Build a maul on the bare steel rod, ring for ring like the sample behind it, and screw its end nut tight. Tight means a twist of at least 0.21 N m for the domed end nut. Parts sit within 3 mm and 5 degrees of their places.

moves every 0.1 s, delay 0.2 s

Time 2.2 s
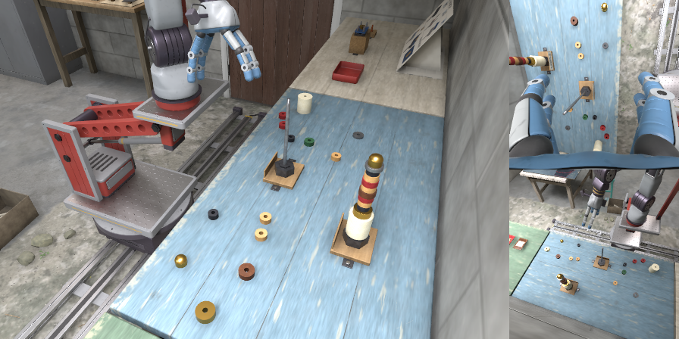C539 R479586437509595471411521540126t518426647i518574647m482574647r482426647e430498535

hold
R500499500
R499494500e499494500
R499488501e498488500
R499483501e497482499
R500479500e496480499
R499473500e495479500
R499474500e495479500
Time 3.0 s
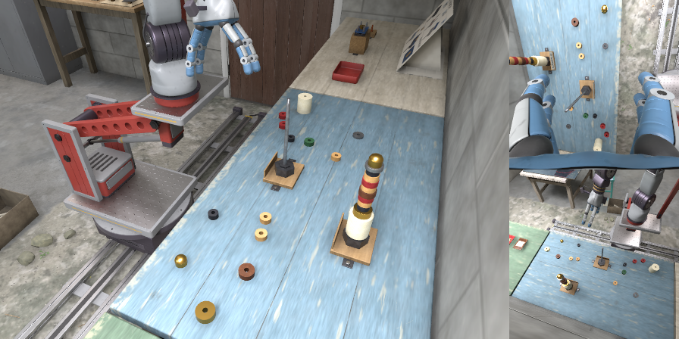C539 R479580437509595471411521540126t518426647i518574647m482574647r482426647e428492535

R499477500e495479499
R499479500e495479498
R499478500e495479498
R500478500e495479498
R500480501e495479497
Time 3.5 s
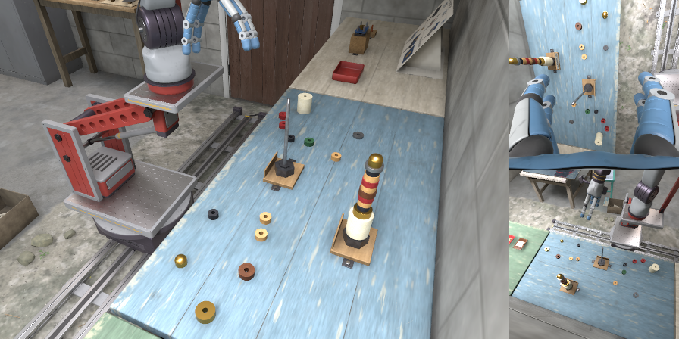C539 R478568437509595471411521540126t518426647i518574647m482574647r482426647e426483534

R500480501e495479497
R499478500e494479498
R499478500e494479497
R500479500e494479497
R500478500e494479497
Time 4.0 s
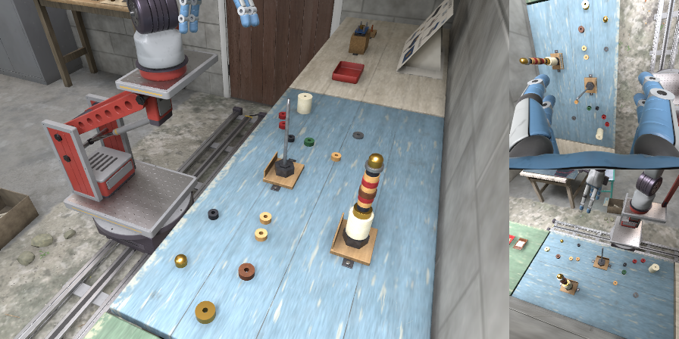C539 R478557437509595471411521540126t518426647i518574647m482574647r482426647e424472533

R500478500e494480497
R500479500e494480497
R501479500e494481496
R501479500e494481496
R502482499e495482494
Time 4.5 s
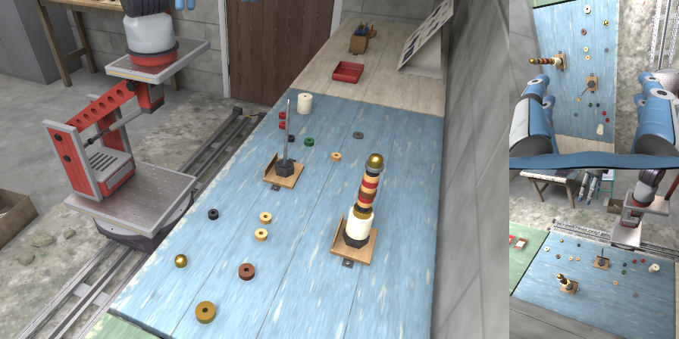C539 R478544437509595471411521540126t518426647i518574647m482574647r482426647e420459531

R502488499e496484494
R503494499e499490495
R503498499
hold
hold
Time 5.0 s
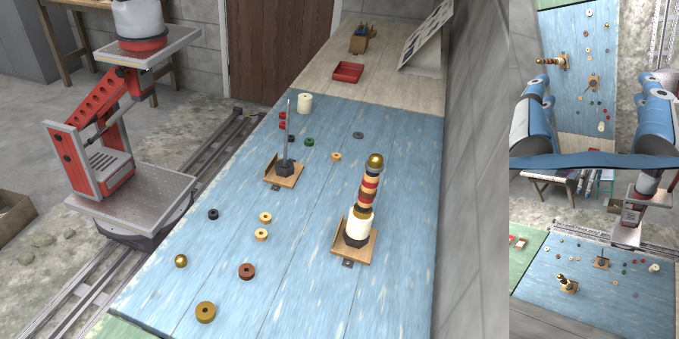C539 R479538437509595471411521540126t518426647i518574647m482574647r482426647e418453528

hold
R500501502500499500500
R504508509499492501500t500504500i500496500m500496500r500504500
R510517518498483502500t500507500i500493500m500493500r500507500
R515527526497473504500t500510500i500490500m500490500r500510500
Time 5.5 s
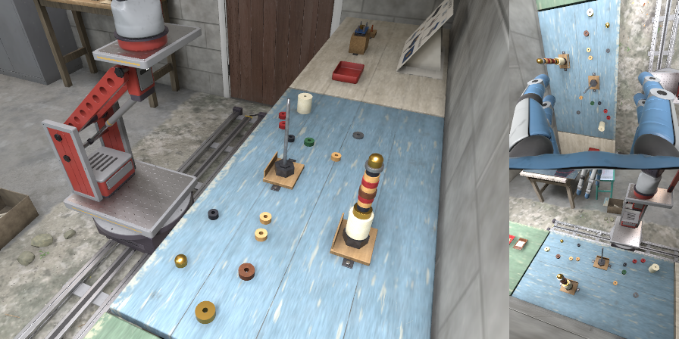C539 R479538437510595471411521540126t518426647i518574647m482574647r482426647e419453528

R518533532495466505500t500510500i500490500m500490500r500510500
R520535535494461506500t500509500i500489500m500489500r500511500
R520535536493457506500t500507500i500490500m500490500r500510500
R520536535492455506500t500505500i500496500m500496500r500504500
R519535536491454506500t500505500i500496500m500496500r500504500
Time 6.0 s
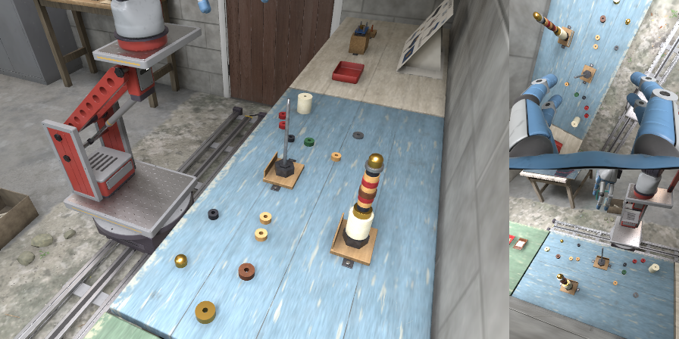C539 R487552451517594471402514490105t518439647i518560647m482560647r482440647e419452532

R519534535489453506500t500498500i500494500m500494500r500506500
R519533534488452506500t500508501i500479500m500479500r500521500
R519533532487452506500t500499500i500500499m500500499r500501500
R518533532486453507500t500503499i500504499m500504499
R518532531484454507500t500499499
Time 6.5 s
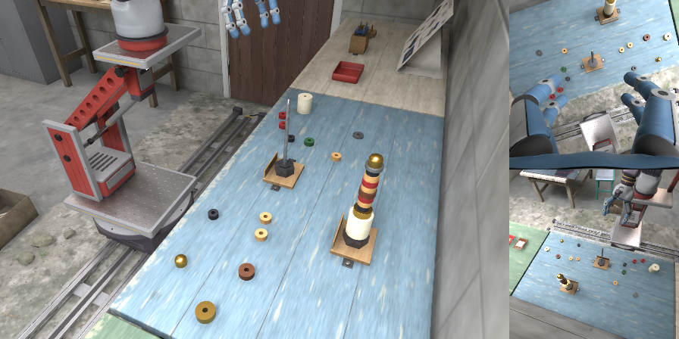C539 R499572471530592474449492414082t518447648i518545647m482545647r482455647e424453532

R518531531483454507500i500505500m500505500r500495499
R518531531483454506500
R517531531482455506500
R517530531482456506500
R517529531482458505500
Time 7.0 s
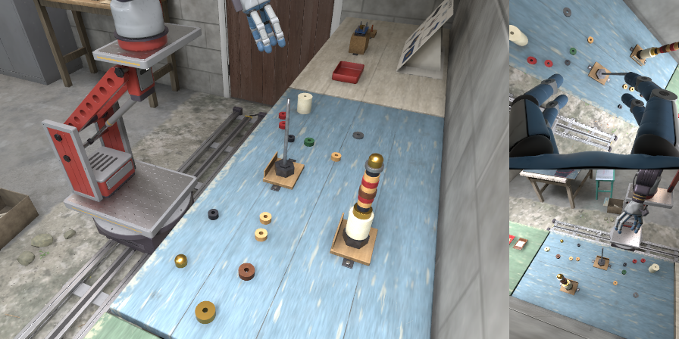C539 R508587486539589476523466409090t518447647i518553647m482553647r482448647e434456531

R518530532481458505500
R518531532479456505500
R518531532479455505500
R518532532478456504500
R519533533478456503500
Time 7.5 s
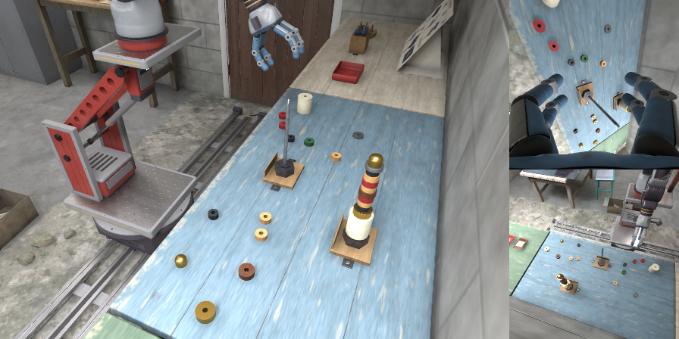C539 R517602501547586480579449467091t518447647i518553647m482553647r482447646e450463529

R520534534477456503500
R520535534477457502500
R520536535476458502500
R520536536477459501500
R521535536478461500500
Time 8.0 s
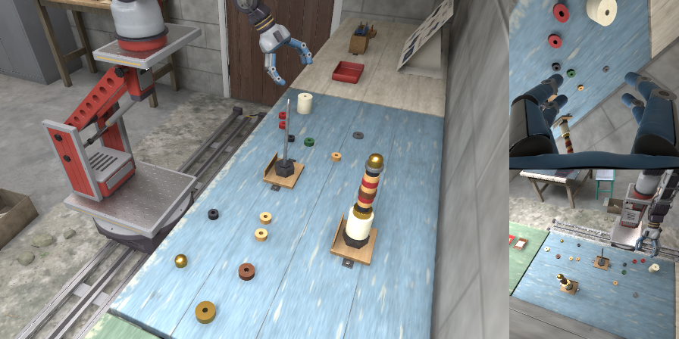C539 R528622521556582487570461560091t518447647i518553647m482553647r482447646e476479534

R520535535480465500500
R519534534481468499500
R516529528485475499500
R512521521490482499500
R507511512495490499500
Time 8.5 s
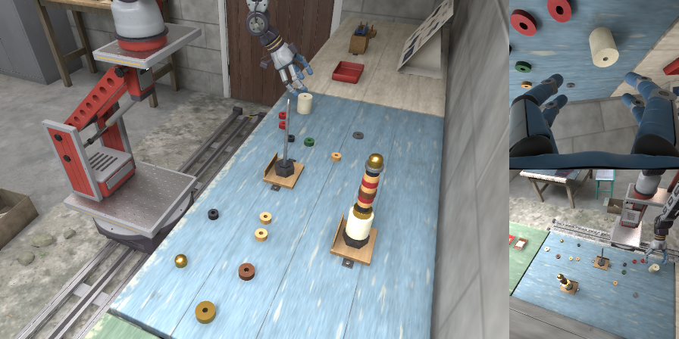C539 R539640539562578495516493599091t518447647i518553647m482553647r482447646e492498544

R503505505
hold
hold
R504509498t500504500i500499500m500499500r500501500
R508518498500501501500t500507500i500496500m500496500r500505500
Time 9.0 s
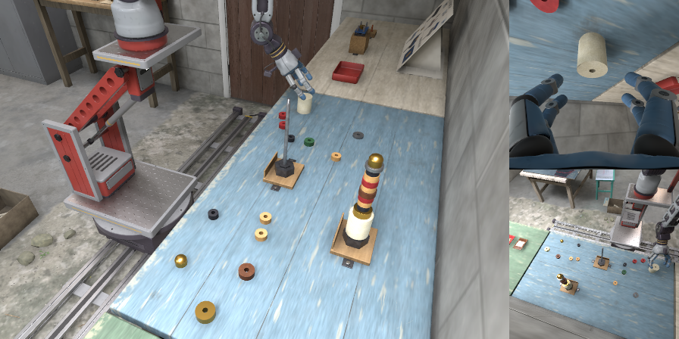C539 R541644544563578498504500600091t518447647i518553647m482553647r482447646e494501545

R507520498t500510500i500492500m500492500r500508500
R503515500t500510500i500490500m500490500r500511500
R501509500i500488500m500488500r500512500
Rt500504500i500488500m500488500r500512500
Rt500503500i500488500m500488500r500512500
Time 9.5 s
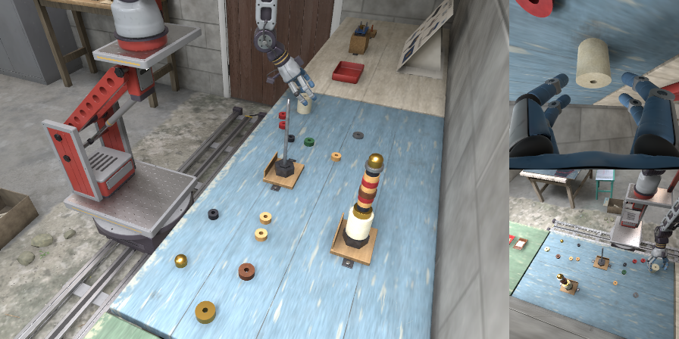C539 R544651543562578497504500600075t518457647i518547647m482547647r482454646e498508545

Rt500505500i500488500m500488500r500512500
Rt500508500i500488500m500488500r500512500
Rt500510500i500490500m500490500r500505500
Rt500511500i500501500m500495500r500505500
R500498500t500503499i500494499m500496499r500504499
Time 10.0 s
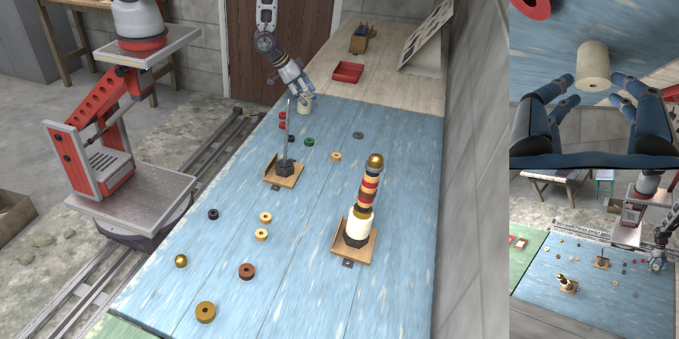C539 R544652543562578497504500600048t518465647i518529647m482528647r482473647e498509545

R500489499t500510497i500481494m500486495r500516495
R499477497t500515495i500467488m500476490r500525490
R494465490499502500500t500521493i500467486m500475489r500525489
R489459481500504500500t500524493i500468488m500482493r500518493
R483460471500506500500m500490497r500510497
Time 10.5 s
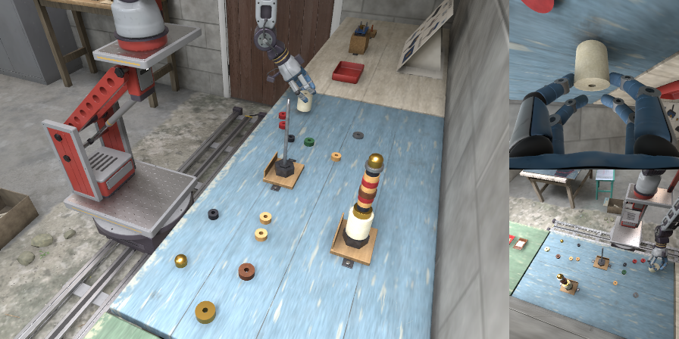C539 R543646542562578497505500600043t518467647i518526646m482509641r482492641e494500544

R480466463500508500500t500524493r500509497
R478470460500510500500i500468488
R477471459500510500500
R477471458500510500500
R479471457500510500500
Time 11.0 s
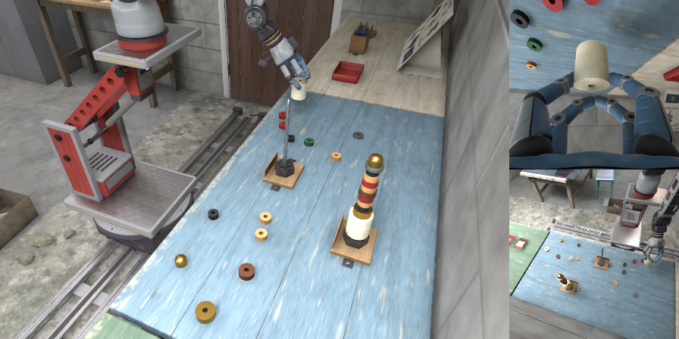C539 R535629527562578490516500599043t518468647i518527646m482506641r482495641e482486536

R482471457499511500500
R484471456499511500500
R487471455500511500500
R489471455500511501500
R491470455500510501500
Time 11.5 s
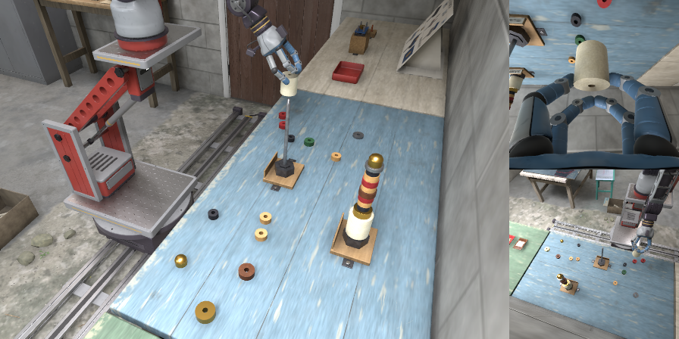C539 R525614504559578478534500594043t518468647i518527646m482506641r482495641e466473526

R493470454500510500500
R494471453500510500500
R496471453499509500500
R497470453499509500500
R498471453500509500500
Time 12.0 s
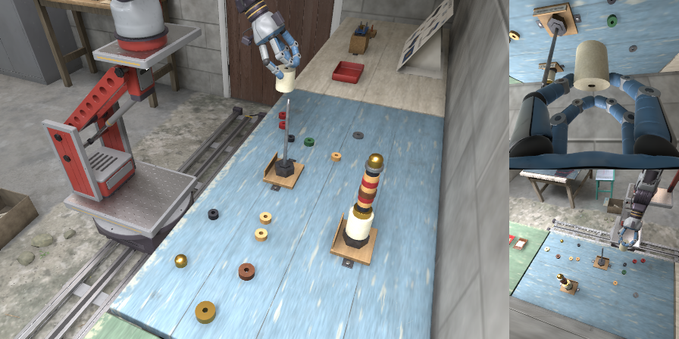C539 R520599480554578468551500586043t518468647i518527646m482506641r482495641e450465521

R499472453500508500500
R499473455500507500500
R500478464500506500500
R499484474500504500500
R499492486
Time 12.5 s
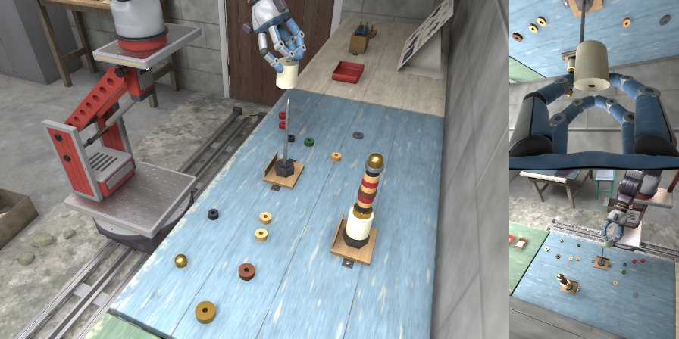C539 R519584455549578461563500578043t518468647i518527646m482506641r482495641e442462518

R499496494499501500500
hold
hold
R500509501
R502517501499500499500
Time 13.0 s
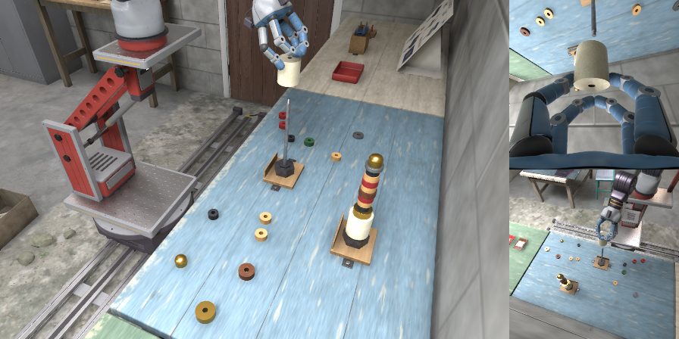C539 R519579448547578459566500575043t518468647i518527646m482506641r482495641e440462517

R502522501
R501520502499500499500
R501518501
R501515500
R500513500
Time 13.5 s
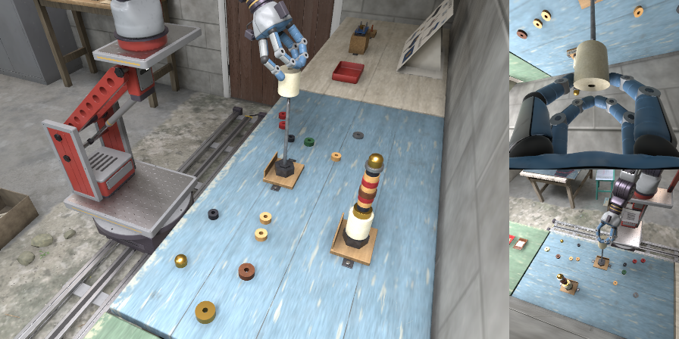C539 R519587449548577458566500575043t518468647i518527646m482506641r482495641e445465514

R500512500
R500513500
R499517500
R499524500
R500530500
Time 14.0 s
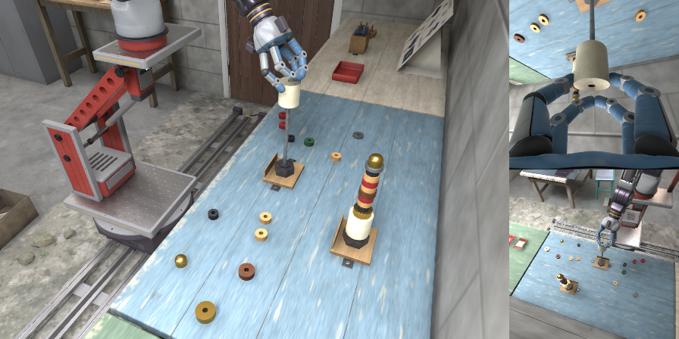C539 R520595449548577458566500575043t518468647i518527646m482506641r482495641e449468510

R500534500
R500534500
R500535499
R500535499
R500535500
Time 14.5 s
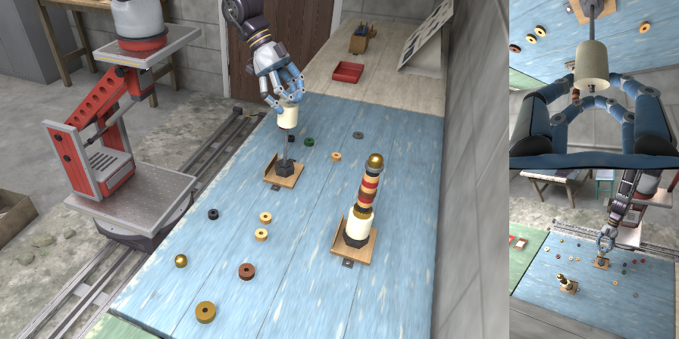C539 R520610449548577458566500575043t518468647i518527646m482506641r482495641e458477503

R500534500
R500534500
R500534499
R500533500
R500531500499500500500
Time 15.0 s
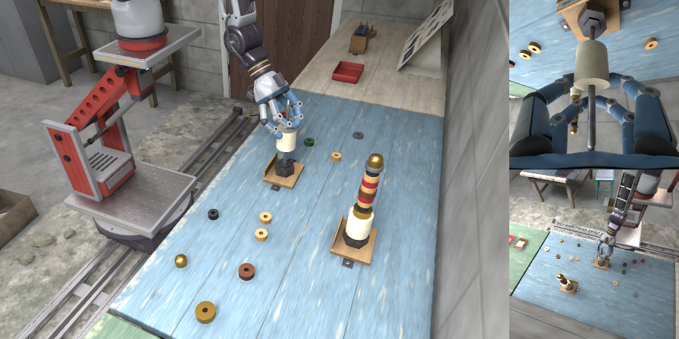C539 R520628449549577458566500575043t518468647i518527646m482506641r482495641e467490495

R500523500
R499515500
R499507499
hold
hold
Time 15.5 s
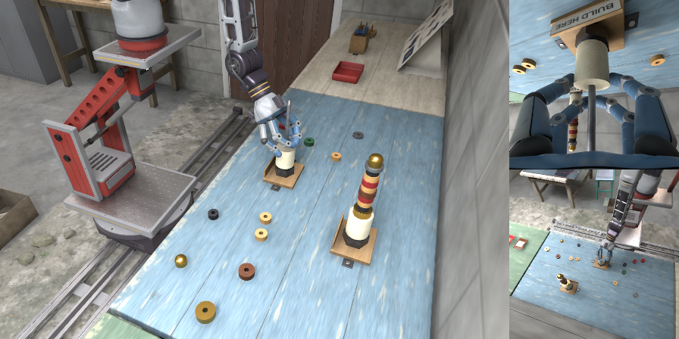C539 R520642449549576457566500575043t519468646i518527646m482506641r482495641e473502489

R500500500
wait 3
R500500500
hold
hold
Rm500491496r500508496
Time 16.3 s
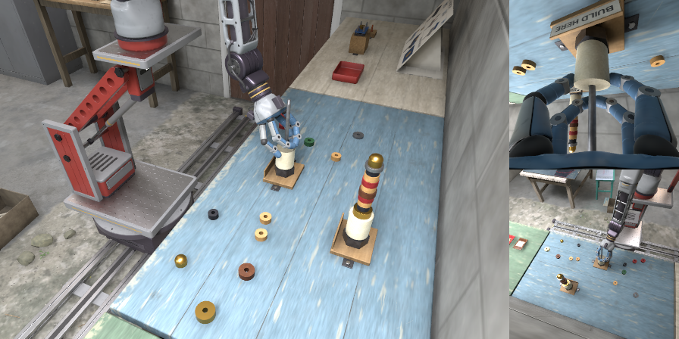C539 R520642449549576457566500575043t519468646i518527646m482506641r482495641e473502490

R500500500m500491495r500509495
Rm500492495r500508495
Ri500468488
hold
Rt500519495i500474492m500494497r500505497
R500501499t500507499i500490498m500499499r500500499
R500502498t500499500i500499500m500503500r500497500
Ri500501500m500504500r500497500
R500502499500499501500t500499500
Rt500499500
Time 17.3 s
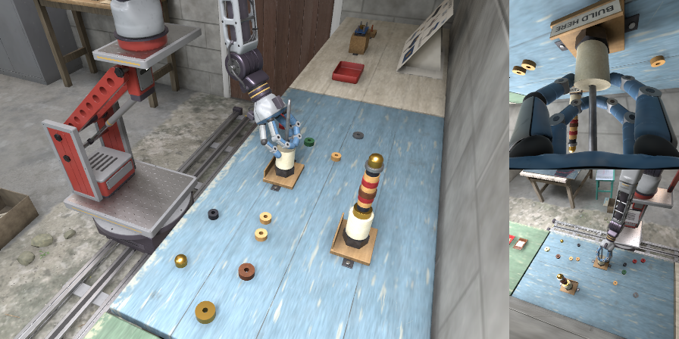C539 R520642449549576457566500575046t518467647i518529647m482507640r482492640e473502490

R500500500499499500500t500497500i500501500m500502501r500497501
R500499500t500494500i500505500m500510503r500490503
R498498501t500491500i500510500m500520505r500480505
R491494507t500489500i500513499m500527505r500473505
R482491514t500491500i500509500m500524504r500475504
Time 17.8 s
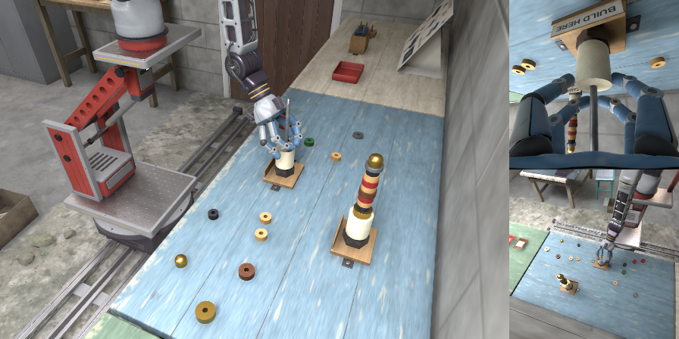C539 R519642449549576457565501576057t519461647i518534647m482518643r482483643e473502489

R473488517500501500500t500495500m500516502
R466488513500503501500t500499500i500501500m500508500
R461492496500506501500t500502500
R460500476501509500500t500503500
R462506461501511500500t500503500m500501500r500499500
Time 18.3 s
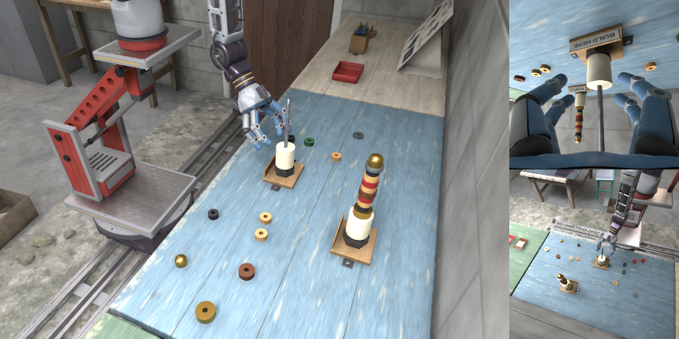C539 R507637455547576456567502574074t519453647i518543647m482541647r482459647e469496491

R467508456501512501500t500503500
R471509453501511501500
R474509451501511501500
R478508449500510501500
R481508448500509500500
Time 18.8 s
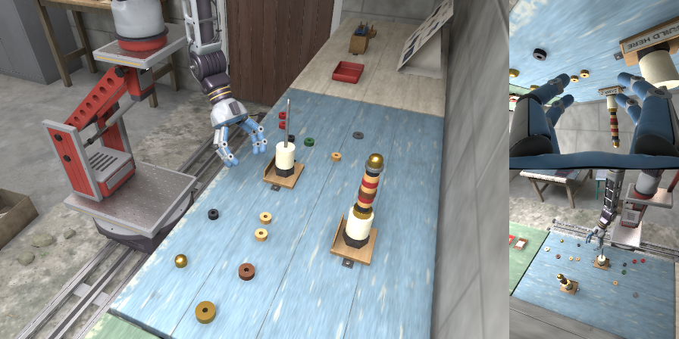C539 R489640433538578449580501560069t519457647i518542646m482542647r482458647e458498479

R483508447501508500500
R486508447501508501500
R489507446501507501500
R490508446501506500500
R491507445500505500500
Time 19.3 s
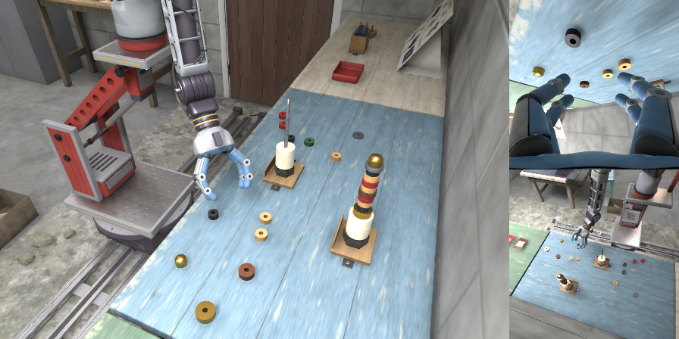C539 R479645403528579445589501546069t519457647i518542646m482542647r482458647e447507465

R493507445500505500500
R494507445501505500500
R494508445501505500500
R494507445500504500500
R494507446500504500500
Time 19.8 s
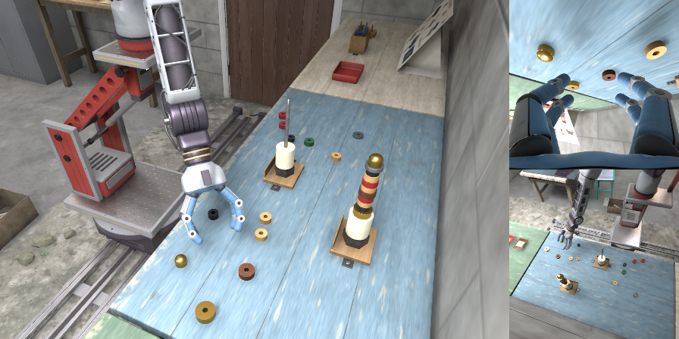C539 R475650374523580444593500538069t519457647i518542646m482542647r482458647e442520456

R495505457
R497504470500502500500
R498502477
R497503479500502500500
R497503478
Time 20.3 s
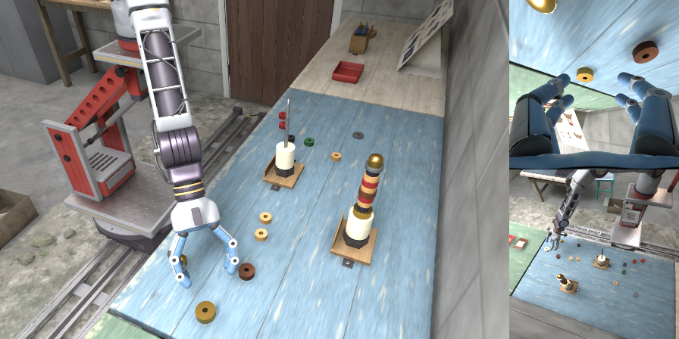C539 R473652354520580444594500534069t519457647i518542646m482542647r482458647e439532451

R497504477
R497503477500501500500
R498501485
R500501494
hold
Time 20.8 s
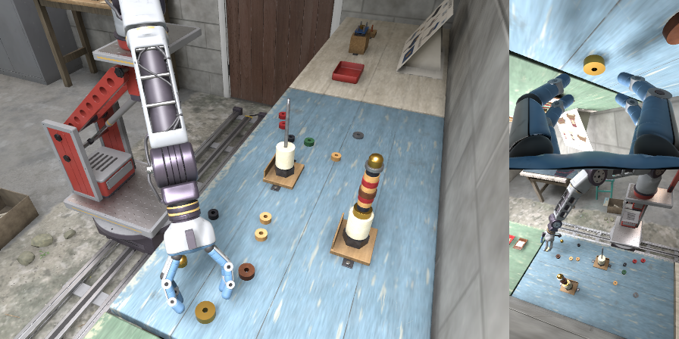C539 R472654342519581444595500532069t519457647i518542646m482542647r482458647e437545448

hold
R503510497t500502500i500498500m500498500r500502500
R506520494t500505500i500495500m500495500r500505500
R505523494t500508500i500491500m500491500r500509500
R502516496t500510500i500489500m500489500r500511500
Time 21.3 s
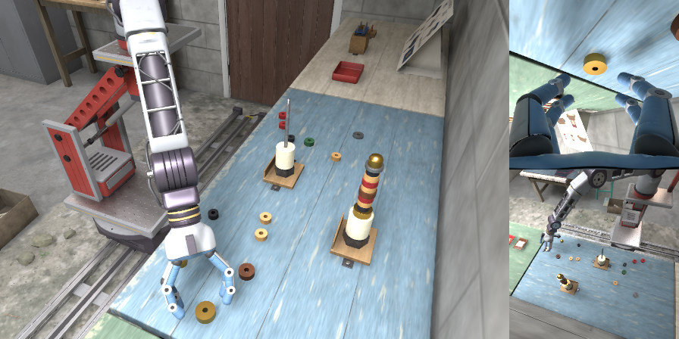C539 R473657341519581444595500532068t519458647i518542646m482542647r482458647e437547448

R501509498t500511500i500488500m500488500r500512500
R501504500500501500500t500512500i500488500m500488500r500512500
Rt500512500i500488500m500488500r500512500
R500500500500500500500t500503500i500499500m500498500r500502500
Rt500505498i500492498m500493498r500508498
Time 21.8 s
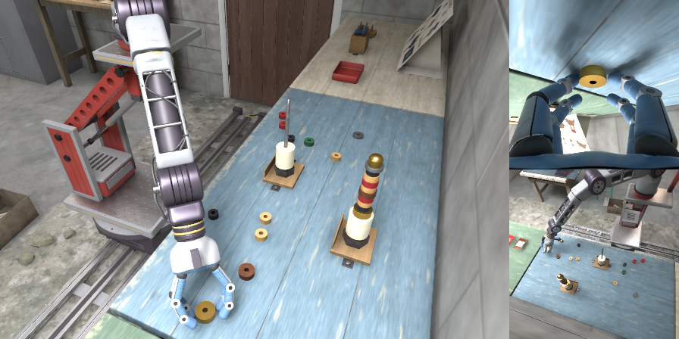C539 R474663339518581444595500531035t518475647i518525647m482525647r482475647e438557448

R500498500t500512495i500482493m500484494r500516493
R500488501t500516494i500476491m500479492r500522491
R501476503t500509497i500486496m500492497r500508497
R505464511500499500500t500507498i500488497m500502501r500498502
R510459522500498500500t500509497i500486496m500503502r500496502
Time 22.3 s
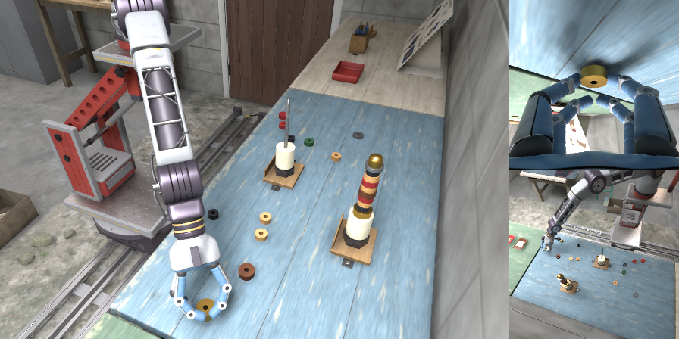C539 R474660340519580443595500531032t519476646i518524646m482508641r482493640e438555448

R515461534500497500500t500512496i500482494m500499499r500501499
R517468542500496500500t500514495i500480493m500494497r500506497
R519473545500495501500t500516494i500477491m500492496r500508496
R518475543501495501500t500517493i500474489m500491496r500509496
R514482532i500474490m500493497r500507497
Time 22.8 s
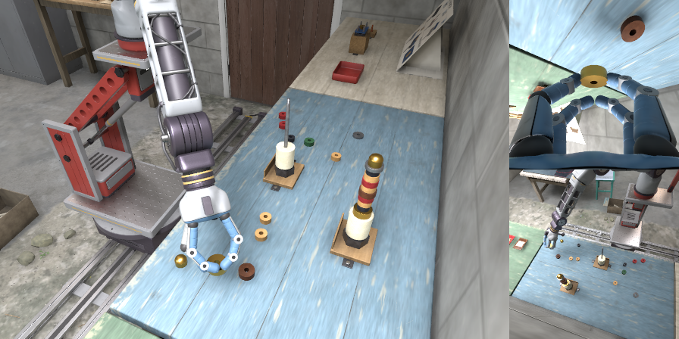C539 R480641355522580444593500536032t519476646i518524646m482508641r482493641e441528453

R509489520501498500500t500521493i500471489m500490496r500510496
R507494514500498500500
R507494514500498500500
R506493513
R506494513500499500500
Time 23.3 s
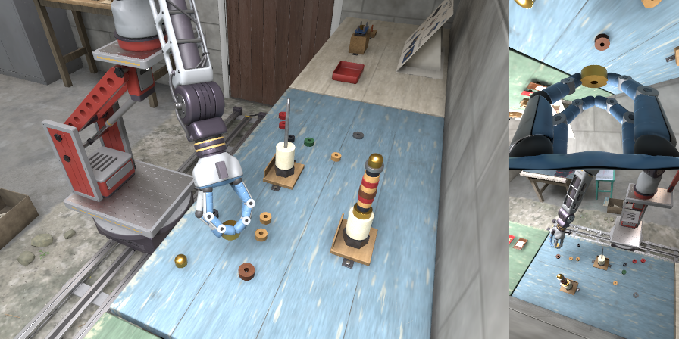C539 R486634368525580446591500542031t519477646i518524646m482506641r482495641e444514460

R506494513500499500500
R508489520500498501500
R514482532500496501500
R519476543499495501500
R520474546500495501500
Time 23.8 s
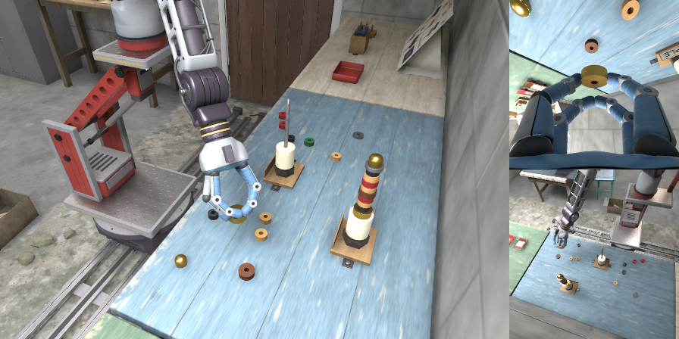C539 R491628379528581448589499546031t519477646i518524646m482506641r482495641e446504466

R520474546500494501500
R520474546500493500500
R520474547500493500500
R520475547501493500500
R520475546501493500500
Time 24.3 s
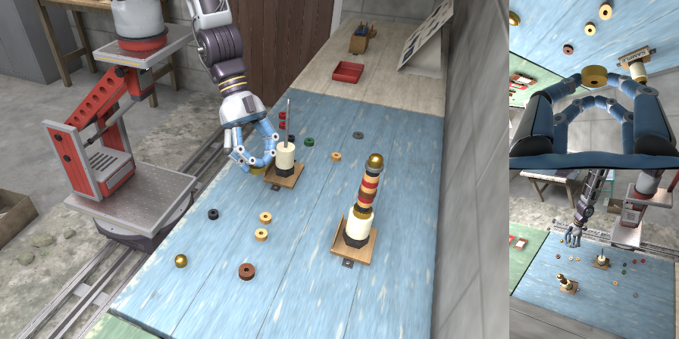C539 R501615403533580450583500555031t519477646i518524646m482506641r482495641e449488481

R520475546501492500500
R521475547500492500500
R521476548500492500500
R521478548500491500500
R521480547501491500500
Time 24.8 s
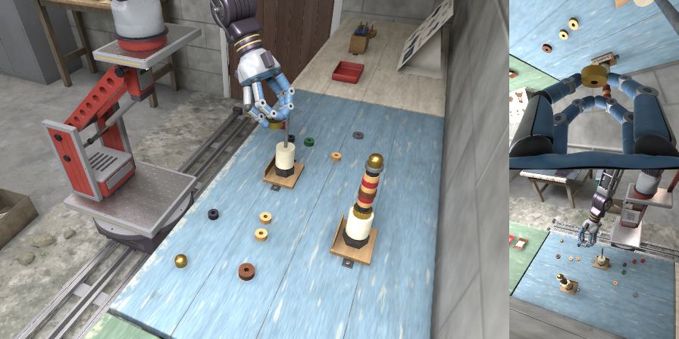C539 R511602428539580455575500566031t519477646i518524646m482506641r482495641e449475498

R520486543501492500500
R516493535500493500500i500470488
R511498524500495500500
hold
R502499503
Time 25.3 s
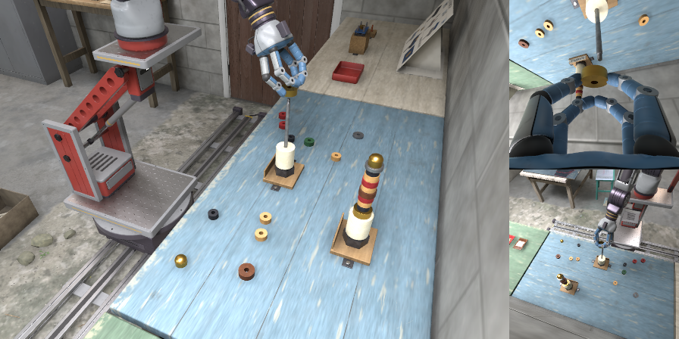C539 R520596448545580461566500575031t519477646i518524646m482506641r482495641e450469509

hold
hold
R499507500
R497514500499500499500
R497516500
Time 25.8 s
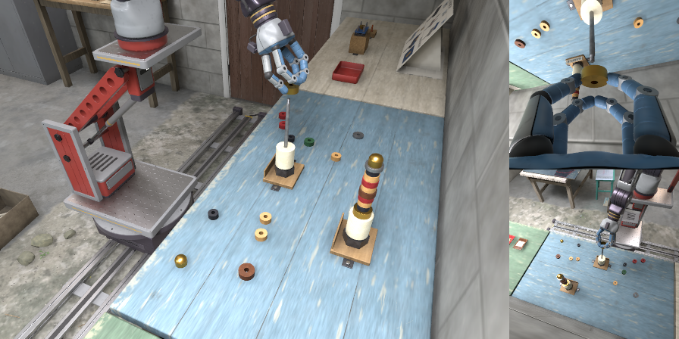C539 R520596448545580461565500576031t519477646i518524646m482506641r482495641e450469509

R498513500
R500512500
R500512500
R500516500
R500524500
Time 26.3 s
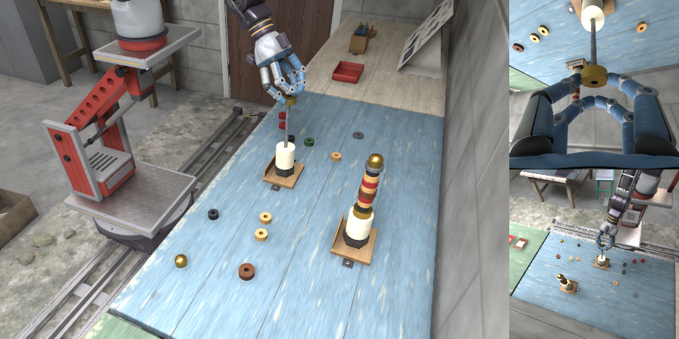C539 R520603448546580461565500576031t519477646i518524646m482506641r482495641e453472506

R500533500
R500539500
R500543500
R500543500
R499539500
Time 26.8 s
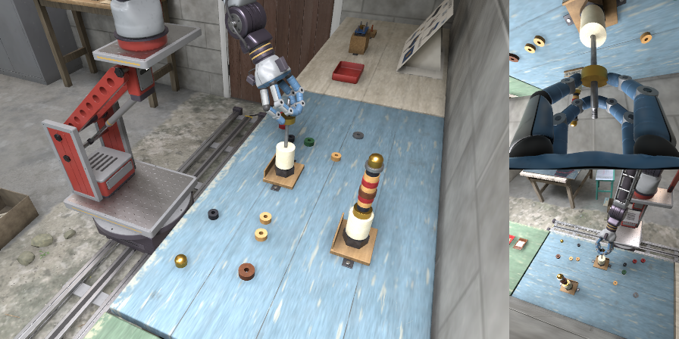C539 R520621448546580461565500576031t519477646i518524646m482506641r482495641e463484498

R500534500
R500524500
R500515500
R499507500
hold
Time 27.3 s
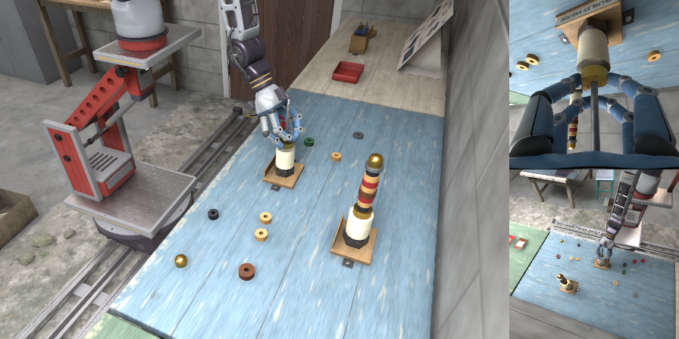C539 R520636448546580461565500576031t519477646i518524646m482506641r482495641e470495492

hold
R500500500
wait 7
Rt500514495i500478492m500494497r500506497
R500501500500501500500t500504499i500493498m500499499r500501499
Rt500499500i500501500m500502500r500498500
Rm500502500r500498500
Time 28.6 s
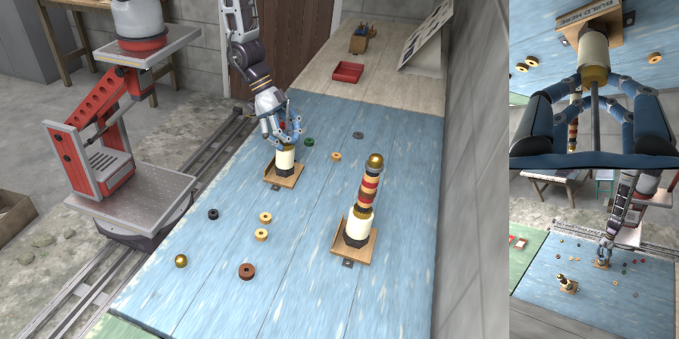C539 R520637448546580461565500576031t519477646i518524646m482506641r482495641e470497491

Rt500499500m500502500r500498500
R500500500500501499500i500501500m500502500r500498500
R500499500t500497500i500503500m500503500r500497500
R498498502t500493500i500507500m500512503r500488503
R491493508t500489500i500510500m500520505r500479505
R483490517t500490500i500510500m500522505r500477505
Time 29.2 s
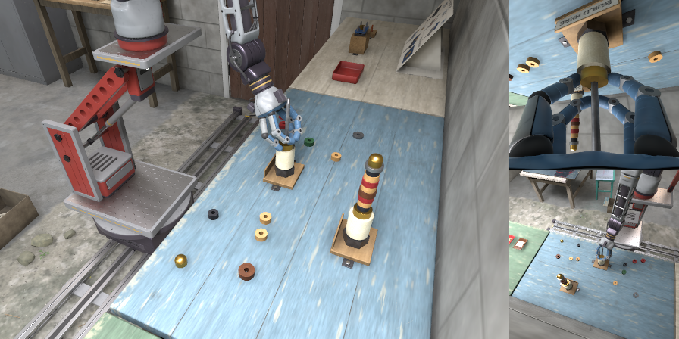C539 R519637448546579460567499575037t519474647i518527646m482510641r482491641e470497491

R481491528500498501500t500494500i500506500m500517503r500483503
R484496537500496501500t500499500i500502500r500490501
R495508544500493501500i500499500
R508520547501491500500m500502500
R517528547501489500500m500502500
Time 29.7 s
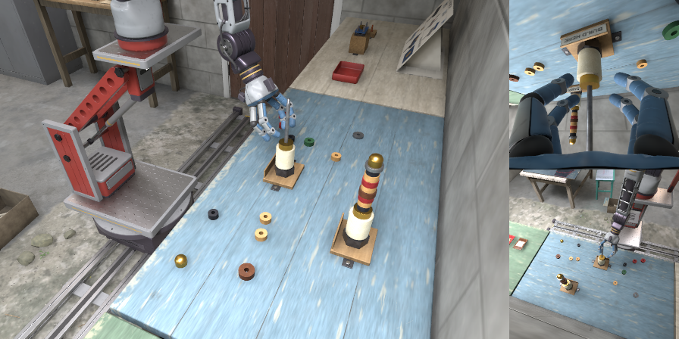C539 R512634462547580462564500577058t519463647i518537646m482534646r482466646e470491497

R519529546500489501500r500499500
R520530545500489501500
R519528543500489501500
R515523534500491500500
R511516525500494500500
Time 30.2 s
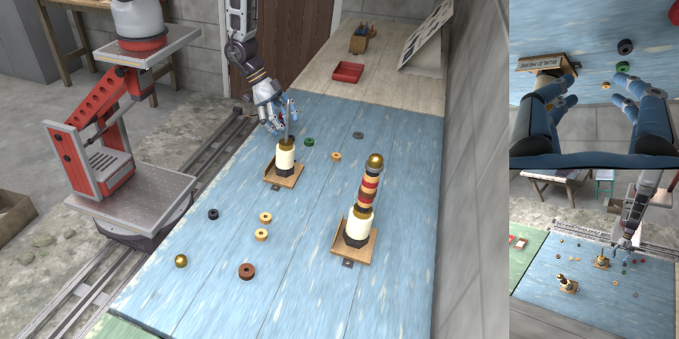C539 R521648486552580471548500588057t519464647i518536647m482536646r482465646e486504507

R506509513500497500500
hold
R500500500
hold
R501501500t500502500i500498500m500498500r500501500
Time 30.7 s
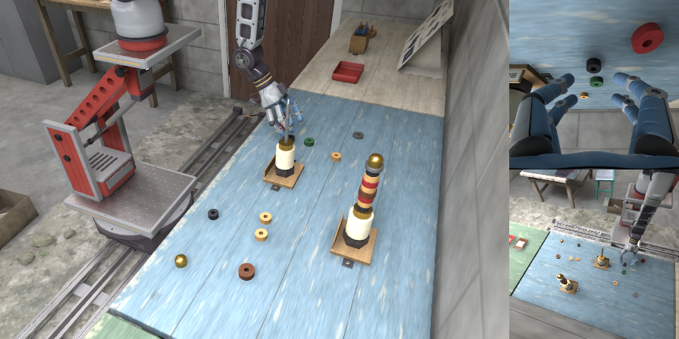C539 R525654495554580475541501591057t519464647i518536647m482536646r482465646e491509511

R505509498501499500500t500505500i500495500m500495500r500505500
R509517496t500509500i500492500m500492500r500508500
R508520496501499499500t500511500i500489500m500489500r500511500
R504515498t500512500i500488500m500488500r500512500
R501509499t500511500i500488500m500489500r500511500
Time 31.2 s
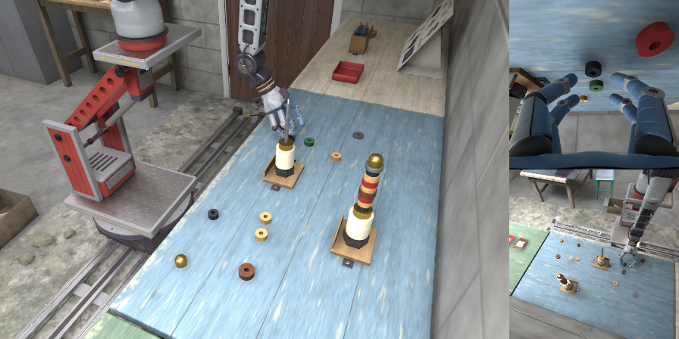C539 R527659494554581476540500592045t519470647i518531647m482531646r482469646e492512510

Rt500511500i500488500m500489500r500511500
Rt500506500i500493500m500490500r500510500
R500498500t500500499i500500499m500495500r500504500
R500489500t500504499i500496499m500499500
R499478499t500510497i500487496m500493497r500507497
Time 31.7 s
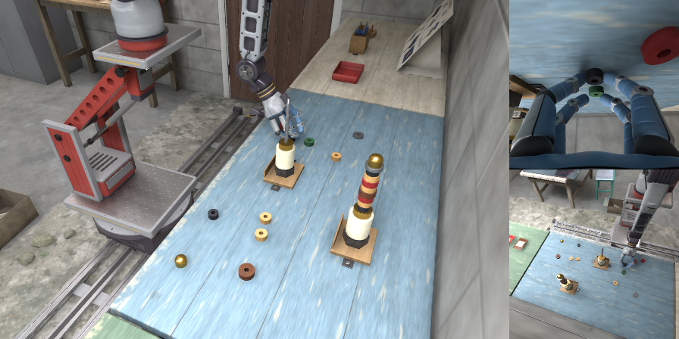C539 R528662494555580477540499592023t519482648i518521648m482515647r482485646e494517509

R497465495500501500500t500516494i500478492m500485493r500515493
R494457489500503501500t500519492i500472488m500480490r500520490
R491452483500505500500
R488454478500505500500i500472488m500488494r500512494
R486455474500506500500
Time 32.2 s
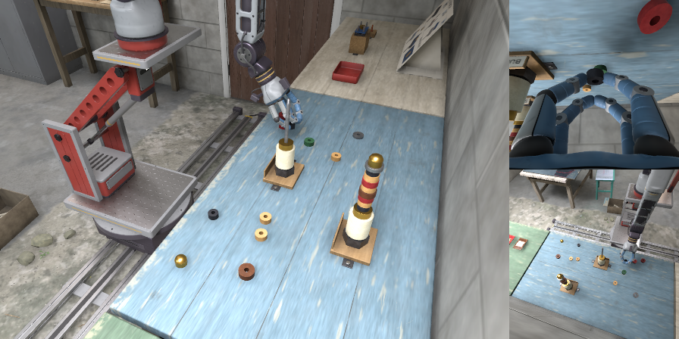C539 R526643490554580475543499590020t519484647i518520647m482506642r482494642e484499510

R486456473500506500500
R486456474500507500500
R486456473500507500500
R486456472500507500500
R488457470500507501500
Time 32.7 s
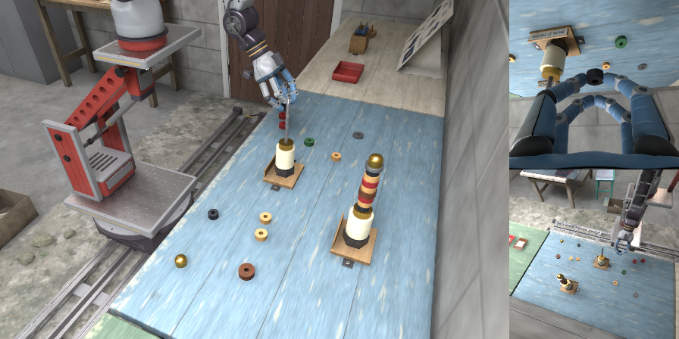C539 R518620476551580469553499585020t519484647i518520647m482506642r482494642e465479509

R491458469500507501500
R495461467500506500500
R502466463500505500500
R510474461500505500500
R514486468
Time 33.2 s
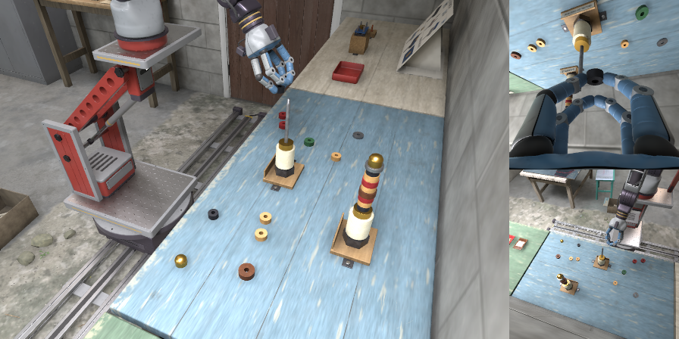C539 R514601461547580464562499579020t519484647i518520647m482506642r482494642e450468512

R514496478500502500500
R510501488
hold
R500500500499500500500
hold
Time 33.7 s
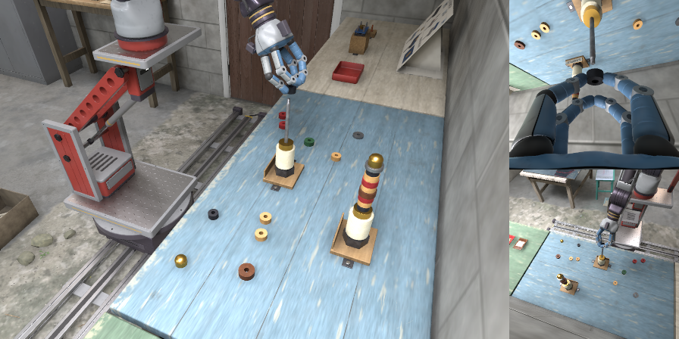C539 R520596448545581462565499576020t519484647i518520647m482506642r482494642e449469509

hold
hold
R499506499
R497513499
R498515499
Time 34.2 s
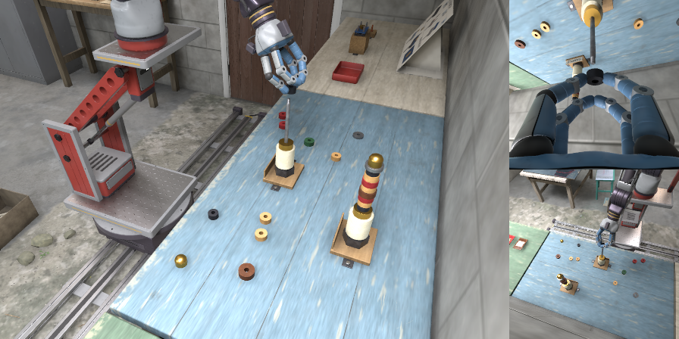C539 R520596448545580461565500576020t519484647i518520647m482506642r482494642e449469509

R499512500
R500511500
R500512500
R500515500
R500519500
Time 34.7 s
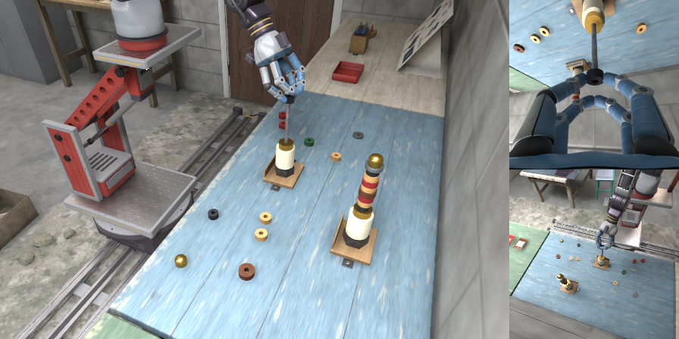C539 R519603448545580462565500576020t519484647i518520647m482506642r482494642e452472506

R500528500
R500535500
R500540500
R500540500
R500537500
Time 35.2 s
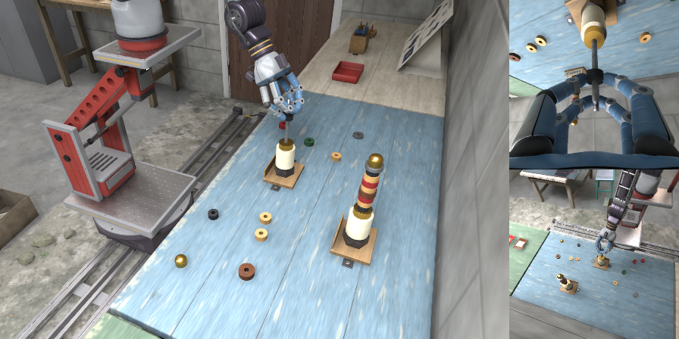C539 R519617448545581462565500576020t519484647i518520647m482506642r482494642e459479500

R500531500
R500521500
R500513500
R500506500
hold
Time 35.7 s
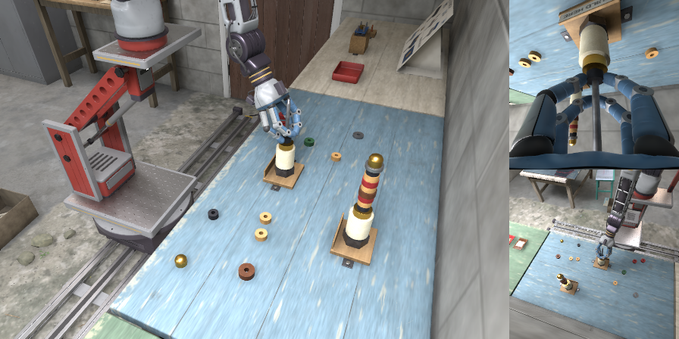C539 R519632448545580462565500576020t519484647i518520647m482506642r482494642e467492493

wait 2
Rt500509497i500486495m500494498r500506498
Rt501500500i500499500m500499500r500501500
R501501500501501500500t500499500i500501500m500501500r500499500
hold
R500501500t500500499i500501500m500501500r500499500
R500500500500500499500t500499500m500501500r500499500
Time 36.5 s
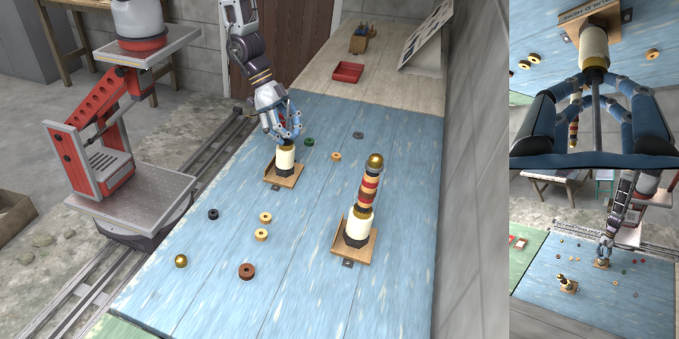C539 R519633448545581462566499575024t519482647i518522647m482507643r482493643e468493493

R500499500t500495499i500504499m500505500r500495500
R498498502t500491500i500508499m500513502r500487502
R491494507t500489499i500509499m500518503r500482503
R482490513500501500500t500490500i500510500m500519503r500481503
R473489514500502500500t500490500i500510500m500518502r500482502
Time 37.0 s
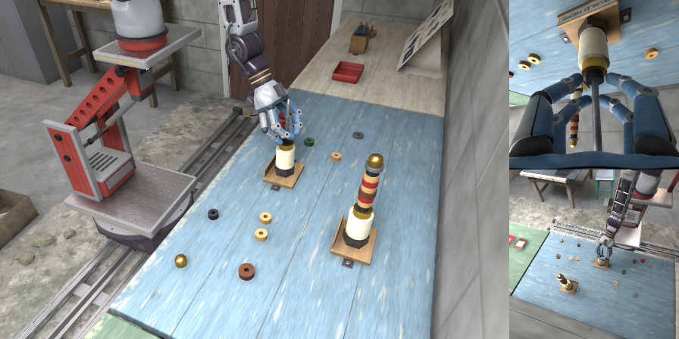C539 R518632450546580462566498575039t519473647i518528647m482517645r482482644e467492493

R467492511500503500500t500492500i500509500m500514501r500486501
R463502497500505500500i500505500
R463513482500508501500i500501500
R473521467500509501500
R486524458499508500500
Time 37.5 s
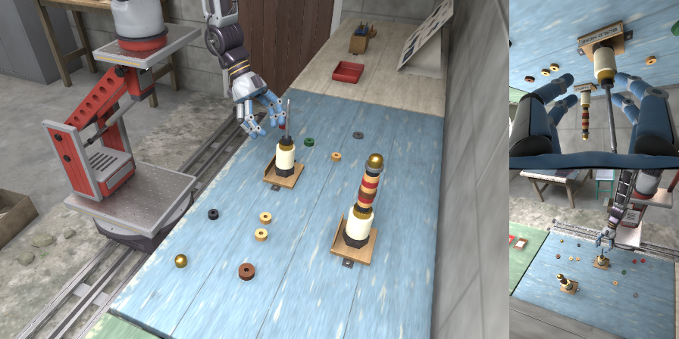C539 R501632450542581459571499570060t519462646i518538647m482537647r482463646e461488490

R496525454499506500500
R502524453500505501500
R506523453500505501500
R508523453500505500500
R510522454499504500500
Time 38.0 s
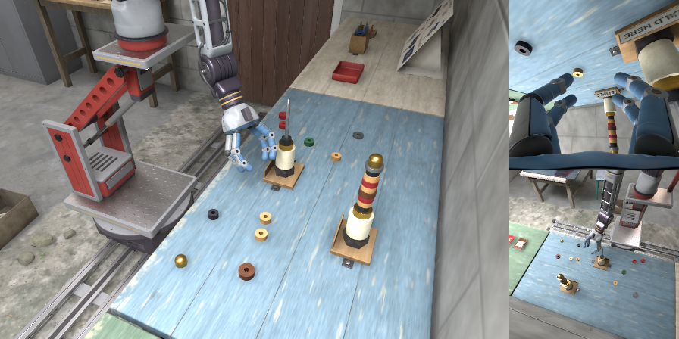C539 R498643429537581454578499562059t519462646i518538647m482537647r482463646e460499479

R510520456499503500500
R509516465500502500500
R506511475500502500500
R503506487
hold
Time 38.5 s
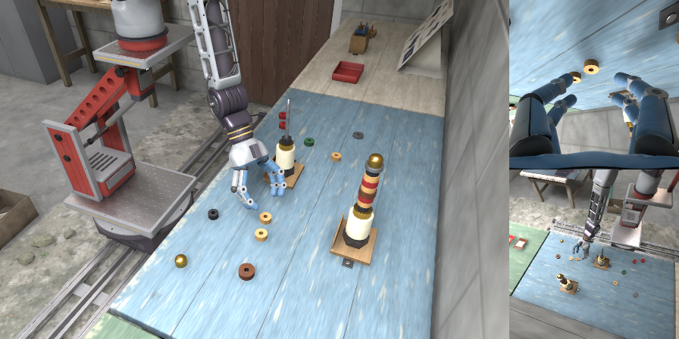C539 R502653408534581452582499558059t519462646i518538647m482537647r482463646e460514469

hold
hold
R504509497t500502500i500498500m500498500r500502500
R507518494499499500500t500505500i500495500m500495500r500505500
R506521494t500508500i500491500m500491500r500509500
R502515496t500510500i500489500m500489500r500511500
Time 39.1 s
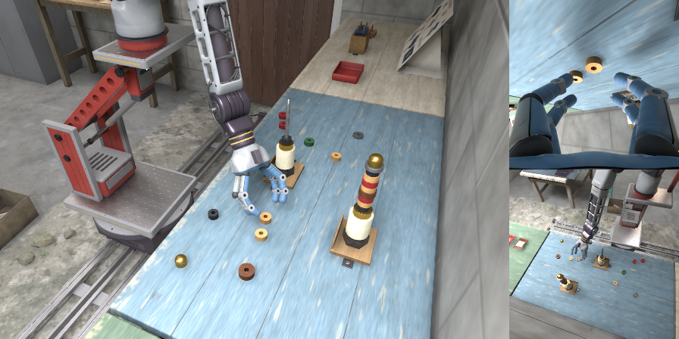C539 R504657405534581451582500557058t519463646i518537647m482536647r482463646e461521467

R501509498500501500500t500511500i500488500m500488500r500512500
Rt500512500i500488500m500488500r500512500
Rt500512500i500488500m500488500r500512500
Rt500502499i500497499m500497499r500503499
Rt500505498i500490496m500491497r500509497
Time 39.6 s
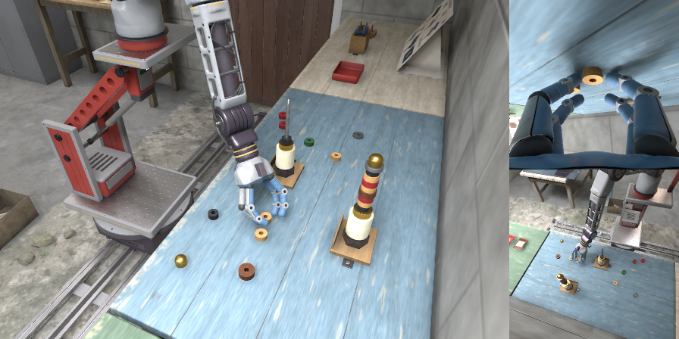C539 R505662403534580451582500557031t519477646i518523647m482523647r482477647e462525466

R500498500t500511495i500481492m500485493r500515493
R500489500t500516494i500477490m500480491r500519491
R500478502i500479491m500485493r500514493
R504464506500499500500t500517493i500478491m500490496r500509496
R508456511501498500500t500517494r500509497
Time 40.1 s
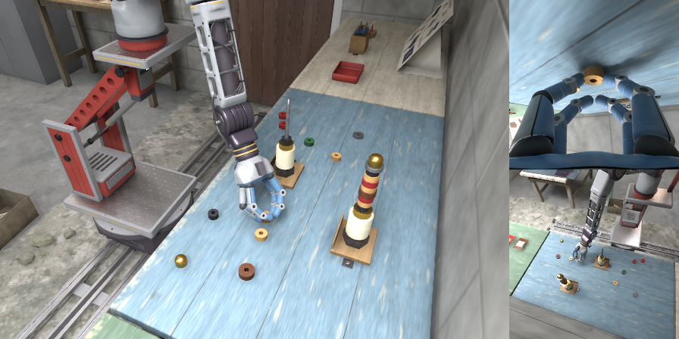C539 R505661403534580451582500557023t519480646i518519646m482506641r482494641e462523466

R512452516500497500500
R515454521500496500500i500477491
R518455524500495500500
R518456525500495500500
R519456526500494500500
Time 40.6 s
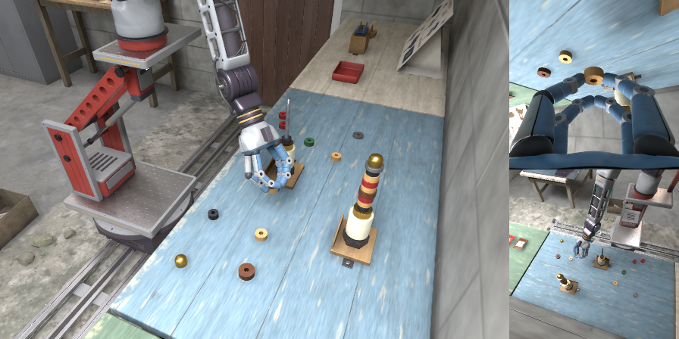C539 R510639410536580452580500560022t519481646i518519646m482506642r482494642e460504475

R519456526501494500500
R518456527501495500500
R517457529500495500500
R514458532500494500500
R511461534500494500500
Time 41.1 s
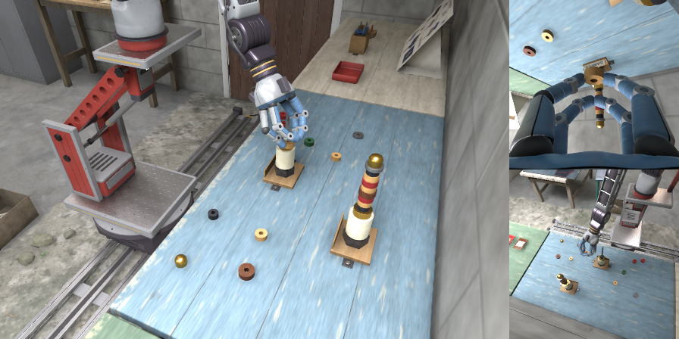C539 R520613425541580456573500568022t519481646i518519646m482506642r482494642e457483493

R504466538500495500500
R497474540500495500500
R491486534500496500500
R490497525
R493501514501499501500
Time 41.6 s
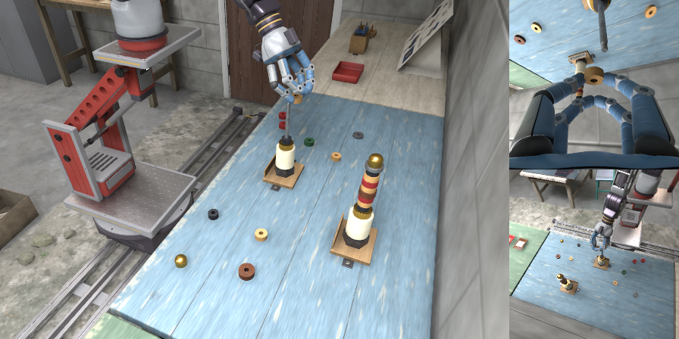C539 R523597442545580460567500575022t519481646i518519646m482506642r482494642e452471506

hold
hold
hold
R501508498
R501515496
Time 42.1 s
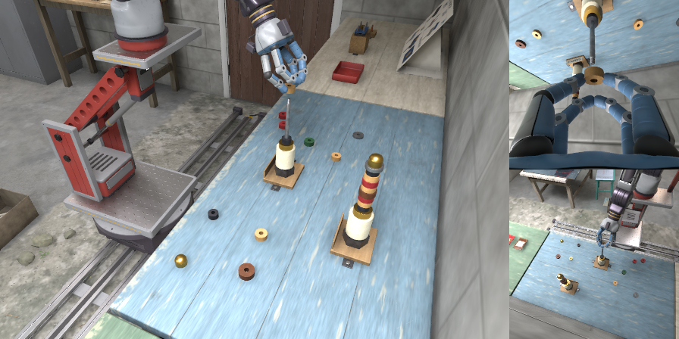C539 R520596449545580461565500576022t519481646i518519646m482506642r482494642e449469510

R501517497
R500513499
R500512500
R500513500
R500519500
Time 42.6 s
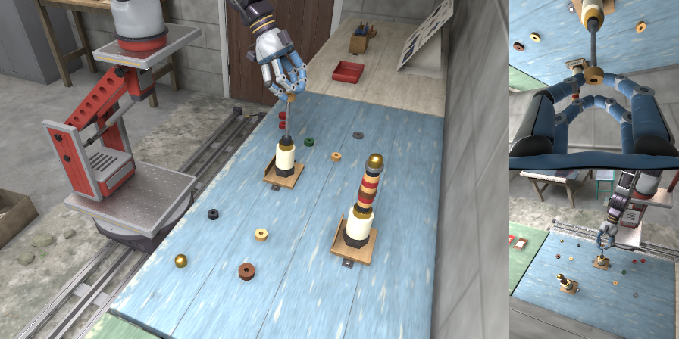C539 R520602448545581461565500576022t519481646i518519646m482506642r482494642e453473506

R500527500
R500535500
R500541500
R501541499
R500536499
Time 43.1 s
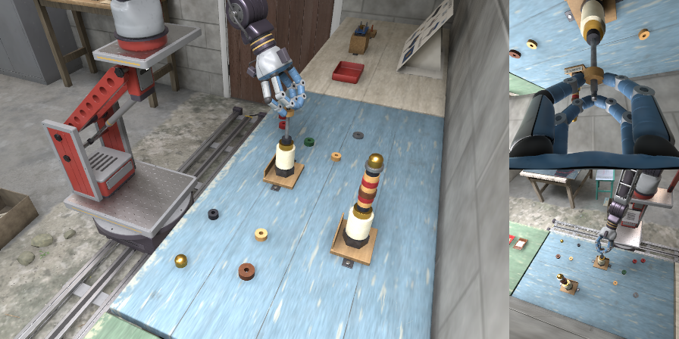C539 R520616448545581461565500576022t519481646i518519646m482506642r482494642e461482499

R500525500
R500516500
R500507500
hold
hold
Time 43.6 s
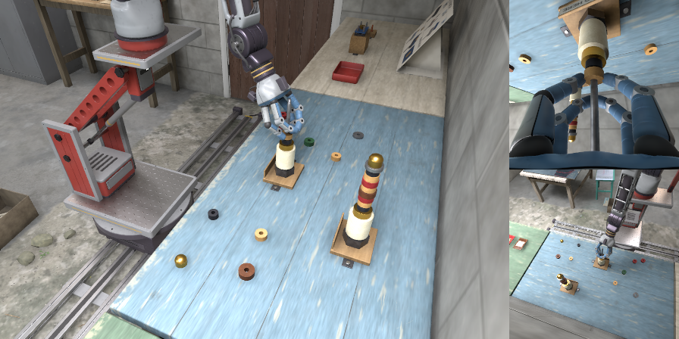C539 R520629448545581461565500576022t519481646i518519646m482506642r482494642e467490494

R500500500
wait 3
R500501500t500510497i500486496m500494498r500506498
Rt500502500i500497500m500499500r500501500
R500502500500501499500t500499500i500501500m500501500r500499500
hold
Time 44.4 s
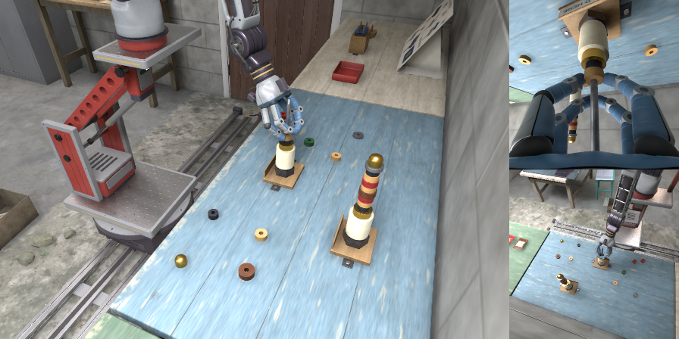C539 R520630448545581461565500576022t519481646i518519646m482506642r482494642e467490494

Rt500499499i500500499m500501499r500499499
Rt500499500i500500499r500499500
R500499500t500496500i500503500m500504500r500496500
R498497502t500491500i500508500m500514503r500486503
R491493508t500489500i500512500m500520504r500481503
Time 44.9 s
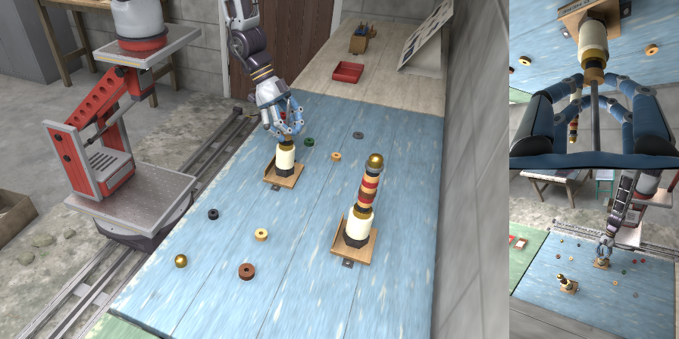C539 R520630448545580461566500575027t519479646i518522646m482508642r482492642e467491494

R483490516t500488500i500513500m500522503r500479503
R479489527500499500500t500489500i500512500m500519502r500481502
R480493536501498500500m500514501r500486501
R488502545501495500500r500491501
R496512550500492501500i500501500
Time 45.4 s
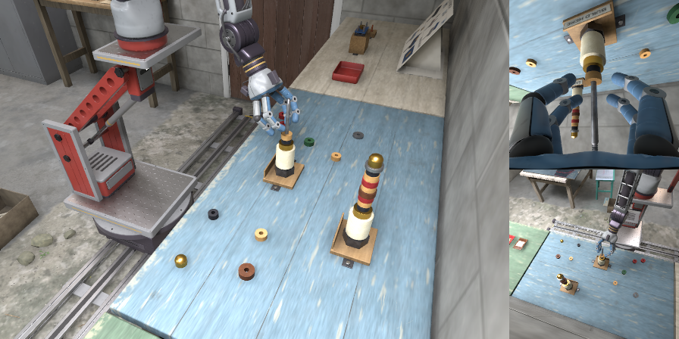C539 R513626457546580461565500576058t519463646i518537646m482532646r482468646e464484499

R503519552500490501500
R507522552500489501500m500501500
R509523552500488501500
R509522552500488500500
R508522551501488500500
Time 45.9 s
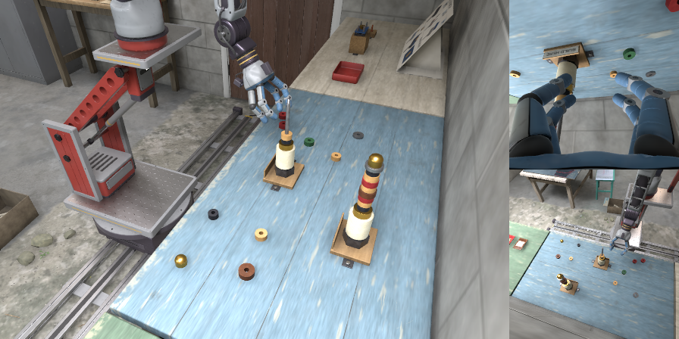C539 R512632480550581468554500584062t519461646i518539646m482538646r482462647e472487506

R508522551501488500500
R508523552500488501500
R508523552500487501500
R509522551500487500500
R508521548501488500500
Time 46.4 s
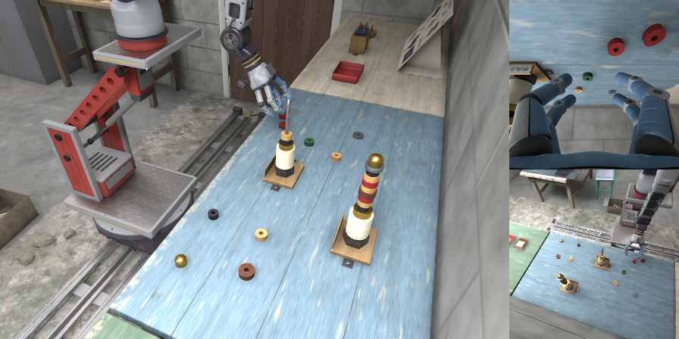C539 R517645511555582481533501595062t519461646i518539646m482538646r482462647e490501523

R507517540501490500500
R505512529500492500500
R503506516
hold
hold
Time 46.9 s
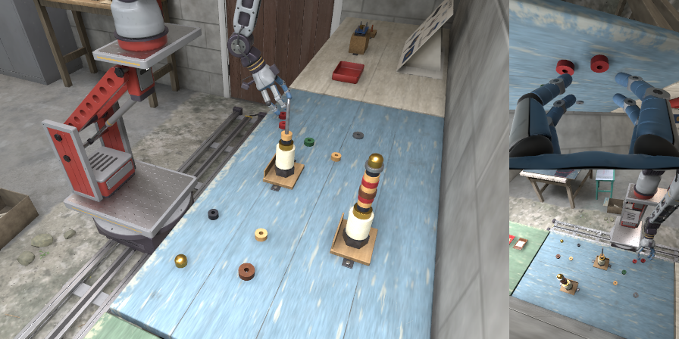C539 R521654530557582490516500599062t519461646i518539646m482538646r482462647e497508535

hold
R504510499501499501500t500502500i500498500m500498500r500502500
R508519499t500505500i500495500m500495500r500505500
R508520499t500508500i500492500m500491500r500509500
R505514500t500510500i500489500m500489500r500511500
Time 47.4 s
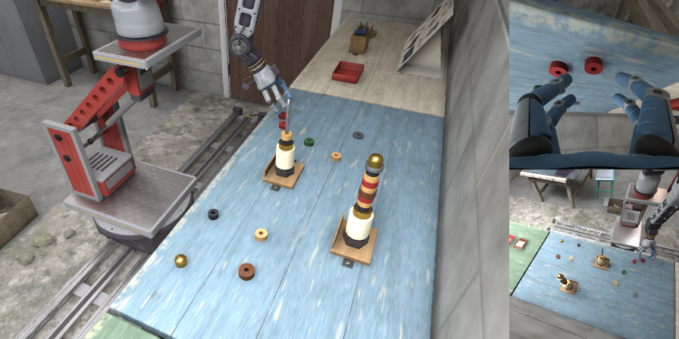C539 R521655532557582492514500599062t519461646i518539646m482538646r482462647e498510535

R503508499t500511500i500488500m500488500r500512500
Rt500512500i500488500m500488500r500512500
R500500500t500512500i500489500m500488500r500512500
Rt500501500i500498500m500497500r500503500
Rt500505498i500490497m500492497r500509497
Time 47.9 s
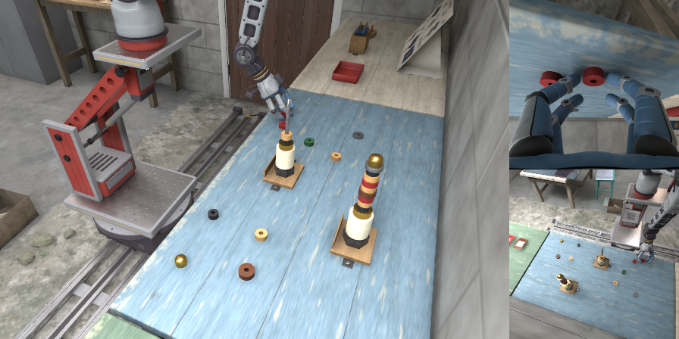C539 R524662531556582492514500599034t519475646i518525646m482524647r482476647e501516534

R500499500t500511495i500481492m500486493r500515493
R500490499t500516494i500477491m500481492r500520491
R500478497500501500500i500479492r500514493
R499466491501503500500t499517494i500477492m500491497r500509497
R498459482501504500500m500492497
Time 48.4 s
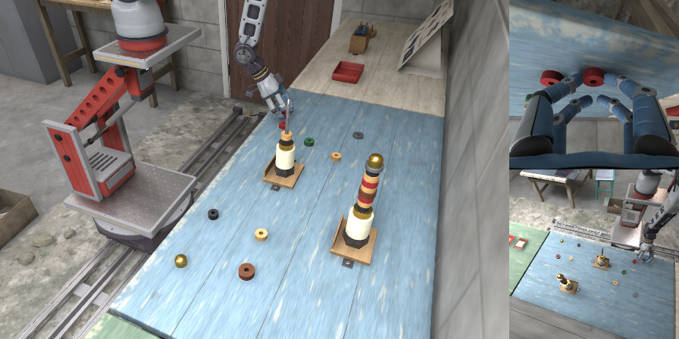C539 R524659531556582492514500599026t519478646i518521646m482507641r482494641e499512534

R498459471500506500500t500515496i500481494m500495499r500505499
R498463464500508500500t500509497i500487496m500502501r500498501
R497466460500510500500t500507498i500489497m500504502r500496502
R496467458500510500500
R497468457499510500500m500502501r500498501
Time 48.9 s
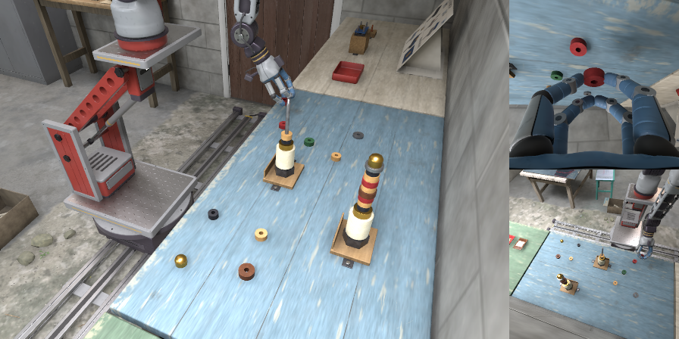C539 R523641520556582488523499597026t519479647i518521646m482507642r482494642e488495528

R497468457499509500500
R497467458500509500500
R497467458500509500500
R497468458500509500500
R497469458500509501500
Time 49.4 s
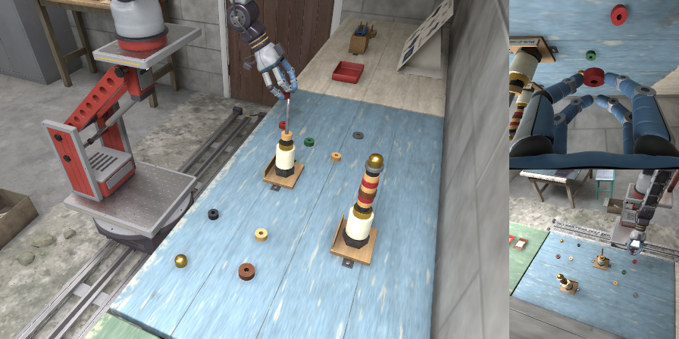C539 R521624497553582478539499592027t518479647i518522647m482510643r482491643e471480519

R497468457500509501500
R498469456500509500500t500509497i499487496m500499499r500501499
R498470455499508500500t500508498i499489497m500501500r500500499
R499472455499508500500i499489497m500501500
R499475455500508500500i499489497m500501501r500499501
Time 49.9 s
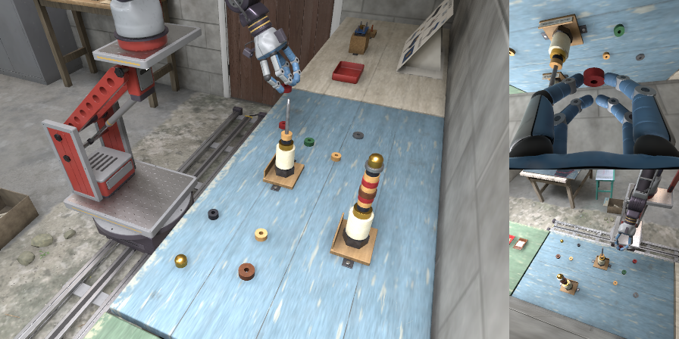C539 R520606472548582470555499584027t518479647i518521647m482509643r482491643e454469514

R501479455500507500500i499488496
R502488462499505500500
R503496472500504500500i499488496m500499500
R502500484500502500500i499489496
Ri499489496
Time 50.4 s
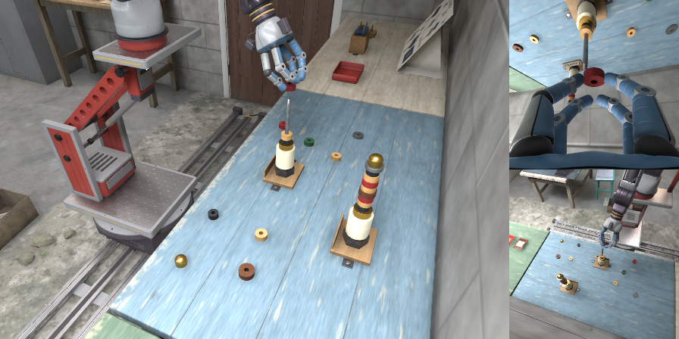C539 R520596451544582464564500577027t518479647i518521647m482510644r482490644e450469510

Ri499489497
Ri499489497
R499501500i498489497
R498507501500500501500i498489497
R497513502501500501500i498489497
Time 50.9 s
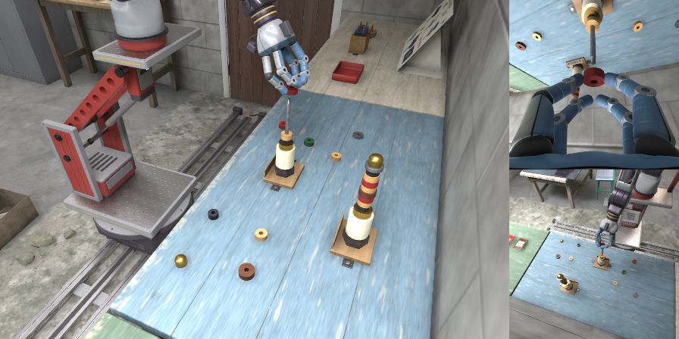C539 R520596448543582463565500576027t518479647i518522646m482510644r482490644e450469509

R498515501i498489497
R499512500i498488497
R500511500i498488497
R500512501i498488497
R500516500i498489496
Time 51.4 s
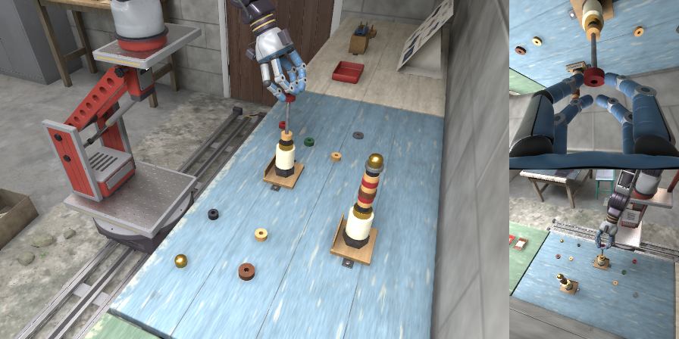C539 R519602448543583464565500576027t518479647i518522647m482510644r482490644e452472507

R500522500i498489496
R500531500i498489496
R500536500i498489497
R501537499i498489497
R500532500i498489497
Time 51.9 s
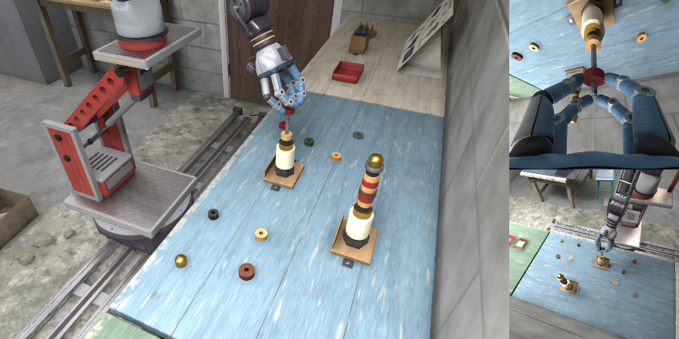C539 R519612449543583464565500576027t518479647i518522647m482510644r482490644e457477502

R500523500i497488497
R500514500i497488497
R500506500i497488497
R500502500i497488496
R500501500500500501500t501509497i497487496m500499499r500502499
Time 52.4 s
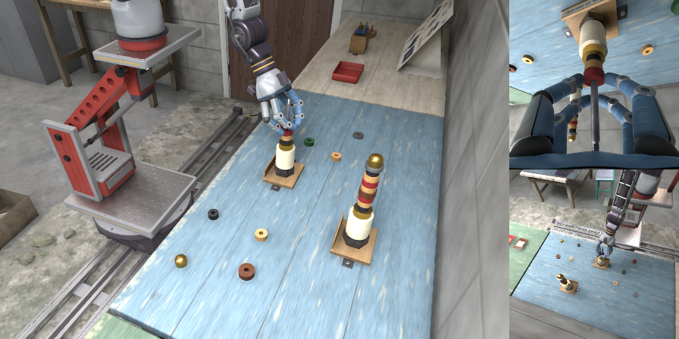C539 R519626449543583464565500576027t518479647i518522647m482510644r482490644e465487496

Rt501511496i497485495m500497498r500504498
Rt501512495i497483494m500495497r500506497
Rt500510496i498486495m500496498r500504498
Rt500503499i499495498m500500501r500499500
R500501500501501500500t499499500i500501500m500502501r500497501
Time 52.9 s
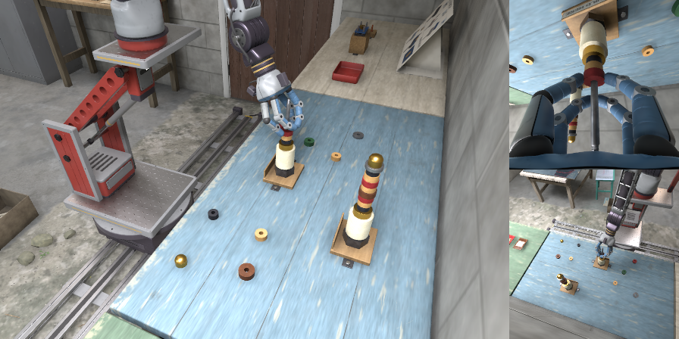C539 R519627449542583464565500576026t519479646i518521647m482507642r482494642e465487496

Rm500503501
Rt500499500i500501500r500497501
R500500500500500499500t500499500i500501500m500503500r500497501
R500500500500501499500t500496500i500503500m500504500r500496501
R500499500t500492500i500507500m500511502r500489502
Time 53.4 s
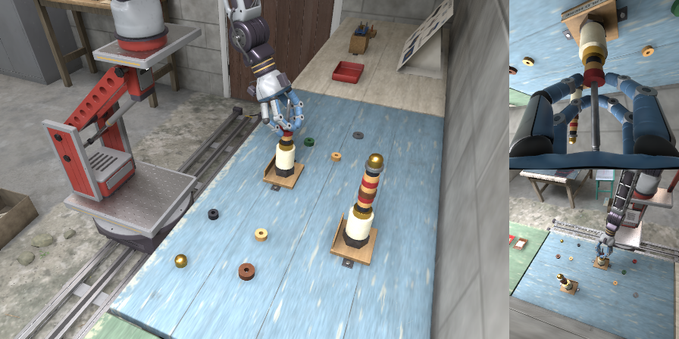C539 R519627449542584464565500576030t518478646i518523647m482510643r482491643e465487496

R498498502t500491500i500509500m500517503r500483502
R490493508t500490500i500510500m500519503r500480502
R481490513t500490500i500511500m500518502r500481502
R470489513500502500500t500490500i500510500m500515501r500484501
R462493507500504500500t500494500
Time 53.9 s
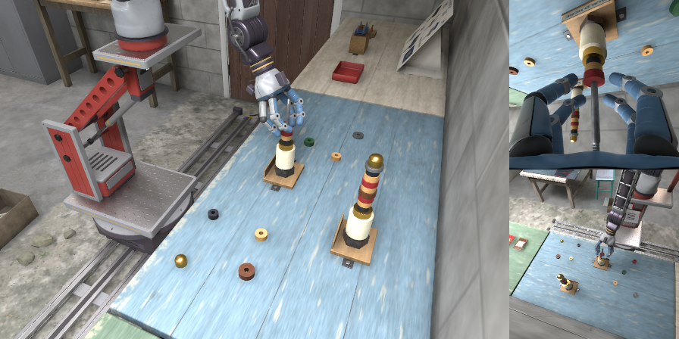C539 R517625451542583464566499575051t518466647i518533647m482528646r482473646e462484498

R457501493501507501500t500498500i500503500m500506500
R457511478501509501500
R463518465501510502500
R471520457501510502500
R481521452502510502500
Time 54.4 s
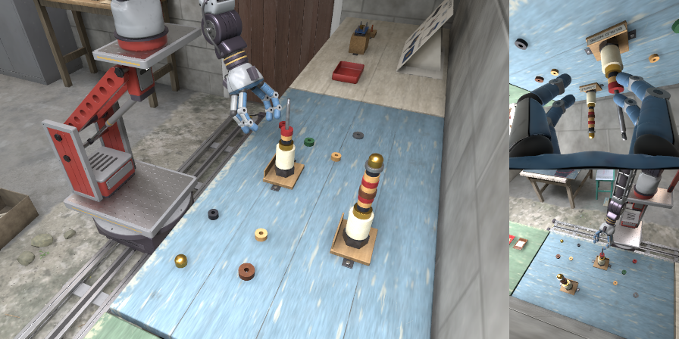C539 R499624449538584461573499569066t518459647i518541647m482540647r482460646e455481494

R489520449501509501500
R496519447501507501500
R500518446501505501500
R504517446502505502500
R506517447502504502500
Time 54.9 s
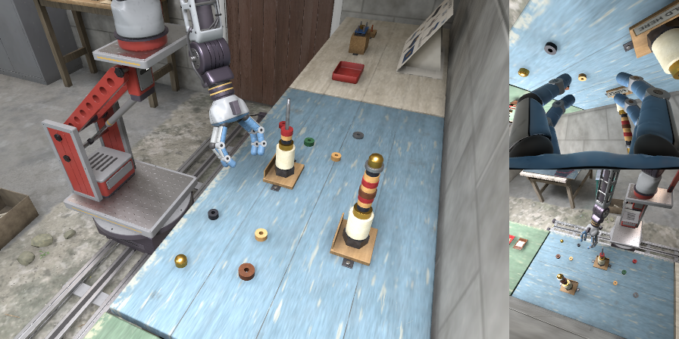C539 R489635424530586458583499556066t518459647i518541647m482540646r482460646e452493478

R507517447501504501500
R505517446501504501500
R505517446501504501500
R503518446501503501500
R502518447501503500500
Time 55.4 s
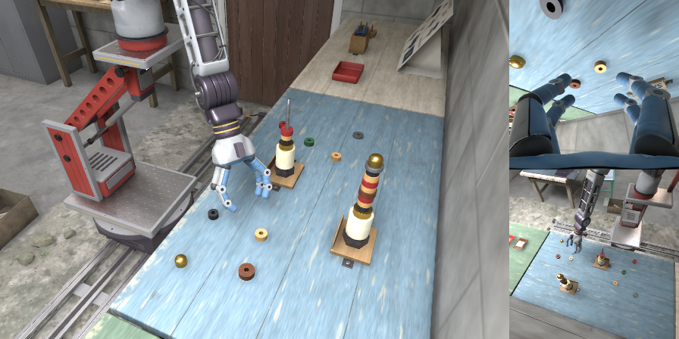C539 R492645396524588459587500550066t518459647i518541647m482540646r482460646e451509466

R500517450500503500500
R499514459500503500500
R499511471500502500500
R499505484
hold
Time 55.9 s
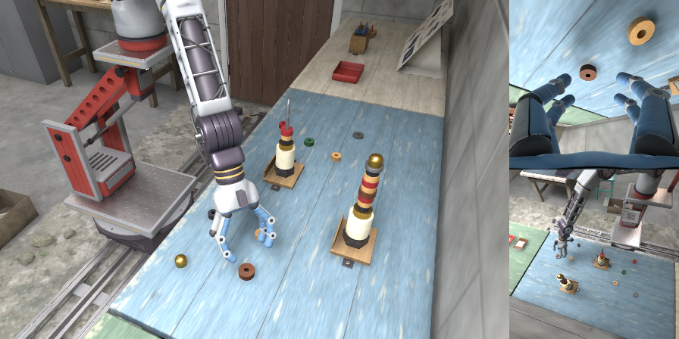C539 R493654370521589459589500545066t518459647i518541647m482540646r482460646e450531456

hold
hold
R503510495t500502500i500498500m500498500r500502500
R505519491499501500500t500505500i500495500m500495500r500505500
R504522492t500509500i500491500m500491500r500509500
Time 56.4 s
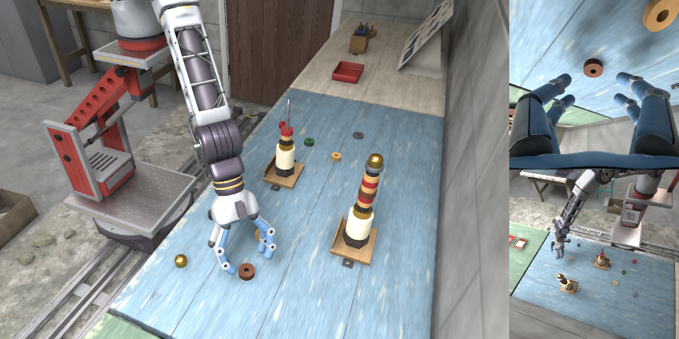C539 R492655366520589459590500544065t518459647i518541647m482540646r482460646e449537454

R502515496t500511500i500489500m500489500r500511500
R500509498t500511500i500488500m500488500r500512500
Rt500511500i500488500m500488500r500512500
Rt500511500i500488500m500488500r500512500
R500498500t500503499i500496499m500497499r500503499
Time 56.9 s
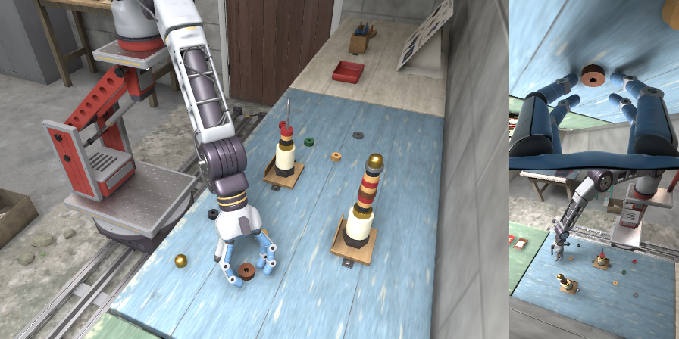C539 R494663363520589458590500543043t518471647i518530647m482529647r482471646e450545454

R500489501t500507497i500488496m500491497r500509497
R501477503t500513495i500479492m500485494r500515494
R504464511500499500500t500516494i500477491m500481493r500518493
R507458521500498500500t500518494i500476491m500484494r500515494
R510458531500496500500t500519494i500475491
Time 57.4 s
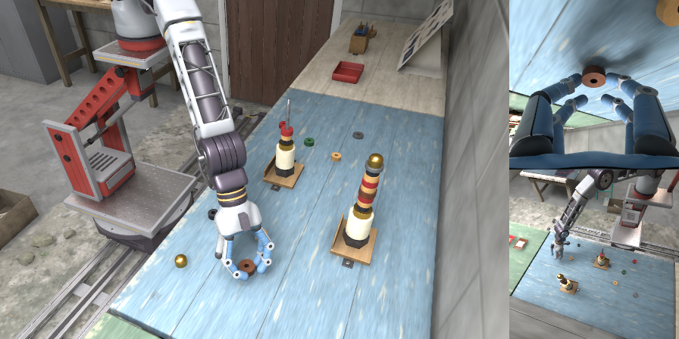C539 R494657364520588458590500543031t518477646i518523646m482512643r482488643e450537455

R513463538501496501500m500494498r500506498
R515467543501495501500t500518494
R514468544501495500500
R514469544500495500500
R514469544500494500500
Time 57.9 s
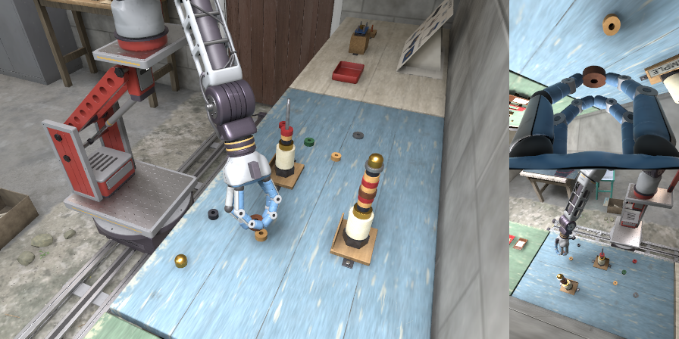C539 R500637382523589460587500550030t518478647i518524646m482506641r482494641e453511466

R515469544501494500500
R514468544501494500500
R515468544501494501500
R515468544500494501500
R515469544500494500500
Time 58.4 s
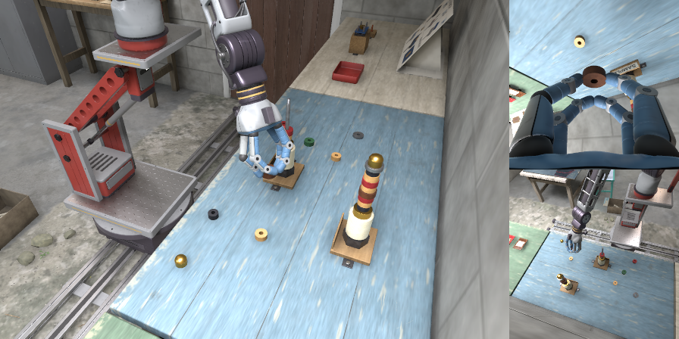C539 R507622403527588462582500558030t518478647i518524646m482506641r482494641e454495478

R515469544501493500500
R514470545501493500500t500516495i500477492m500496499r500504499
R515471546500493500500t500517493i500475490m500494497r500506497
R514473546500492500500t500515495i500478493m500497499r500503499
R514476545501492500500t500517494i500476491m500495497r500505498
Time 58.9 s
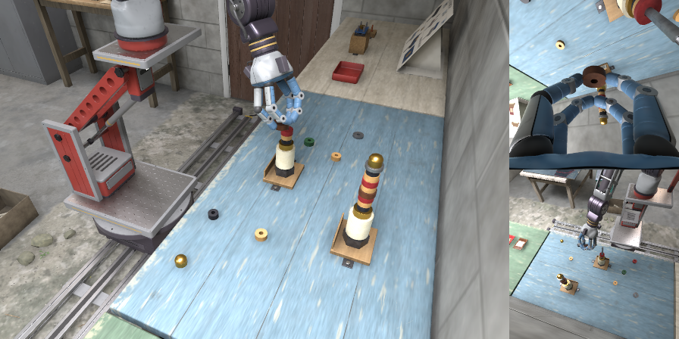C539 R515604429531589466574500568030t518478647i518524646m482506642r482493641e452476498

R510485538501494500500t500515495i500478493m500497499r500503499
R507493528501495500500t500513495i500480493m500499499r500501499
R504499515t500511496i500482494m500502500r500499500
R502499506500499500500t500508498i500487497m500506502r500495502
Rr500495502
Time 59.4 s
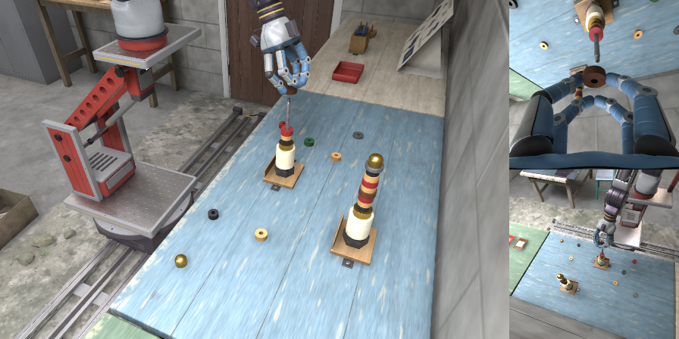C539 R520595447535589469566500575030t518478647i518524647m482506642r482493642e450470508

hold
R500502499t500509497
R499508499
R498514498
R498516499
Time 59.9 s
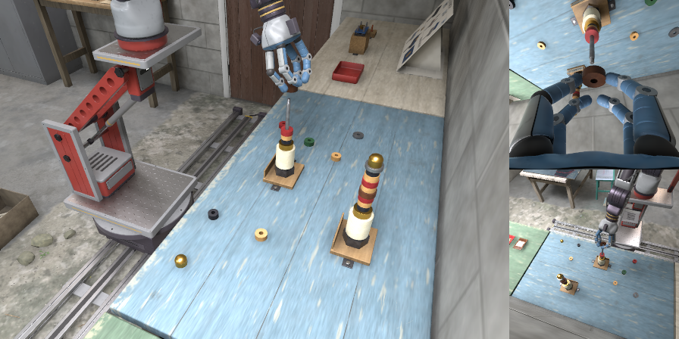C539 R521595448535589470565500576031t518477647i518524647m482512644r482488643e450469509

R499514499
R499512500
R500511500
R500513500
R500516500
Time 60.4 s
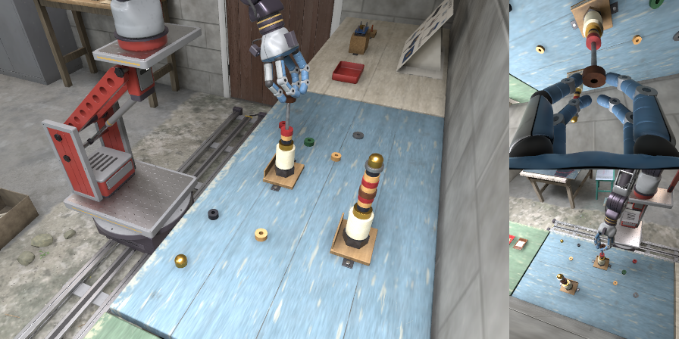C539 R520603448535589470565500576031t518477647i518524647m482512644r482488643e454473505

R500524500
R500531500
R501535500
R500531500
R500523500
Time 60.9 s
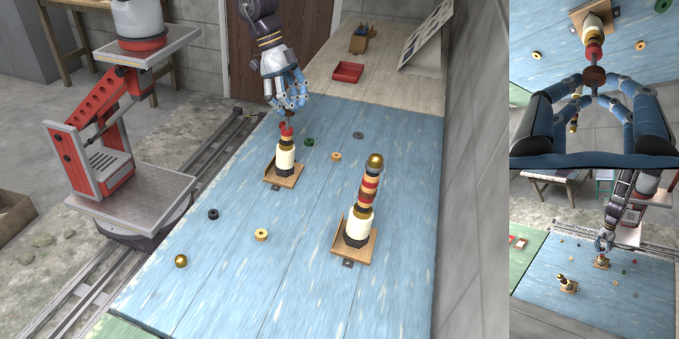C539 R520615448535589470565500576031t518477647i518524647m482512644r482488643e460481500

R499514500
R500506500
hold
Rt500510497i500485495m500499499r500501499
Rt500511497i500483495m500496499r500503499
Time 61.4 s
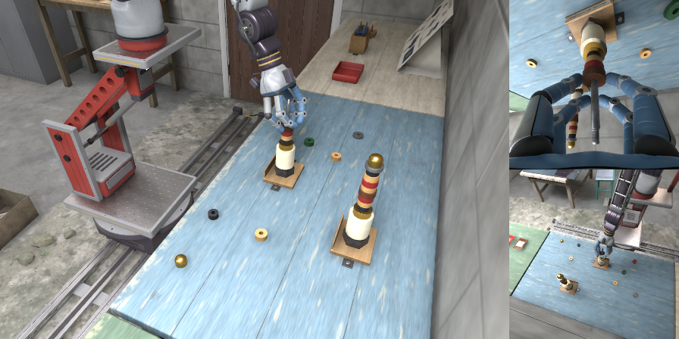C539 R520623448535589470565500576031t518477647i518524647m482512644r482488643e463485497

Rt500509497i500486496
Rt500503499i500495499m500499500r500501500
Rt500499500i500501500m500503501r500498501
R500501500500499501500m500504501r500497501
Rt500499500i500501500m500504501r500496501
R500500500499499500500t500499500i500501500m500503500
Rt500497500i500503500m500504500r500496500
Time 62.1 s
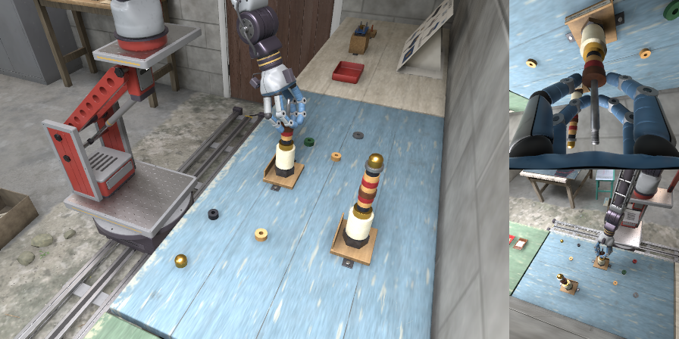C539 R520624448534589470565500576034t518476647i518526647m482512643r482489643e463485497

R500499500t500494500i500507500m500511502r500489502
R498498502t500491499i500509499m500517502r500484502
R490493508t500490500i500510500m500519503r500481503
R481490514t500492500m500516502r500484502
R469491515500502501500t500496500i500504500m500510501r500490501
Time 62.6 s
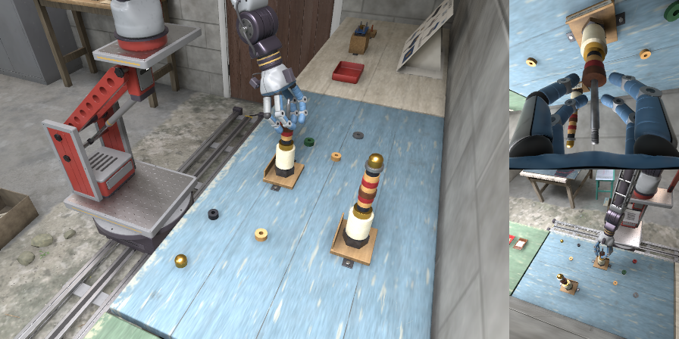C539 R519623449535589470564501576049t518468646i518533647m482524645r482476645e462483498

R461498512501504501500r500495500
R457510499501506501500
R458523484501508501500
R467530469502510502500r500499500
R478530459502510502500
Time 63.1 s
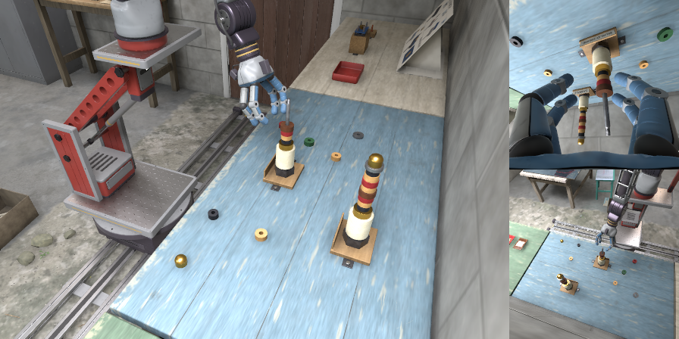C539 R503621453533589468568501573060t518463646i518538647m482537647r482463647e456478499

R491528452502508502500
R500526449502507501500
R507523447502506501500
R511521447502504501500
R512520447502504501500
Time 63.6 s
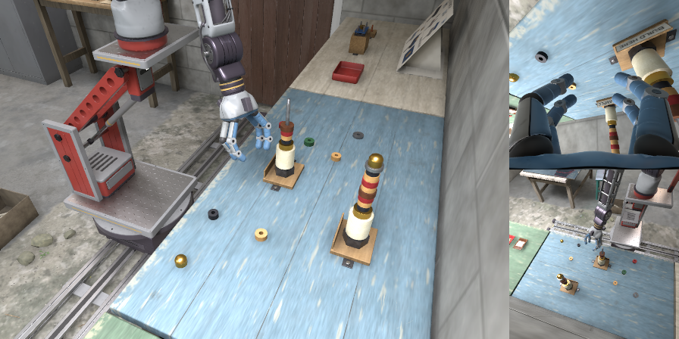C539 R494637432525591467579500562060t518463646i518538647m482537647r482463647e456492482

R510521447501504501500
R508522447501504501500
R507523451501504501500
R504520460501503500500
R502515472500502500500
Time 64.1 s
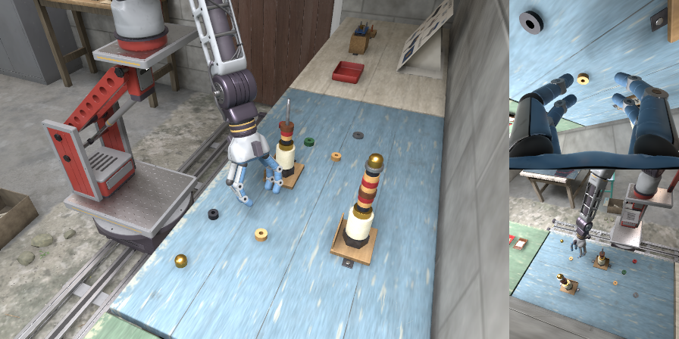C539 R500649402520593469583500555060t518463646i518538647m482537647r482463647e457516466

R501508485
R500503495
hold
hold
R503510496500501500500t500502500i500498500m500498500r500502500
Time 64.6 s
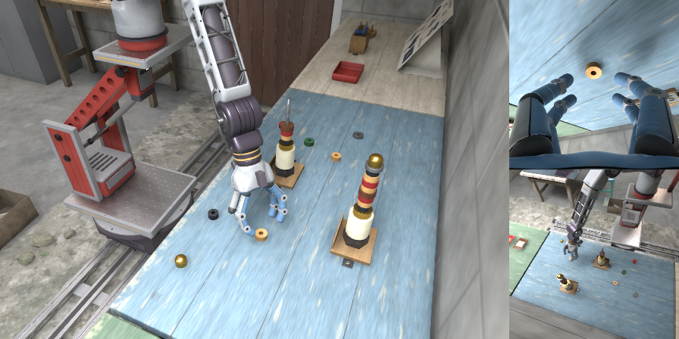C539 R500655392519593469585500553060t518463646i518538647m482537647r482463647e457523463

R506519491t500505500i500495500m500495500r500505500
R505522492t500508500i500491500m500491500r500509500
R503516495t500510500i500489500m500489500r500511500
R501509498t500511500i500488500m500488500r500512500
Rt500512500i500488500m500488500r500512500
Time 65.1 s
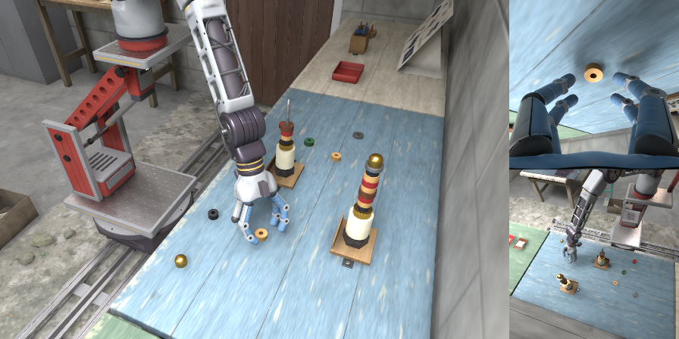C539 R502661389519593469585500552051t518467646i518534647m482533647r482467647e458530461

Rt500512500i500488500m500488500r500512500
Rt500502500i500496499m500496499r500504499
Rt500506497i500488496m500490496r500510496
R500499500t500512494i500480491m500484492r500516492
R500488500t500517493i500477490m500480491r500520491
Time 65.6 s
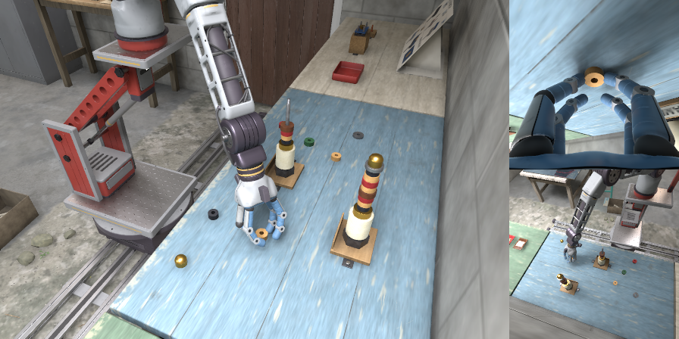C539 R502663389519593469585500552026t518480647i518521647m482517646r482483646e458532461

R501475502t500516494i500478491m500486494r500514494
R503462509500499499500t500517494i500477491
R506454518500498500500m500491497
R508452527500497500500t500516494
R511455533501496500500
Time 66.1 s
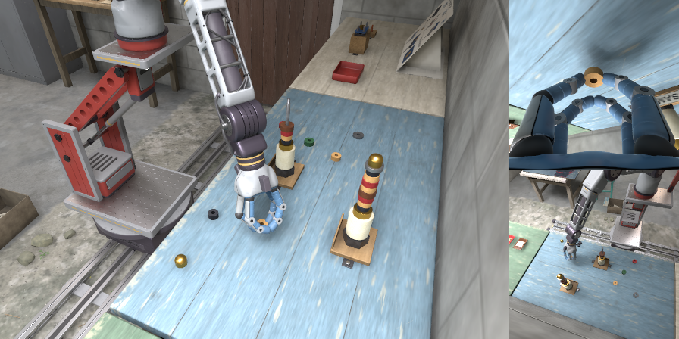C539 R503652391520593469585500553022t518481646i518519646m482506641r482494641e457519465

R512457536501495500500
R512457537501495500500
R512458538500494501500
R512458538500494501500
R512458538501494500500
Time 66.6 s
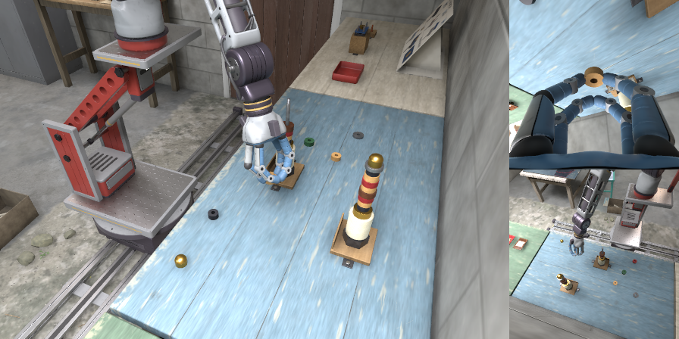C539 R508630407522593470581500559022t518481646i518519646m482505642r482494642e457500476

R512459538501494500500
R513460539500494500500
R513461541500494500500
R513463542501493500500
R513468542501493500500
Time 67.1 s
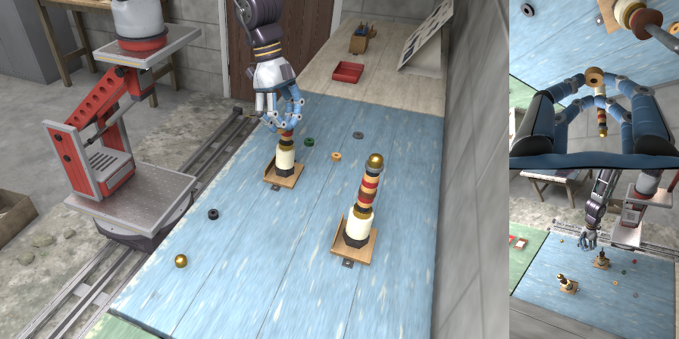C539 R515606429525593473573500568022t518481646i518519646m482505642r482494642e454478496

R511480536501494500500
R508491528500495500500
R504498515
hold
R500500500
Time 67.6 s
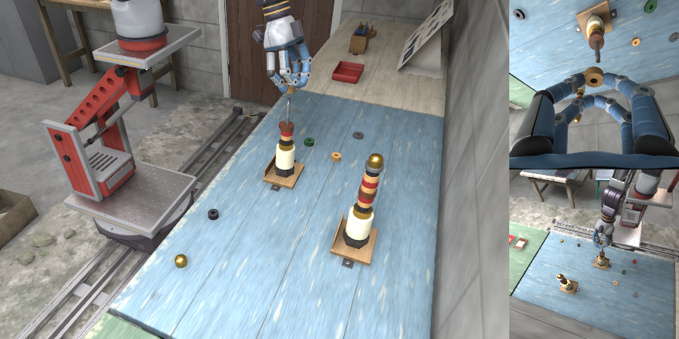C539 R521595447528593475566500575022t518481646i518519646m482505642r482494642e451471508

hold
R500501500
R500508500
R499515500
R499517499
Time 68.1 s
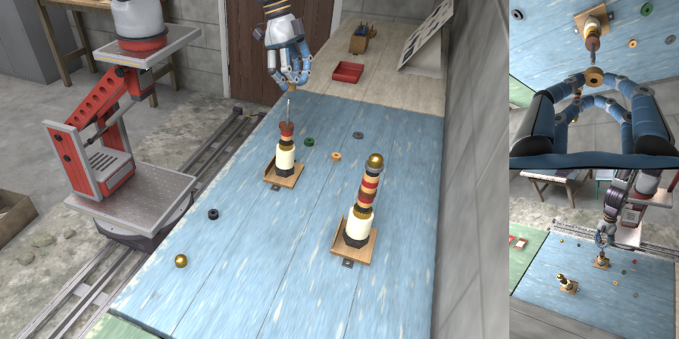C539 R521595448528593476566500575022t518481646i518519646m482505642r482494642e451471508

R499514499
R500512500
R500512501
R501511500
R500512500
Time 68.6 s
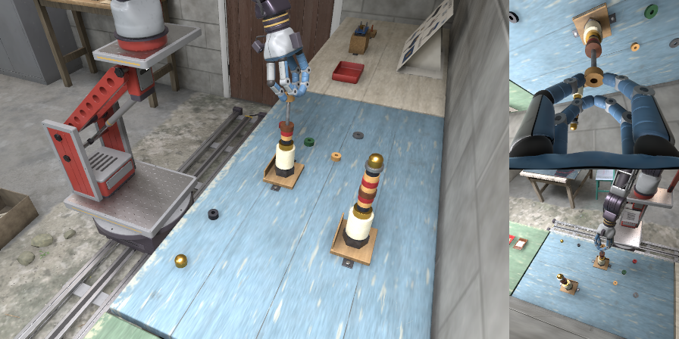C539 R520603448528593476566500575022t518481646i518519646m482505642r482494642e455474504

R500519500
R500526500
R500529500
R500528500
R500521500
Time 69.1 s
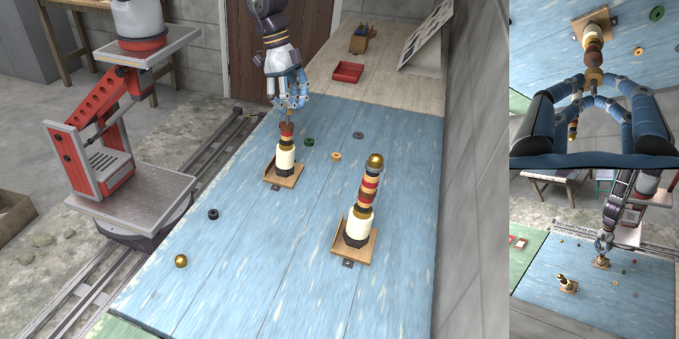C539 R520614448528593476566500575022t518481646i518519646m482505642r482494642e460480500

R500513500
R500506500
hold
hold
hold
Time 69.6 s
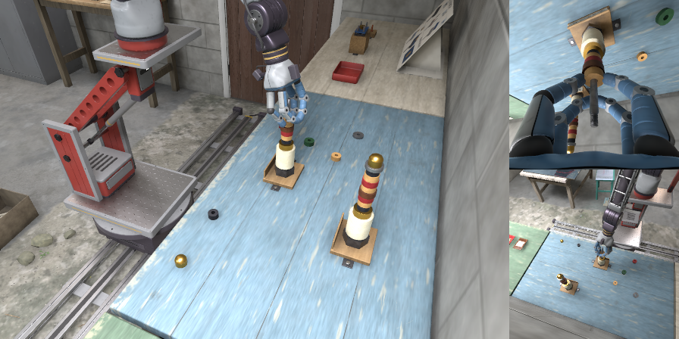C539 R520620448528593476566500575022t518481646i518519646m482505642r482494642e463484498

R500501500500499500500t500508497i500488496m500496498r500505498
Rt500499500i500499500m500499500r500501500
Ri500501500m500501500r500499500
R500501500500499501500
Rt500499500i500501500m500501500r500499500
R500500500m500501500r500499500
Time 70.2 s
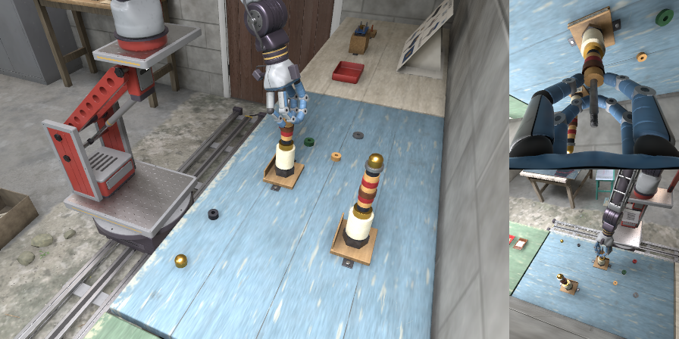C539 R520621448528593476565500576026t518480646i518521646m482507642r482492642e463484498

R500498500t500495500i500504500m500505501r500495501
R498497501t500492500i500509500m500516503r500485503
R492494507t500489500i500511500m500521503r500480503
R485491515t500488500i500512500m500522503r500479503
R480490523500499500500t500488500i500512500m500519502r500481502
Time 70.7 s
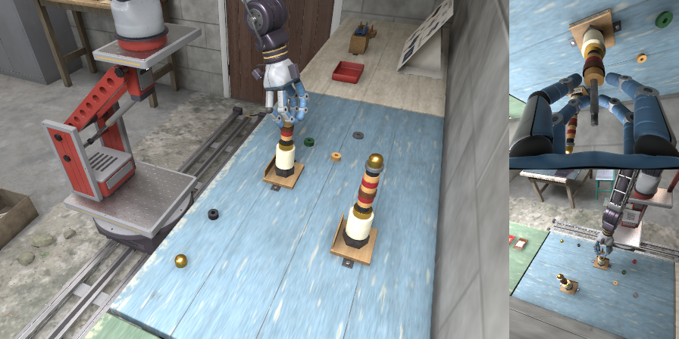C539 R520620448527593476564501576037t518473646i518527647m482515644r482484644e462483498

R480494529500498500500t500492500i500508500m500513501
R486504537500496500500t500497500i500504500
R494515543500494500500
R502524544500492500500m500502500r500498500
R506528543499492499500
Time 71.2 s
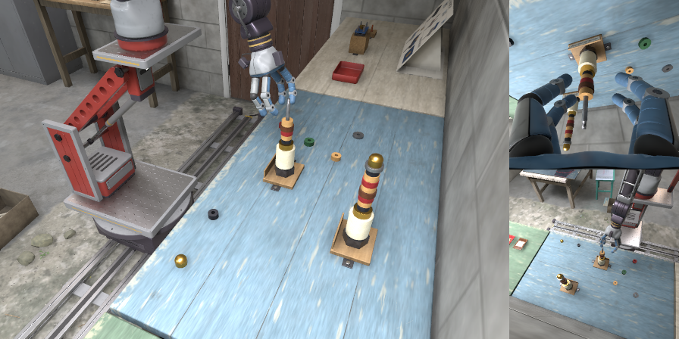C539 R511618463529593477561500579063t518461646i518539647m482538647r482463647e458476505

R508531543500492499500
R508530543500491499500
R508530542500491499500
R508530542500491499500
R508531542500491500500
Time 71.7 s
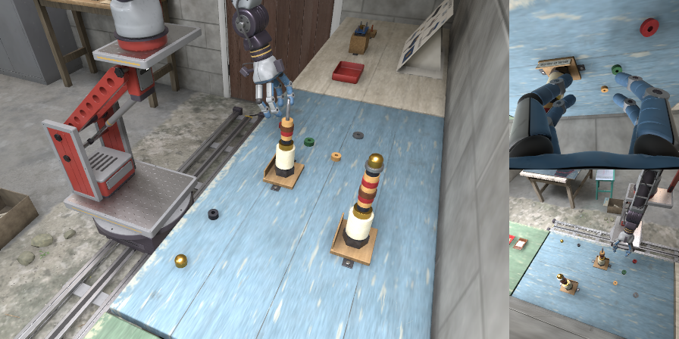C539 R515633486533592481549500587062t518461646i518539647m482539647r482461646e470483510

R509530541500490499500
R509529540500490499500
R507527538500491499500
R506522532500493499500
R504516522500495500500
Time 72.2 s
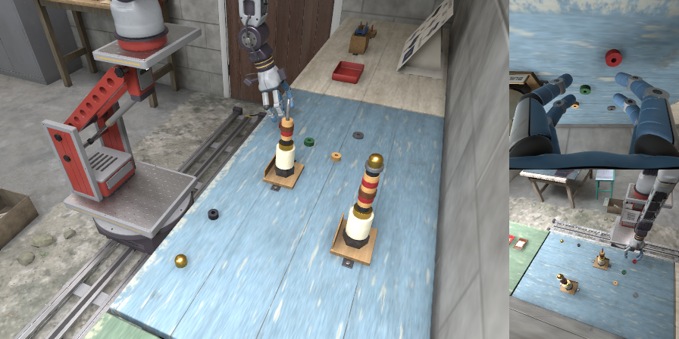C539 R519649507537592487533500594062t518461646i518539647m482539647r482461646e485495518

R503508511501497500500
R501503504
hold
hold
R505510498499500500500t500503500i500497500m500496500r500503500
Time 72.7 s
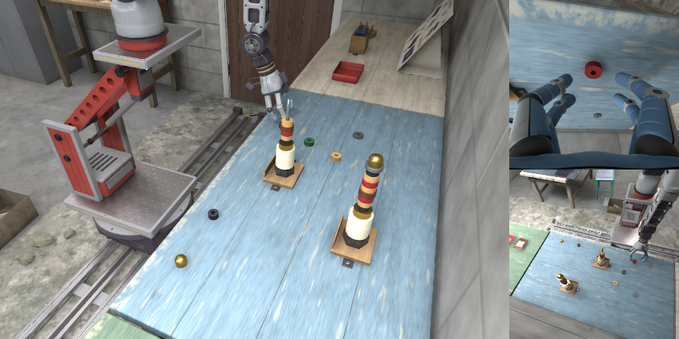C539 R520654515538592490527500596062t518461646i518539647m482539647r482461646e491502524

R511519496t500507500i500493500m500493500r500507500
R510522497t500510500i500490500m500490500r500510500
R505516498t500511500i500488500m500489500r500512500
R502509500500501499500t500511500i500488500m500488500r500512500
R501503500t500512500i500488500m500488500r500512500
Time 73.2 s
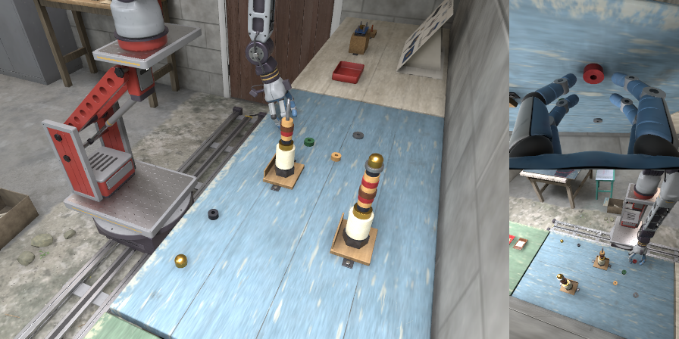C539 R524661514538592489527501596048t518469646i518532647m482532647r482468647e495508523

hold
R500498500500499500500t500504499i500493498m500493498r500507498
R500489500t500509496i500485494m500487495r500513495
R500478498500500500500t500515493i500476490m500481491r500519491
R499466492500502500500
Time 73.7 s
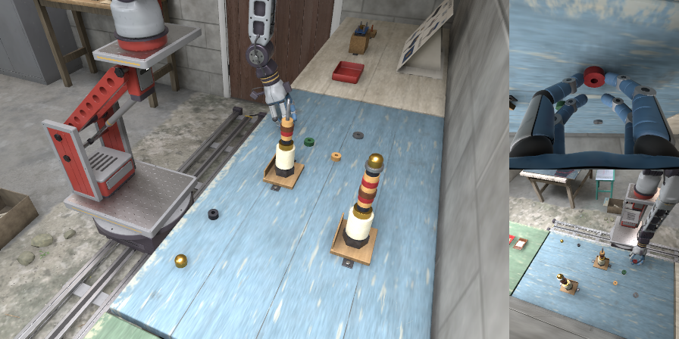C539 R524661514538592489527500596027t518479647i518521646m482516645r482484645e495509523

R498458485500504500500t500517494i500476491m500488495r500512495
R498456476500506500500r500507498
R498458469500507500500m500492498
R497460464500507500500
R497461463500508500500
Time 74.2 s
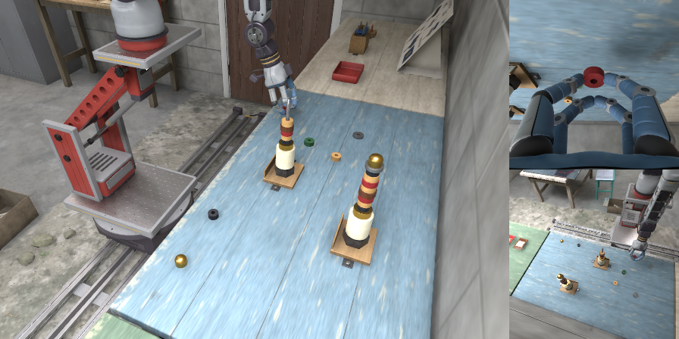C539 R523643507538592486533500594025t518480646i518521646m482506641r482494641e485494522

R497462463500508501500
R497462463500508501500
R497462462500507500500
R497463462500507500500
R498464463500507500500
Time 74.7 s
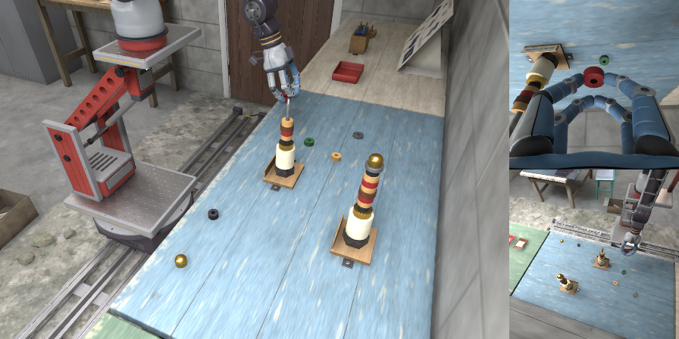C539 R522620485535592481547500588025t518480646i518521646m482505642r482494642e466476516

R497465464500507500500
R497466461500507500500
R497467459500507500500
R498469458500507500500
R498472458500507500500
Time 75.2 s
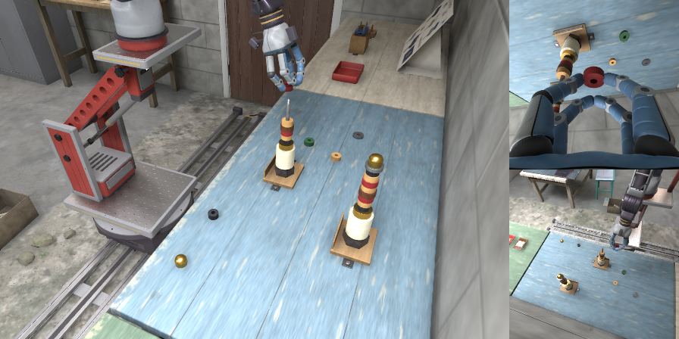C539 R521602465533592477558500582025t518480646i518521646m482505642r482494642e453469513

R499482462499506500500
R500492470499505500500
R501499483
hold
hold
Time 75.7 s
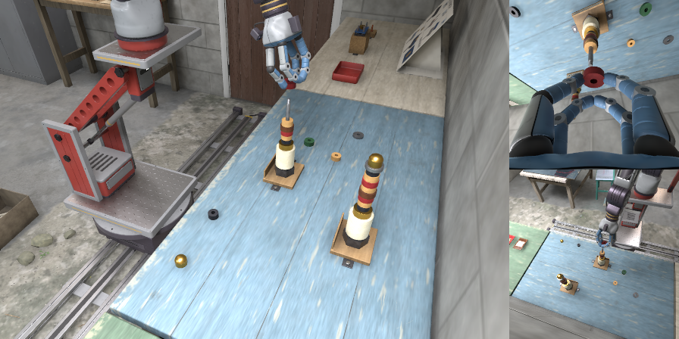C539 R520594448530592474565500576025t518480646i518521646m482505642r482494642e450470508

hold
R500509500
R500517499
R500519499499500499500
R500515500
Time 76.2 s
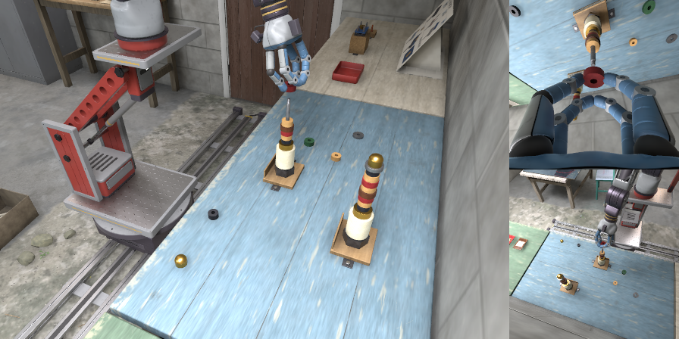C539 R520597448530592474565500576025t518480646i518521646m482505642r482494642e451470508

R500513500
R500513500
R499514500
R500517500
R500523500
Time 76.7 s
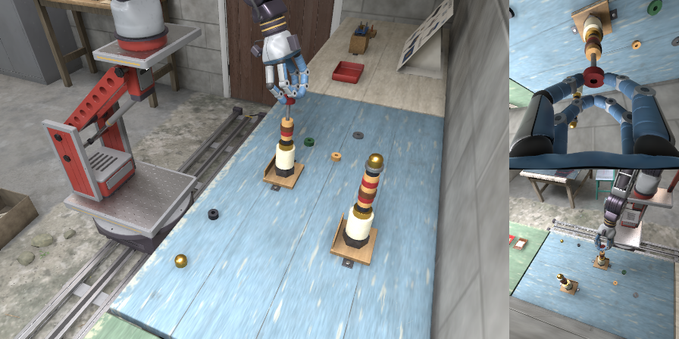C539 R520605448531591473565500576025t518480646i518521646m482505642r482494642e455475504

R500528500
R500523500
R500515500
R500507500
hold
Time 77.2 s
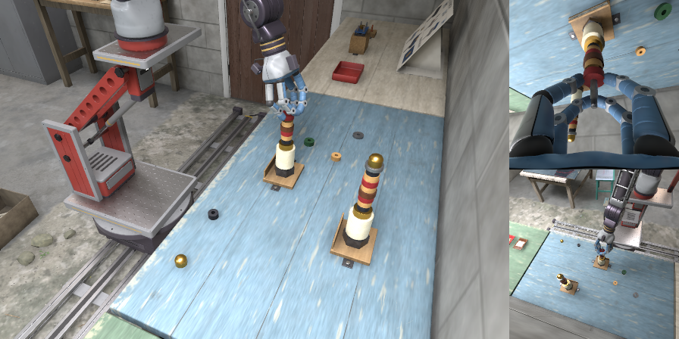C539 R520616448531591473565500576025t518480646i518521646m482505642r482494642e460480500

hold
hold
hold
Rt500514495i500481494m500494497r500507497
R500501500500501500500t500505498i500493498m500498499r500503499
Rt500499500i500499500m500501500r500499500
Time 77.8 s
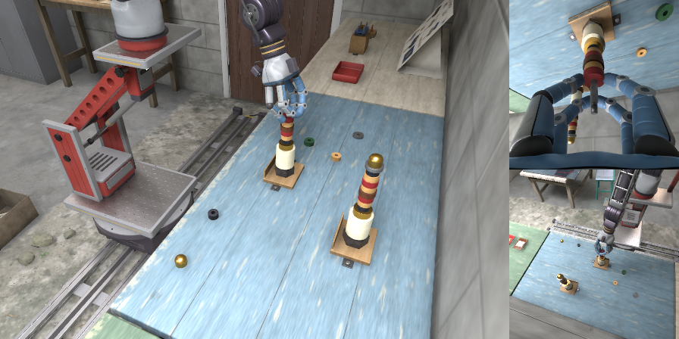C539 R520617448531591473565500576025t518480646i518521646m482505642r482494642e461481500

Ri500501500
R500500500501501500500t500499500r500499500
Ri500501500m500501500r500499500
R500499500t500498500i500502500m500502500r500497500
R498498502t500493500i500506500m500510502r500490502
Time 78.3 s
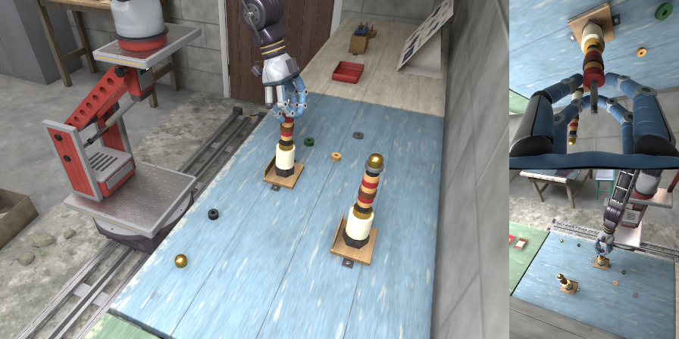C539 R520617448531591473566500575030t518477646i518523647m482507642r482492642e461481500

R491494508t500490500i500509500m500519503r500482503
R484490515t500488500i500511500m500523504r500479504
R482488524500499500500t500489500i500512500m500522503r500480503
R485491532500497500500t500493500i500508500r500486501
R495500541500494500500t500498500i500504500
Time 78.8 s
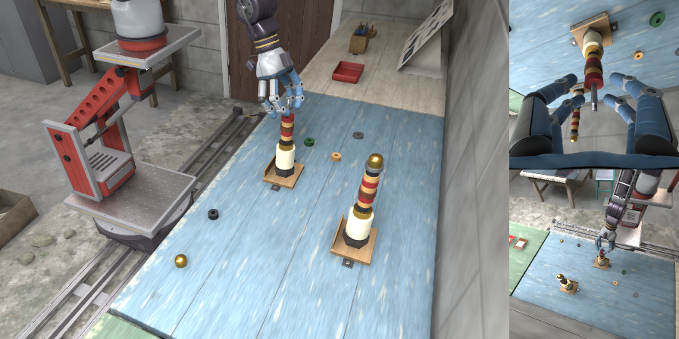C539 R516614452531591473566499575050t518466646i518532647m482526646r482474646e458478502

R508510545501491501500r500496500
R522521540501490501500m500502500
R531528530501491501500
R537534517501493501500
R539536508501495502500
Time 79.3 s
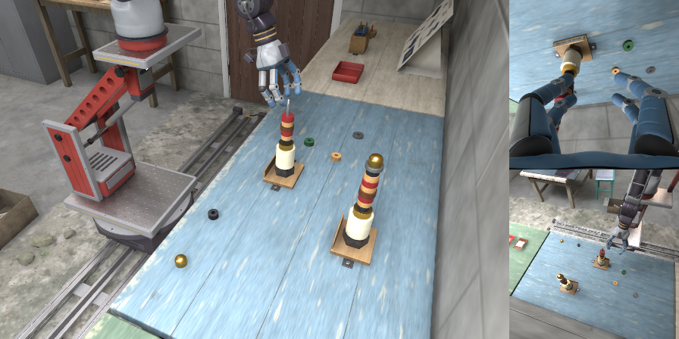C539 R521620473534592479555499584060t518462647i518538647m482537647r482463646e464477510

R539538499501496501500
R538537493500497501500
R538537490500498501500
R539536490500498501500
R539535491501498500500
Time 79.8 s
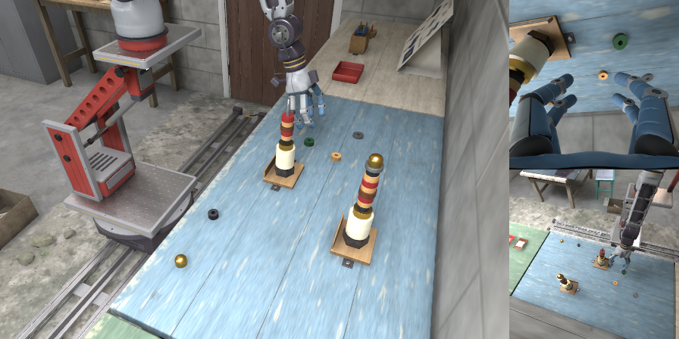C539 R541639473532593482549500587060t518462647i518538647m482537647r482463646e481497506

R537532493501498500500
R531525496500498500500
R523517498500498500500
R512509499
hold
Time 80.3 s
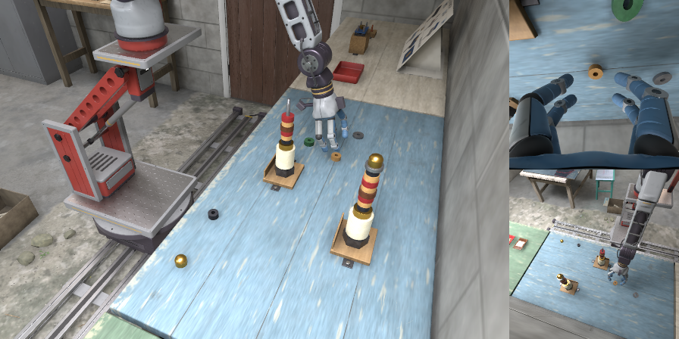C539 R557653470531594484546500589060t518462647i518538647m482537647r482463646e490514504

hold
R500499500
R501501499t500502500i500498500m500498500r500502500
R505510497t500505500i500495500m500495500r500505500
R508519495t500508500i500491500m500491500r500508500
R508521495499500499500t500510500i500489500m500489500r500511500
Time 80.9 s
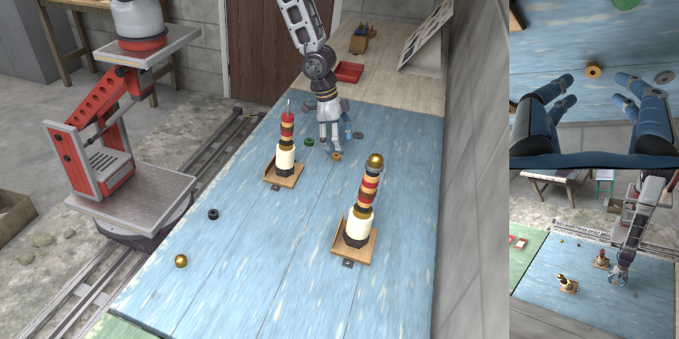C539 R559655469532594484546500589059t518463647i518538647m482537647r482463646e492518504

R505516497499500499500t500511500i500488500m500488500r500512500
R502509499t500512500i500488500m500488500r500512500
Rt500512500i500488500m500488500r500512500
Rt500502499i500496499m500496499r500503499
Rt500506497i500489496m500490496r500510496
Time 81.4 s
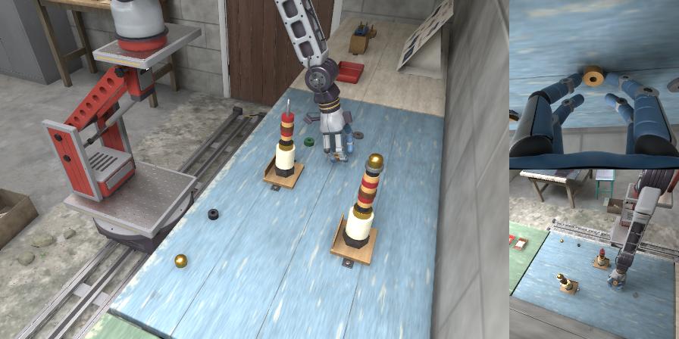C539 R562663468532593484546500589028t518479647i518522647m482521647r482479647e494526502

Rt500512494i500480491m500484492r500516493
R500499500t500516494i500477490m500480491r500520492
R499490500i500478491m500486494r500514494
R498478499t500517494i500478491
R495465498500501500500t500516494
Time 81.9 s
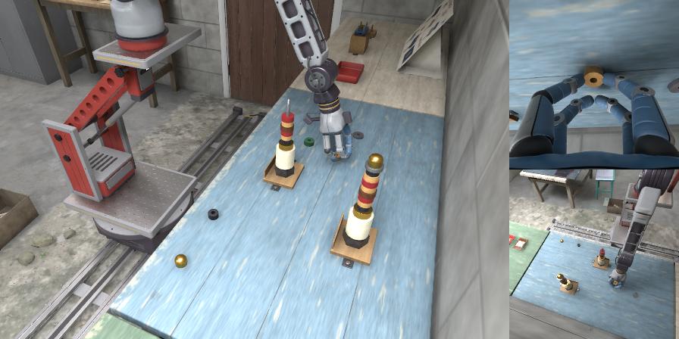C539 R562663468532593483546500589023t518480646i518519646m482506641r482494641e494526502

R491456497501502500500
R484452495501502500500
R479453493500502500500
R476454492500503501500
R474454492500504501500
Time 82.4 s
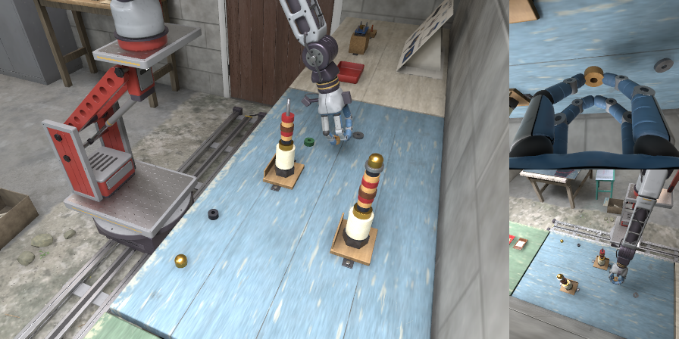C539 R557642466532593483548499588022t518481646i518519646m482506641r482494641e485505504

R473455491500504500500
R474455491500503500500
R474456490500503501500
R473456489500504501500
R471457488500505500500
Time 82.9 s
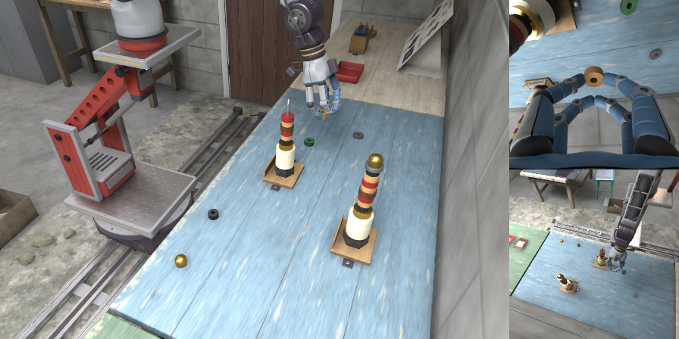C539 R543618461531593481553500585022t518481646i518519646m482506641r482494641e470485506

R470459486500505500500
R469464483500506501500
R469471479500507501500
R473483480501506500500
R481494483500504500500
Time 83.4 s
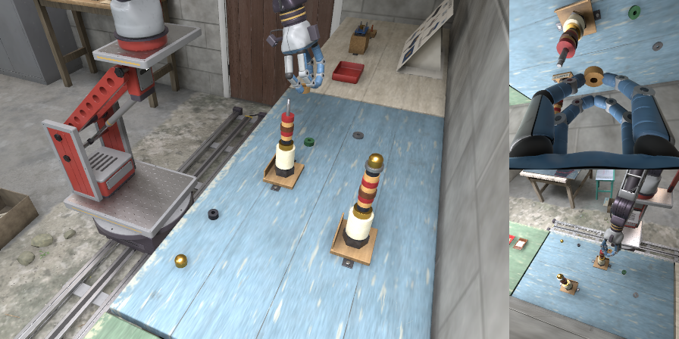C539 R527597454529593478561500579022t518481646i518519646m482506641r482494641e454472509

R490501490500503501500
R496501496
hold
hold
R501507499
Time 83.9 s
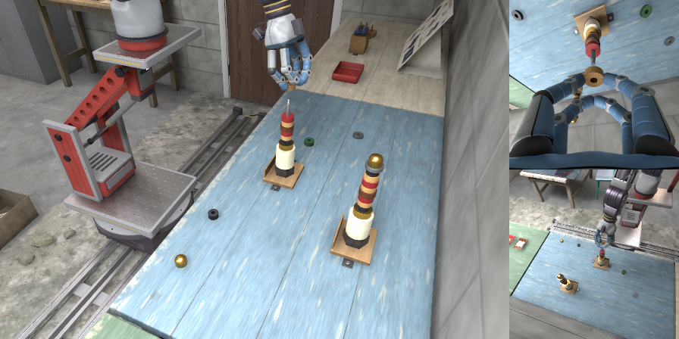C539 R520595448527593477565500576022t518481646i518519646m482506641r482494641e451471507

R501515499
R501518499
R500514500
R500512500
R500512500
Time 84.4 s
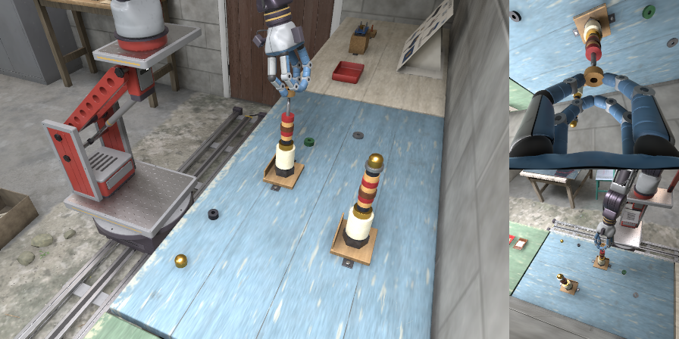C539 R521600447527593477565500576022t518481646i518519646m482506641r482494641e454473505

R500512500
R500513500
R500517500
R500520499
R500518500
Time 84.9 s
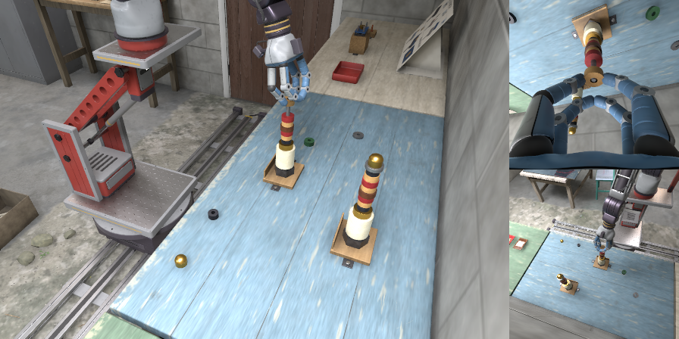C539 R521607447527593477565500576022t518481646i518519646m482506641r482494641e457477502

R500513500
R500506500
hold
hold
Rt500512495i500483494m500493497r500506497
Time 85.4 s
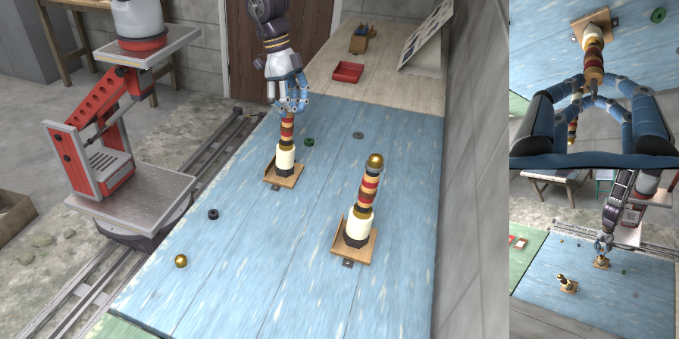C539 R521614447527593477565500576022t518481646i518519646m482506641r482494641e460480500

Rt500504498i500494498m500498499r500502499
Rt500499500i500501500m500501500r500499500
R500500500500501499500
Rt500499500m500501500r500499500
R500500500500501500500t500499500i500501500m500501500
R500499500t500497500i500502500m500503500r500497500
R498498502t500493500i500507500m500511502r500489502
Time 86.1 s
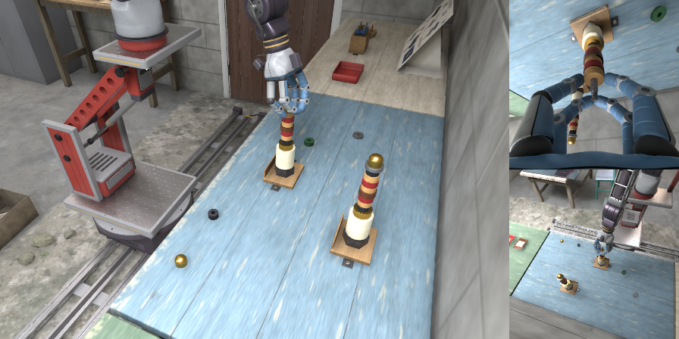C539 R521613447528593476566499575026t518479646i518521646m482507642r482492642e460480500

R491494508t500490501i500510500m500519504r500482504
R482490514t500488500i500512500m500522504r500479504
R470490516500501500500t500490500i500510500m500519503r500481503
R462495514500503500500t500495500i500506500
R456507504500506499500
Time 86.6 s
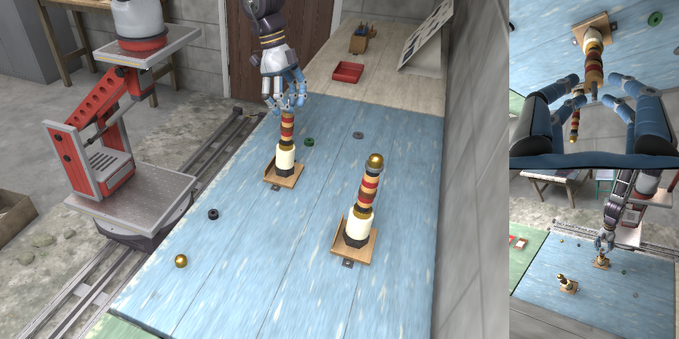C539 R517611450527593476566500575045t518469647i518530646m482523645r482477645e457477503

R454519491500508499500m500503500r500497500
R458529479499509500500
R464532472499509500500
R469535466499509499500r500499500
R471535463499509499500
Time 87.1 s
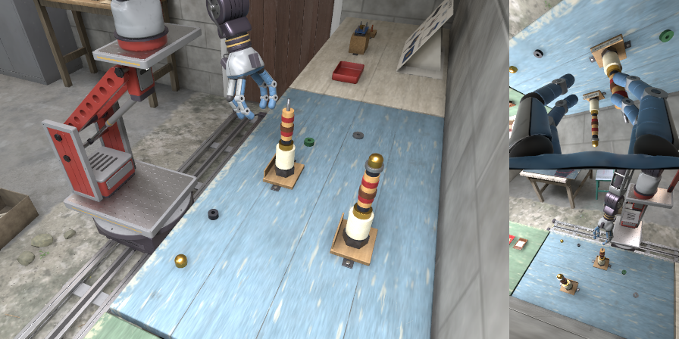C539 R496616450526593473574499567056t518464646i518536646m482535646r482465646e450474499

R474536462498508499500
R477535461498508499500
R479535460498508499500
R480535460498508500500
R480535461498507500500
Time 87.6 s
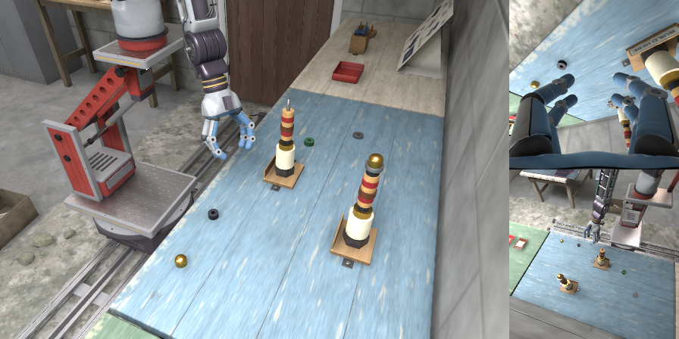C539 R481635431523592467583499555056t518464646i518536646m482535646r482464646e449489480

R482533463499506500500
R485526469499505500500
R490519478499504500500
R494510488
hold
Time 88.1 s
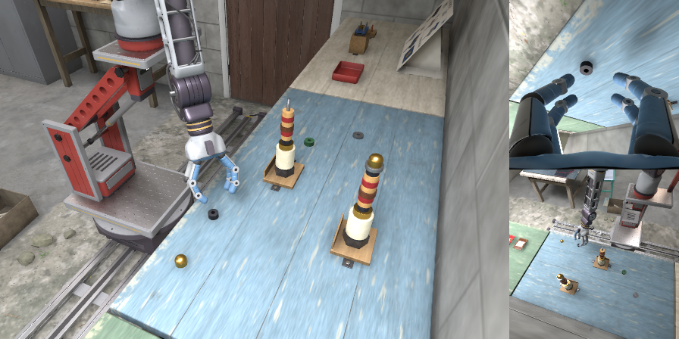C539 R472652412519591463589500545056t518464646i518536646m482535646r482464646e445506465

hold
hold
R503510496t500502500i500498500m500499500r500502500
R505519493t500505500i500495500m500495500r500505500
R504522493t500508500i500492500m500492500r500508500
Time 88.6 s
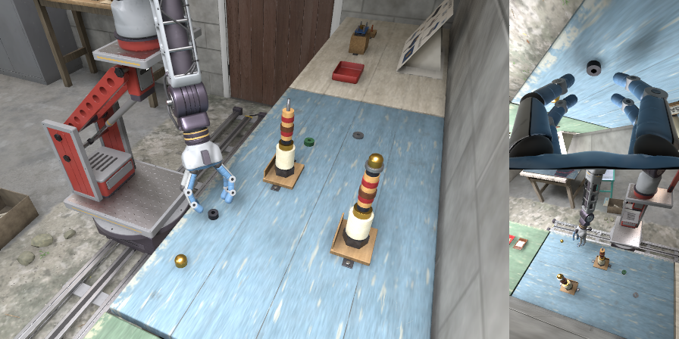C539 R470654408518591462590500543056t518464646i518536646m482535646r482464646e445509463

R502516496499500499500t500510500i500489500m500489500r500511500
R501509498t500511500i500488500m500488500r500512500
Rt500512500i500488500m500488500r500512500
Rt500512500i500489500m500489500r500512500
R500498500t500501500i500498500m500498500r500502500
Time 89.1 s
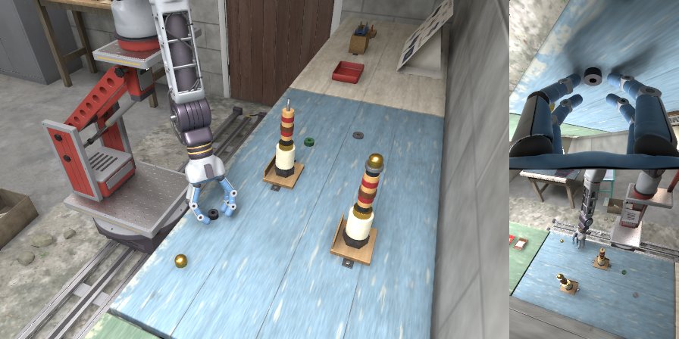C539 R472663406519590461590500543031t518477647i518524646m482524646r482476647e446517459

R500490500t500506497i500490496m500492496r500509496
R501479501t500511495i500481492m500485493r500515493
R506466505500499500500t500516493i500477490m500480491r500520491
R512458509500497500500i500479491m500486494r500514494
R518456514500496500500t500517493i500477491m500490496r500510496
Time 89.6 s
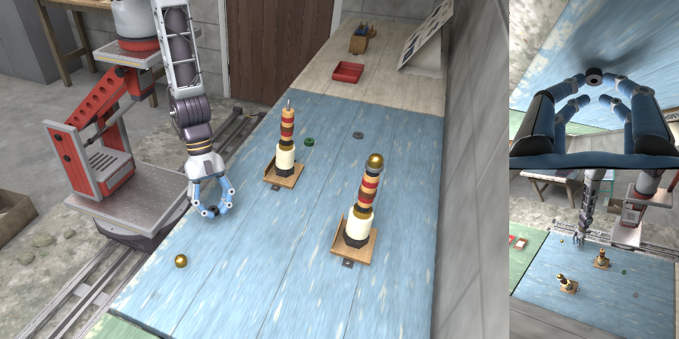C539 R472659406519590461590500543021t518482646i518519646m482512643r482488644e446513461

R523458518500495500500t500516494
R527460521501494501500
R528461522501493501500
R529461522500493500500
R530462522500493500500
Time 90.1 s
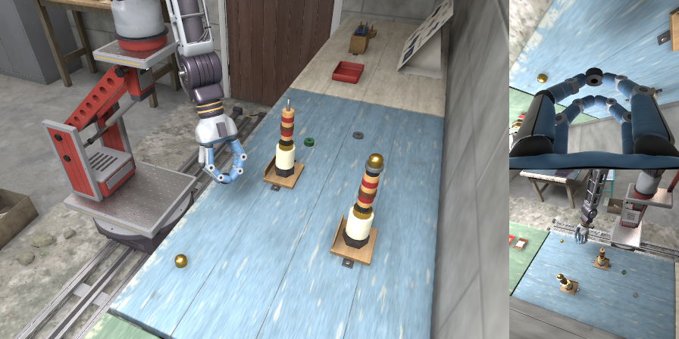C539 R482637414521590463587500550020t518483646i518519646m482506642r482494642e447495473

R530462522500493500500
R530463523500493500500
R530463525500493500500
R531464525500493500500
R531464526501493500500
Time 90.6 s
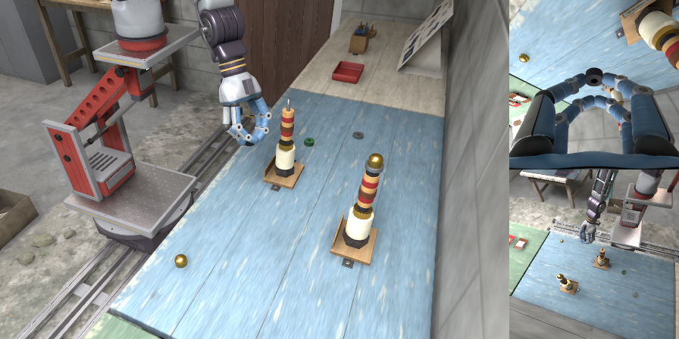C539 R497617425526590466580500560020t518483646i518518646m482506642r482494642e449481489

R531466527501492500500
R530471530500492500500
R529477530500492500500
R523487527500493500500
R516496521501495500500
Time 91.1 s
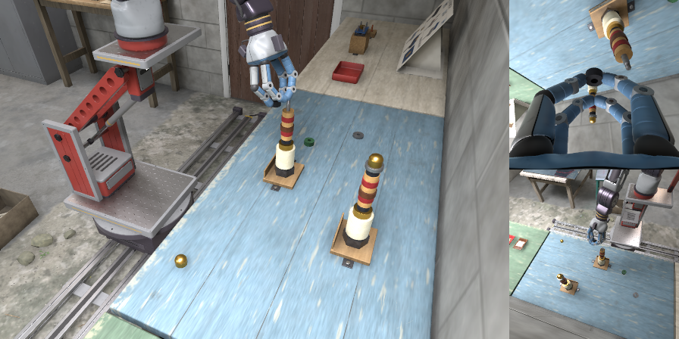C539 R513599439530590470571500571020t518483646i518518646m482506642r482494642e449472503

R509500512
R503500504500499499500
hold
hold
R500508499
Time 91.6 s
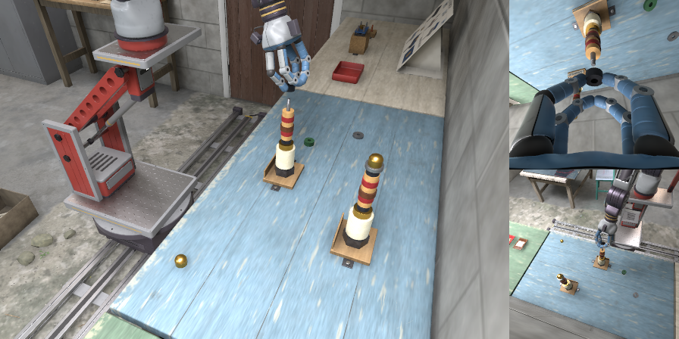C539 R520596448532590472565500576020t518483646i518518646m482506642r482494642e450470508

R500515498
R501517499499500499500
R500513500
R500512500
R500512499
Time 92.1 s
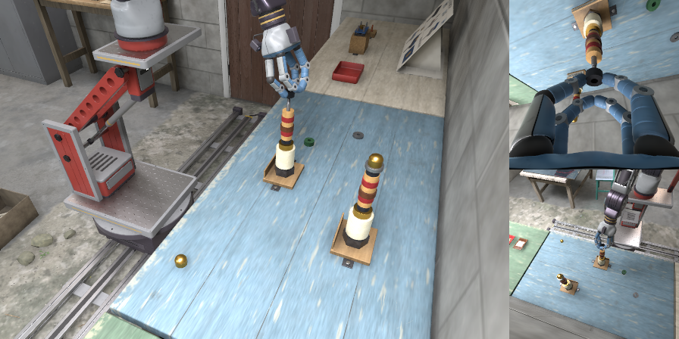C539 R520601448533590471565500576020t518483646i518518646m482506642r482494642e453473506

R500513500
R500514500
R500513500
R500511500
R500506500
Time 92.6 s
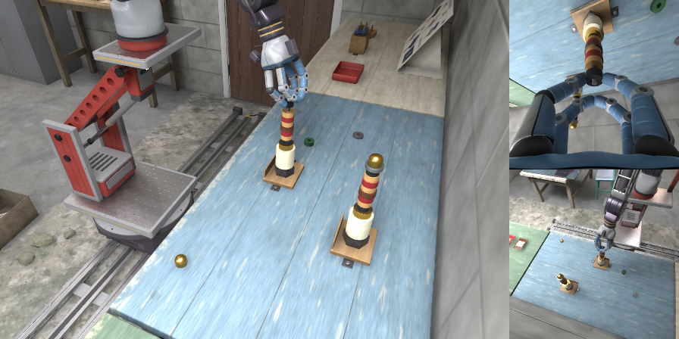C539 R520607448533590471565500576020t518483646i518518646m482506642r482494642e456475504

R500502500
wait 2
Rt500512496i500480492m500494498r500506498
Rt500498502i500497501m500511506r500490505
Rt500470506i500523506m500539510r500464510
Rt500453503i500546503m500553508r500447508
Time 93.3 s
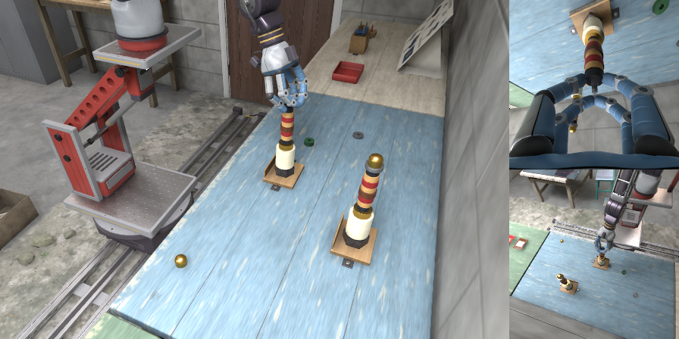C539 R520610448533590471565500576020t518483646i518518646m482506642r482494642e457477502

Rt500454500i500547500m500551501r500448502
Rt500469495i500534496m500535496r500464496
Rt500485495i500520495m500521494r500477494
hold
Rm500506498
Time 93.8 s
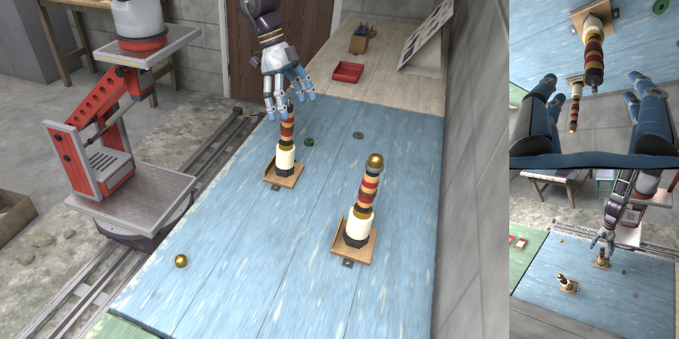C539 R520610448533590471565500576120t518430649i518566649m482566649r482435650e457477502

Ri500501499m500501499r500499499
R495496505t500511500i500496500m500496500r500504500
R487491512t500515500i500493500m500492500r500507500
R484485521501499501500i500491500m500490500r500510500
R489482529501497502500t500508500i500490500m500490500r500510500
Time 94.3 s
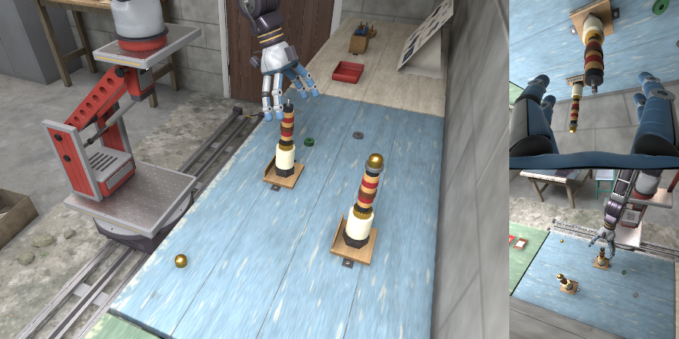C539 R519609448533590471565500576126t518428646i518572647m482572647r482428647e456476503

R506486531502495503500t500505500i500489500m500489500r500511500
R529497528503492504500t500504500i500489500m500489500r500511500
R544512525504491505500t500504500i500489500m500488500r500511500
R546522524504491505500t500505500i500489500m500488500r500511500
R543530524504492506500t500506500i500489498m500488496r500511497
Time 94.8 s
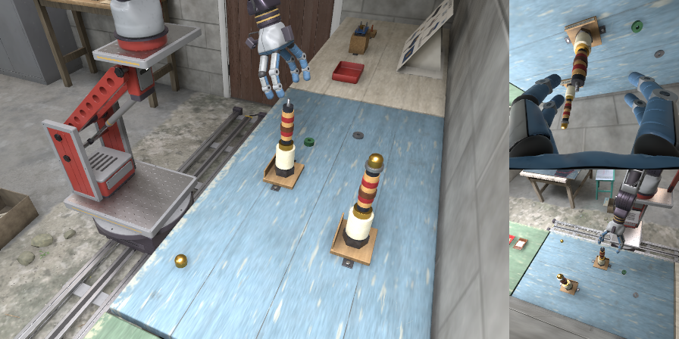C539 R520603462532592476560500580097t518444647i518557647m482556647r482443647e454470511

R541533523504492506500t500507500i500489494m500488491r500512493
R539535523504493506500t500507500i500489489m500489487r500511489
R537536523504493507500t500508496i500489486m500490487r500511486
R537537523504493507500t500508493i500490489m500490492r500510490
R536537522504494507500t500509490i500490494m500494496r500510494
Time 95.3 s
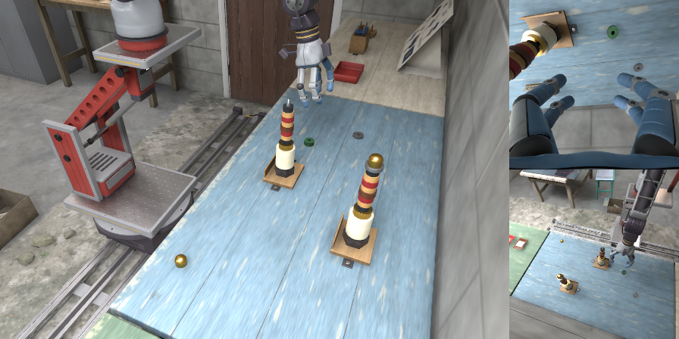C539 R542618474524596486547500588071t518453647i518539642m482537639r482462641e473485511

R536538522504494507500t500509488i500496498r500503498
R536538523504494507500t500510490i500497499m500496499r500504499
R536538523503494506500t500509494i500497500m500497500r500502500
R536538523502494506500t500507498i500497500
R536538523502495506500t500497505i500495499m500496499r500504499
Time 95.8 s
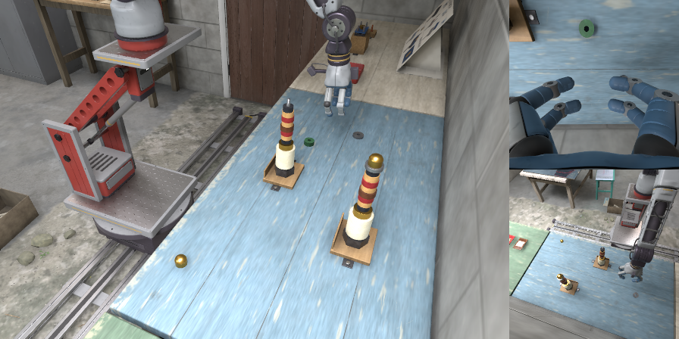C539 R561638486511599496537500593044t518468633i518528631m482528631r482473630e492508514

R535537522502495505500t500494502i500499500m500499500r500501500
R530532519502496504500t500498499
R523524515501496503500t500503497
R515514509m500501500
R507506504
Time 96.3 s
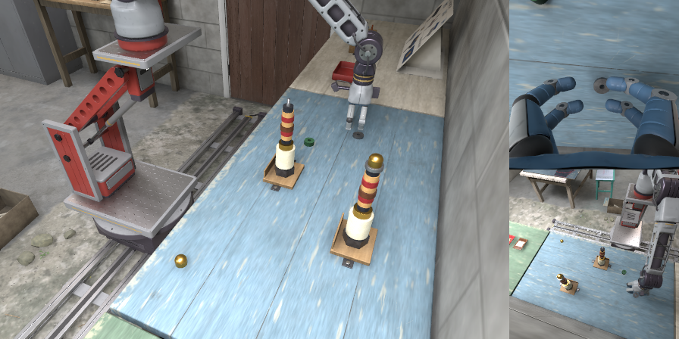C539 R578657498501600500528500596040t518468633i518524630m482524630r482476630e504539520

Rt500503499
hold
Rt500503500
R500506499
R500516498
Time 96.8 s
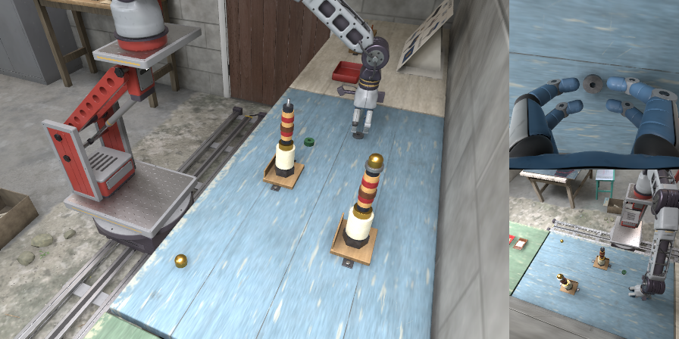C539 R582661500500600500526500596035t518474630i518525631m482525630r482475630e506547521

R500521498
R500518499
R500511499500500499500
R500505500
R500501500
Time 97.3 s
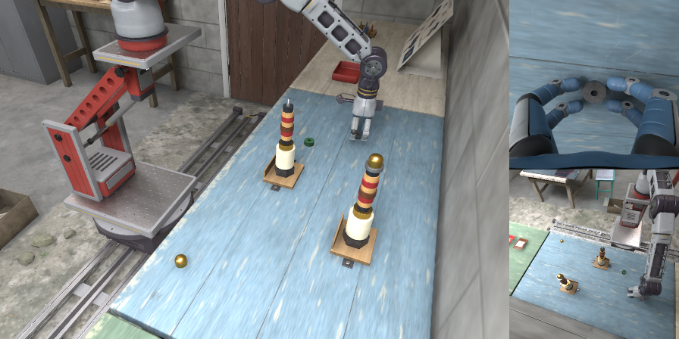C539 R582669499500600500526500596034t518475631i518525631m482525630r482475630e506554521

hold
hold
R500501500t500503500i500496500m500496500r500504500
Rt500504500i500495500m500495500r500505500
R501502501t500504500i500495500
R501501501500501500500t500503500i500495500m500495500r500505500
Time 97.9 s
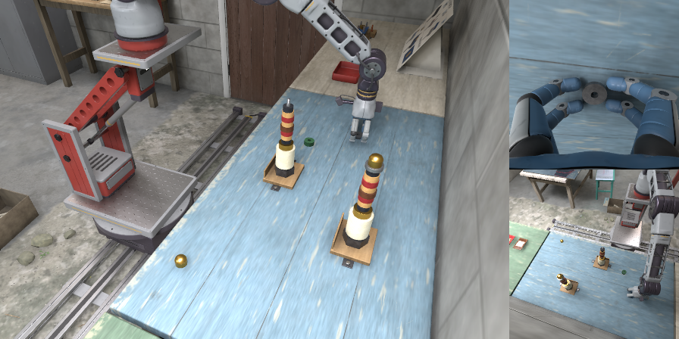C539 R582669499500600500526500596031t518477631i518523631m482524630r482477630e506554521

Rt500503500i500495500m500495500r500505500
Ri500495500m500495500r500505500
R500500500500501500500t500503500i500495500m500495500r500505500
Rt500504500i500495500m500495500r500505500
Rt500504500i500499500m500495500r500500501
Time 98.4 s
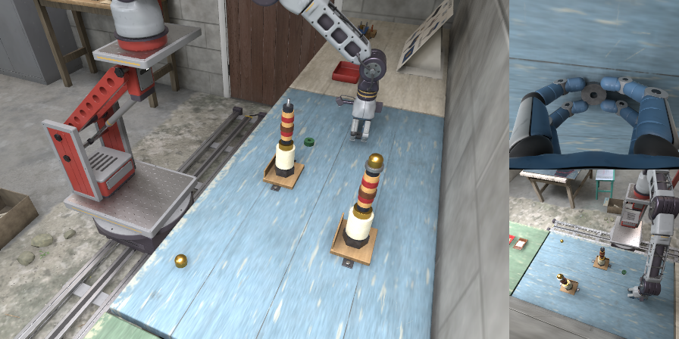C539 R583670500500600500527500596019t518481631i518516631m482516630r482484630e506555521

Rt500504500m500500501r500499500
R499494499500501500500t500500499i500496498m500498499r500503498
R499483499t500503497i500492496m500493496r500508496
R495468496500501500500t500505495i500488493m500489493r500512494
R489458492500501500500t500505497i500491495m500491495r500510495
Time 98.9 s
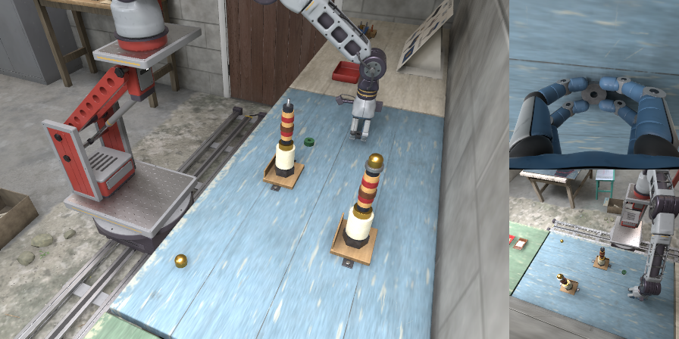C539 R582667499500600500529500596015t518484631i518514631m482514631r482485631e506551521

R481454486500503500500
R475456482500504501500i500490495
R470459478500505501500m500490494r500511495
R468461477501505501500t500506496i500489494m500489493r500512494
R467462477501505500500t500507496i500488493m500488493r500513493
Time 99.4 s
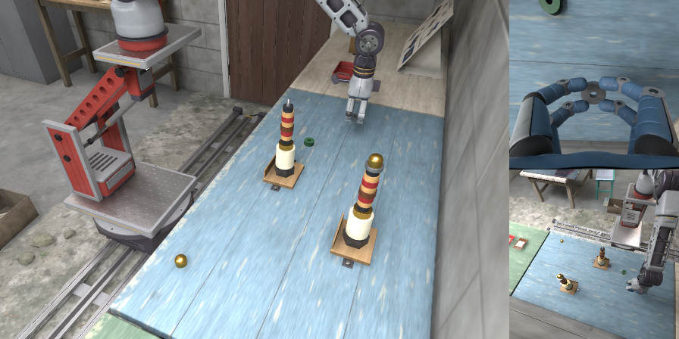C539 R573647493500600500533500594014t518484631i518514631m482514631r482484631e502530518

R467463476500505500500
R467463476500505501500i500488494
R466464475500506501500
R466465474500506501500
R465466473500506501500
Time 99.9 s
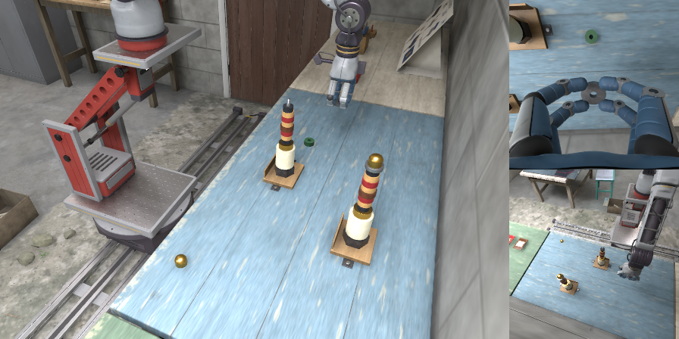C539 R556627481501600500542499591014t518484631i518514631m482514631r482484631e490507511

R465467473500506501500
R464468473500507501500
R464469472500508501500
R464471471500508500500
R464472470500508500500
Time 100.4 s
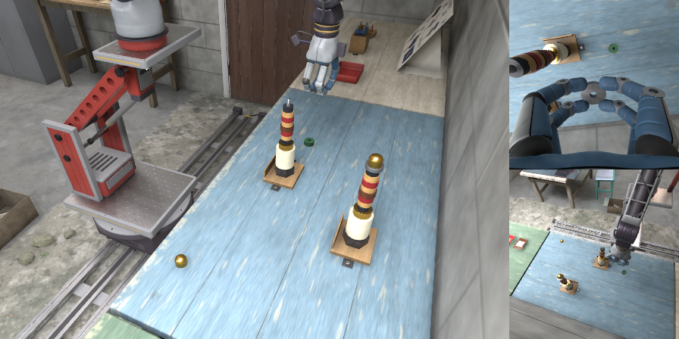C539 R538610467500600500553500585014t518484631i518514631m482514631r482484631e475490506

R464473470500508501500
R468477474500507501500
R476483481500506501500
R486491489
R494496495
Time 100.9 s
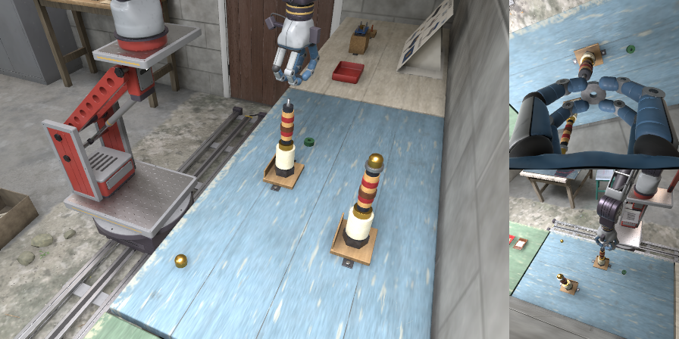C539 R520596452500600500564499577014t518484631i518514631m482514631r482484631e461480502

hold
hold
R500502500
R501508500
R501514500499500499500
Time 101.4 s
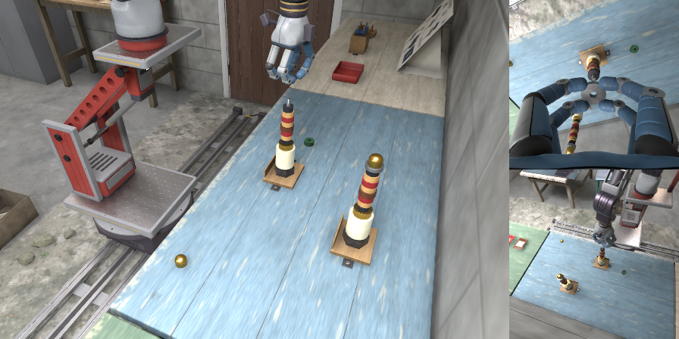C539 R517595450500600500565500576014t518484631i518514631m482514631r482484631e458478501

R501518499
R501519499499500499500
R501519499499500499500
R500517500
R500515500
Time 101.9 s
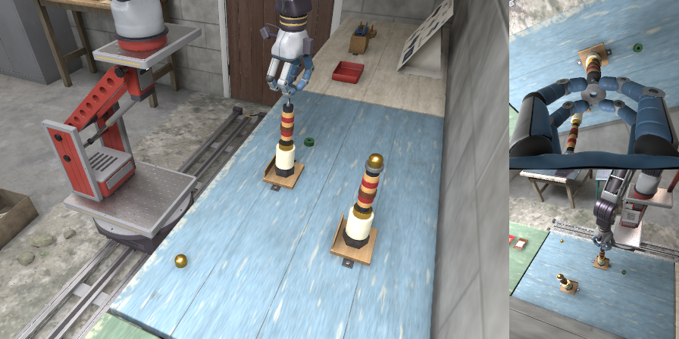C539 R518604450501600499565500576014t518484631i518514631m482514631r482484631e461482499

R500513500500501499500
R500510500
R500509500
R501510500
R500509500m500487492
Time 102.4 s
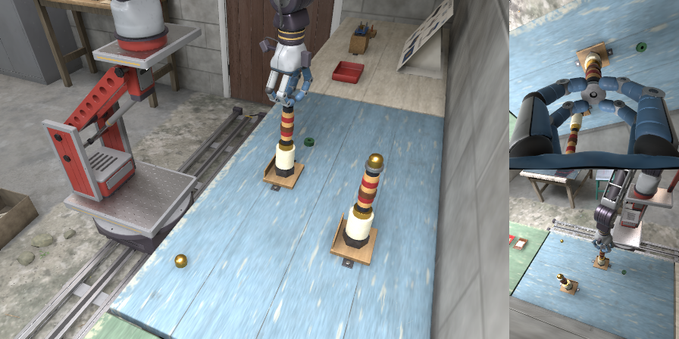C539 R518610450502600499566500575014t518484631i518514631m482514631r482484631e463484498

hold
hold
hold
R500501500500499500500t500505498i500491496m500490494r500510496
Rt500502499i500497499m500496498r500504499
Rt500499500i500501500m500501500r500499500
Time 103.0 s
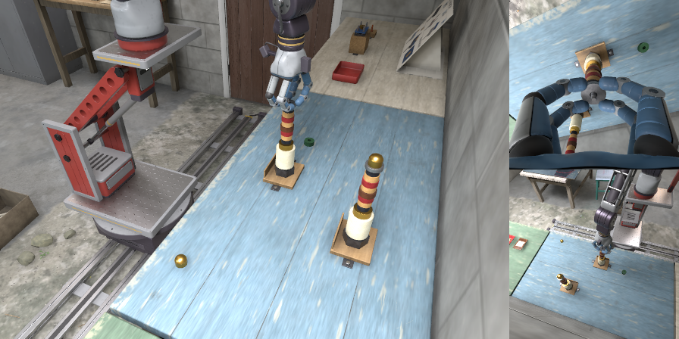C539 R518612450502600499566500575014t518484630i518514631m482514631r482485631e464486497

R500501500500499500500
Rt500498500i500501500
Rt500498500i500502500m500502500r500498500
R500499500t500496500i500504500m500504500r500496500
R500496499t500494500i500508500m500508500r500493500
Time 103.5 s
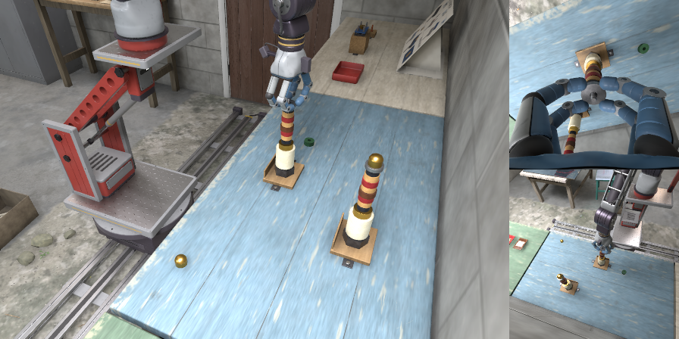C539 R518613450502600499564500576017t518482630i518516631m482515631r482483631e464486497

R500486496t500494500i500508500m500509500r500493500
R500477490500501500500
R499478474500504500500
R496487458500506501500
R488502451500508501500
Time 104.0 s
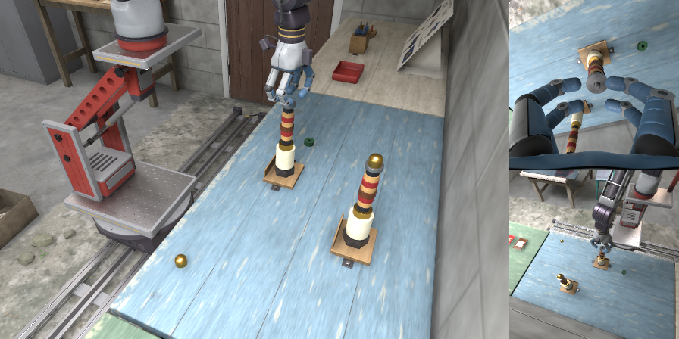C539 R518606447502600499565500576032t518476630i518524631m482524631r482476631e462484497

R481514453500509500500
R475522457500509500500
R472525460500508500500
R471528463500508500500
R470529464500508500500
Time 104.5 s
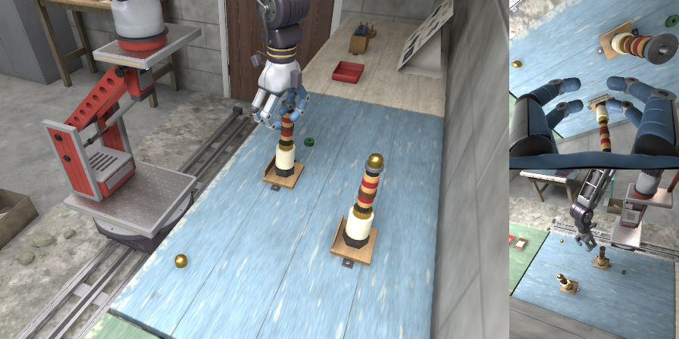C539 R509611423501600499576500565033t518475630i518524631m482525631r482476631e459492485

R469530466500508500500
R468530466499508500500
R469531467499508501500
R469530468500507501500
R468530467500507500500
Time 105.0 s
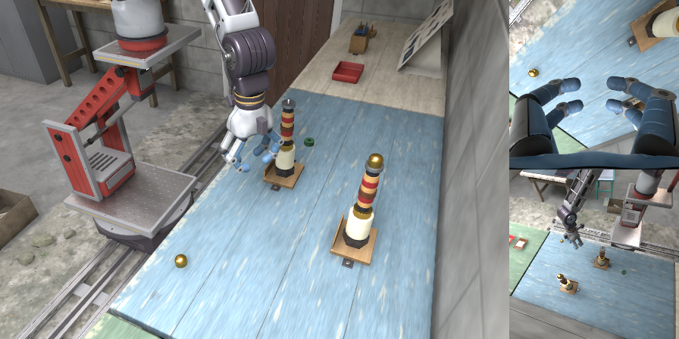C539 R493626405501600499584500554033t518475630i518524631m482525631r482476631e454504471

R467530467500507500500
R468531467500507500500
R469531468500507500500
R468531468499507500500
R468530468499507500500
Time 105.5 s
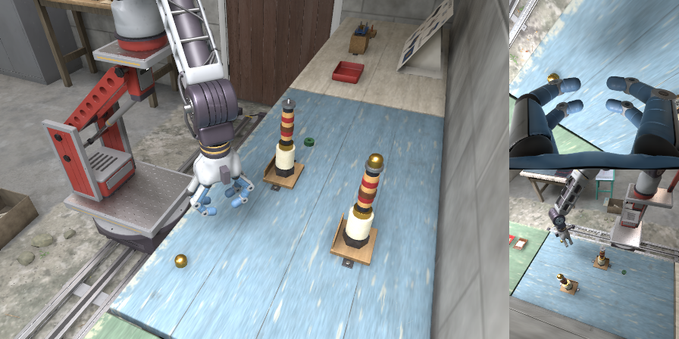C539 R476642388500600500591500542033t518475630i518524631m482525631r482476631e446520458

R469530468500507500500
R471529469500506500500
R476524475499505500500
R482516483499504500500
R491508491
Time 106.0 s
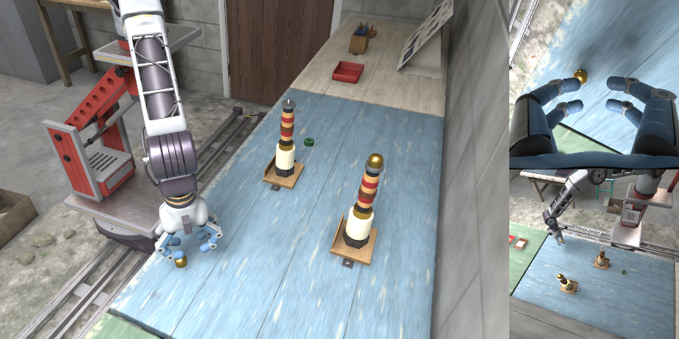C539 R460658371500600501595500531033t518475630i518524631m482525631r482476631e437543448

hold
hold
R500500500
R500502500
R499510499
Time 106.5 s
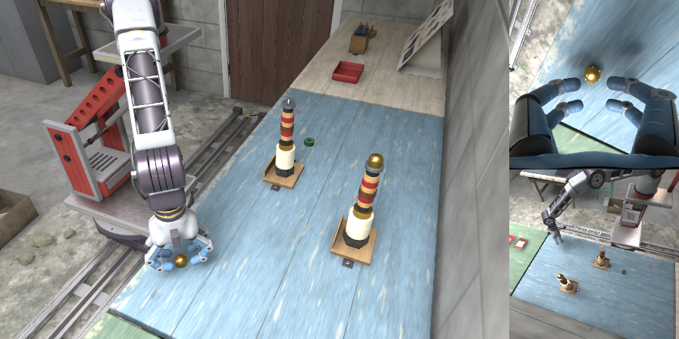C539 R457661368500600500596500529033t518475630i518524631m482525631r482476631e434550447

R498519499500500501500
R498522500
R500516500
R500509500
hold
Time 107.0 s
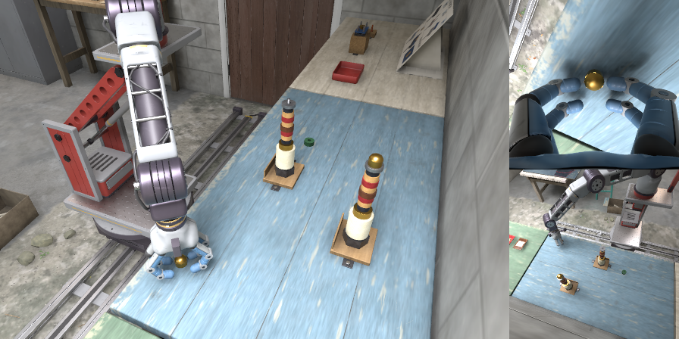C539 R456668368499600500596501529033t518475630i518524631m482525631r482476631e434557447

hold
hold
R501500500t500505500i500496500m500496500r500504500
Rt500507500i500492500m500493500r500507500
R501500501i500489500m500490500r500510500
Ri500494500m500495500r500505500
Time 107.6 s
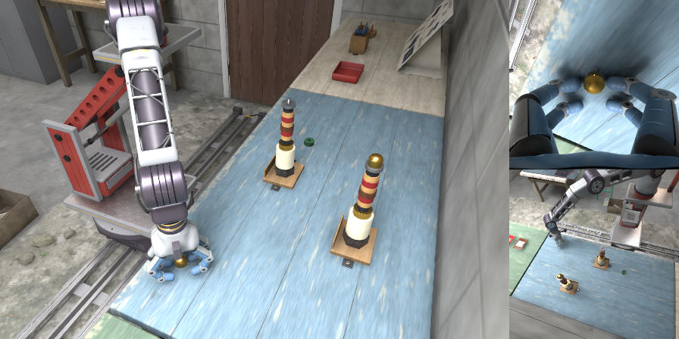C539 R457669368499600500596501529030t518478630i518523631m482523631r482477631e434559447

Rt500497500i500500499m500494500r500505500
R500500500500499500500t500499498i500495497m500498498r500502498
Rt500503497i500490495m500493496r500506496
R500500500500499500500t500508496i500486493m500490494r500510494
Rm500491495
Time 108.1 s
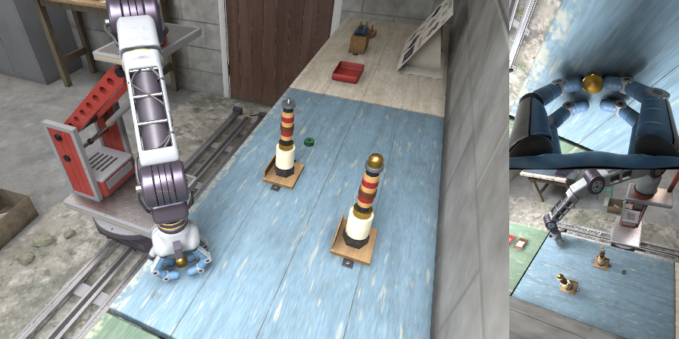C539 R457669368499600500596501529024t518478630i518518631m482515630r482485630e434558447

R500498500500499500500t500511496i500487494m500492497r500508497
R500488501i500486494r500505499
R502475503500499500500
R508462510500494500500i500485493
R514457520501488500500
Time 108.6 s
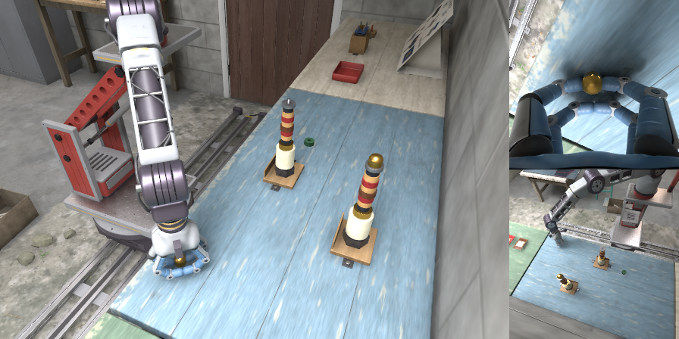C539 R457668368499600500595501531021t518480630i518517631m482506626r482493626e434556447

R520458530501483500500
R524463536500480500500
R527467540500477500500t500508496i500486493m500497499r500503499
R527468541501476500500
R527469541501475500500r500502499
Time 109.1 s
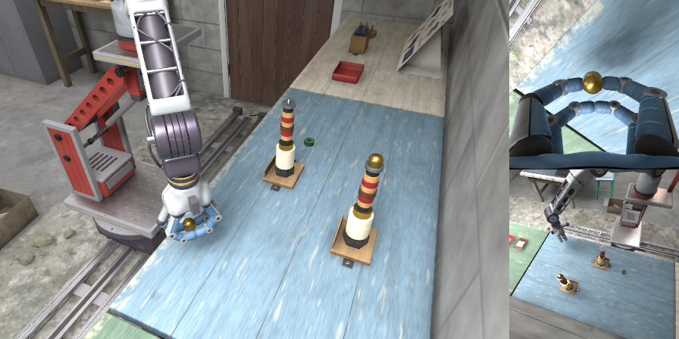C539 R466646382500600499584501555020t518481631i518517631m482507627r482494627e441523454

R528469541501474500500i500487494m500498499
R529469540501473500500t500507496
R530470540501472500500
R530470540500472500500r500501499
R531471540500472500500
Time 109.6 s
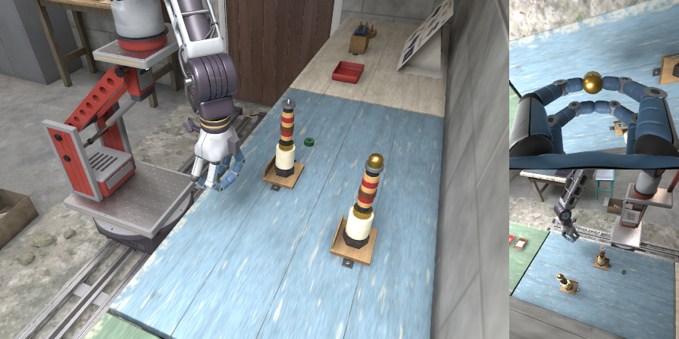C539 R481630403500600500549500587021t518480631i518517632m482506627r482494627e448503468

R532471539501471500500
R532472539501471500500
R532472539500472500500
R533472540500472500500t501508496r500503498
R534473539501473500500
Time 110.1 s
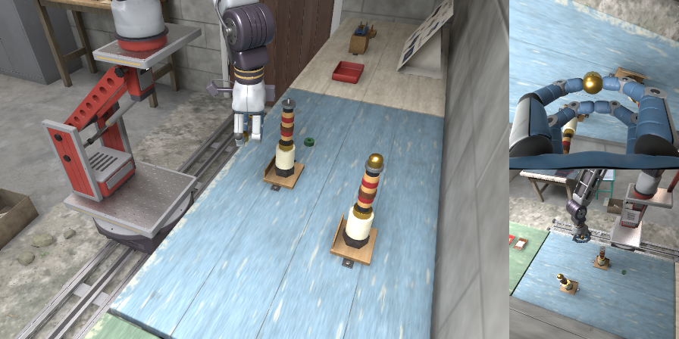C539 R496616422500600500504500600021t518480630i518517632m482506627r482493627e453491480

R533473539501474500500i500486493
R533473538500476500500r500503499
R532474537500478500500
R526479530501482500500
R518484522501487500500
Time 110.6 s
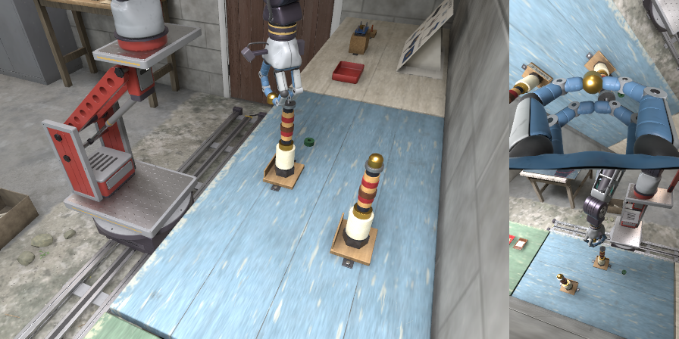C539 R513602442500600500457500590021t519480630i518517632m482506627r482494626e458482496

R510491512
hold
R500500500500500500500
Ri500487494r500502499
R500502500i500486493m500497498r500503498
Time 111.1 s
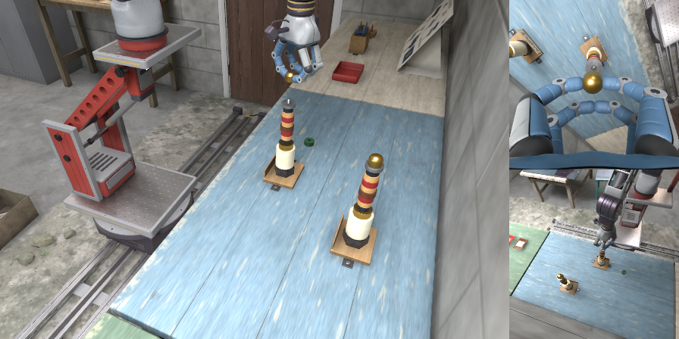C539 R521595452500600500441500581021t519480630i518517632m482507627r482494627e460479502

R500510500t499509496m500496498
R500520501i500485493r500504498
R500525502
R500523502i500485492
R500518501
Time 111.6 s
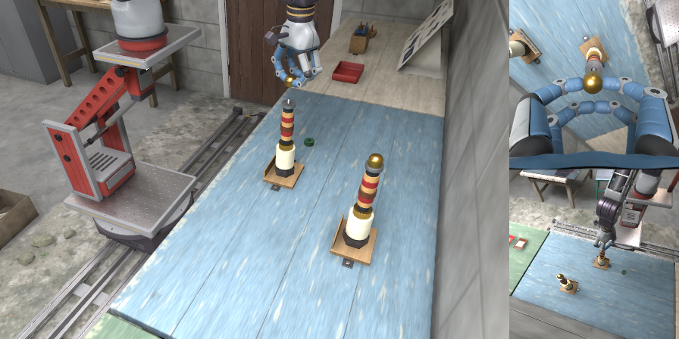C539 R521599452500600500440500580020t518480631i518517632m482506627r482494627e462481501

R500513500
R500509500
R500508500500501500500
R500507499500506500500
R501505498500514500500
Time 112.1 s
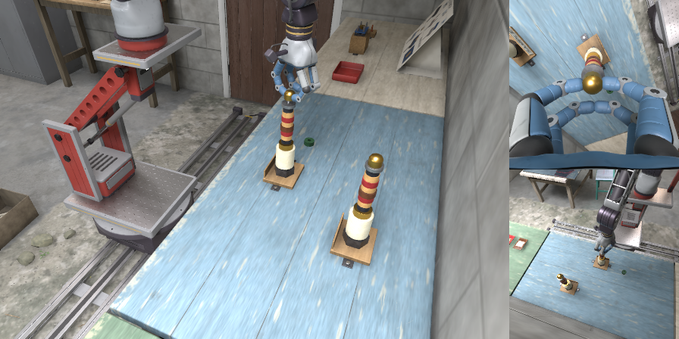C539 R521608453500600500441500580020t518480630i518516631m482506627r482494627e465485499

R502501495500532500500
R503500492501550500500
R502500490501559500500
R500500489500561500500
R497501489500561500500
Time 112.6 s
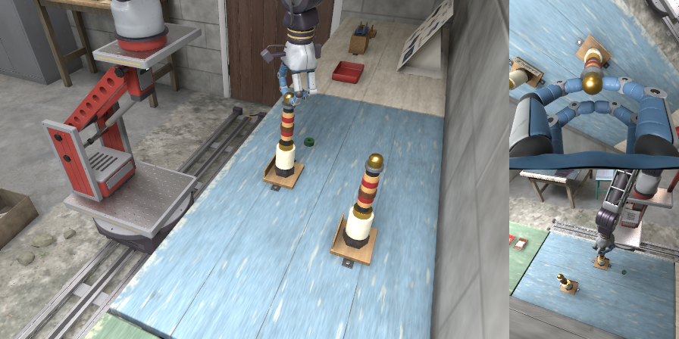C539 R522609451500600501491499600020t518480631i518517631m482506627r482494627e466487497

R495501490500561500500
R494500492500561500500
R492500494500561500500
R491501495500561500500
R490501497501561500500
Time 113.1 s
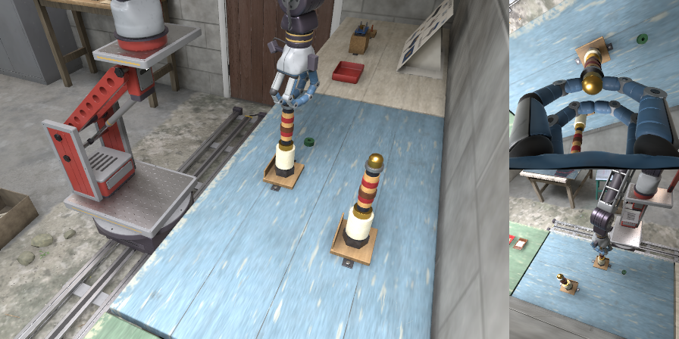C539 R521609446500600500579500562020t518480631i518516631m482506627r482494627e465487495

R489501500501561500500
R489501502500561500500
R491500505500561501500
R492501506501561500500
R494501508501561500500
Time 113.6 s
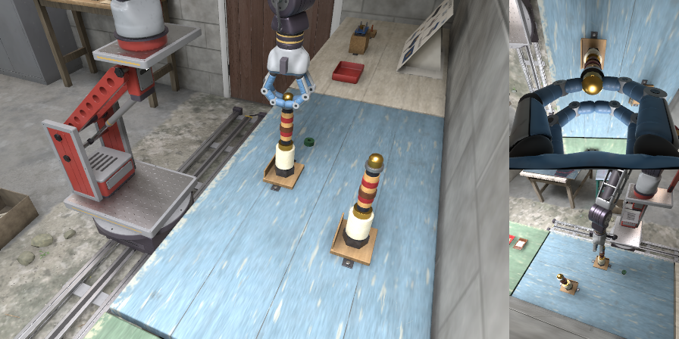C539 R516609445501600500591499458020t518480631i518517631m482506627r482494627e462485495

R495501509501562500500
R498501510500561501500
R499500511500561501500
R502501510501561500500t501509495i499486493
R504501509501561500500
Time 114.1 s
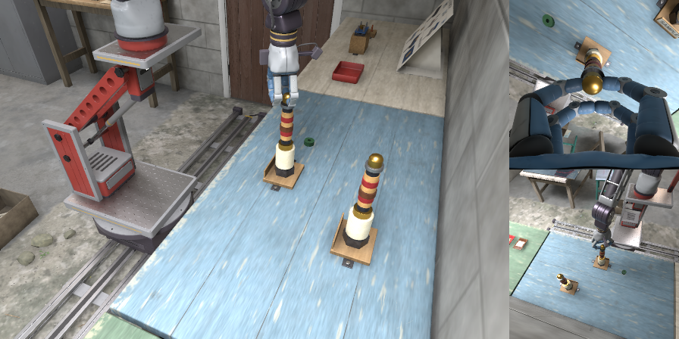C539 R512609449500600500503500400020t518480631i518516631m482506627r482494627e461483497

R506501508500561500500
R508501508500561500500
R509500505501561500500
R510500503501561500500
R510501500500562500500
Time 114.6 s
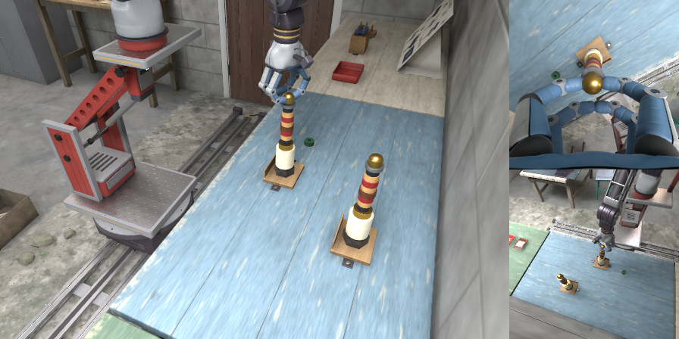C539 R515609454500600500407500462020t519480630i518516631m482506627r482494627e462483499

R510501499500558500500
R506500499500537500500
R503500500
hold
hold
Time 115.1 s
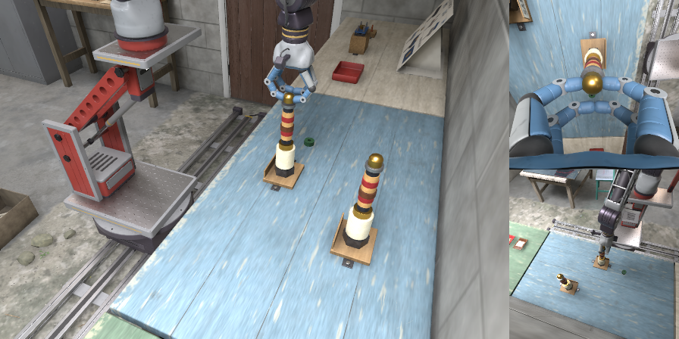C539 R519609454500600500411500546020t519480630i518516631m482506627r482494627e464484499

Rt500509496i499486494
R500500499t500504498i500493498m500498499r500502499
R499500498501499500500t500499500i500499500m500499500r500501500
R499500499501494500500i500501500m500501500r500499500
R498501500500486499500
R495501501499469499500t500499500m500502500r500498500
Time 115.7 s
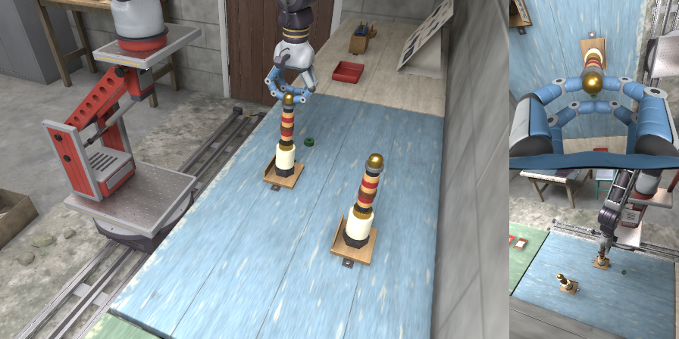C539 R519609454500600500412500547022t519479631i518517632m482507627r482494627e464484499

R492500501499453500500i500501500m500502500r500498500
R491500500500444500500t500495499i500504499m500506500r500494500
R491500498500443500500t500492501i500508499m500514502r500486502
R492500496500443499500t500494500i500507499m500514503r500486503
R493500495500443499500t500499500i500503499
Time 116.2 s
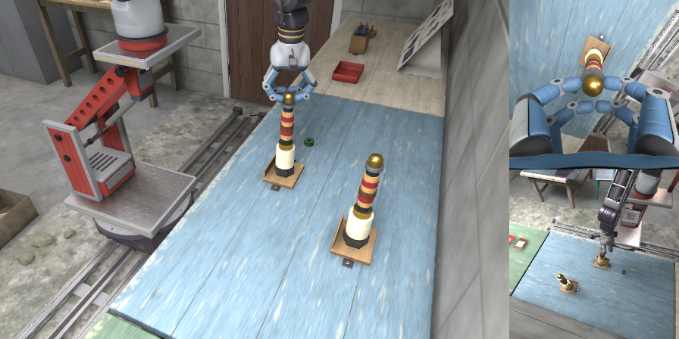C539 R516610454500600501403500476029t519476630i518520631m482511627r482489627e462483499

R494500493499442500500t500504500r500494502
R495500493499442500500t500504500i500499500m500503501
R497500492500443500500
R498500491500443500500
R501500491500443499500
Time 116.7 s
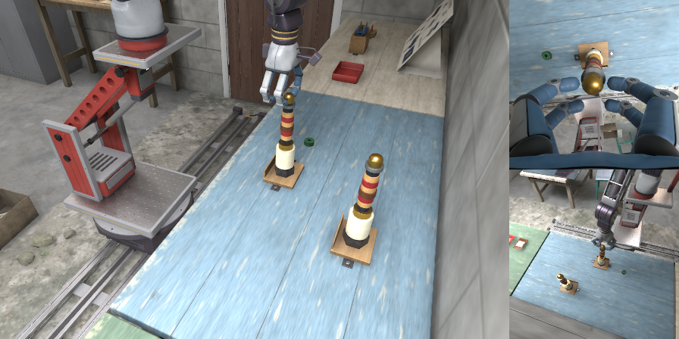C539 R513609451500600500462500408035t519474631i518525630m482523630r482477630e461482498

R502500491500443499500
R504500492499443500500
R506500493499443500500
R508500495500443500500
R508501496500443500500
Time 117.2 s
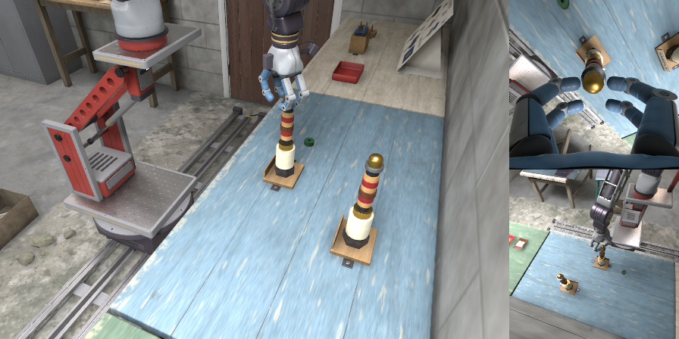C539 R514609447500600500559500420034t519475631i518525631m482524631r482476631e461484495

R509500498500443499500
R509500500500443499500
R509500501499442499500
R508500503499442500500
R507500505499443500500
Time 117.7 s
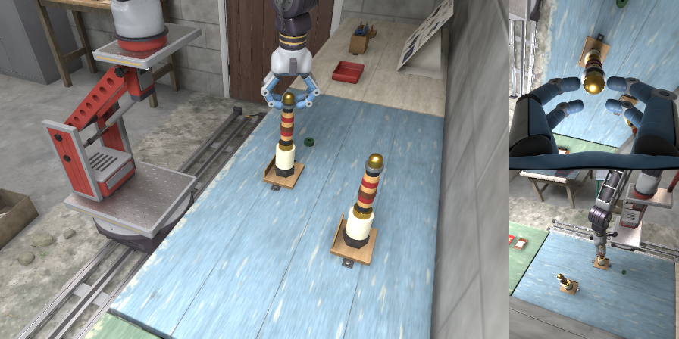C539 R518610445500600501598499520034t519475631i518525631m482524631r482476631e464487495

R506500506500443500500
R505499507500443499500
R504500508500443499500
R502500509499443500500
R500500509499443500500
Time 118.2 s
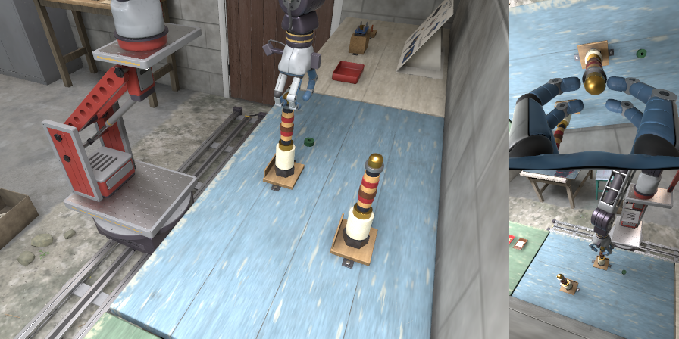C539 R521610448500600501542499591034t519475631i518525631m482524631r482476631e465488496

R497500509500443500500
R496500508500447500500
R498500505500466500500
R499500502500487500500
R500500500
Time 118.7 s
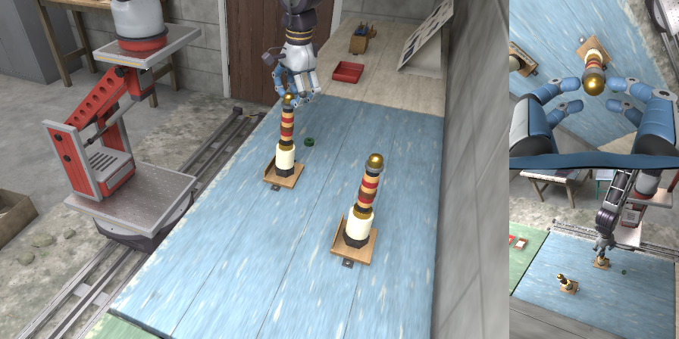C539 R521610452500600500445500584034t519475631i518525631m482524631r482476631e465486498

R500500500500500500500
hold
Rt500502500i500498500m500498500r500502500
R500499500t500506500i500495500m500495500r500505500
R500499500499501499500t500509500i500491500m500491500r500509500
R500499500t500510500i500490500m500495500r500505500
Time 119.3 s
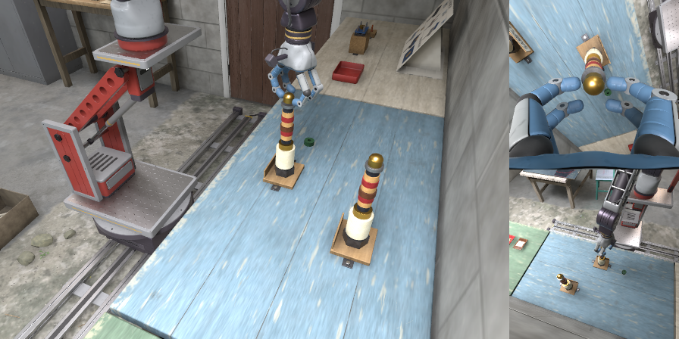C539 R521610453500600500436500576032t519476631i518524631m482524631r482477631e465485498

R500500500500501500500t500497500i500500499m500495500r500505500
Rt499497499i500498499m500499500r500501500
R500501500500502500500t499501497i500493496m500495498r500505498
R501500499500509500500t500507496i500488495m500491495r500509495
R502499498500518500500t500509495i500486493m500488493r500511493
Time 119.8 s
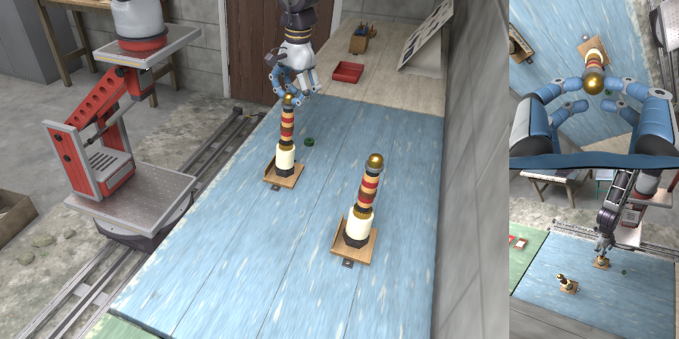C539 R521609453500600500437500577026t518478631i518520631m482517631r482484631e465485499

R503499495500535500500t500508496m500491495r500508495
R503499492500551500500t500510496i500486494m500493498r500506498
R501499490501559500500t500509496i500487494m500498500r500503500
R499500490501561500500t500510496i500486494m500497500r500504500
R497500491501562500500i500485493
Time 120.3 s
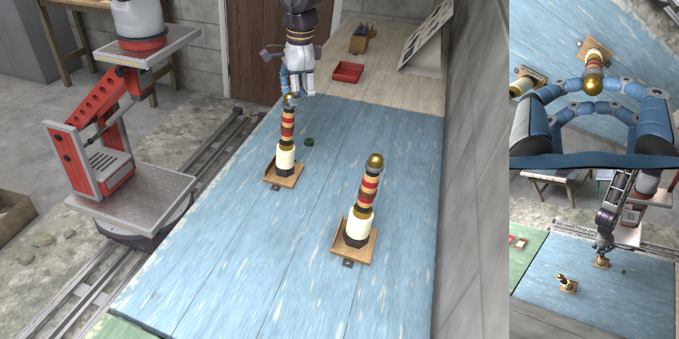C539 R522609450500600500491500600022t518480631i518518630m482506626r482493626e465486498

R495500492500561500500
R493500493500561500500m500496498
R493500494501561500500
R492500496501561500500
R490500498501561500500
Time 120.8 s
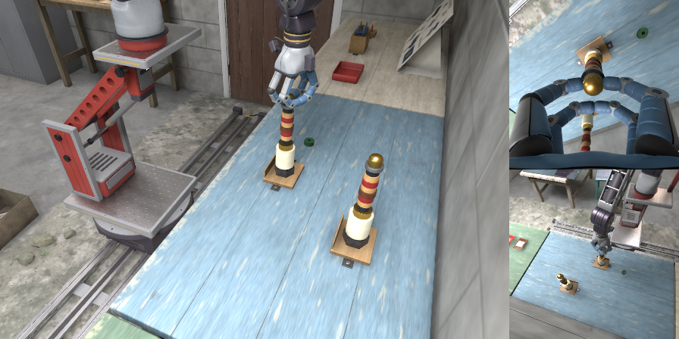C539 R520609446501600499585500553022t518481631i518518631m482507627r482494627e464487496

R490500500501562500500t500508495i500486493m500497498r500502498
R491500502501562500500
R492500505500561500500
R492500506500561500500
R494500508501561500500
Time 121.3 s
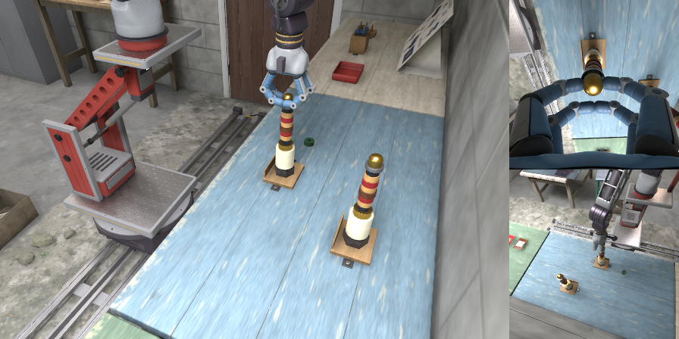C539 R515609446500600500579500439022t518480631i518518631m482506627r482494626e462485495

R496500509501561500500t501509495i500485492r500504498
R498500510500561500500
R500500509500561500500
R503500509501561500500
R504500509501561500500
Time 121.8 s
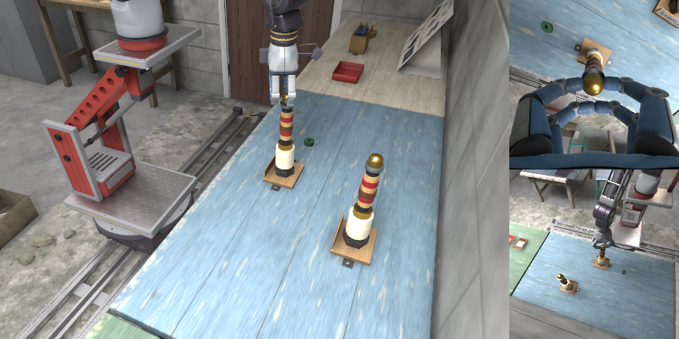C539 R513609450500600500492500400022t519481631i518518631m482506626r482494626e461483497

R506500508500561500500
R507500506500562500500
R509500504500562500500
R509500502501561500500
R510500500501561500500
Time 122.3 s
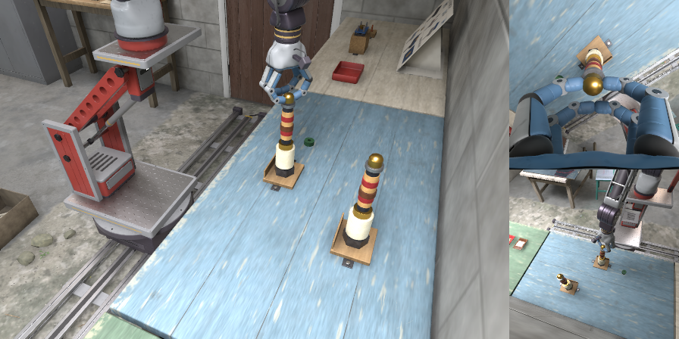C539 R516609454500600500407500463021t519481631i518518631m482507627r482494626e462482499

R509500498500557500500
R506500499500537500500
hold
Rt500508497i500487494m500498500r500502500
R500500500500500500500t500505498i500491496m500502501r500498501
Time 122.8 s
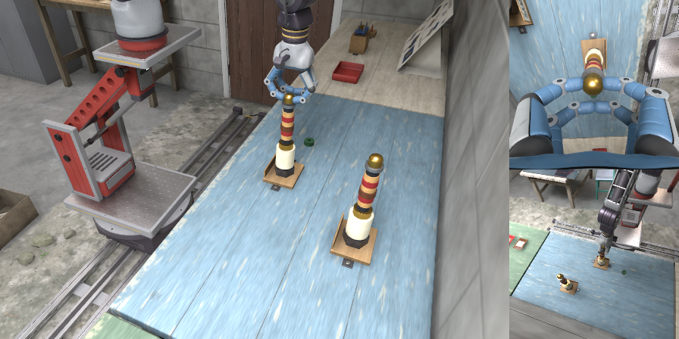C539 R520609454501600500412501547021t519481631i518518631m482507627r482494626e464484499

Rt500503499i500494498r500498501
Rt500501500i500498500m500501500r500499500
R500500501500498501500t500500499i500499500m500499499r500501499
R499501501500493501500i500500499m500499499r500501499
R498501501500485500500t500499499i500500499m500500499r500500499
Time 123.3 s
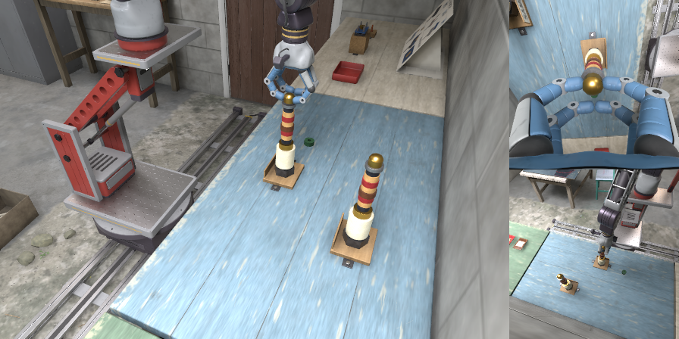C539 R519609454500600500412500547023t519479631i518519632m482508627r482492627e464484499

R495500501500468500500i500501500m500501500r500499500
R492500501500450500500t500497500i500503500m500503500r500497500
R491500500500440500500t500494500i500507500m500510502r500490502
R491500498500439500500i500508500m500514503r500486503
R492500496500439500500t500498500i500505499m500513503r500487503
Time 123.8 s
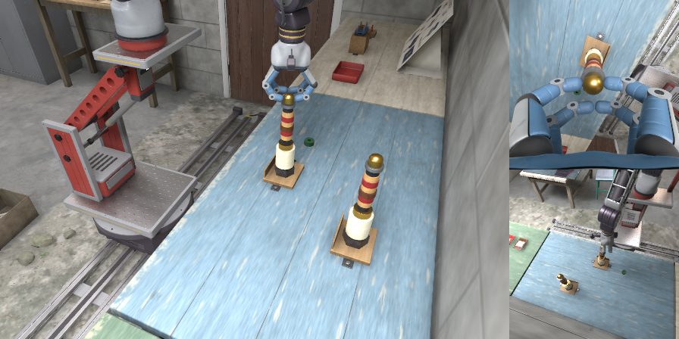C539 R517610455500600500400500493028t519477630i518521631m482509627r482491627e463483499

R492500494500438500500t500501500i500501499r500491502
R494500492500438500500i500498499m500505501
R495500491500439499500t499502500i500498500
R498500491500439499500r500499501
R500500490500438500500
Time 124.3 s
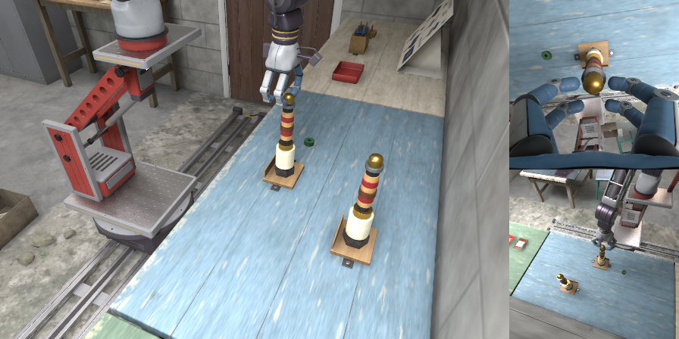C539 R513609452500600500462500408035t519474631i518526630m482523630r482477630e461483498

R502500490499438500500
R504500491500438500500
R506500493500439500500
R508501494500439500500
R508500496500438500500
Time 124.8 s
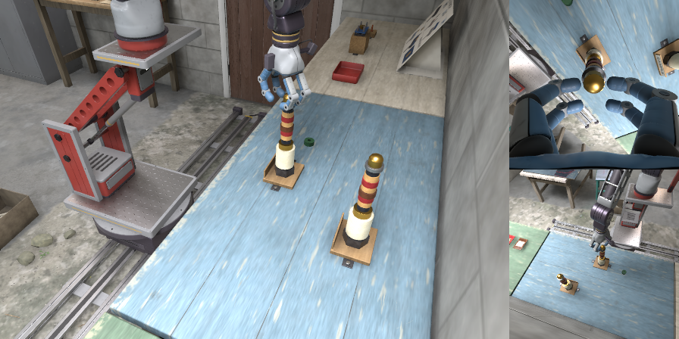C539 R514610446500600500574500433033t518476631i518525630m482524630r482476631e462485495

R509499498500438500500
R509500500500439500500
R510500502500439499500
R509501504500438499500
R507500506499438500500
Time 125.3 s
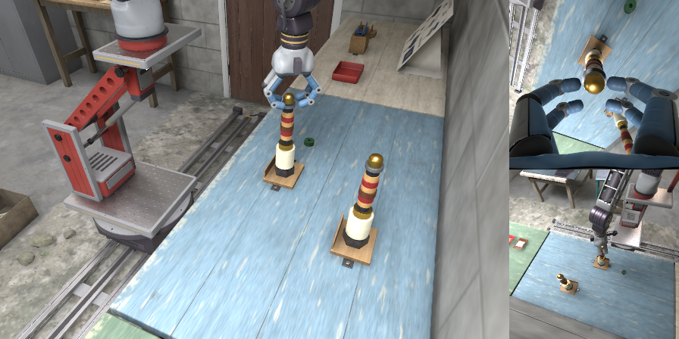C539 R519610445500600500597500526033t518476631i518525630m482524630r482476631e464487495

R506500507499439500500
R505500509500439500500
R503500509500438500500
R500500510500438500500
R498500509500439500500
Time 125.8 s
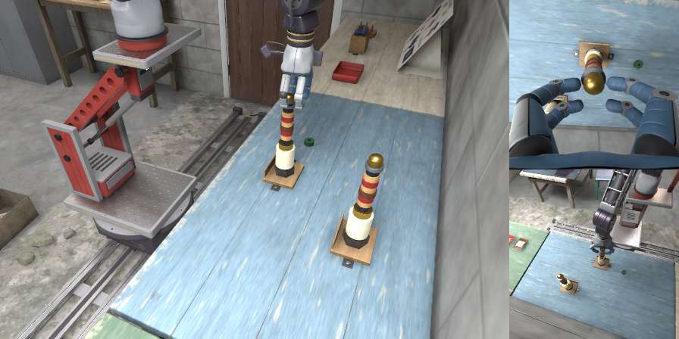C539 R522610449500600500520500598033t518476631i518525630m482524630r482476631e466487496

R497500508500443500500
R498500505500463500500
hold
R500500500500498500500
hold
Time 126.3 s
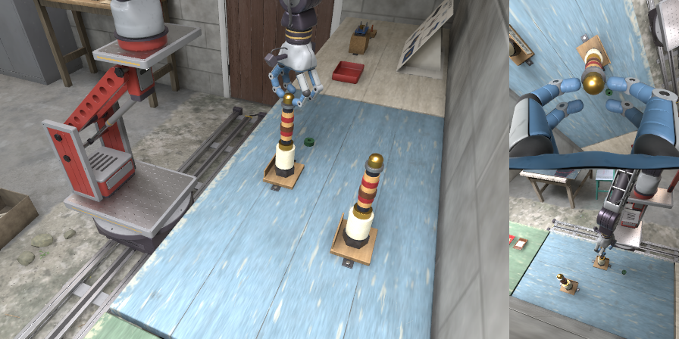C539 R521610453500600500437500577033t518476631i518525630m482524630r482476631e465486499

Rt500502500i500498500m500499500r500502500
R500499500t500505500i500495500m500495500r500505500
R499499500500501499500t500508500i500492500m500492500r500509500
Rt500509500i500490500m500490500r500505500
R500500500500501500500t500499500i500495500m500496500r500505500
Rt501496500i500501500m500495501r500505500
R500501500500502500500t501500498i500496497m500499499r500503498
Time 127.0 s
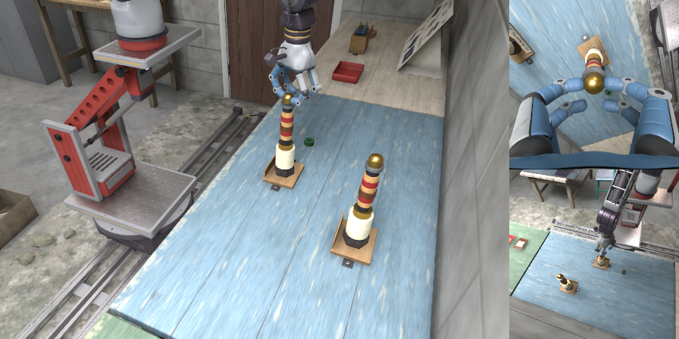C539 R521609453500600500437500578023t518481631i518520631m482518630r482482631e465485499

R500500499500509500500t500505497i500492496m500494497r500507496
R501500498500518500500t500509496i500486494m500490494r500510494
R502500495500535500500i500487494
R503500492501551500500t500510496i500486494m500492497r500508497
R501500490501559500500
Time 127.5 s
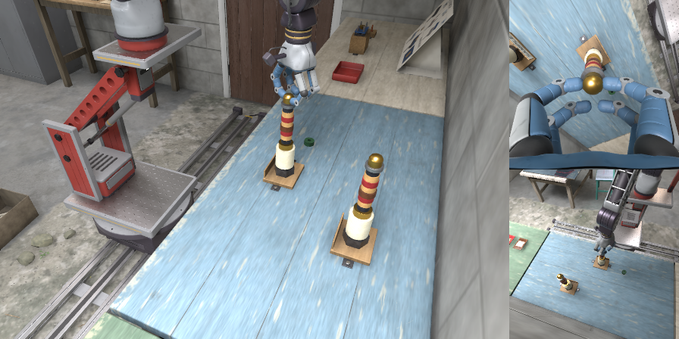C539 R521609452500600500448500585022t518480630i518518630m482511628r482490627e465485499

R499500490500561500500
R497500491500561500500i500485493
R495500492500561500500
R493500493501561500500
R492501494501561500500
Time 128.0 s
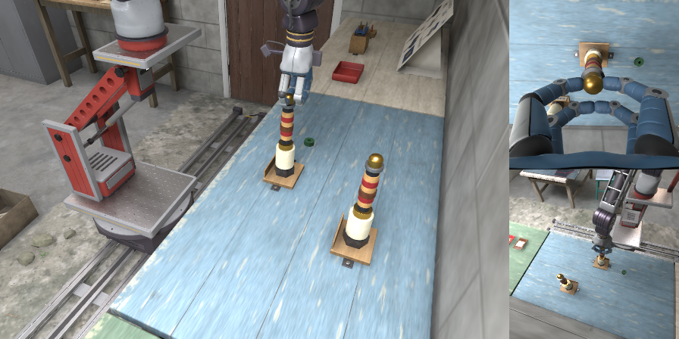C539 R521609448500600500555500584021t518481631i518518631m482507627r482494627e465487496

R491501496500561501500
R491500498500561501500
R490500501500561500500
R490500502501561500500
R492500505501561500500
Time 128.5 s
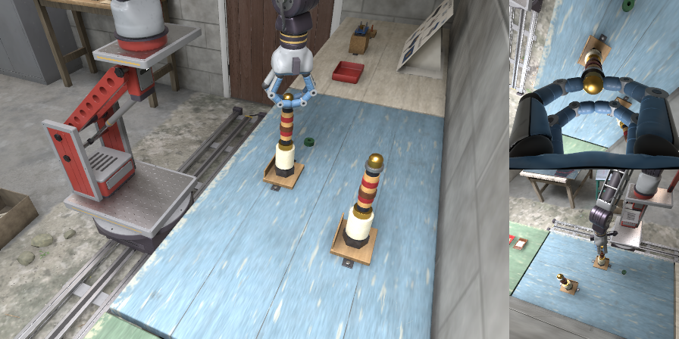C539 R517609445500600500599500489021t518481631i518518631m482507627r482494627e462486495

R493501506500561500500m500497499r500503499
R494501508500560501500
R496500509501561501500t500508496i500486494
R499500510501561500500
R500501510500561500500m500498498
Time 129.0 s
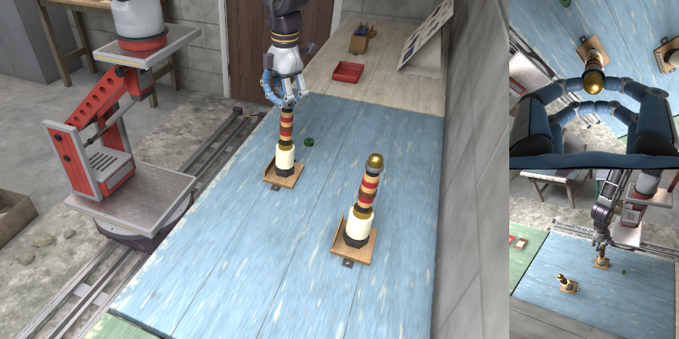C539 R513610448500600500536500407021t518481631i518518631m482507627r482494627e461483497

R502501509500561500500r500502498
R504501508501561500500
R506501507501561500500i500487494m500498499r500502499
R508500506501561500500
R508500505501561500500i500486493m500497499r500503499
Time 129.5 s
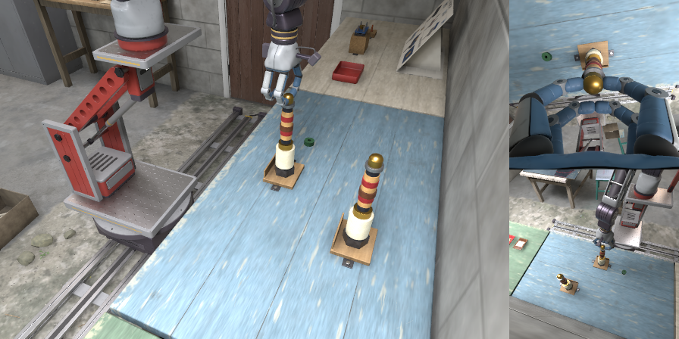C539 R514610453500600500441500419021t518481631i518518631m482507627r482494626e461482499

R509501502501561500500
R509501500500561500500
R509500498500557500500
R506500499500537500500
hold
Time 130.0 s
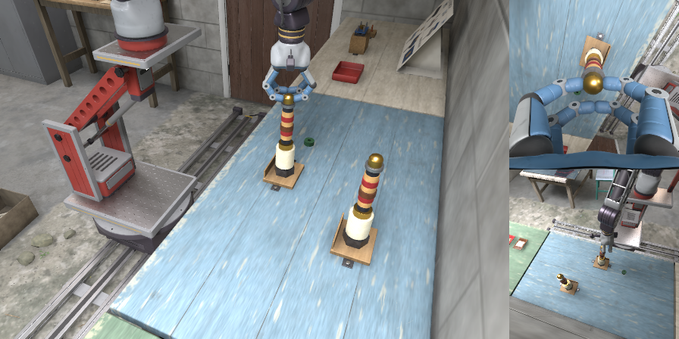C539 R518610454500600500403500526021t518481631i518518631m482507627r482494627e464484499

hold
hold
Rt500504498i500493497m500499499r500501499
R500501499501499500500t500499500i500499500m500499500r500501500
R500501500501494500500i500501500m500501500r500499500
R498501500500485500500
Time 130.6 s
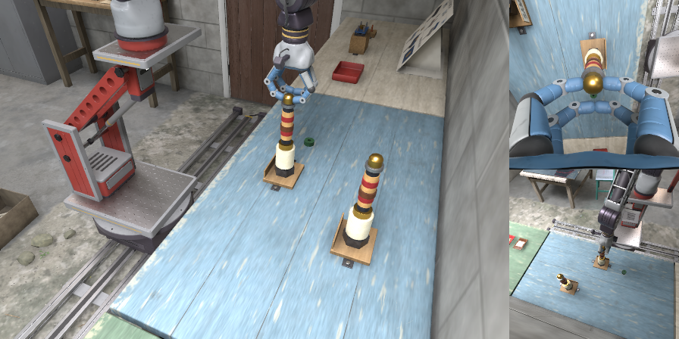C539 R519610454500600500411500546021t518480631i518518631m482507627r482494627e464484499

R495501501500467499500t500499500i500501500m500501500r500498500
R492500501500449499500i500501500m500502500
R490500500499440500500t500495500i500505499m500505500r500495500
R491500498499439500500t500492500i500509499m500514502r500486502
R492500495500439500500t500494499i500508499m500514502r500485502
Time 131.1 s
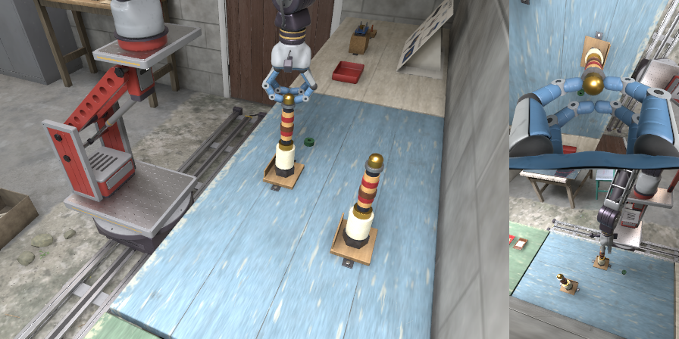C539 R518610454500600501400500503026t518478631i518520631m482508627r482492627e463484499

R492500493500439499500t500499500i500503500m500511503r500488503
R494500492500438499500t500503500i500499500m500506502
R496500492500438500500i500497500
R498500491499438500500
R499500490499439499500t500501500r500499500
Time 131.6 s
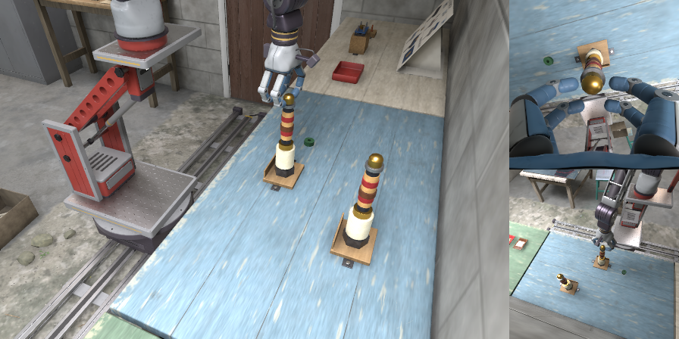C539 R513610452501600501452501412038t518473631i518527631m482523630r482477630e461483498

R502500490500439499500
R505500491500438500500
R506500493499438500500
R507500495499438500500
R509500496500439500500
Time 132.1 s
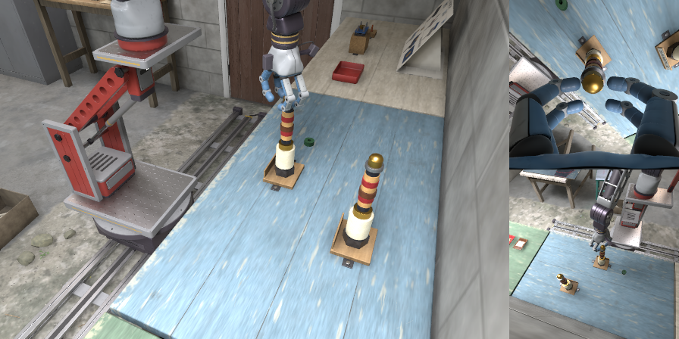C539 R514610447500600501567500426034t518475631i518525630m482524631r482476630e462485495

R510500498500439499500
R509500500500439499500
R509500502499438499500
R509500504499438500500
R508500506499439500500
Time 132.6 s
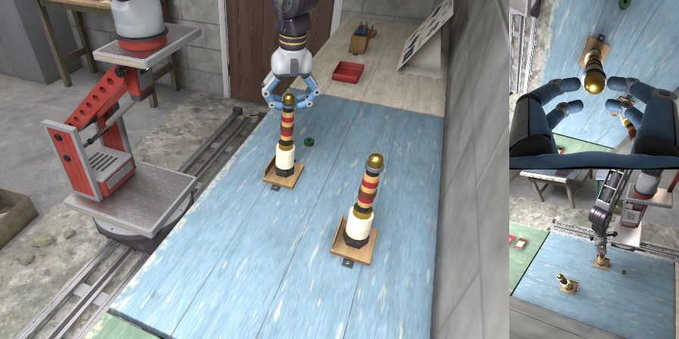C539 R519610445500600501596499527034t518475631i518525630m482524631r482476630e464487495

R506500507500439500500
R504500508500438500500
R502500509500438499500
R500500510500439499500
R498500509499439499500
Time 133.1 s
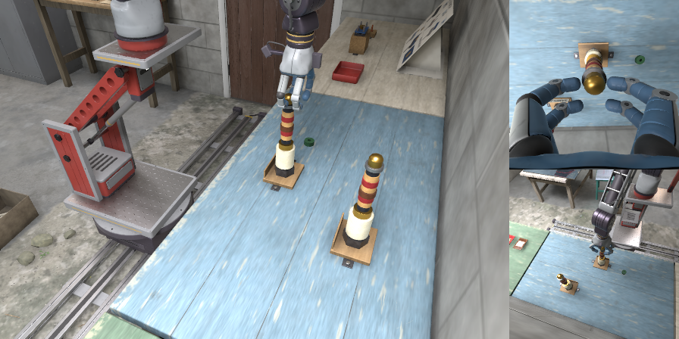C539 R522610449500600501518499598034t518475631i518525630m482524631r482476630e466487497

R497500508499442500500
R497500505500463500500
R499500502500486500500
hold
hold
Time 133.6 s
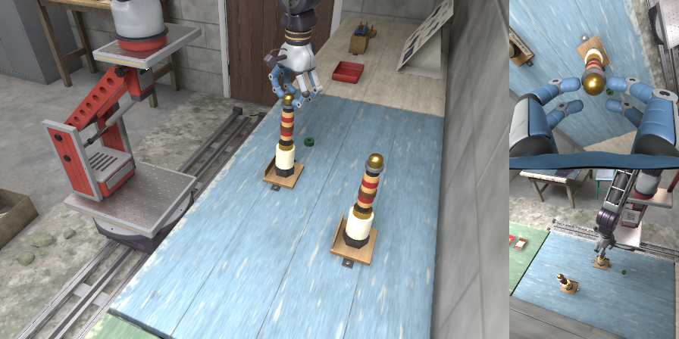C539 R521610453500600501437500578034t518475631i518525630m482524631r482476630e465486498

R501500501t500502500i500498500m500498500r500501500
R501499501500501500500t500505500i500495500m500495500r500505500
Rt500509500i500492500m500491500r500508500
R500500500500501500500t500510500i500490500m500495500r500510500
Rt500499500i500495500m500495500r500505500
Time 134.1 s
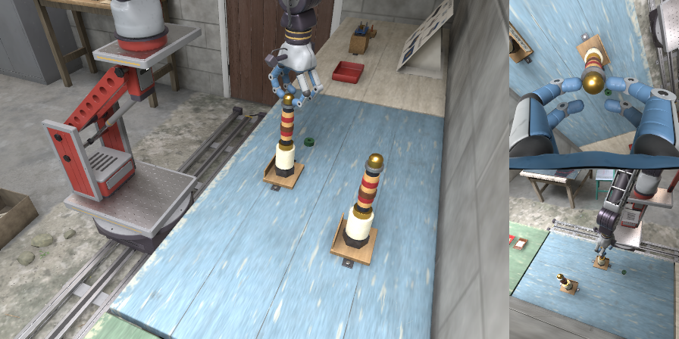C539 R521610453500600500436500577026t518480631i518521630m482520631r482479630e465485499

R500500500500502500500t500496499i500500499m500496500r500505500
R501501499500509500500t500500497i500495497m500496498r500502498
R502501498500518500500t500506496i500491495m500492495r500507496
R502500495500535500500t500509496i500486494m500490494r500509494
R502500492500551500500
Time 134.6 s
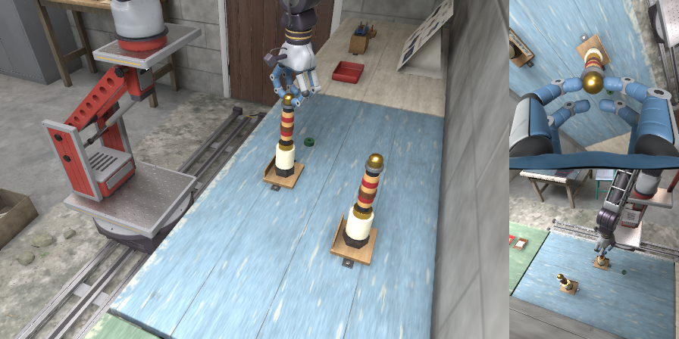C539 R521610453500600500444500583024t518479630i518519630m482514630r482486630e465486499

R501500490500559500500t500509496i500486494m500493497r500507497
R499500490501561500500t500510496m500496499r500504499
R497500491501562500500
R495500491501562501500t500509496
R494500493500561501500
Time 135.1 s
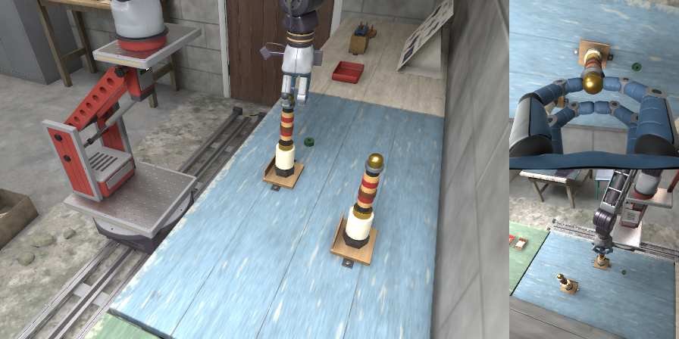C539 R522610448501600500534500594021t518481630i518517630m482506626r482493626e465487497

R492500494500561500500
R491500497500561500500
R490500498500561500500
R490500501500561500500
R491500502501561500500
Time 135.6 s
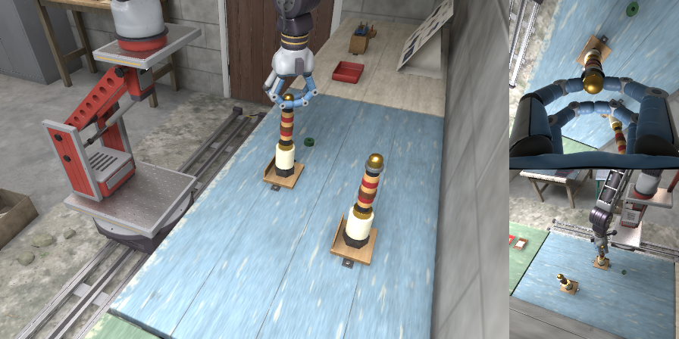C539 R518610446500600500599500511021t518481630i518518631m482506626r482493626e464487495

R492500505501561500500
R493500506500561500500
R494500508500561501500
R496500509501562501500
R498500510501562500500
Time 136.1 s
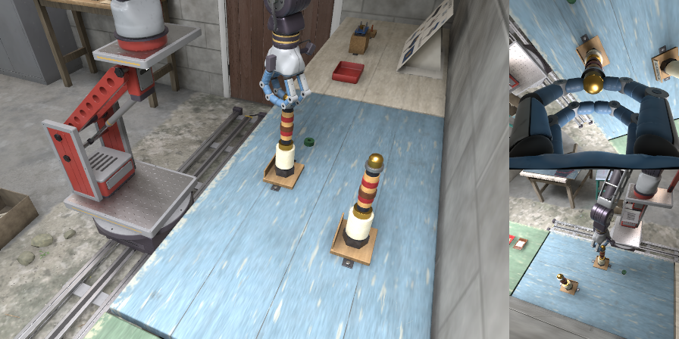C539 R514610447500600500555500416021t518481630i518518631m482506626r482493626e461484496

R500500510500561500500
R503500509500561500500
R504500508500561500500
R506500507501561500500
R508500507501561500500
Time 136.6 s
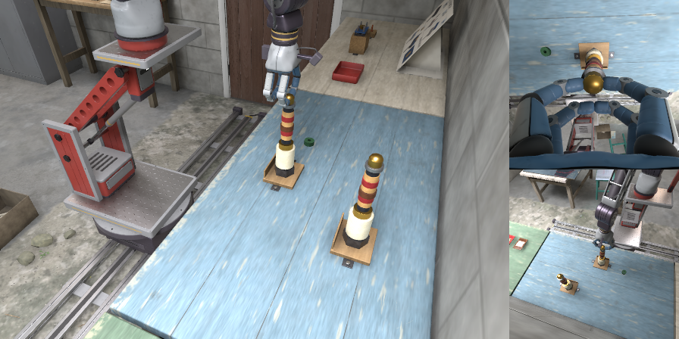C539 R514610453500600500440500420021t518481630i518518631m482506626r482493626e461482498

R509500504500561500500
R509500502500561500500
R510500500501562500500
R509500499501558500500
R506500498500537500500
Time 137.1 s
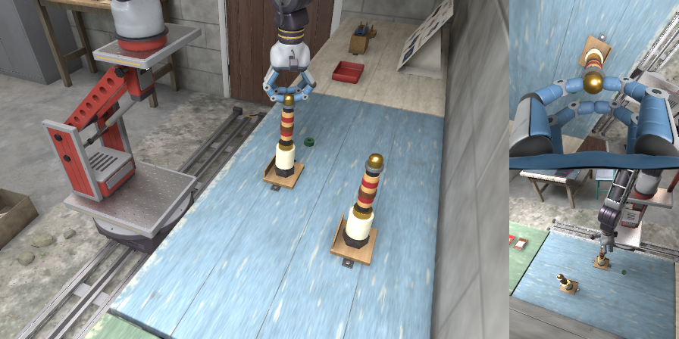C539 R518610455500600500401500517021t518481630i518518631m482506626r482493626e464484499

hold
R500500500500502500500
hold
R500500500t500507497i500489495m500497499r500503499
Rt500502499i500496499m500499500r500501500
R500501500500498500500t500499500i500500501m500501500r500499500
R499501500500493500500i500501500
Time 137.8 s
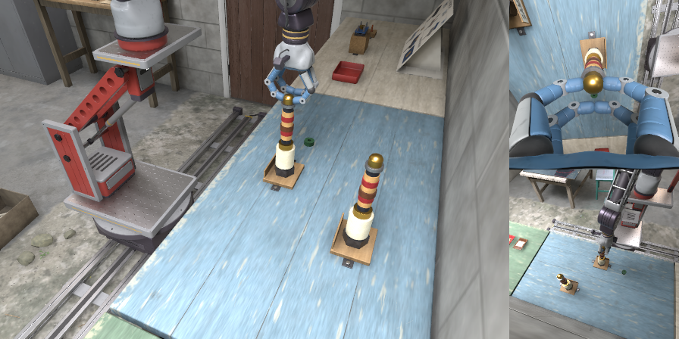C539 R520610454500600500412500548021t518481631i518518631m482506627r482493627e464485499

R497501501500486500500t500499500m500501500r500499500
R495500501500469500500t500499500i500501500m500501500r500499500
R492500501500452500500t500497499i500503499m500503500r500497500
R491500500500444500500t500494499i500506499m500510501r500490501
R491500499500443500500t500492501i500508499m500514503r500486503
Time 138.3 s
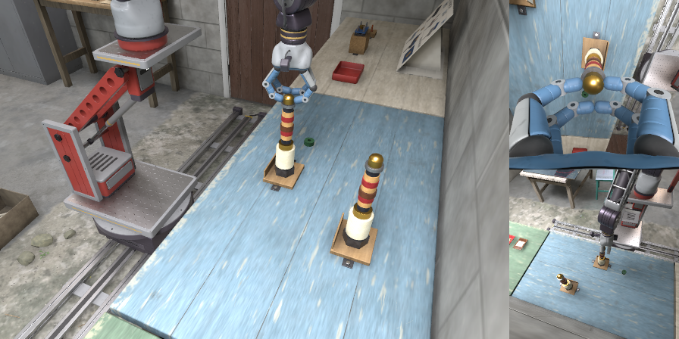C539 R518610454500600500401500517026t518478631i518520631m482508627r482492627e464484499

R492500496499442500500t500497500i500505500m500513503r500487503
R492500495500442500500t500501500i500501500m500509502
R494500493500442500500i500498500m500505501r500496501
R495500492500442500500t500503500r500498501
R497500492500442499500
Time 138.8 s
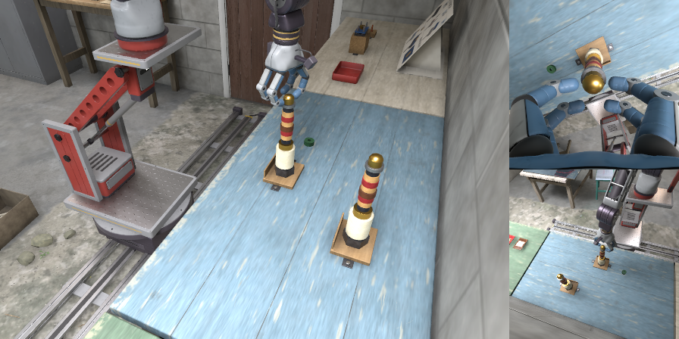C539 R513610452500600500444500417036t518474630i518526631m482523630r482477630e462483498

R499500491500442500500m500501501
R501500491500442500500
R503500491500442500500
R504500492500443500500
R506500493500443500500
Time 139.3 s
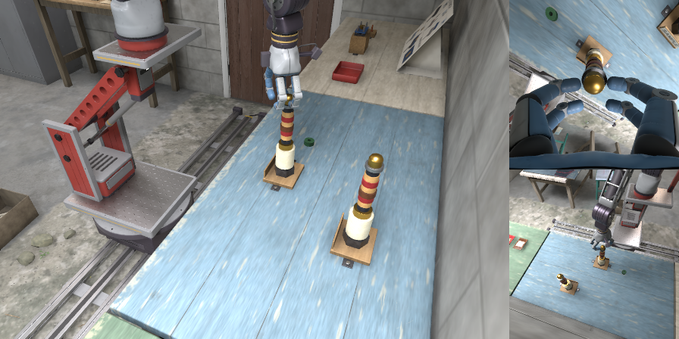C539 R513610448500600500544500410033t518476631i518525630m482525631r482476630e461484496

R507500495500442500500
R508500496500442499500
R509500498500442499500
R509500500500442500500
R509500502499442500500
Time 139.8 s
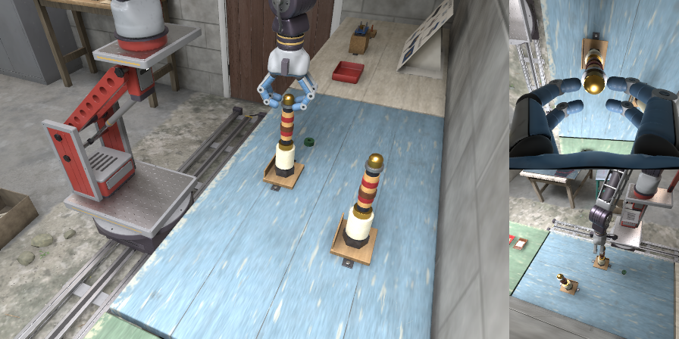C539 R517610445500600500600500493033t518476631i518525630m482525631r482476630e463487494

R508500503499442500500
R507500505500442500500
R507501506500446500500
R504500504500466500500
R501500502500487500500
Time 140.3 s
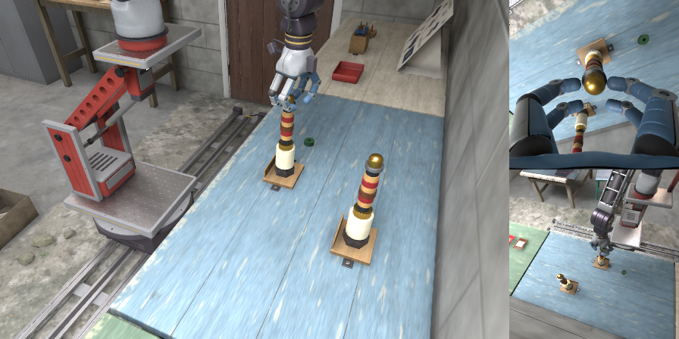C539 R521610447500600500565500576033t518476631i518525630m482525631r482476630e465488495

hold
hold
R500499500t500502500i500498500m500498500r500501500
R501499500t500505500i500495500m500495500r500505500
R501499500500501500500t500508500i500492500m500491500r500508500
Rt500509500i500490500m500493500r500510500
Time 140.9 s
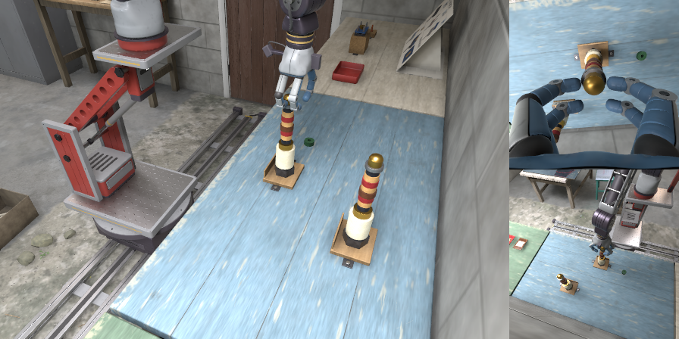C539 R521610448500600500548500588033t518476630i518524630m482524631r482476630e466488496

R500500500500501499500t500500499i500498499m500498499r500502499
R500500500500503499500t500501497i500494496m500496496r500503497
R499501499500509500500t500504495i500490493m500492494r500506495
R498500498500517501500t500506496
R496499496500532500500t501509497i500488495m500492497r500508497
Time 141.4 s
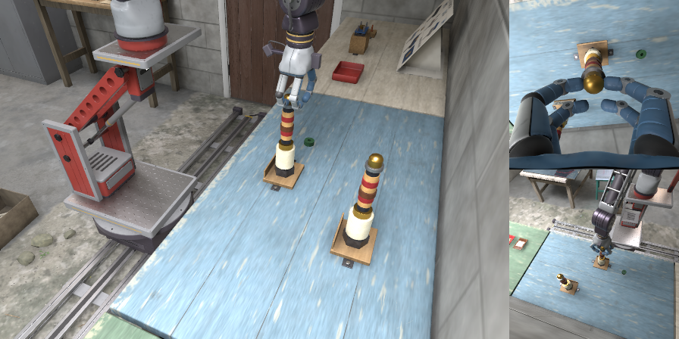C539 R522610448501600500550500587023t518480630i518519631m482517630r482484629e465488496

R494499495500546500500m500495499
R493499495500552500500t501509497i500488495m500496500r500504499
R492500497501553500500i500487494
R491500499501554500500r500502500
R491500500501554500500
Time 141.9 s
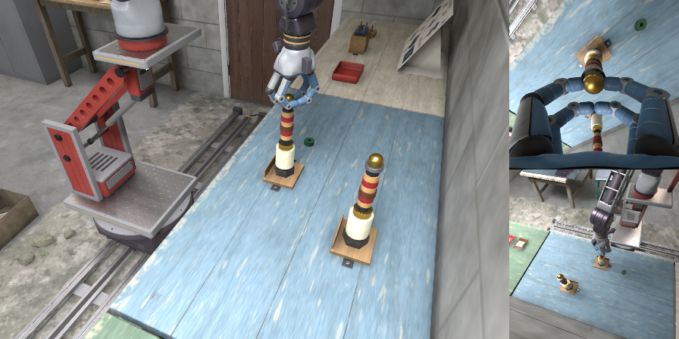C539 R519610446500600500595500533021t519482630i518518630m482507625r482493625e464487495

R492500502500553500500
R493500503500553500500
R494500505500554500500
R494500505501550500500
R496500504501532500500
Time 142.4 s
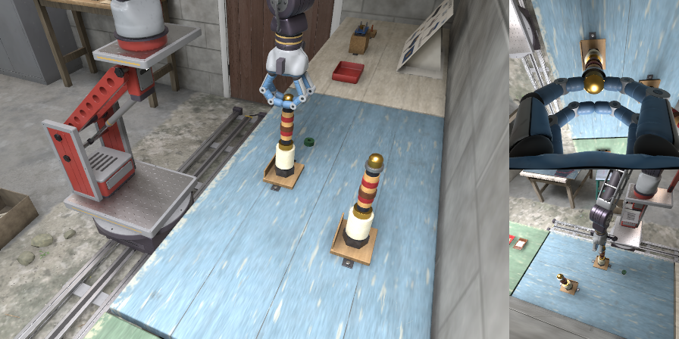C539 R515610446500600500586500449020t519482630i518518630m482507626r482493626e462485495

R499500501500513500500
hold
hold
R500500500t499510495i501484492m500496498r500504498
R500500501500501500500t499515491i501477486m500490493r500510493
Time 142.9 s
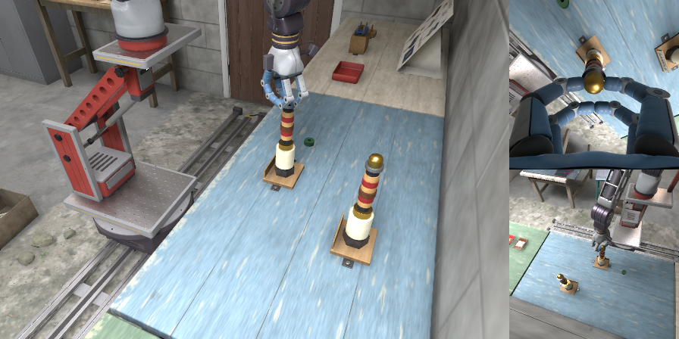C539 R514610448500600500552500415020t519482630i518518630m482507626r482493626e461484496

Rt499516491i501476486m500489493r500511493
R499500500500501501500t500519490i501473485m500486492r500514492
R499500500500503500500i501473485
R499500501500507500500
R499501502501516500500i501472483
R499501504501523500500
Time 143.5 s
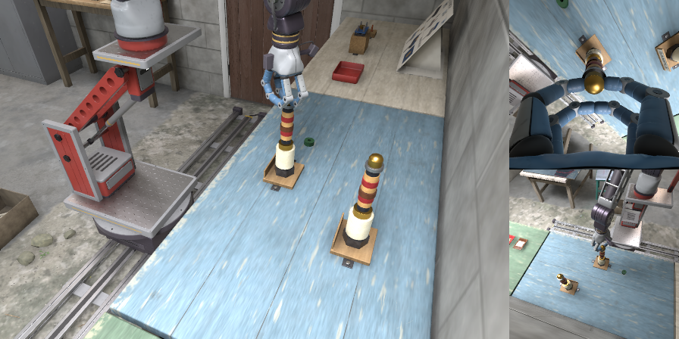C539 R513610448500600500550500413020t518483631i518519631m482506626r482494626e461484496

R498501504500527500500
R499501505500528501500
R499501504500528501500
R500501504500528500500
R500501504500529500500
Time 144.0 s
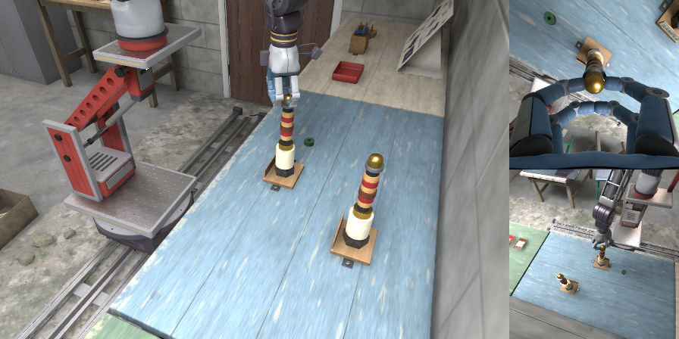C539 R513610450500600500513500401020t518483631i518519631m482506626r482494626e461483497

R501501504501529500500
R501501504501528500500
R501501504500526500500
R501501503500517500500
R500501501
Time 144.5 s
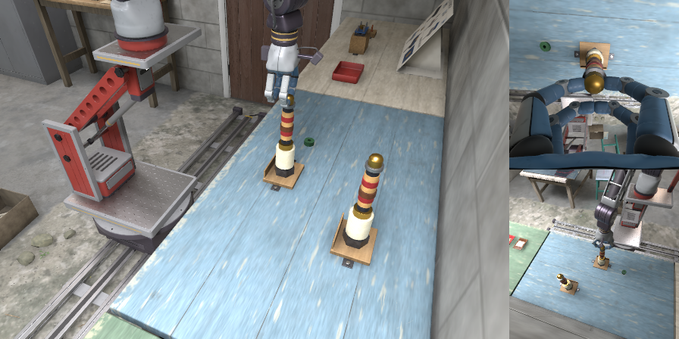C539 R513610452500600500459500409020t518483631i518519631m482505626r482494626e461483498

hold
hold
R499501500501504500500
R499501501501507501500
R500502502501512501500
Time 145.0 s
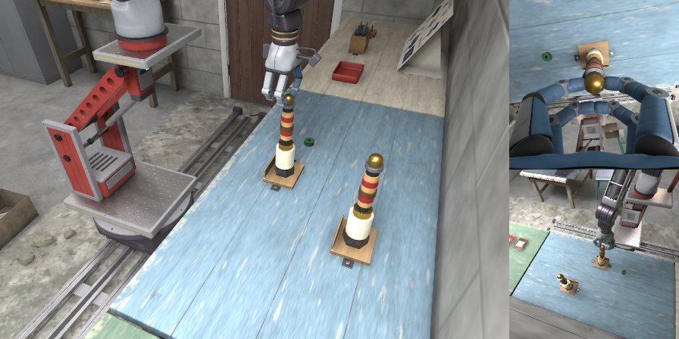C539 R514610452500600500451500413020t518483631i518519631m482505626r482494626e461483498

R500502502500514500500
R500502501500510500500
hold
hold
R500500500500500500500
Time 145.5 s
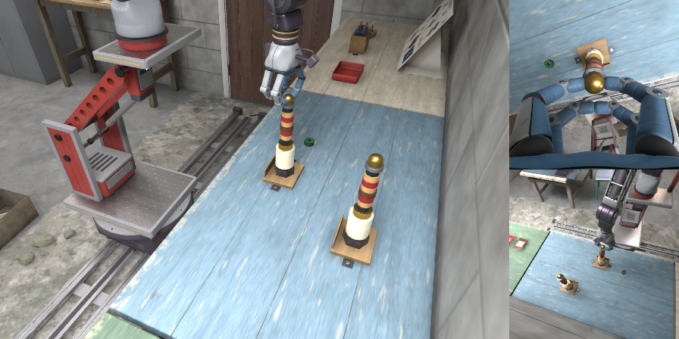C539 R514610453500600500436500423020t518483631i518519631m482505626r482494626e462483499

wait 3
R499501500t501516490i500476486m500489493r500512492
Rt500507496i500489495m500495497r500505497
R499502500t499500500i500499500m500499500r500501500
Rt500499500i500501500m500501500r500499500
Rt500499500m500502500r500498500
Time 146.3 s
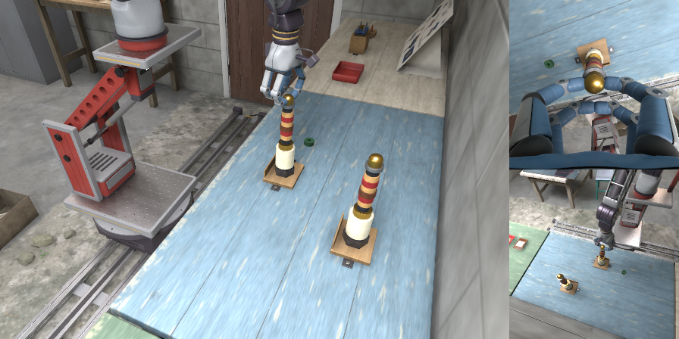C539 R514610453500600500437500422020t518483631i518519631m482506626r482494626e462483499

R500501500501500500500i500501500
R500499500t500498500i500502500m500503500r500497500
R500496500t500495500i500506500m500508501r500492501
R500486500t500492499i500509499m500514502r500486502
R499476501499500499500t500491499i500510499m500517503r500484503
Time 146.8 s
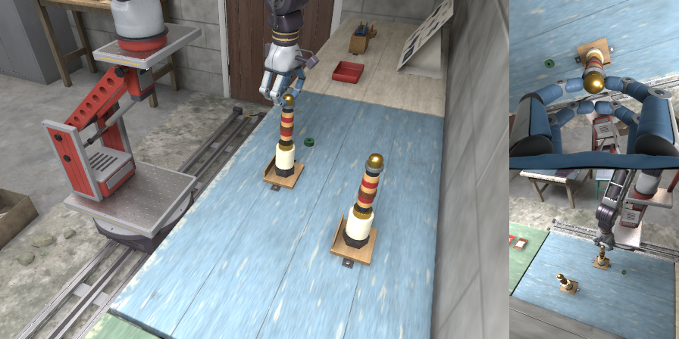C539 R514610453500600501437500422026t518480632i518521632m482508626r482491627e461482498

R495466504497500497500t501491499i500510503m500517503r500484502
R491461508496500495500t501491504i500510508m500515505r500485505
R484462514495500494500t500490509i500511512m500514509r500486509
R477468520495500495500t500490513i500511512m500511512r500488512
R472475524495500495500t500490512i500511508m500509512r500491512
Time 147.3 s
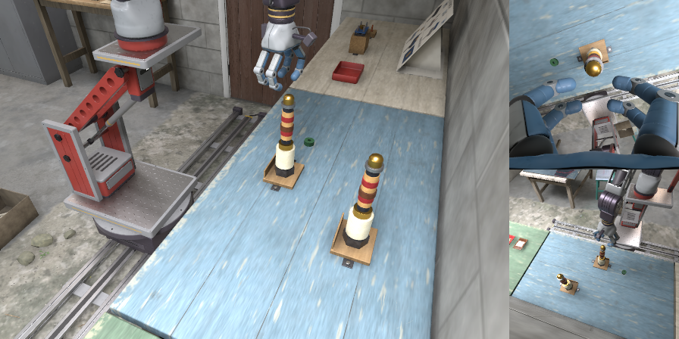C539 R512597455504600497437500422051t518468631i518534634m482529630r482472630e454474505

R472481525495500495500t500490508i500511505m500510509r500490509
R476486522496500495500t500489503i500511501m500512505r500488505
R482489516497500497500t500489500i500511500m500513502r500487502
R490494508t500489500i500511500m500513501r500487501
Rt500489500i500512500m500512500r500488500
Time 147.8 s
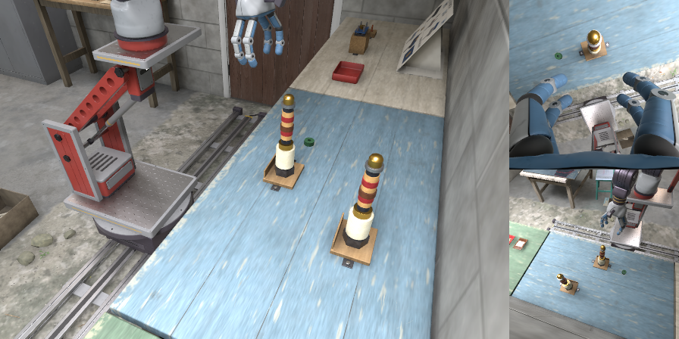C539 R499584466514598488437499422085t518451647i518552647m482547646r482453646e437460520

R500501500500500500500t500489500i500512500m500512500r500488500
Rt500490500i500511500m500512500r500489500
Rt500490500i500508500m500512500r500488500
Rt500494500
Rt500495500m500504500r500495500
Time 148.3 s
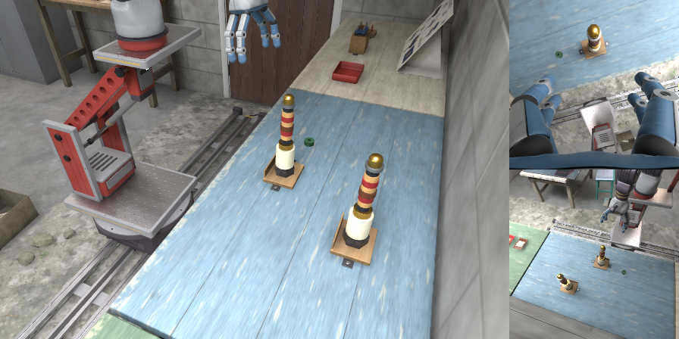C539 R497583468515598486437499423120t518434647i518570647m482566647r482435647e434458522

hold
hold
hold
hold
hold
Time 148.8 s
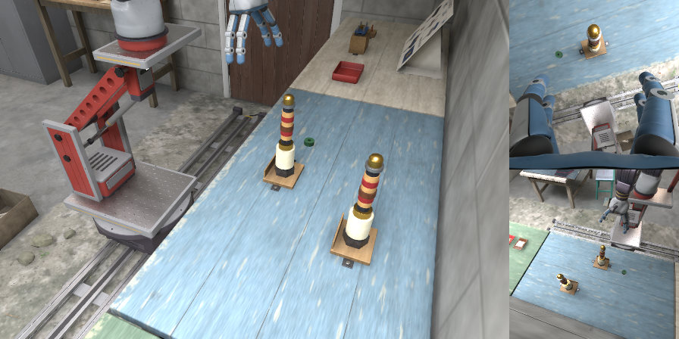C539 R497583468515598486437499423126t518426647i518574647m482574647r482426647e434458522

hold
hold
hold
hold
hold
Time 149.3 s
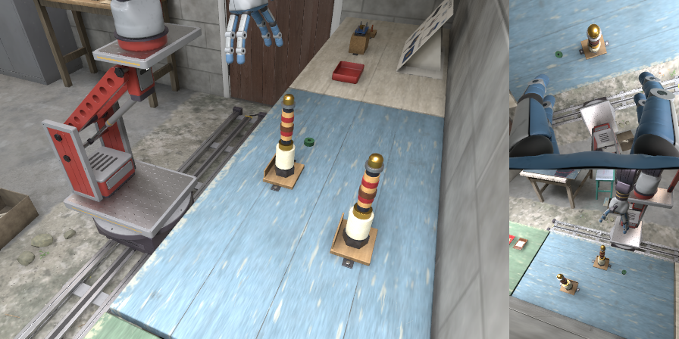C539 R497583468515598486437499423126t518426647i518574647m482574647r482426647e434458522

done
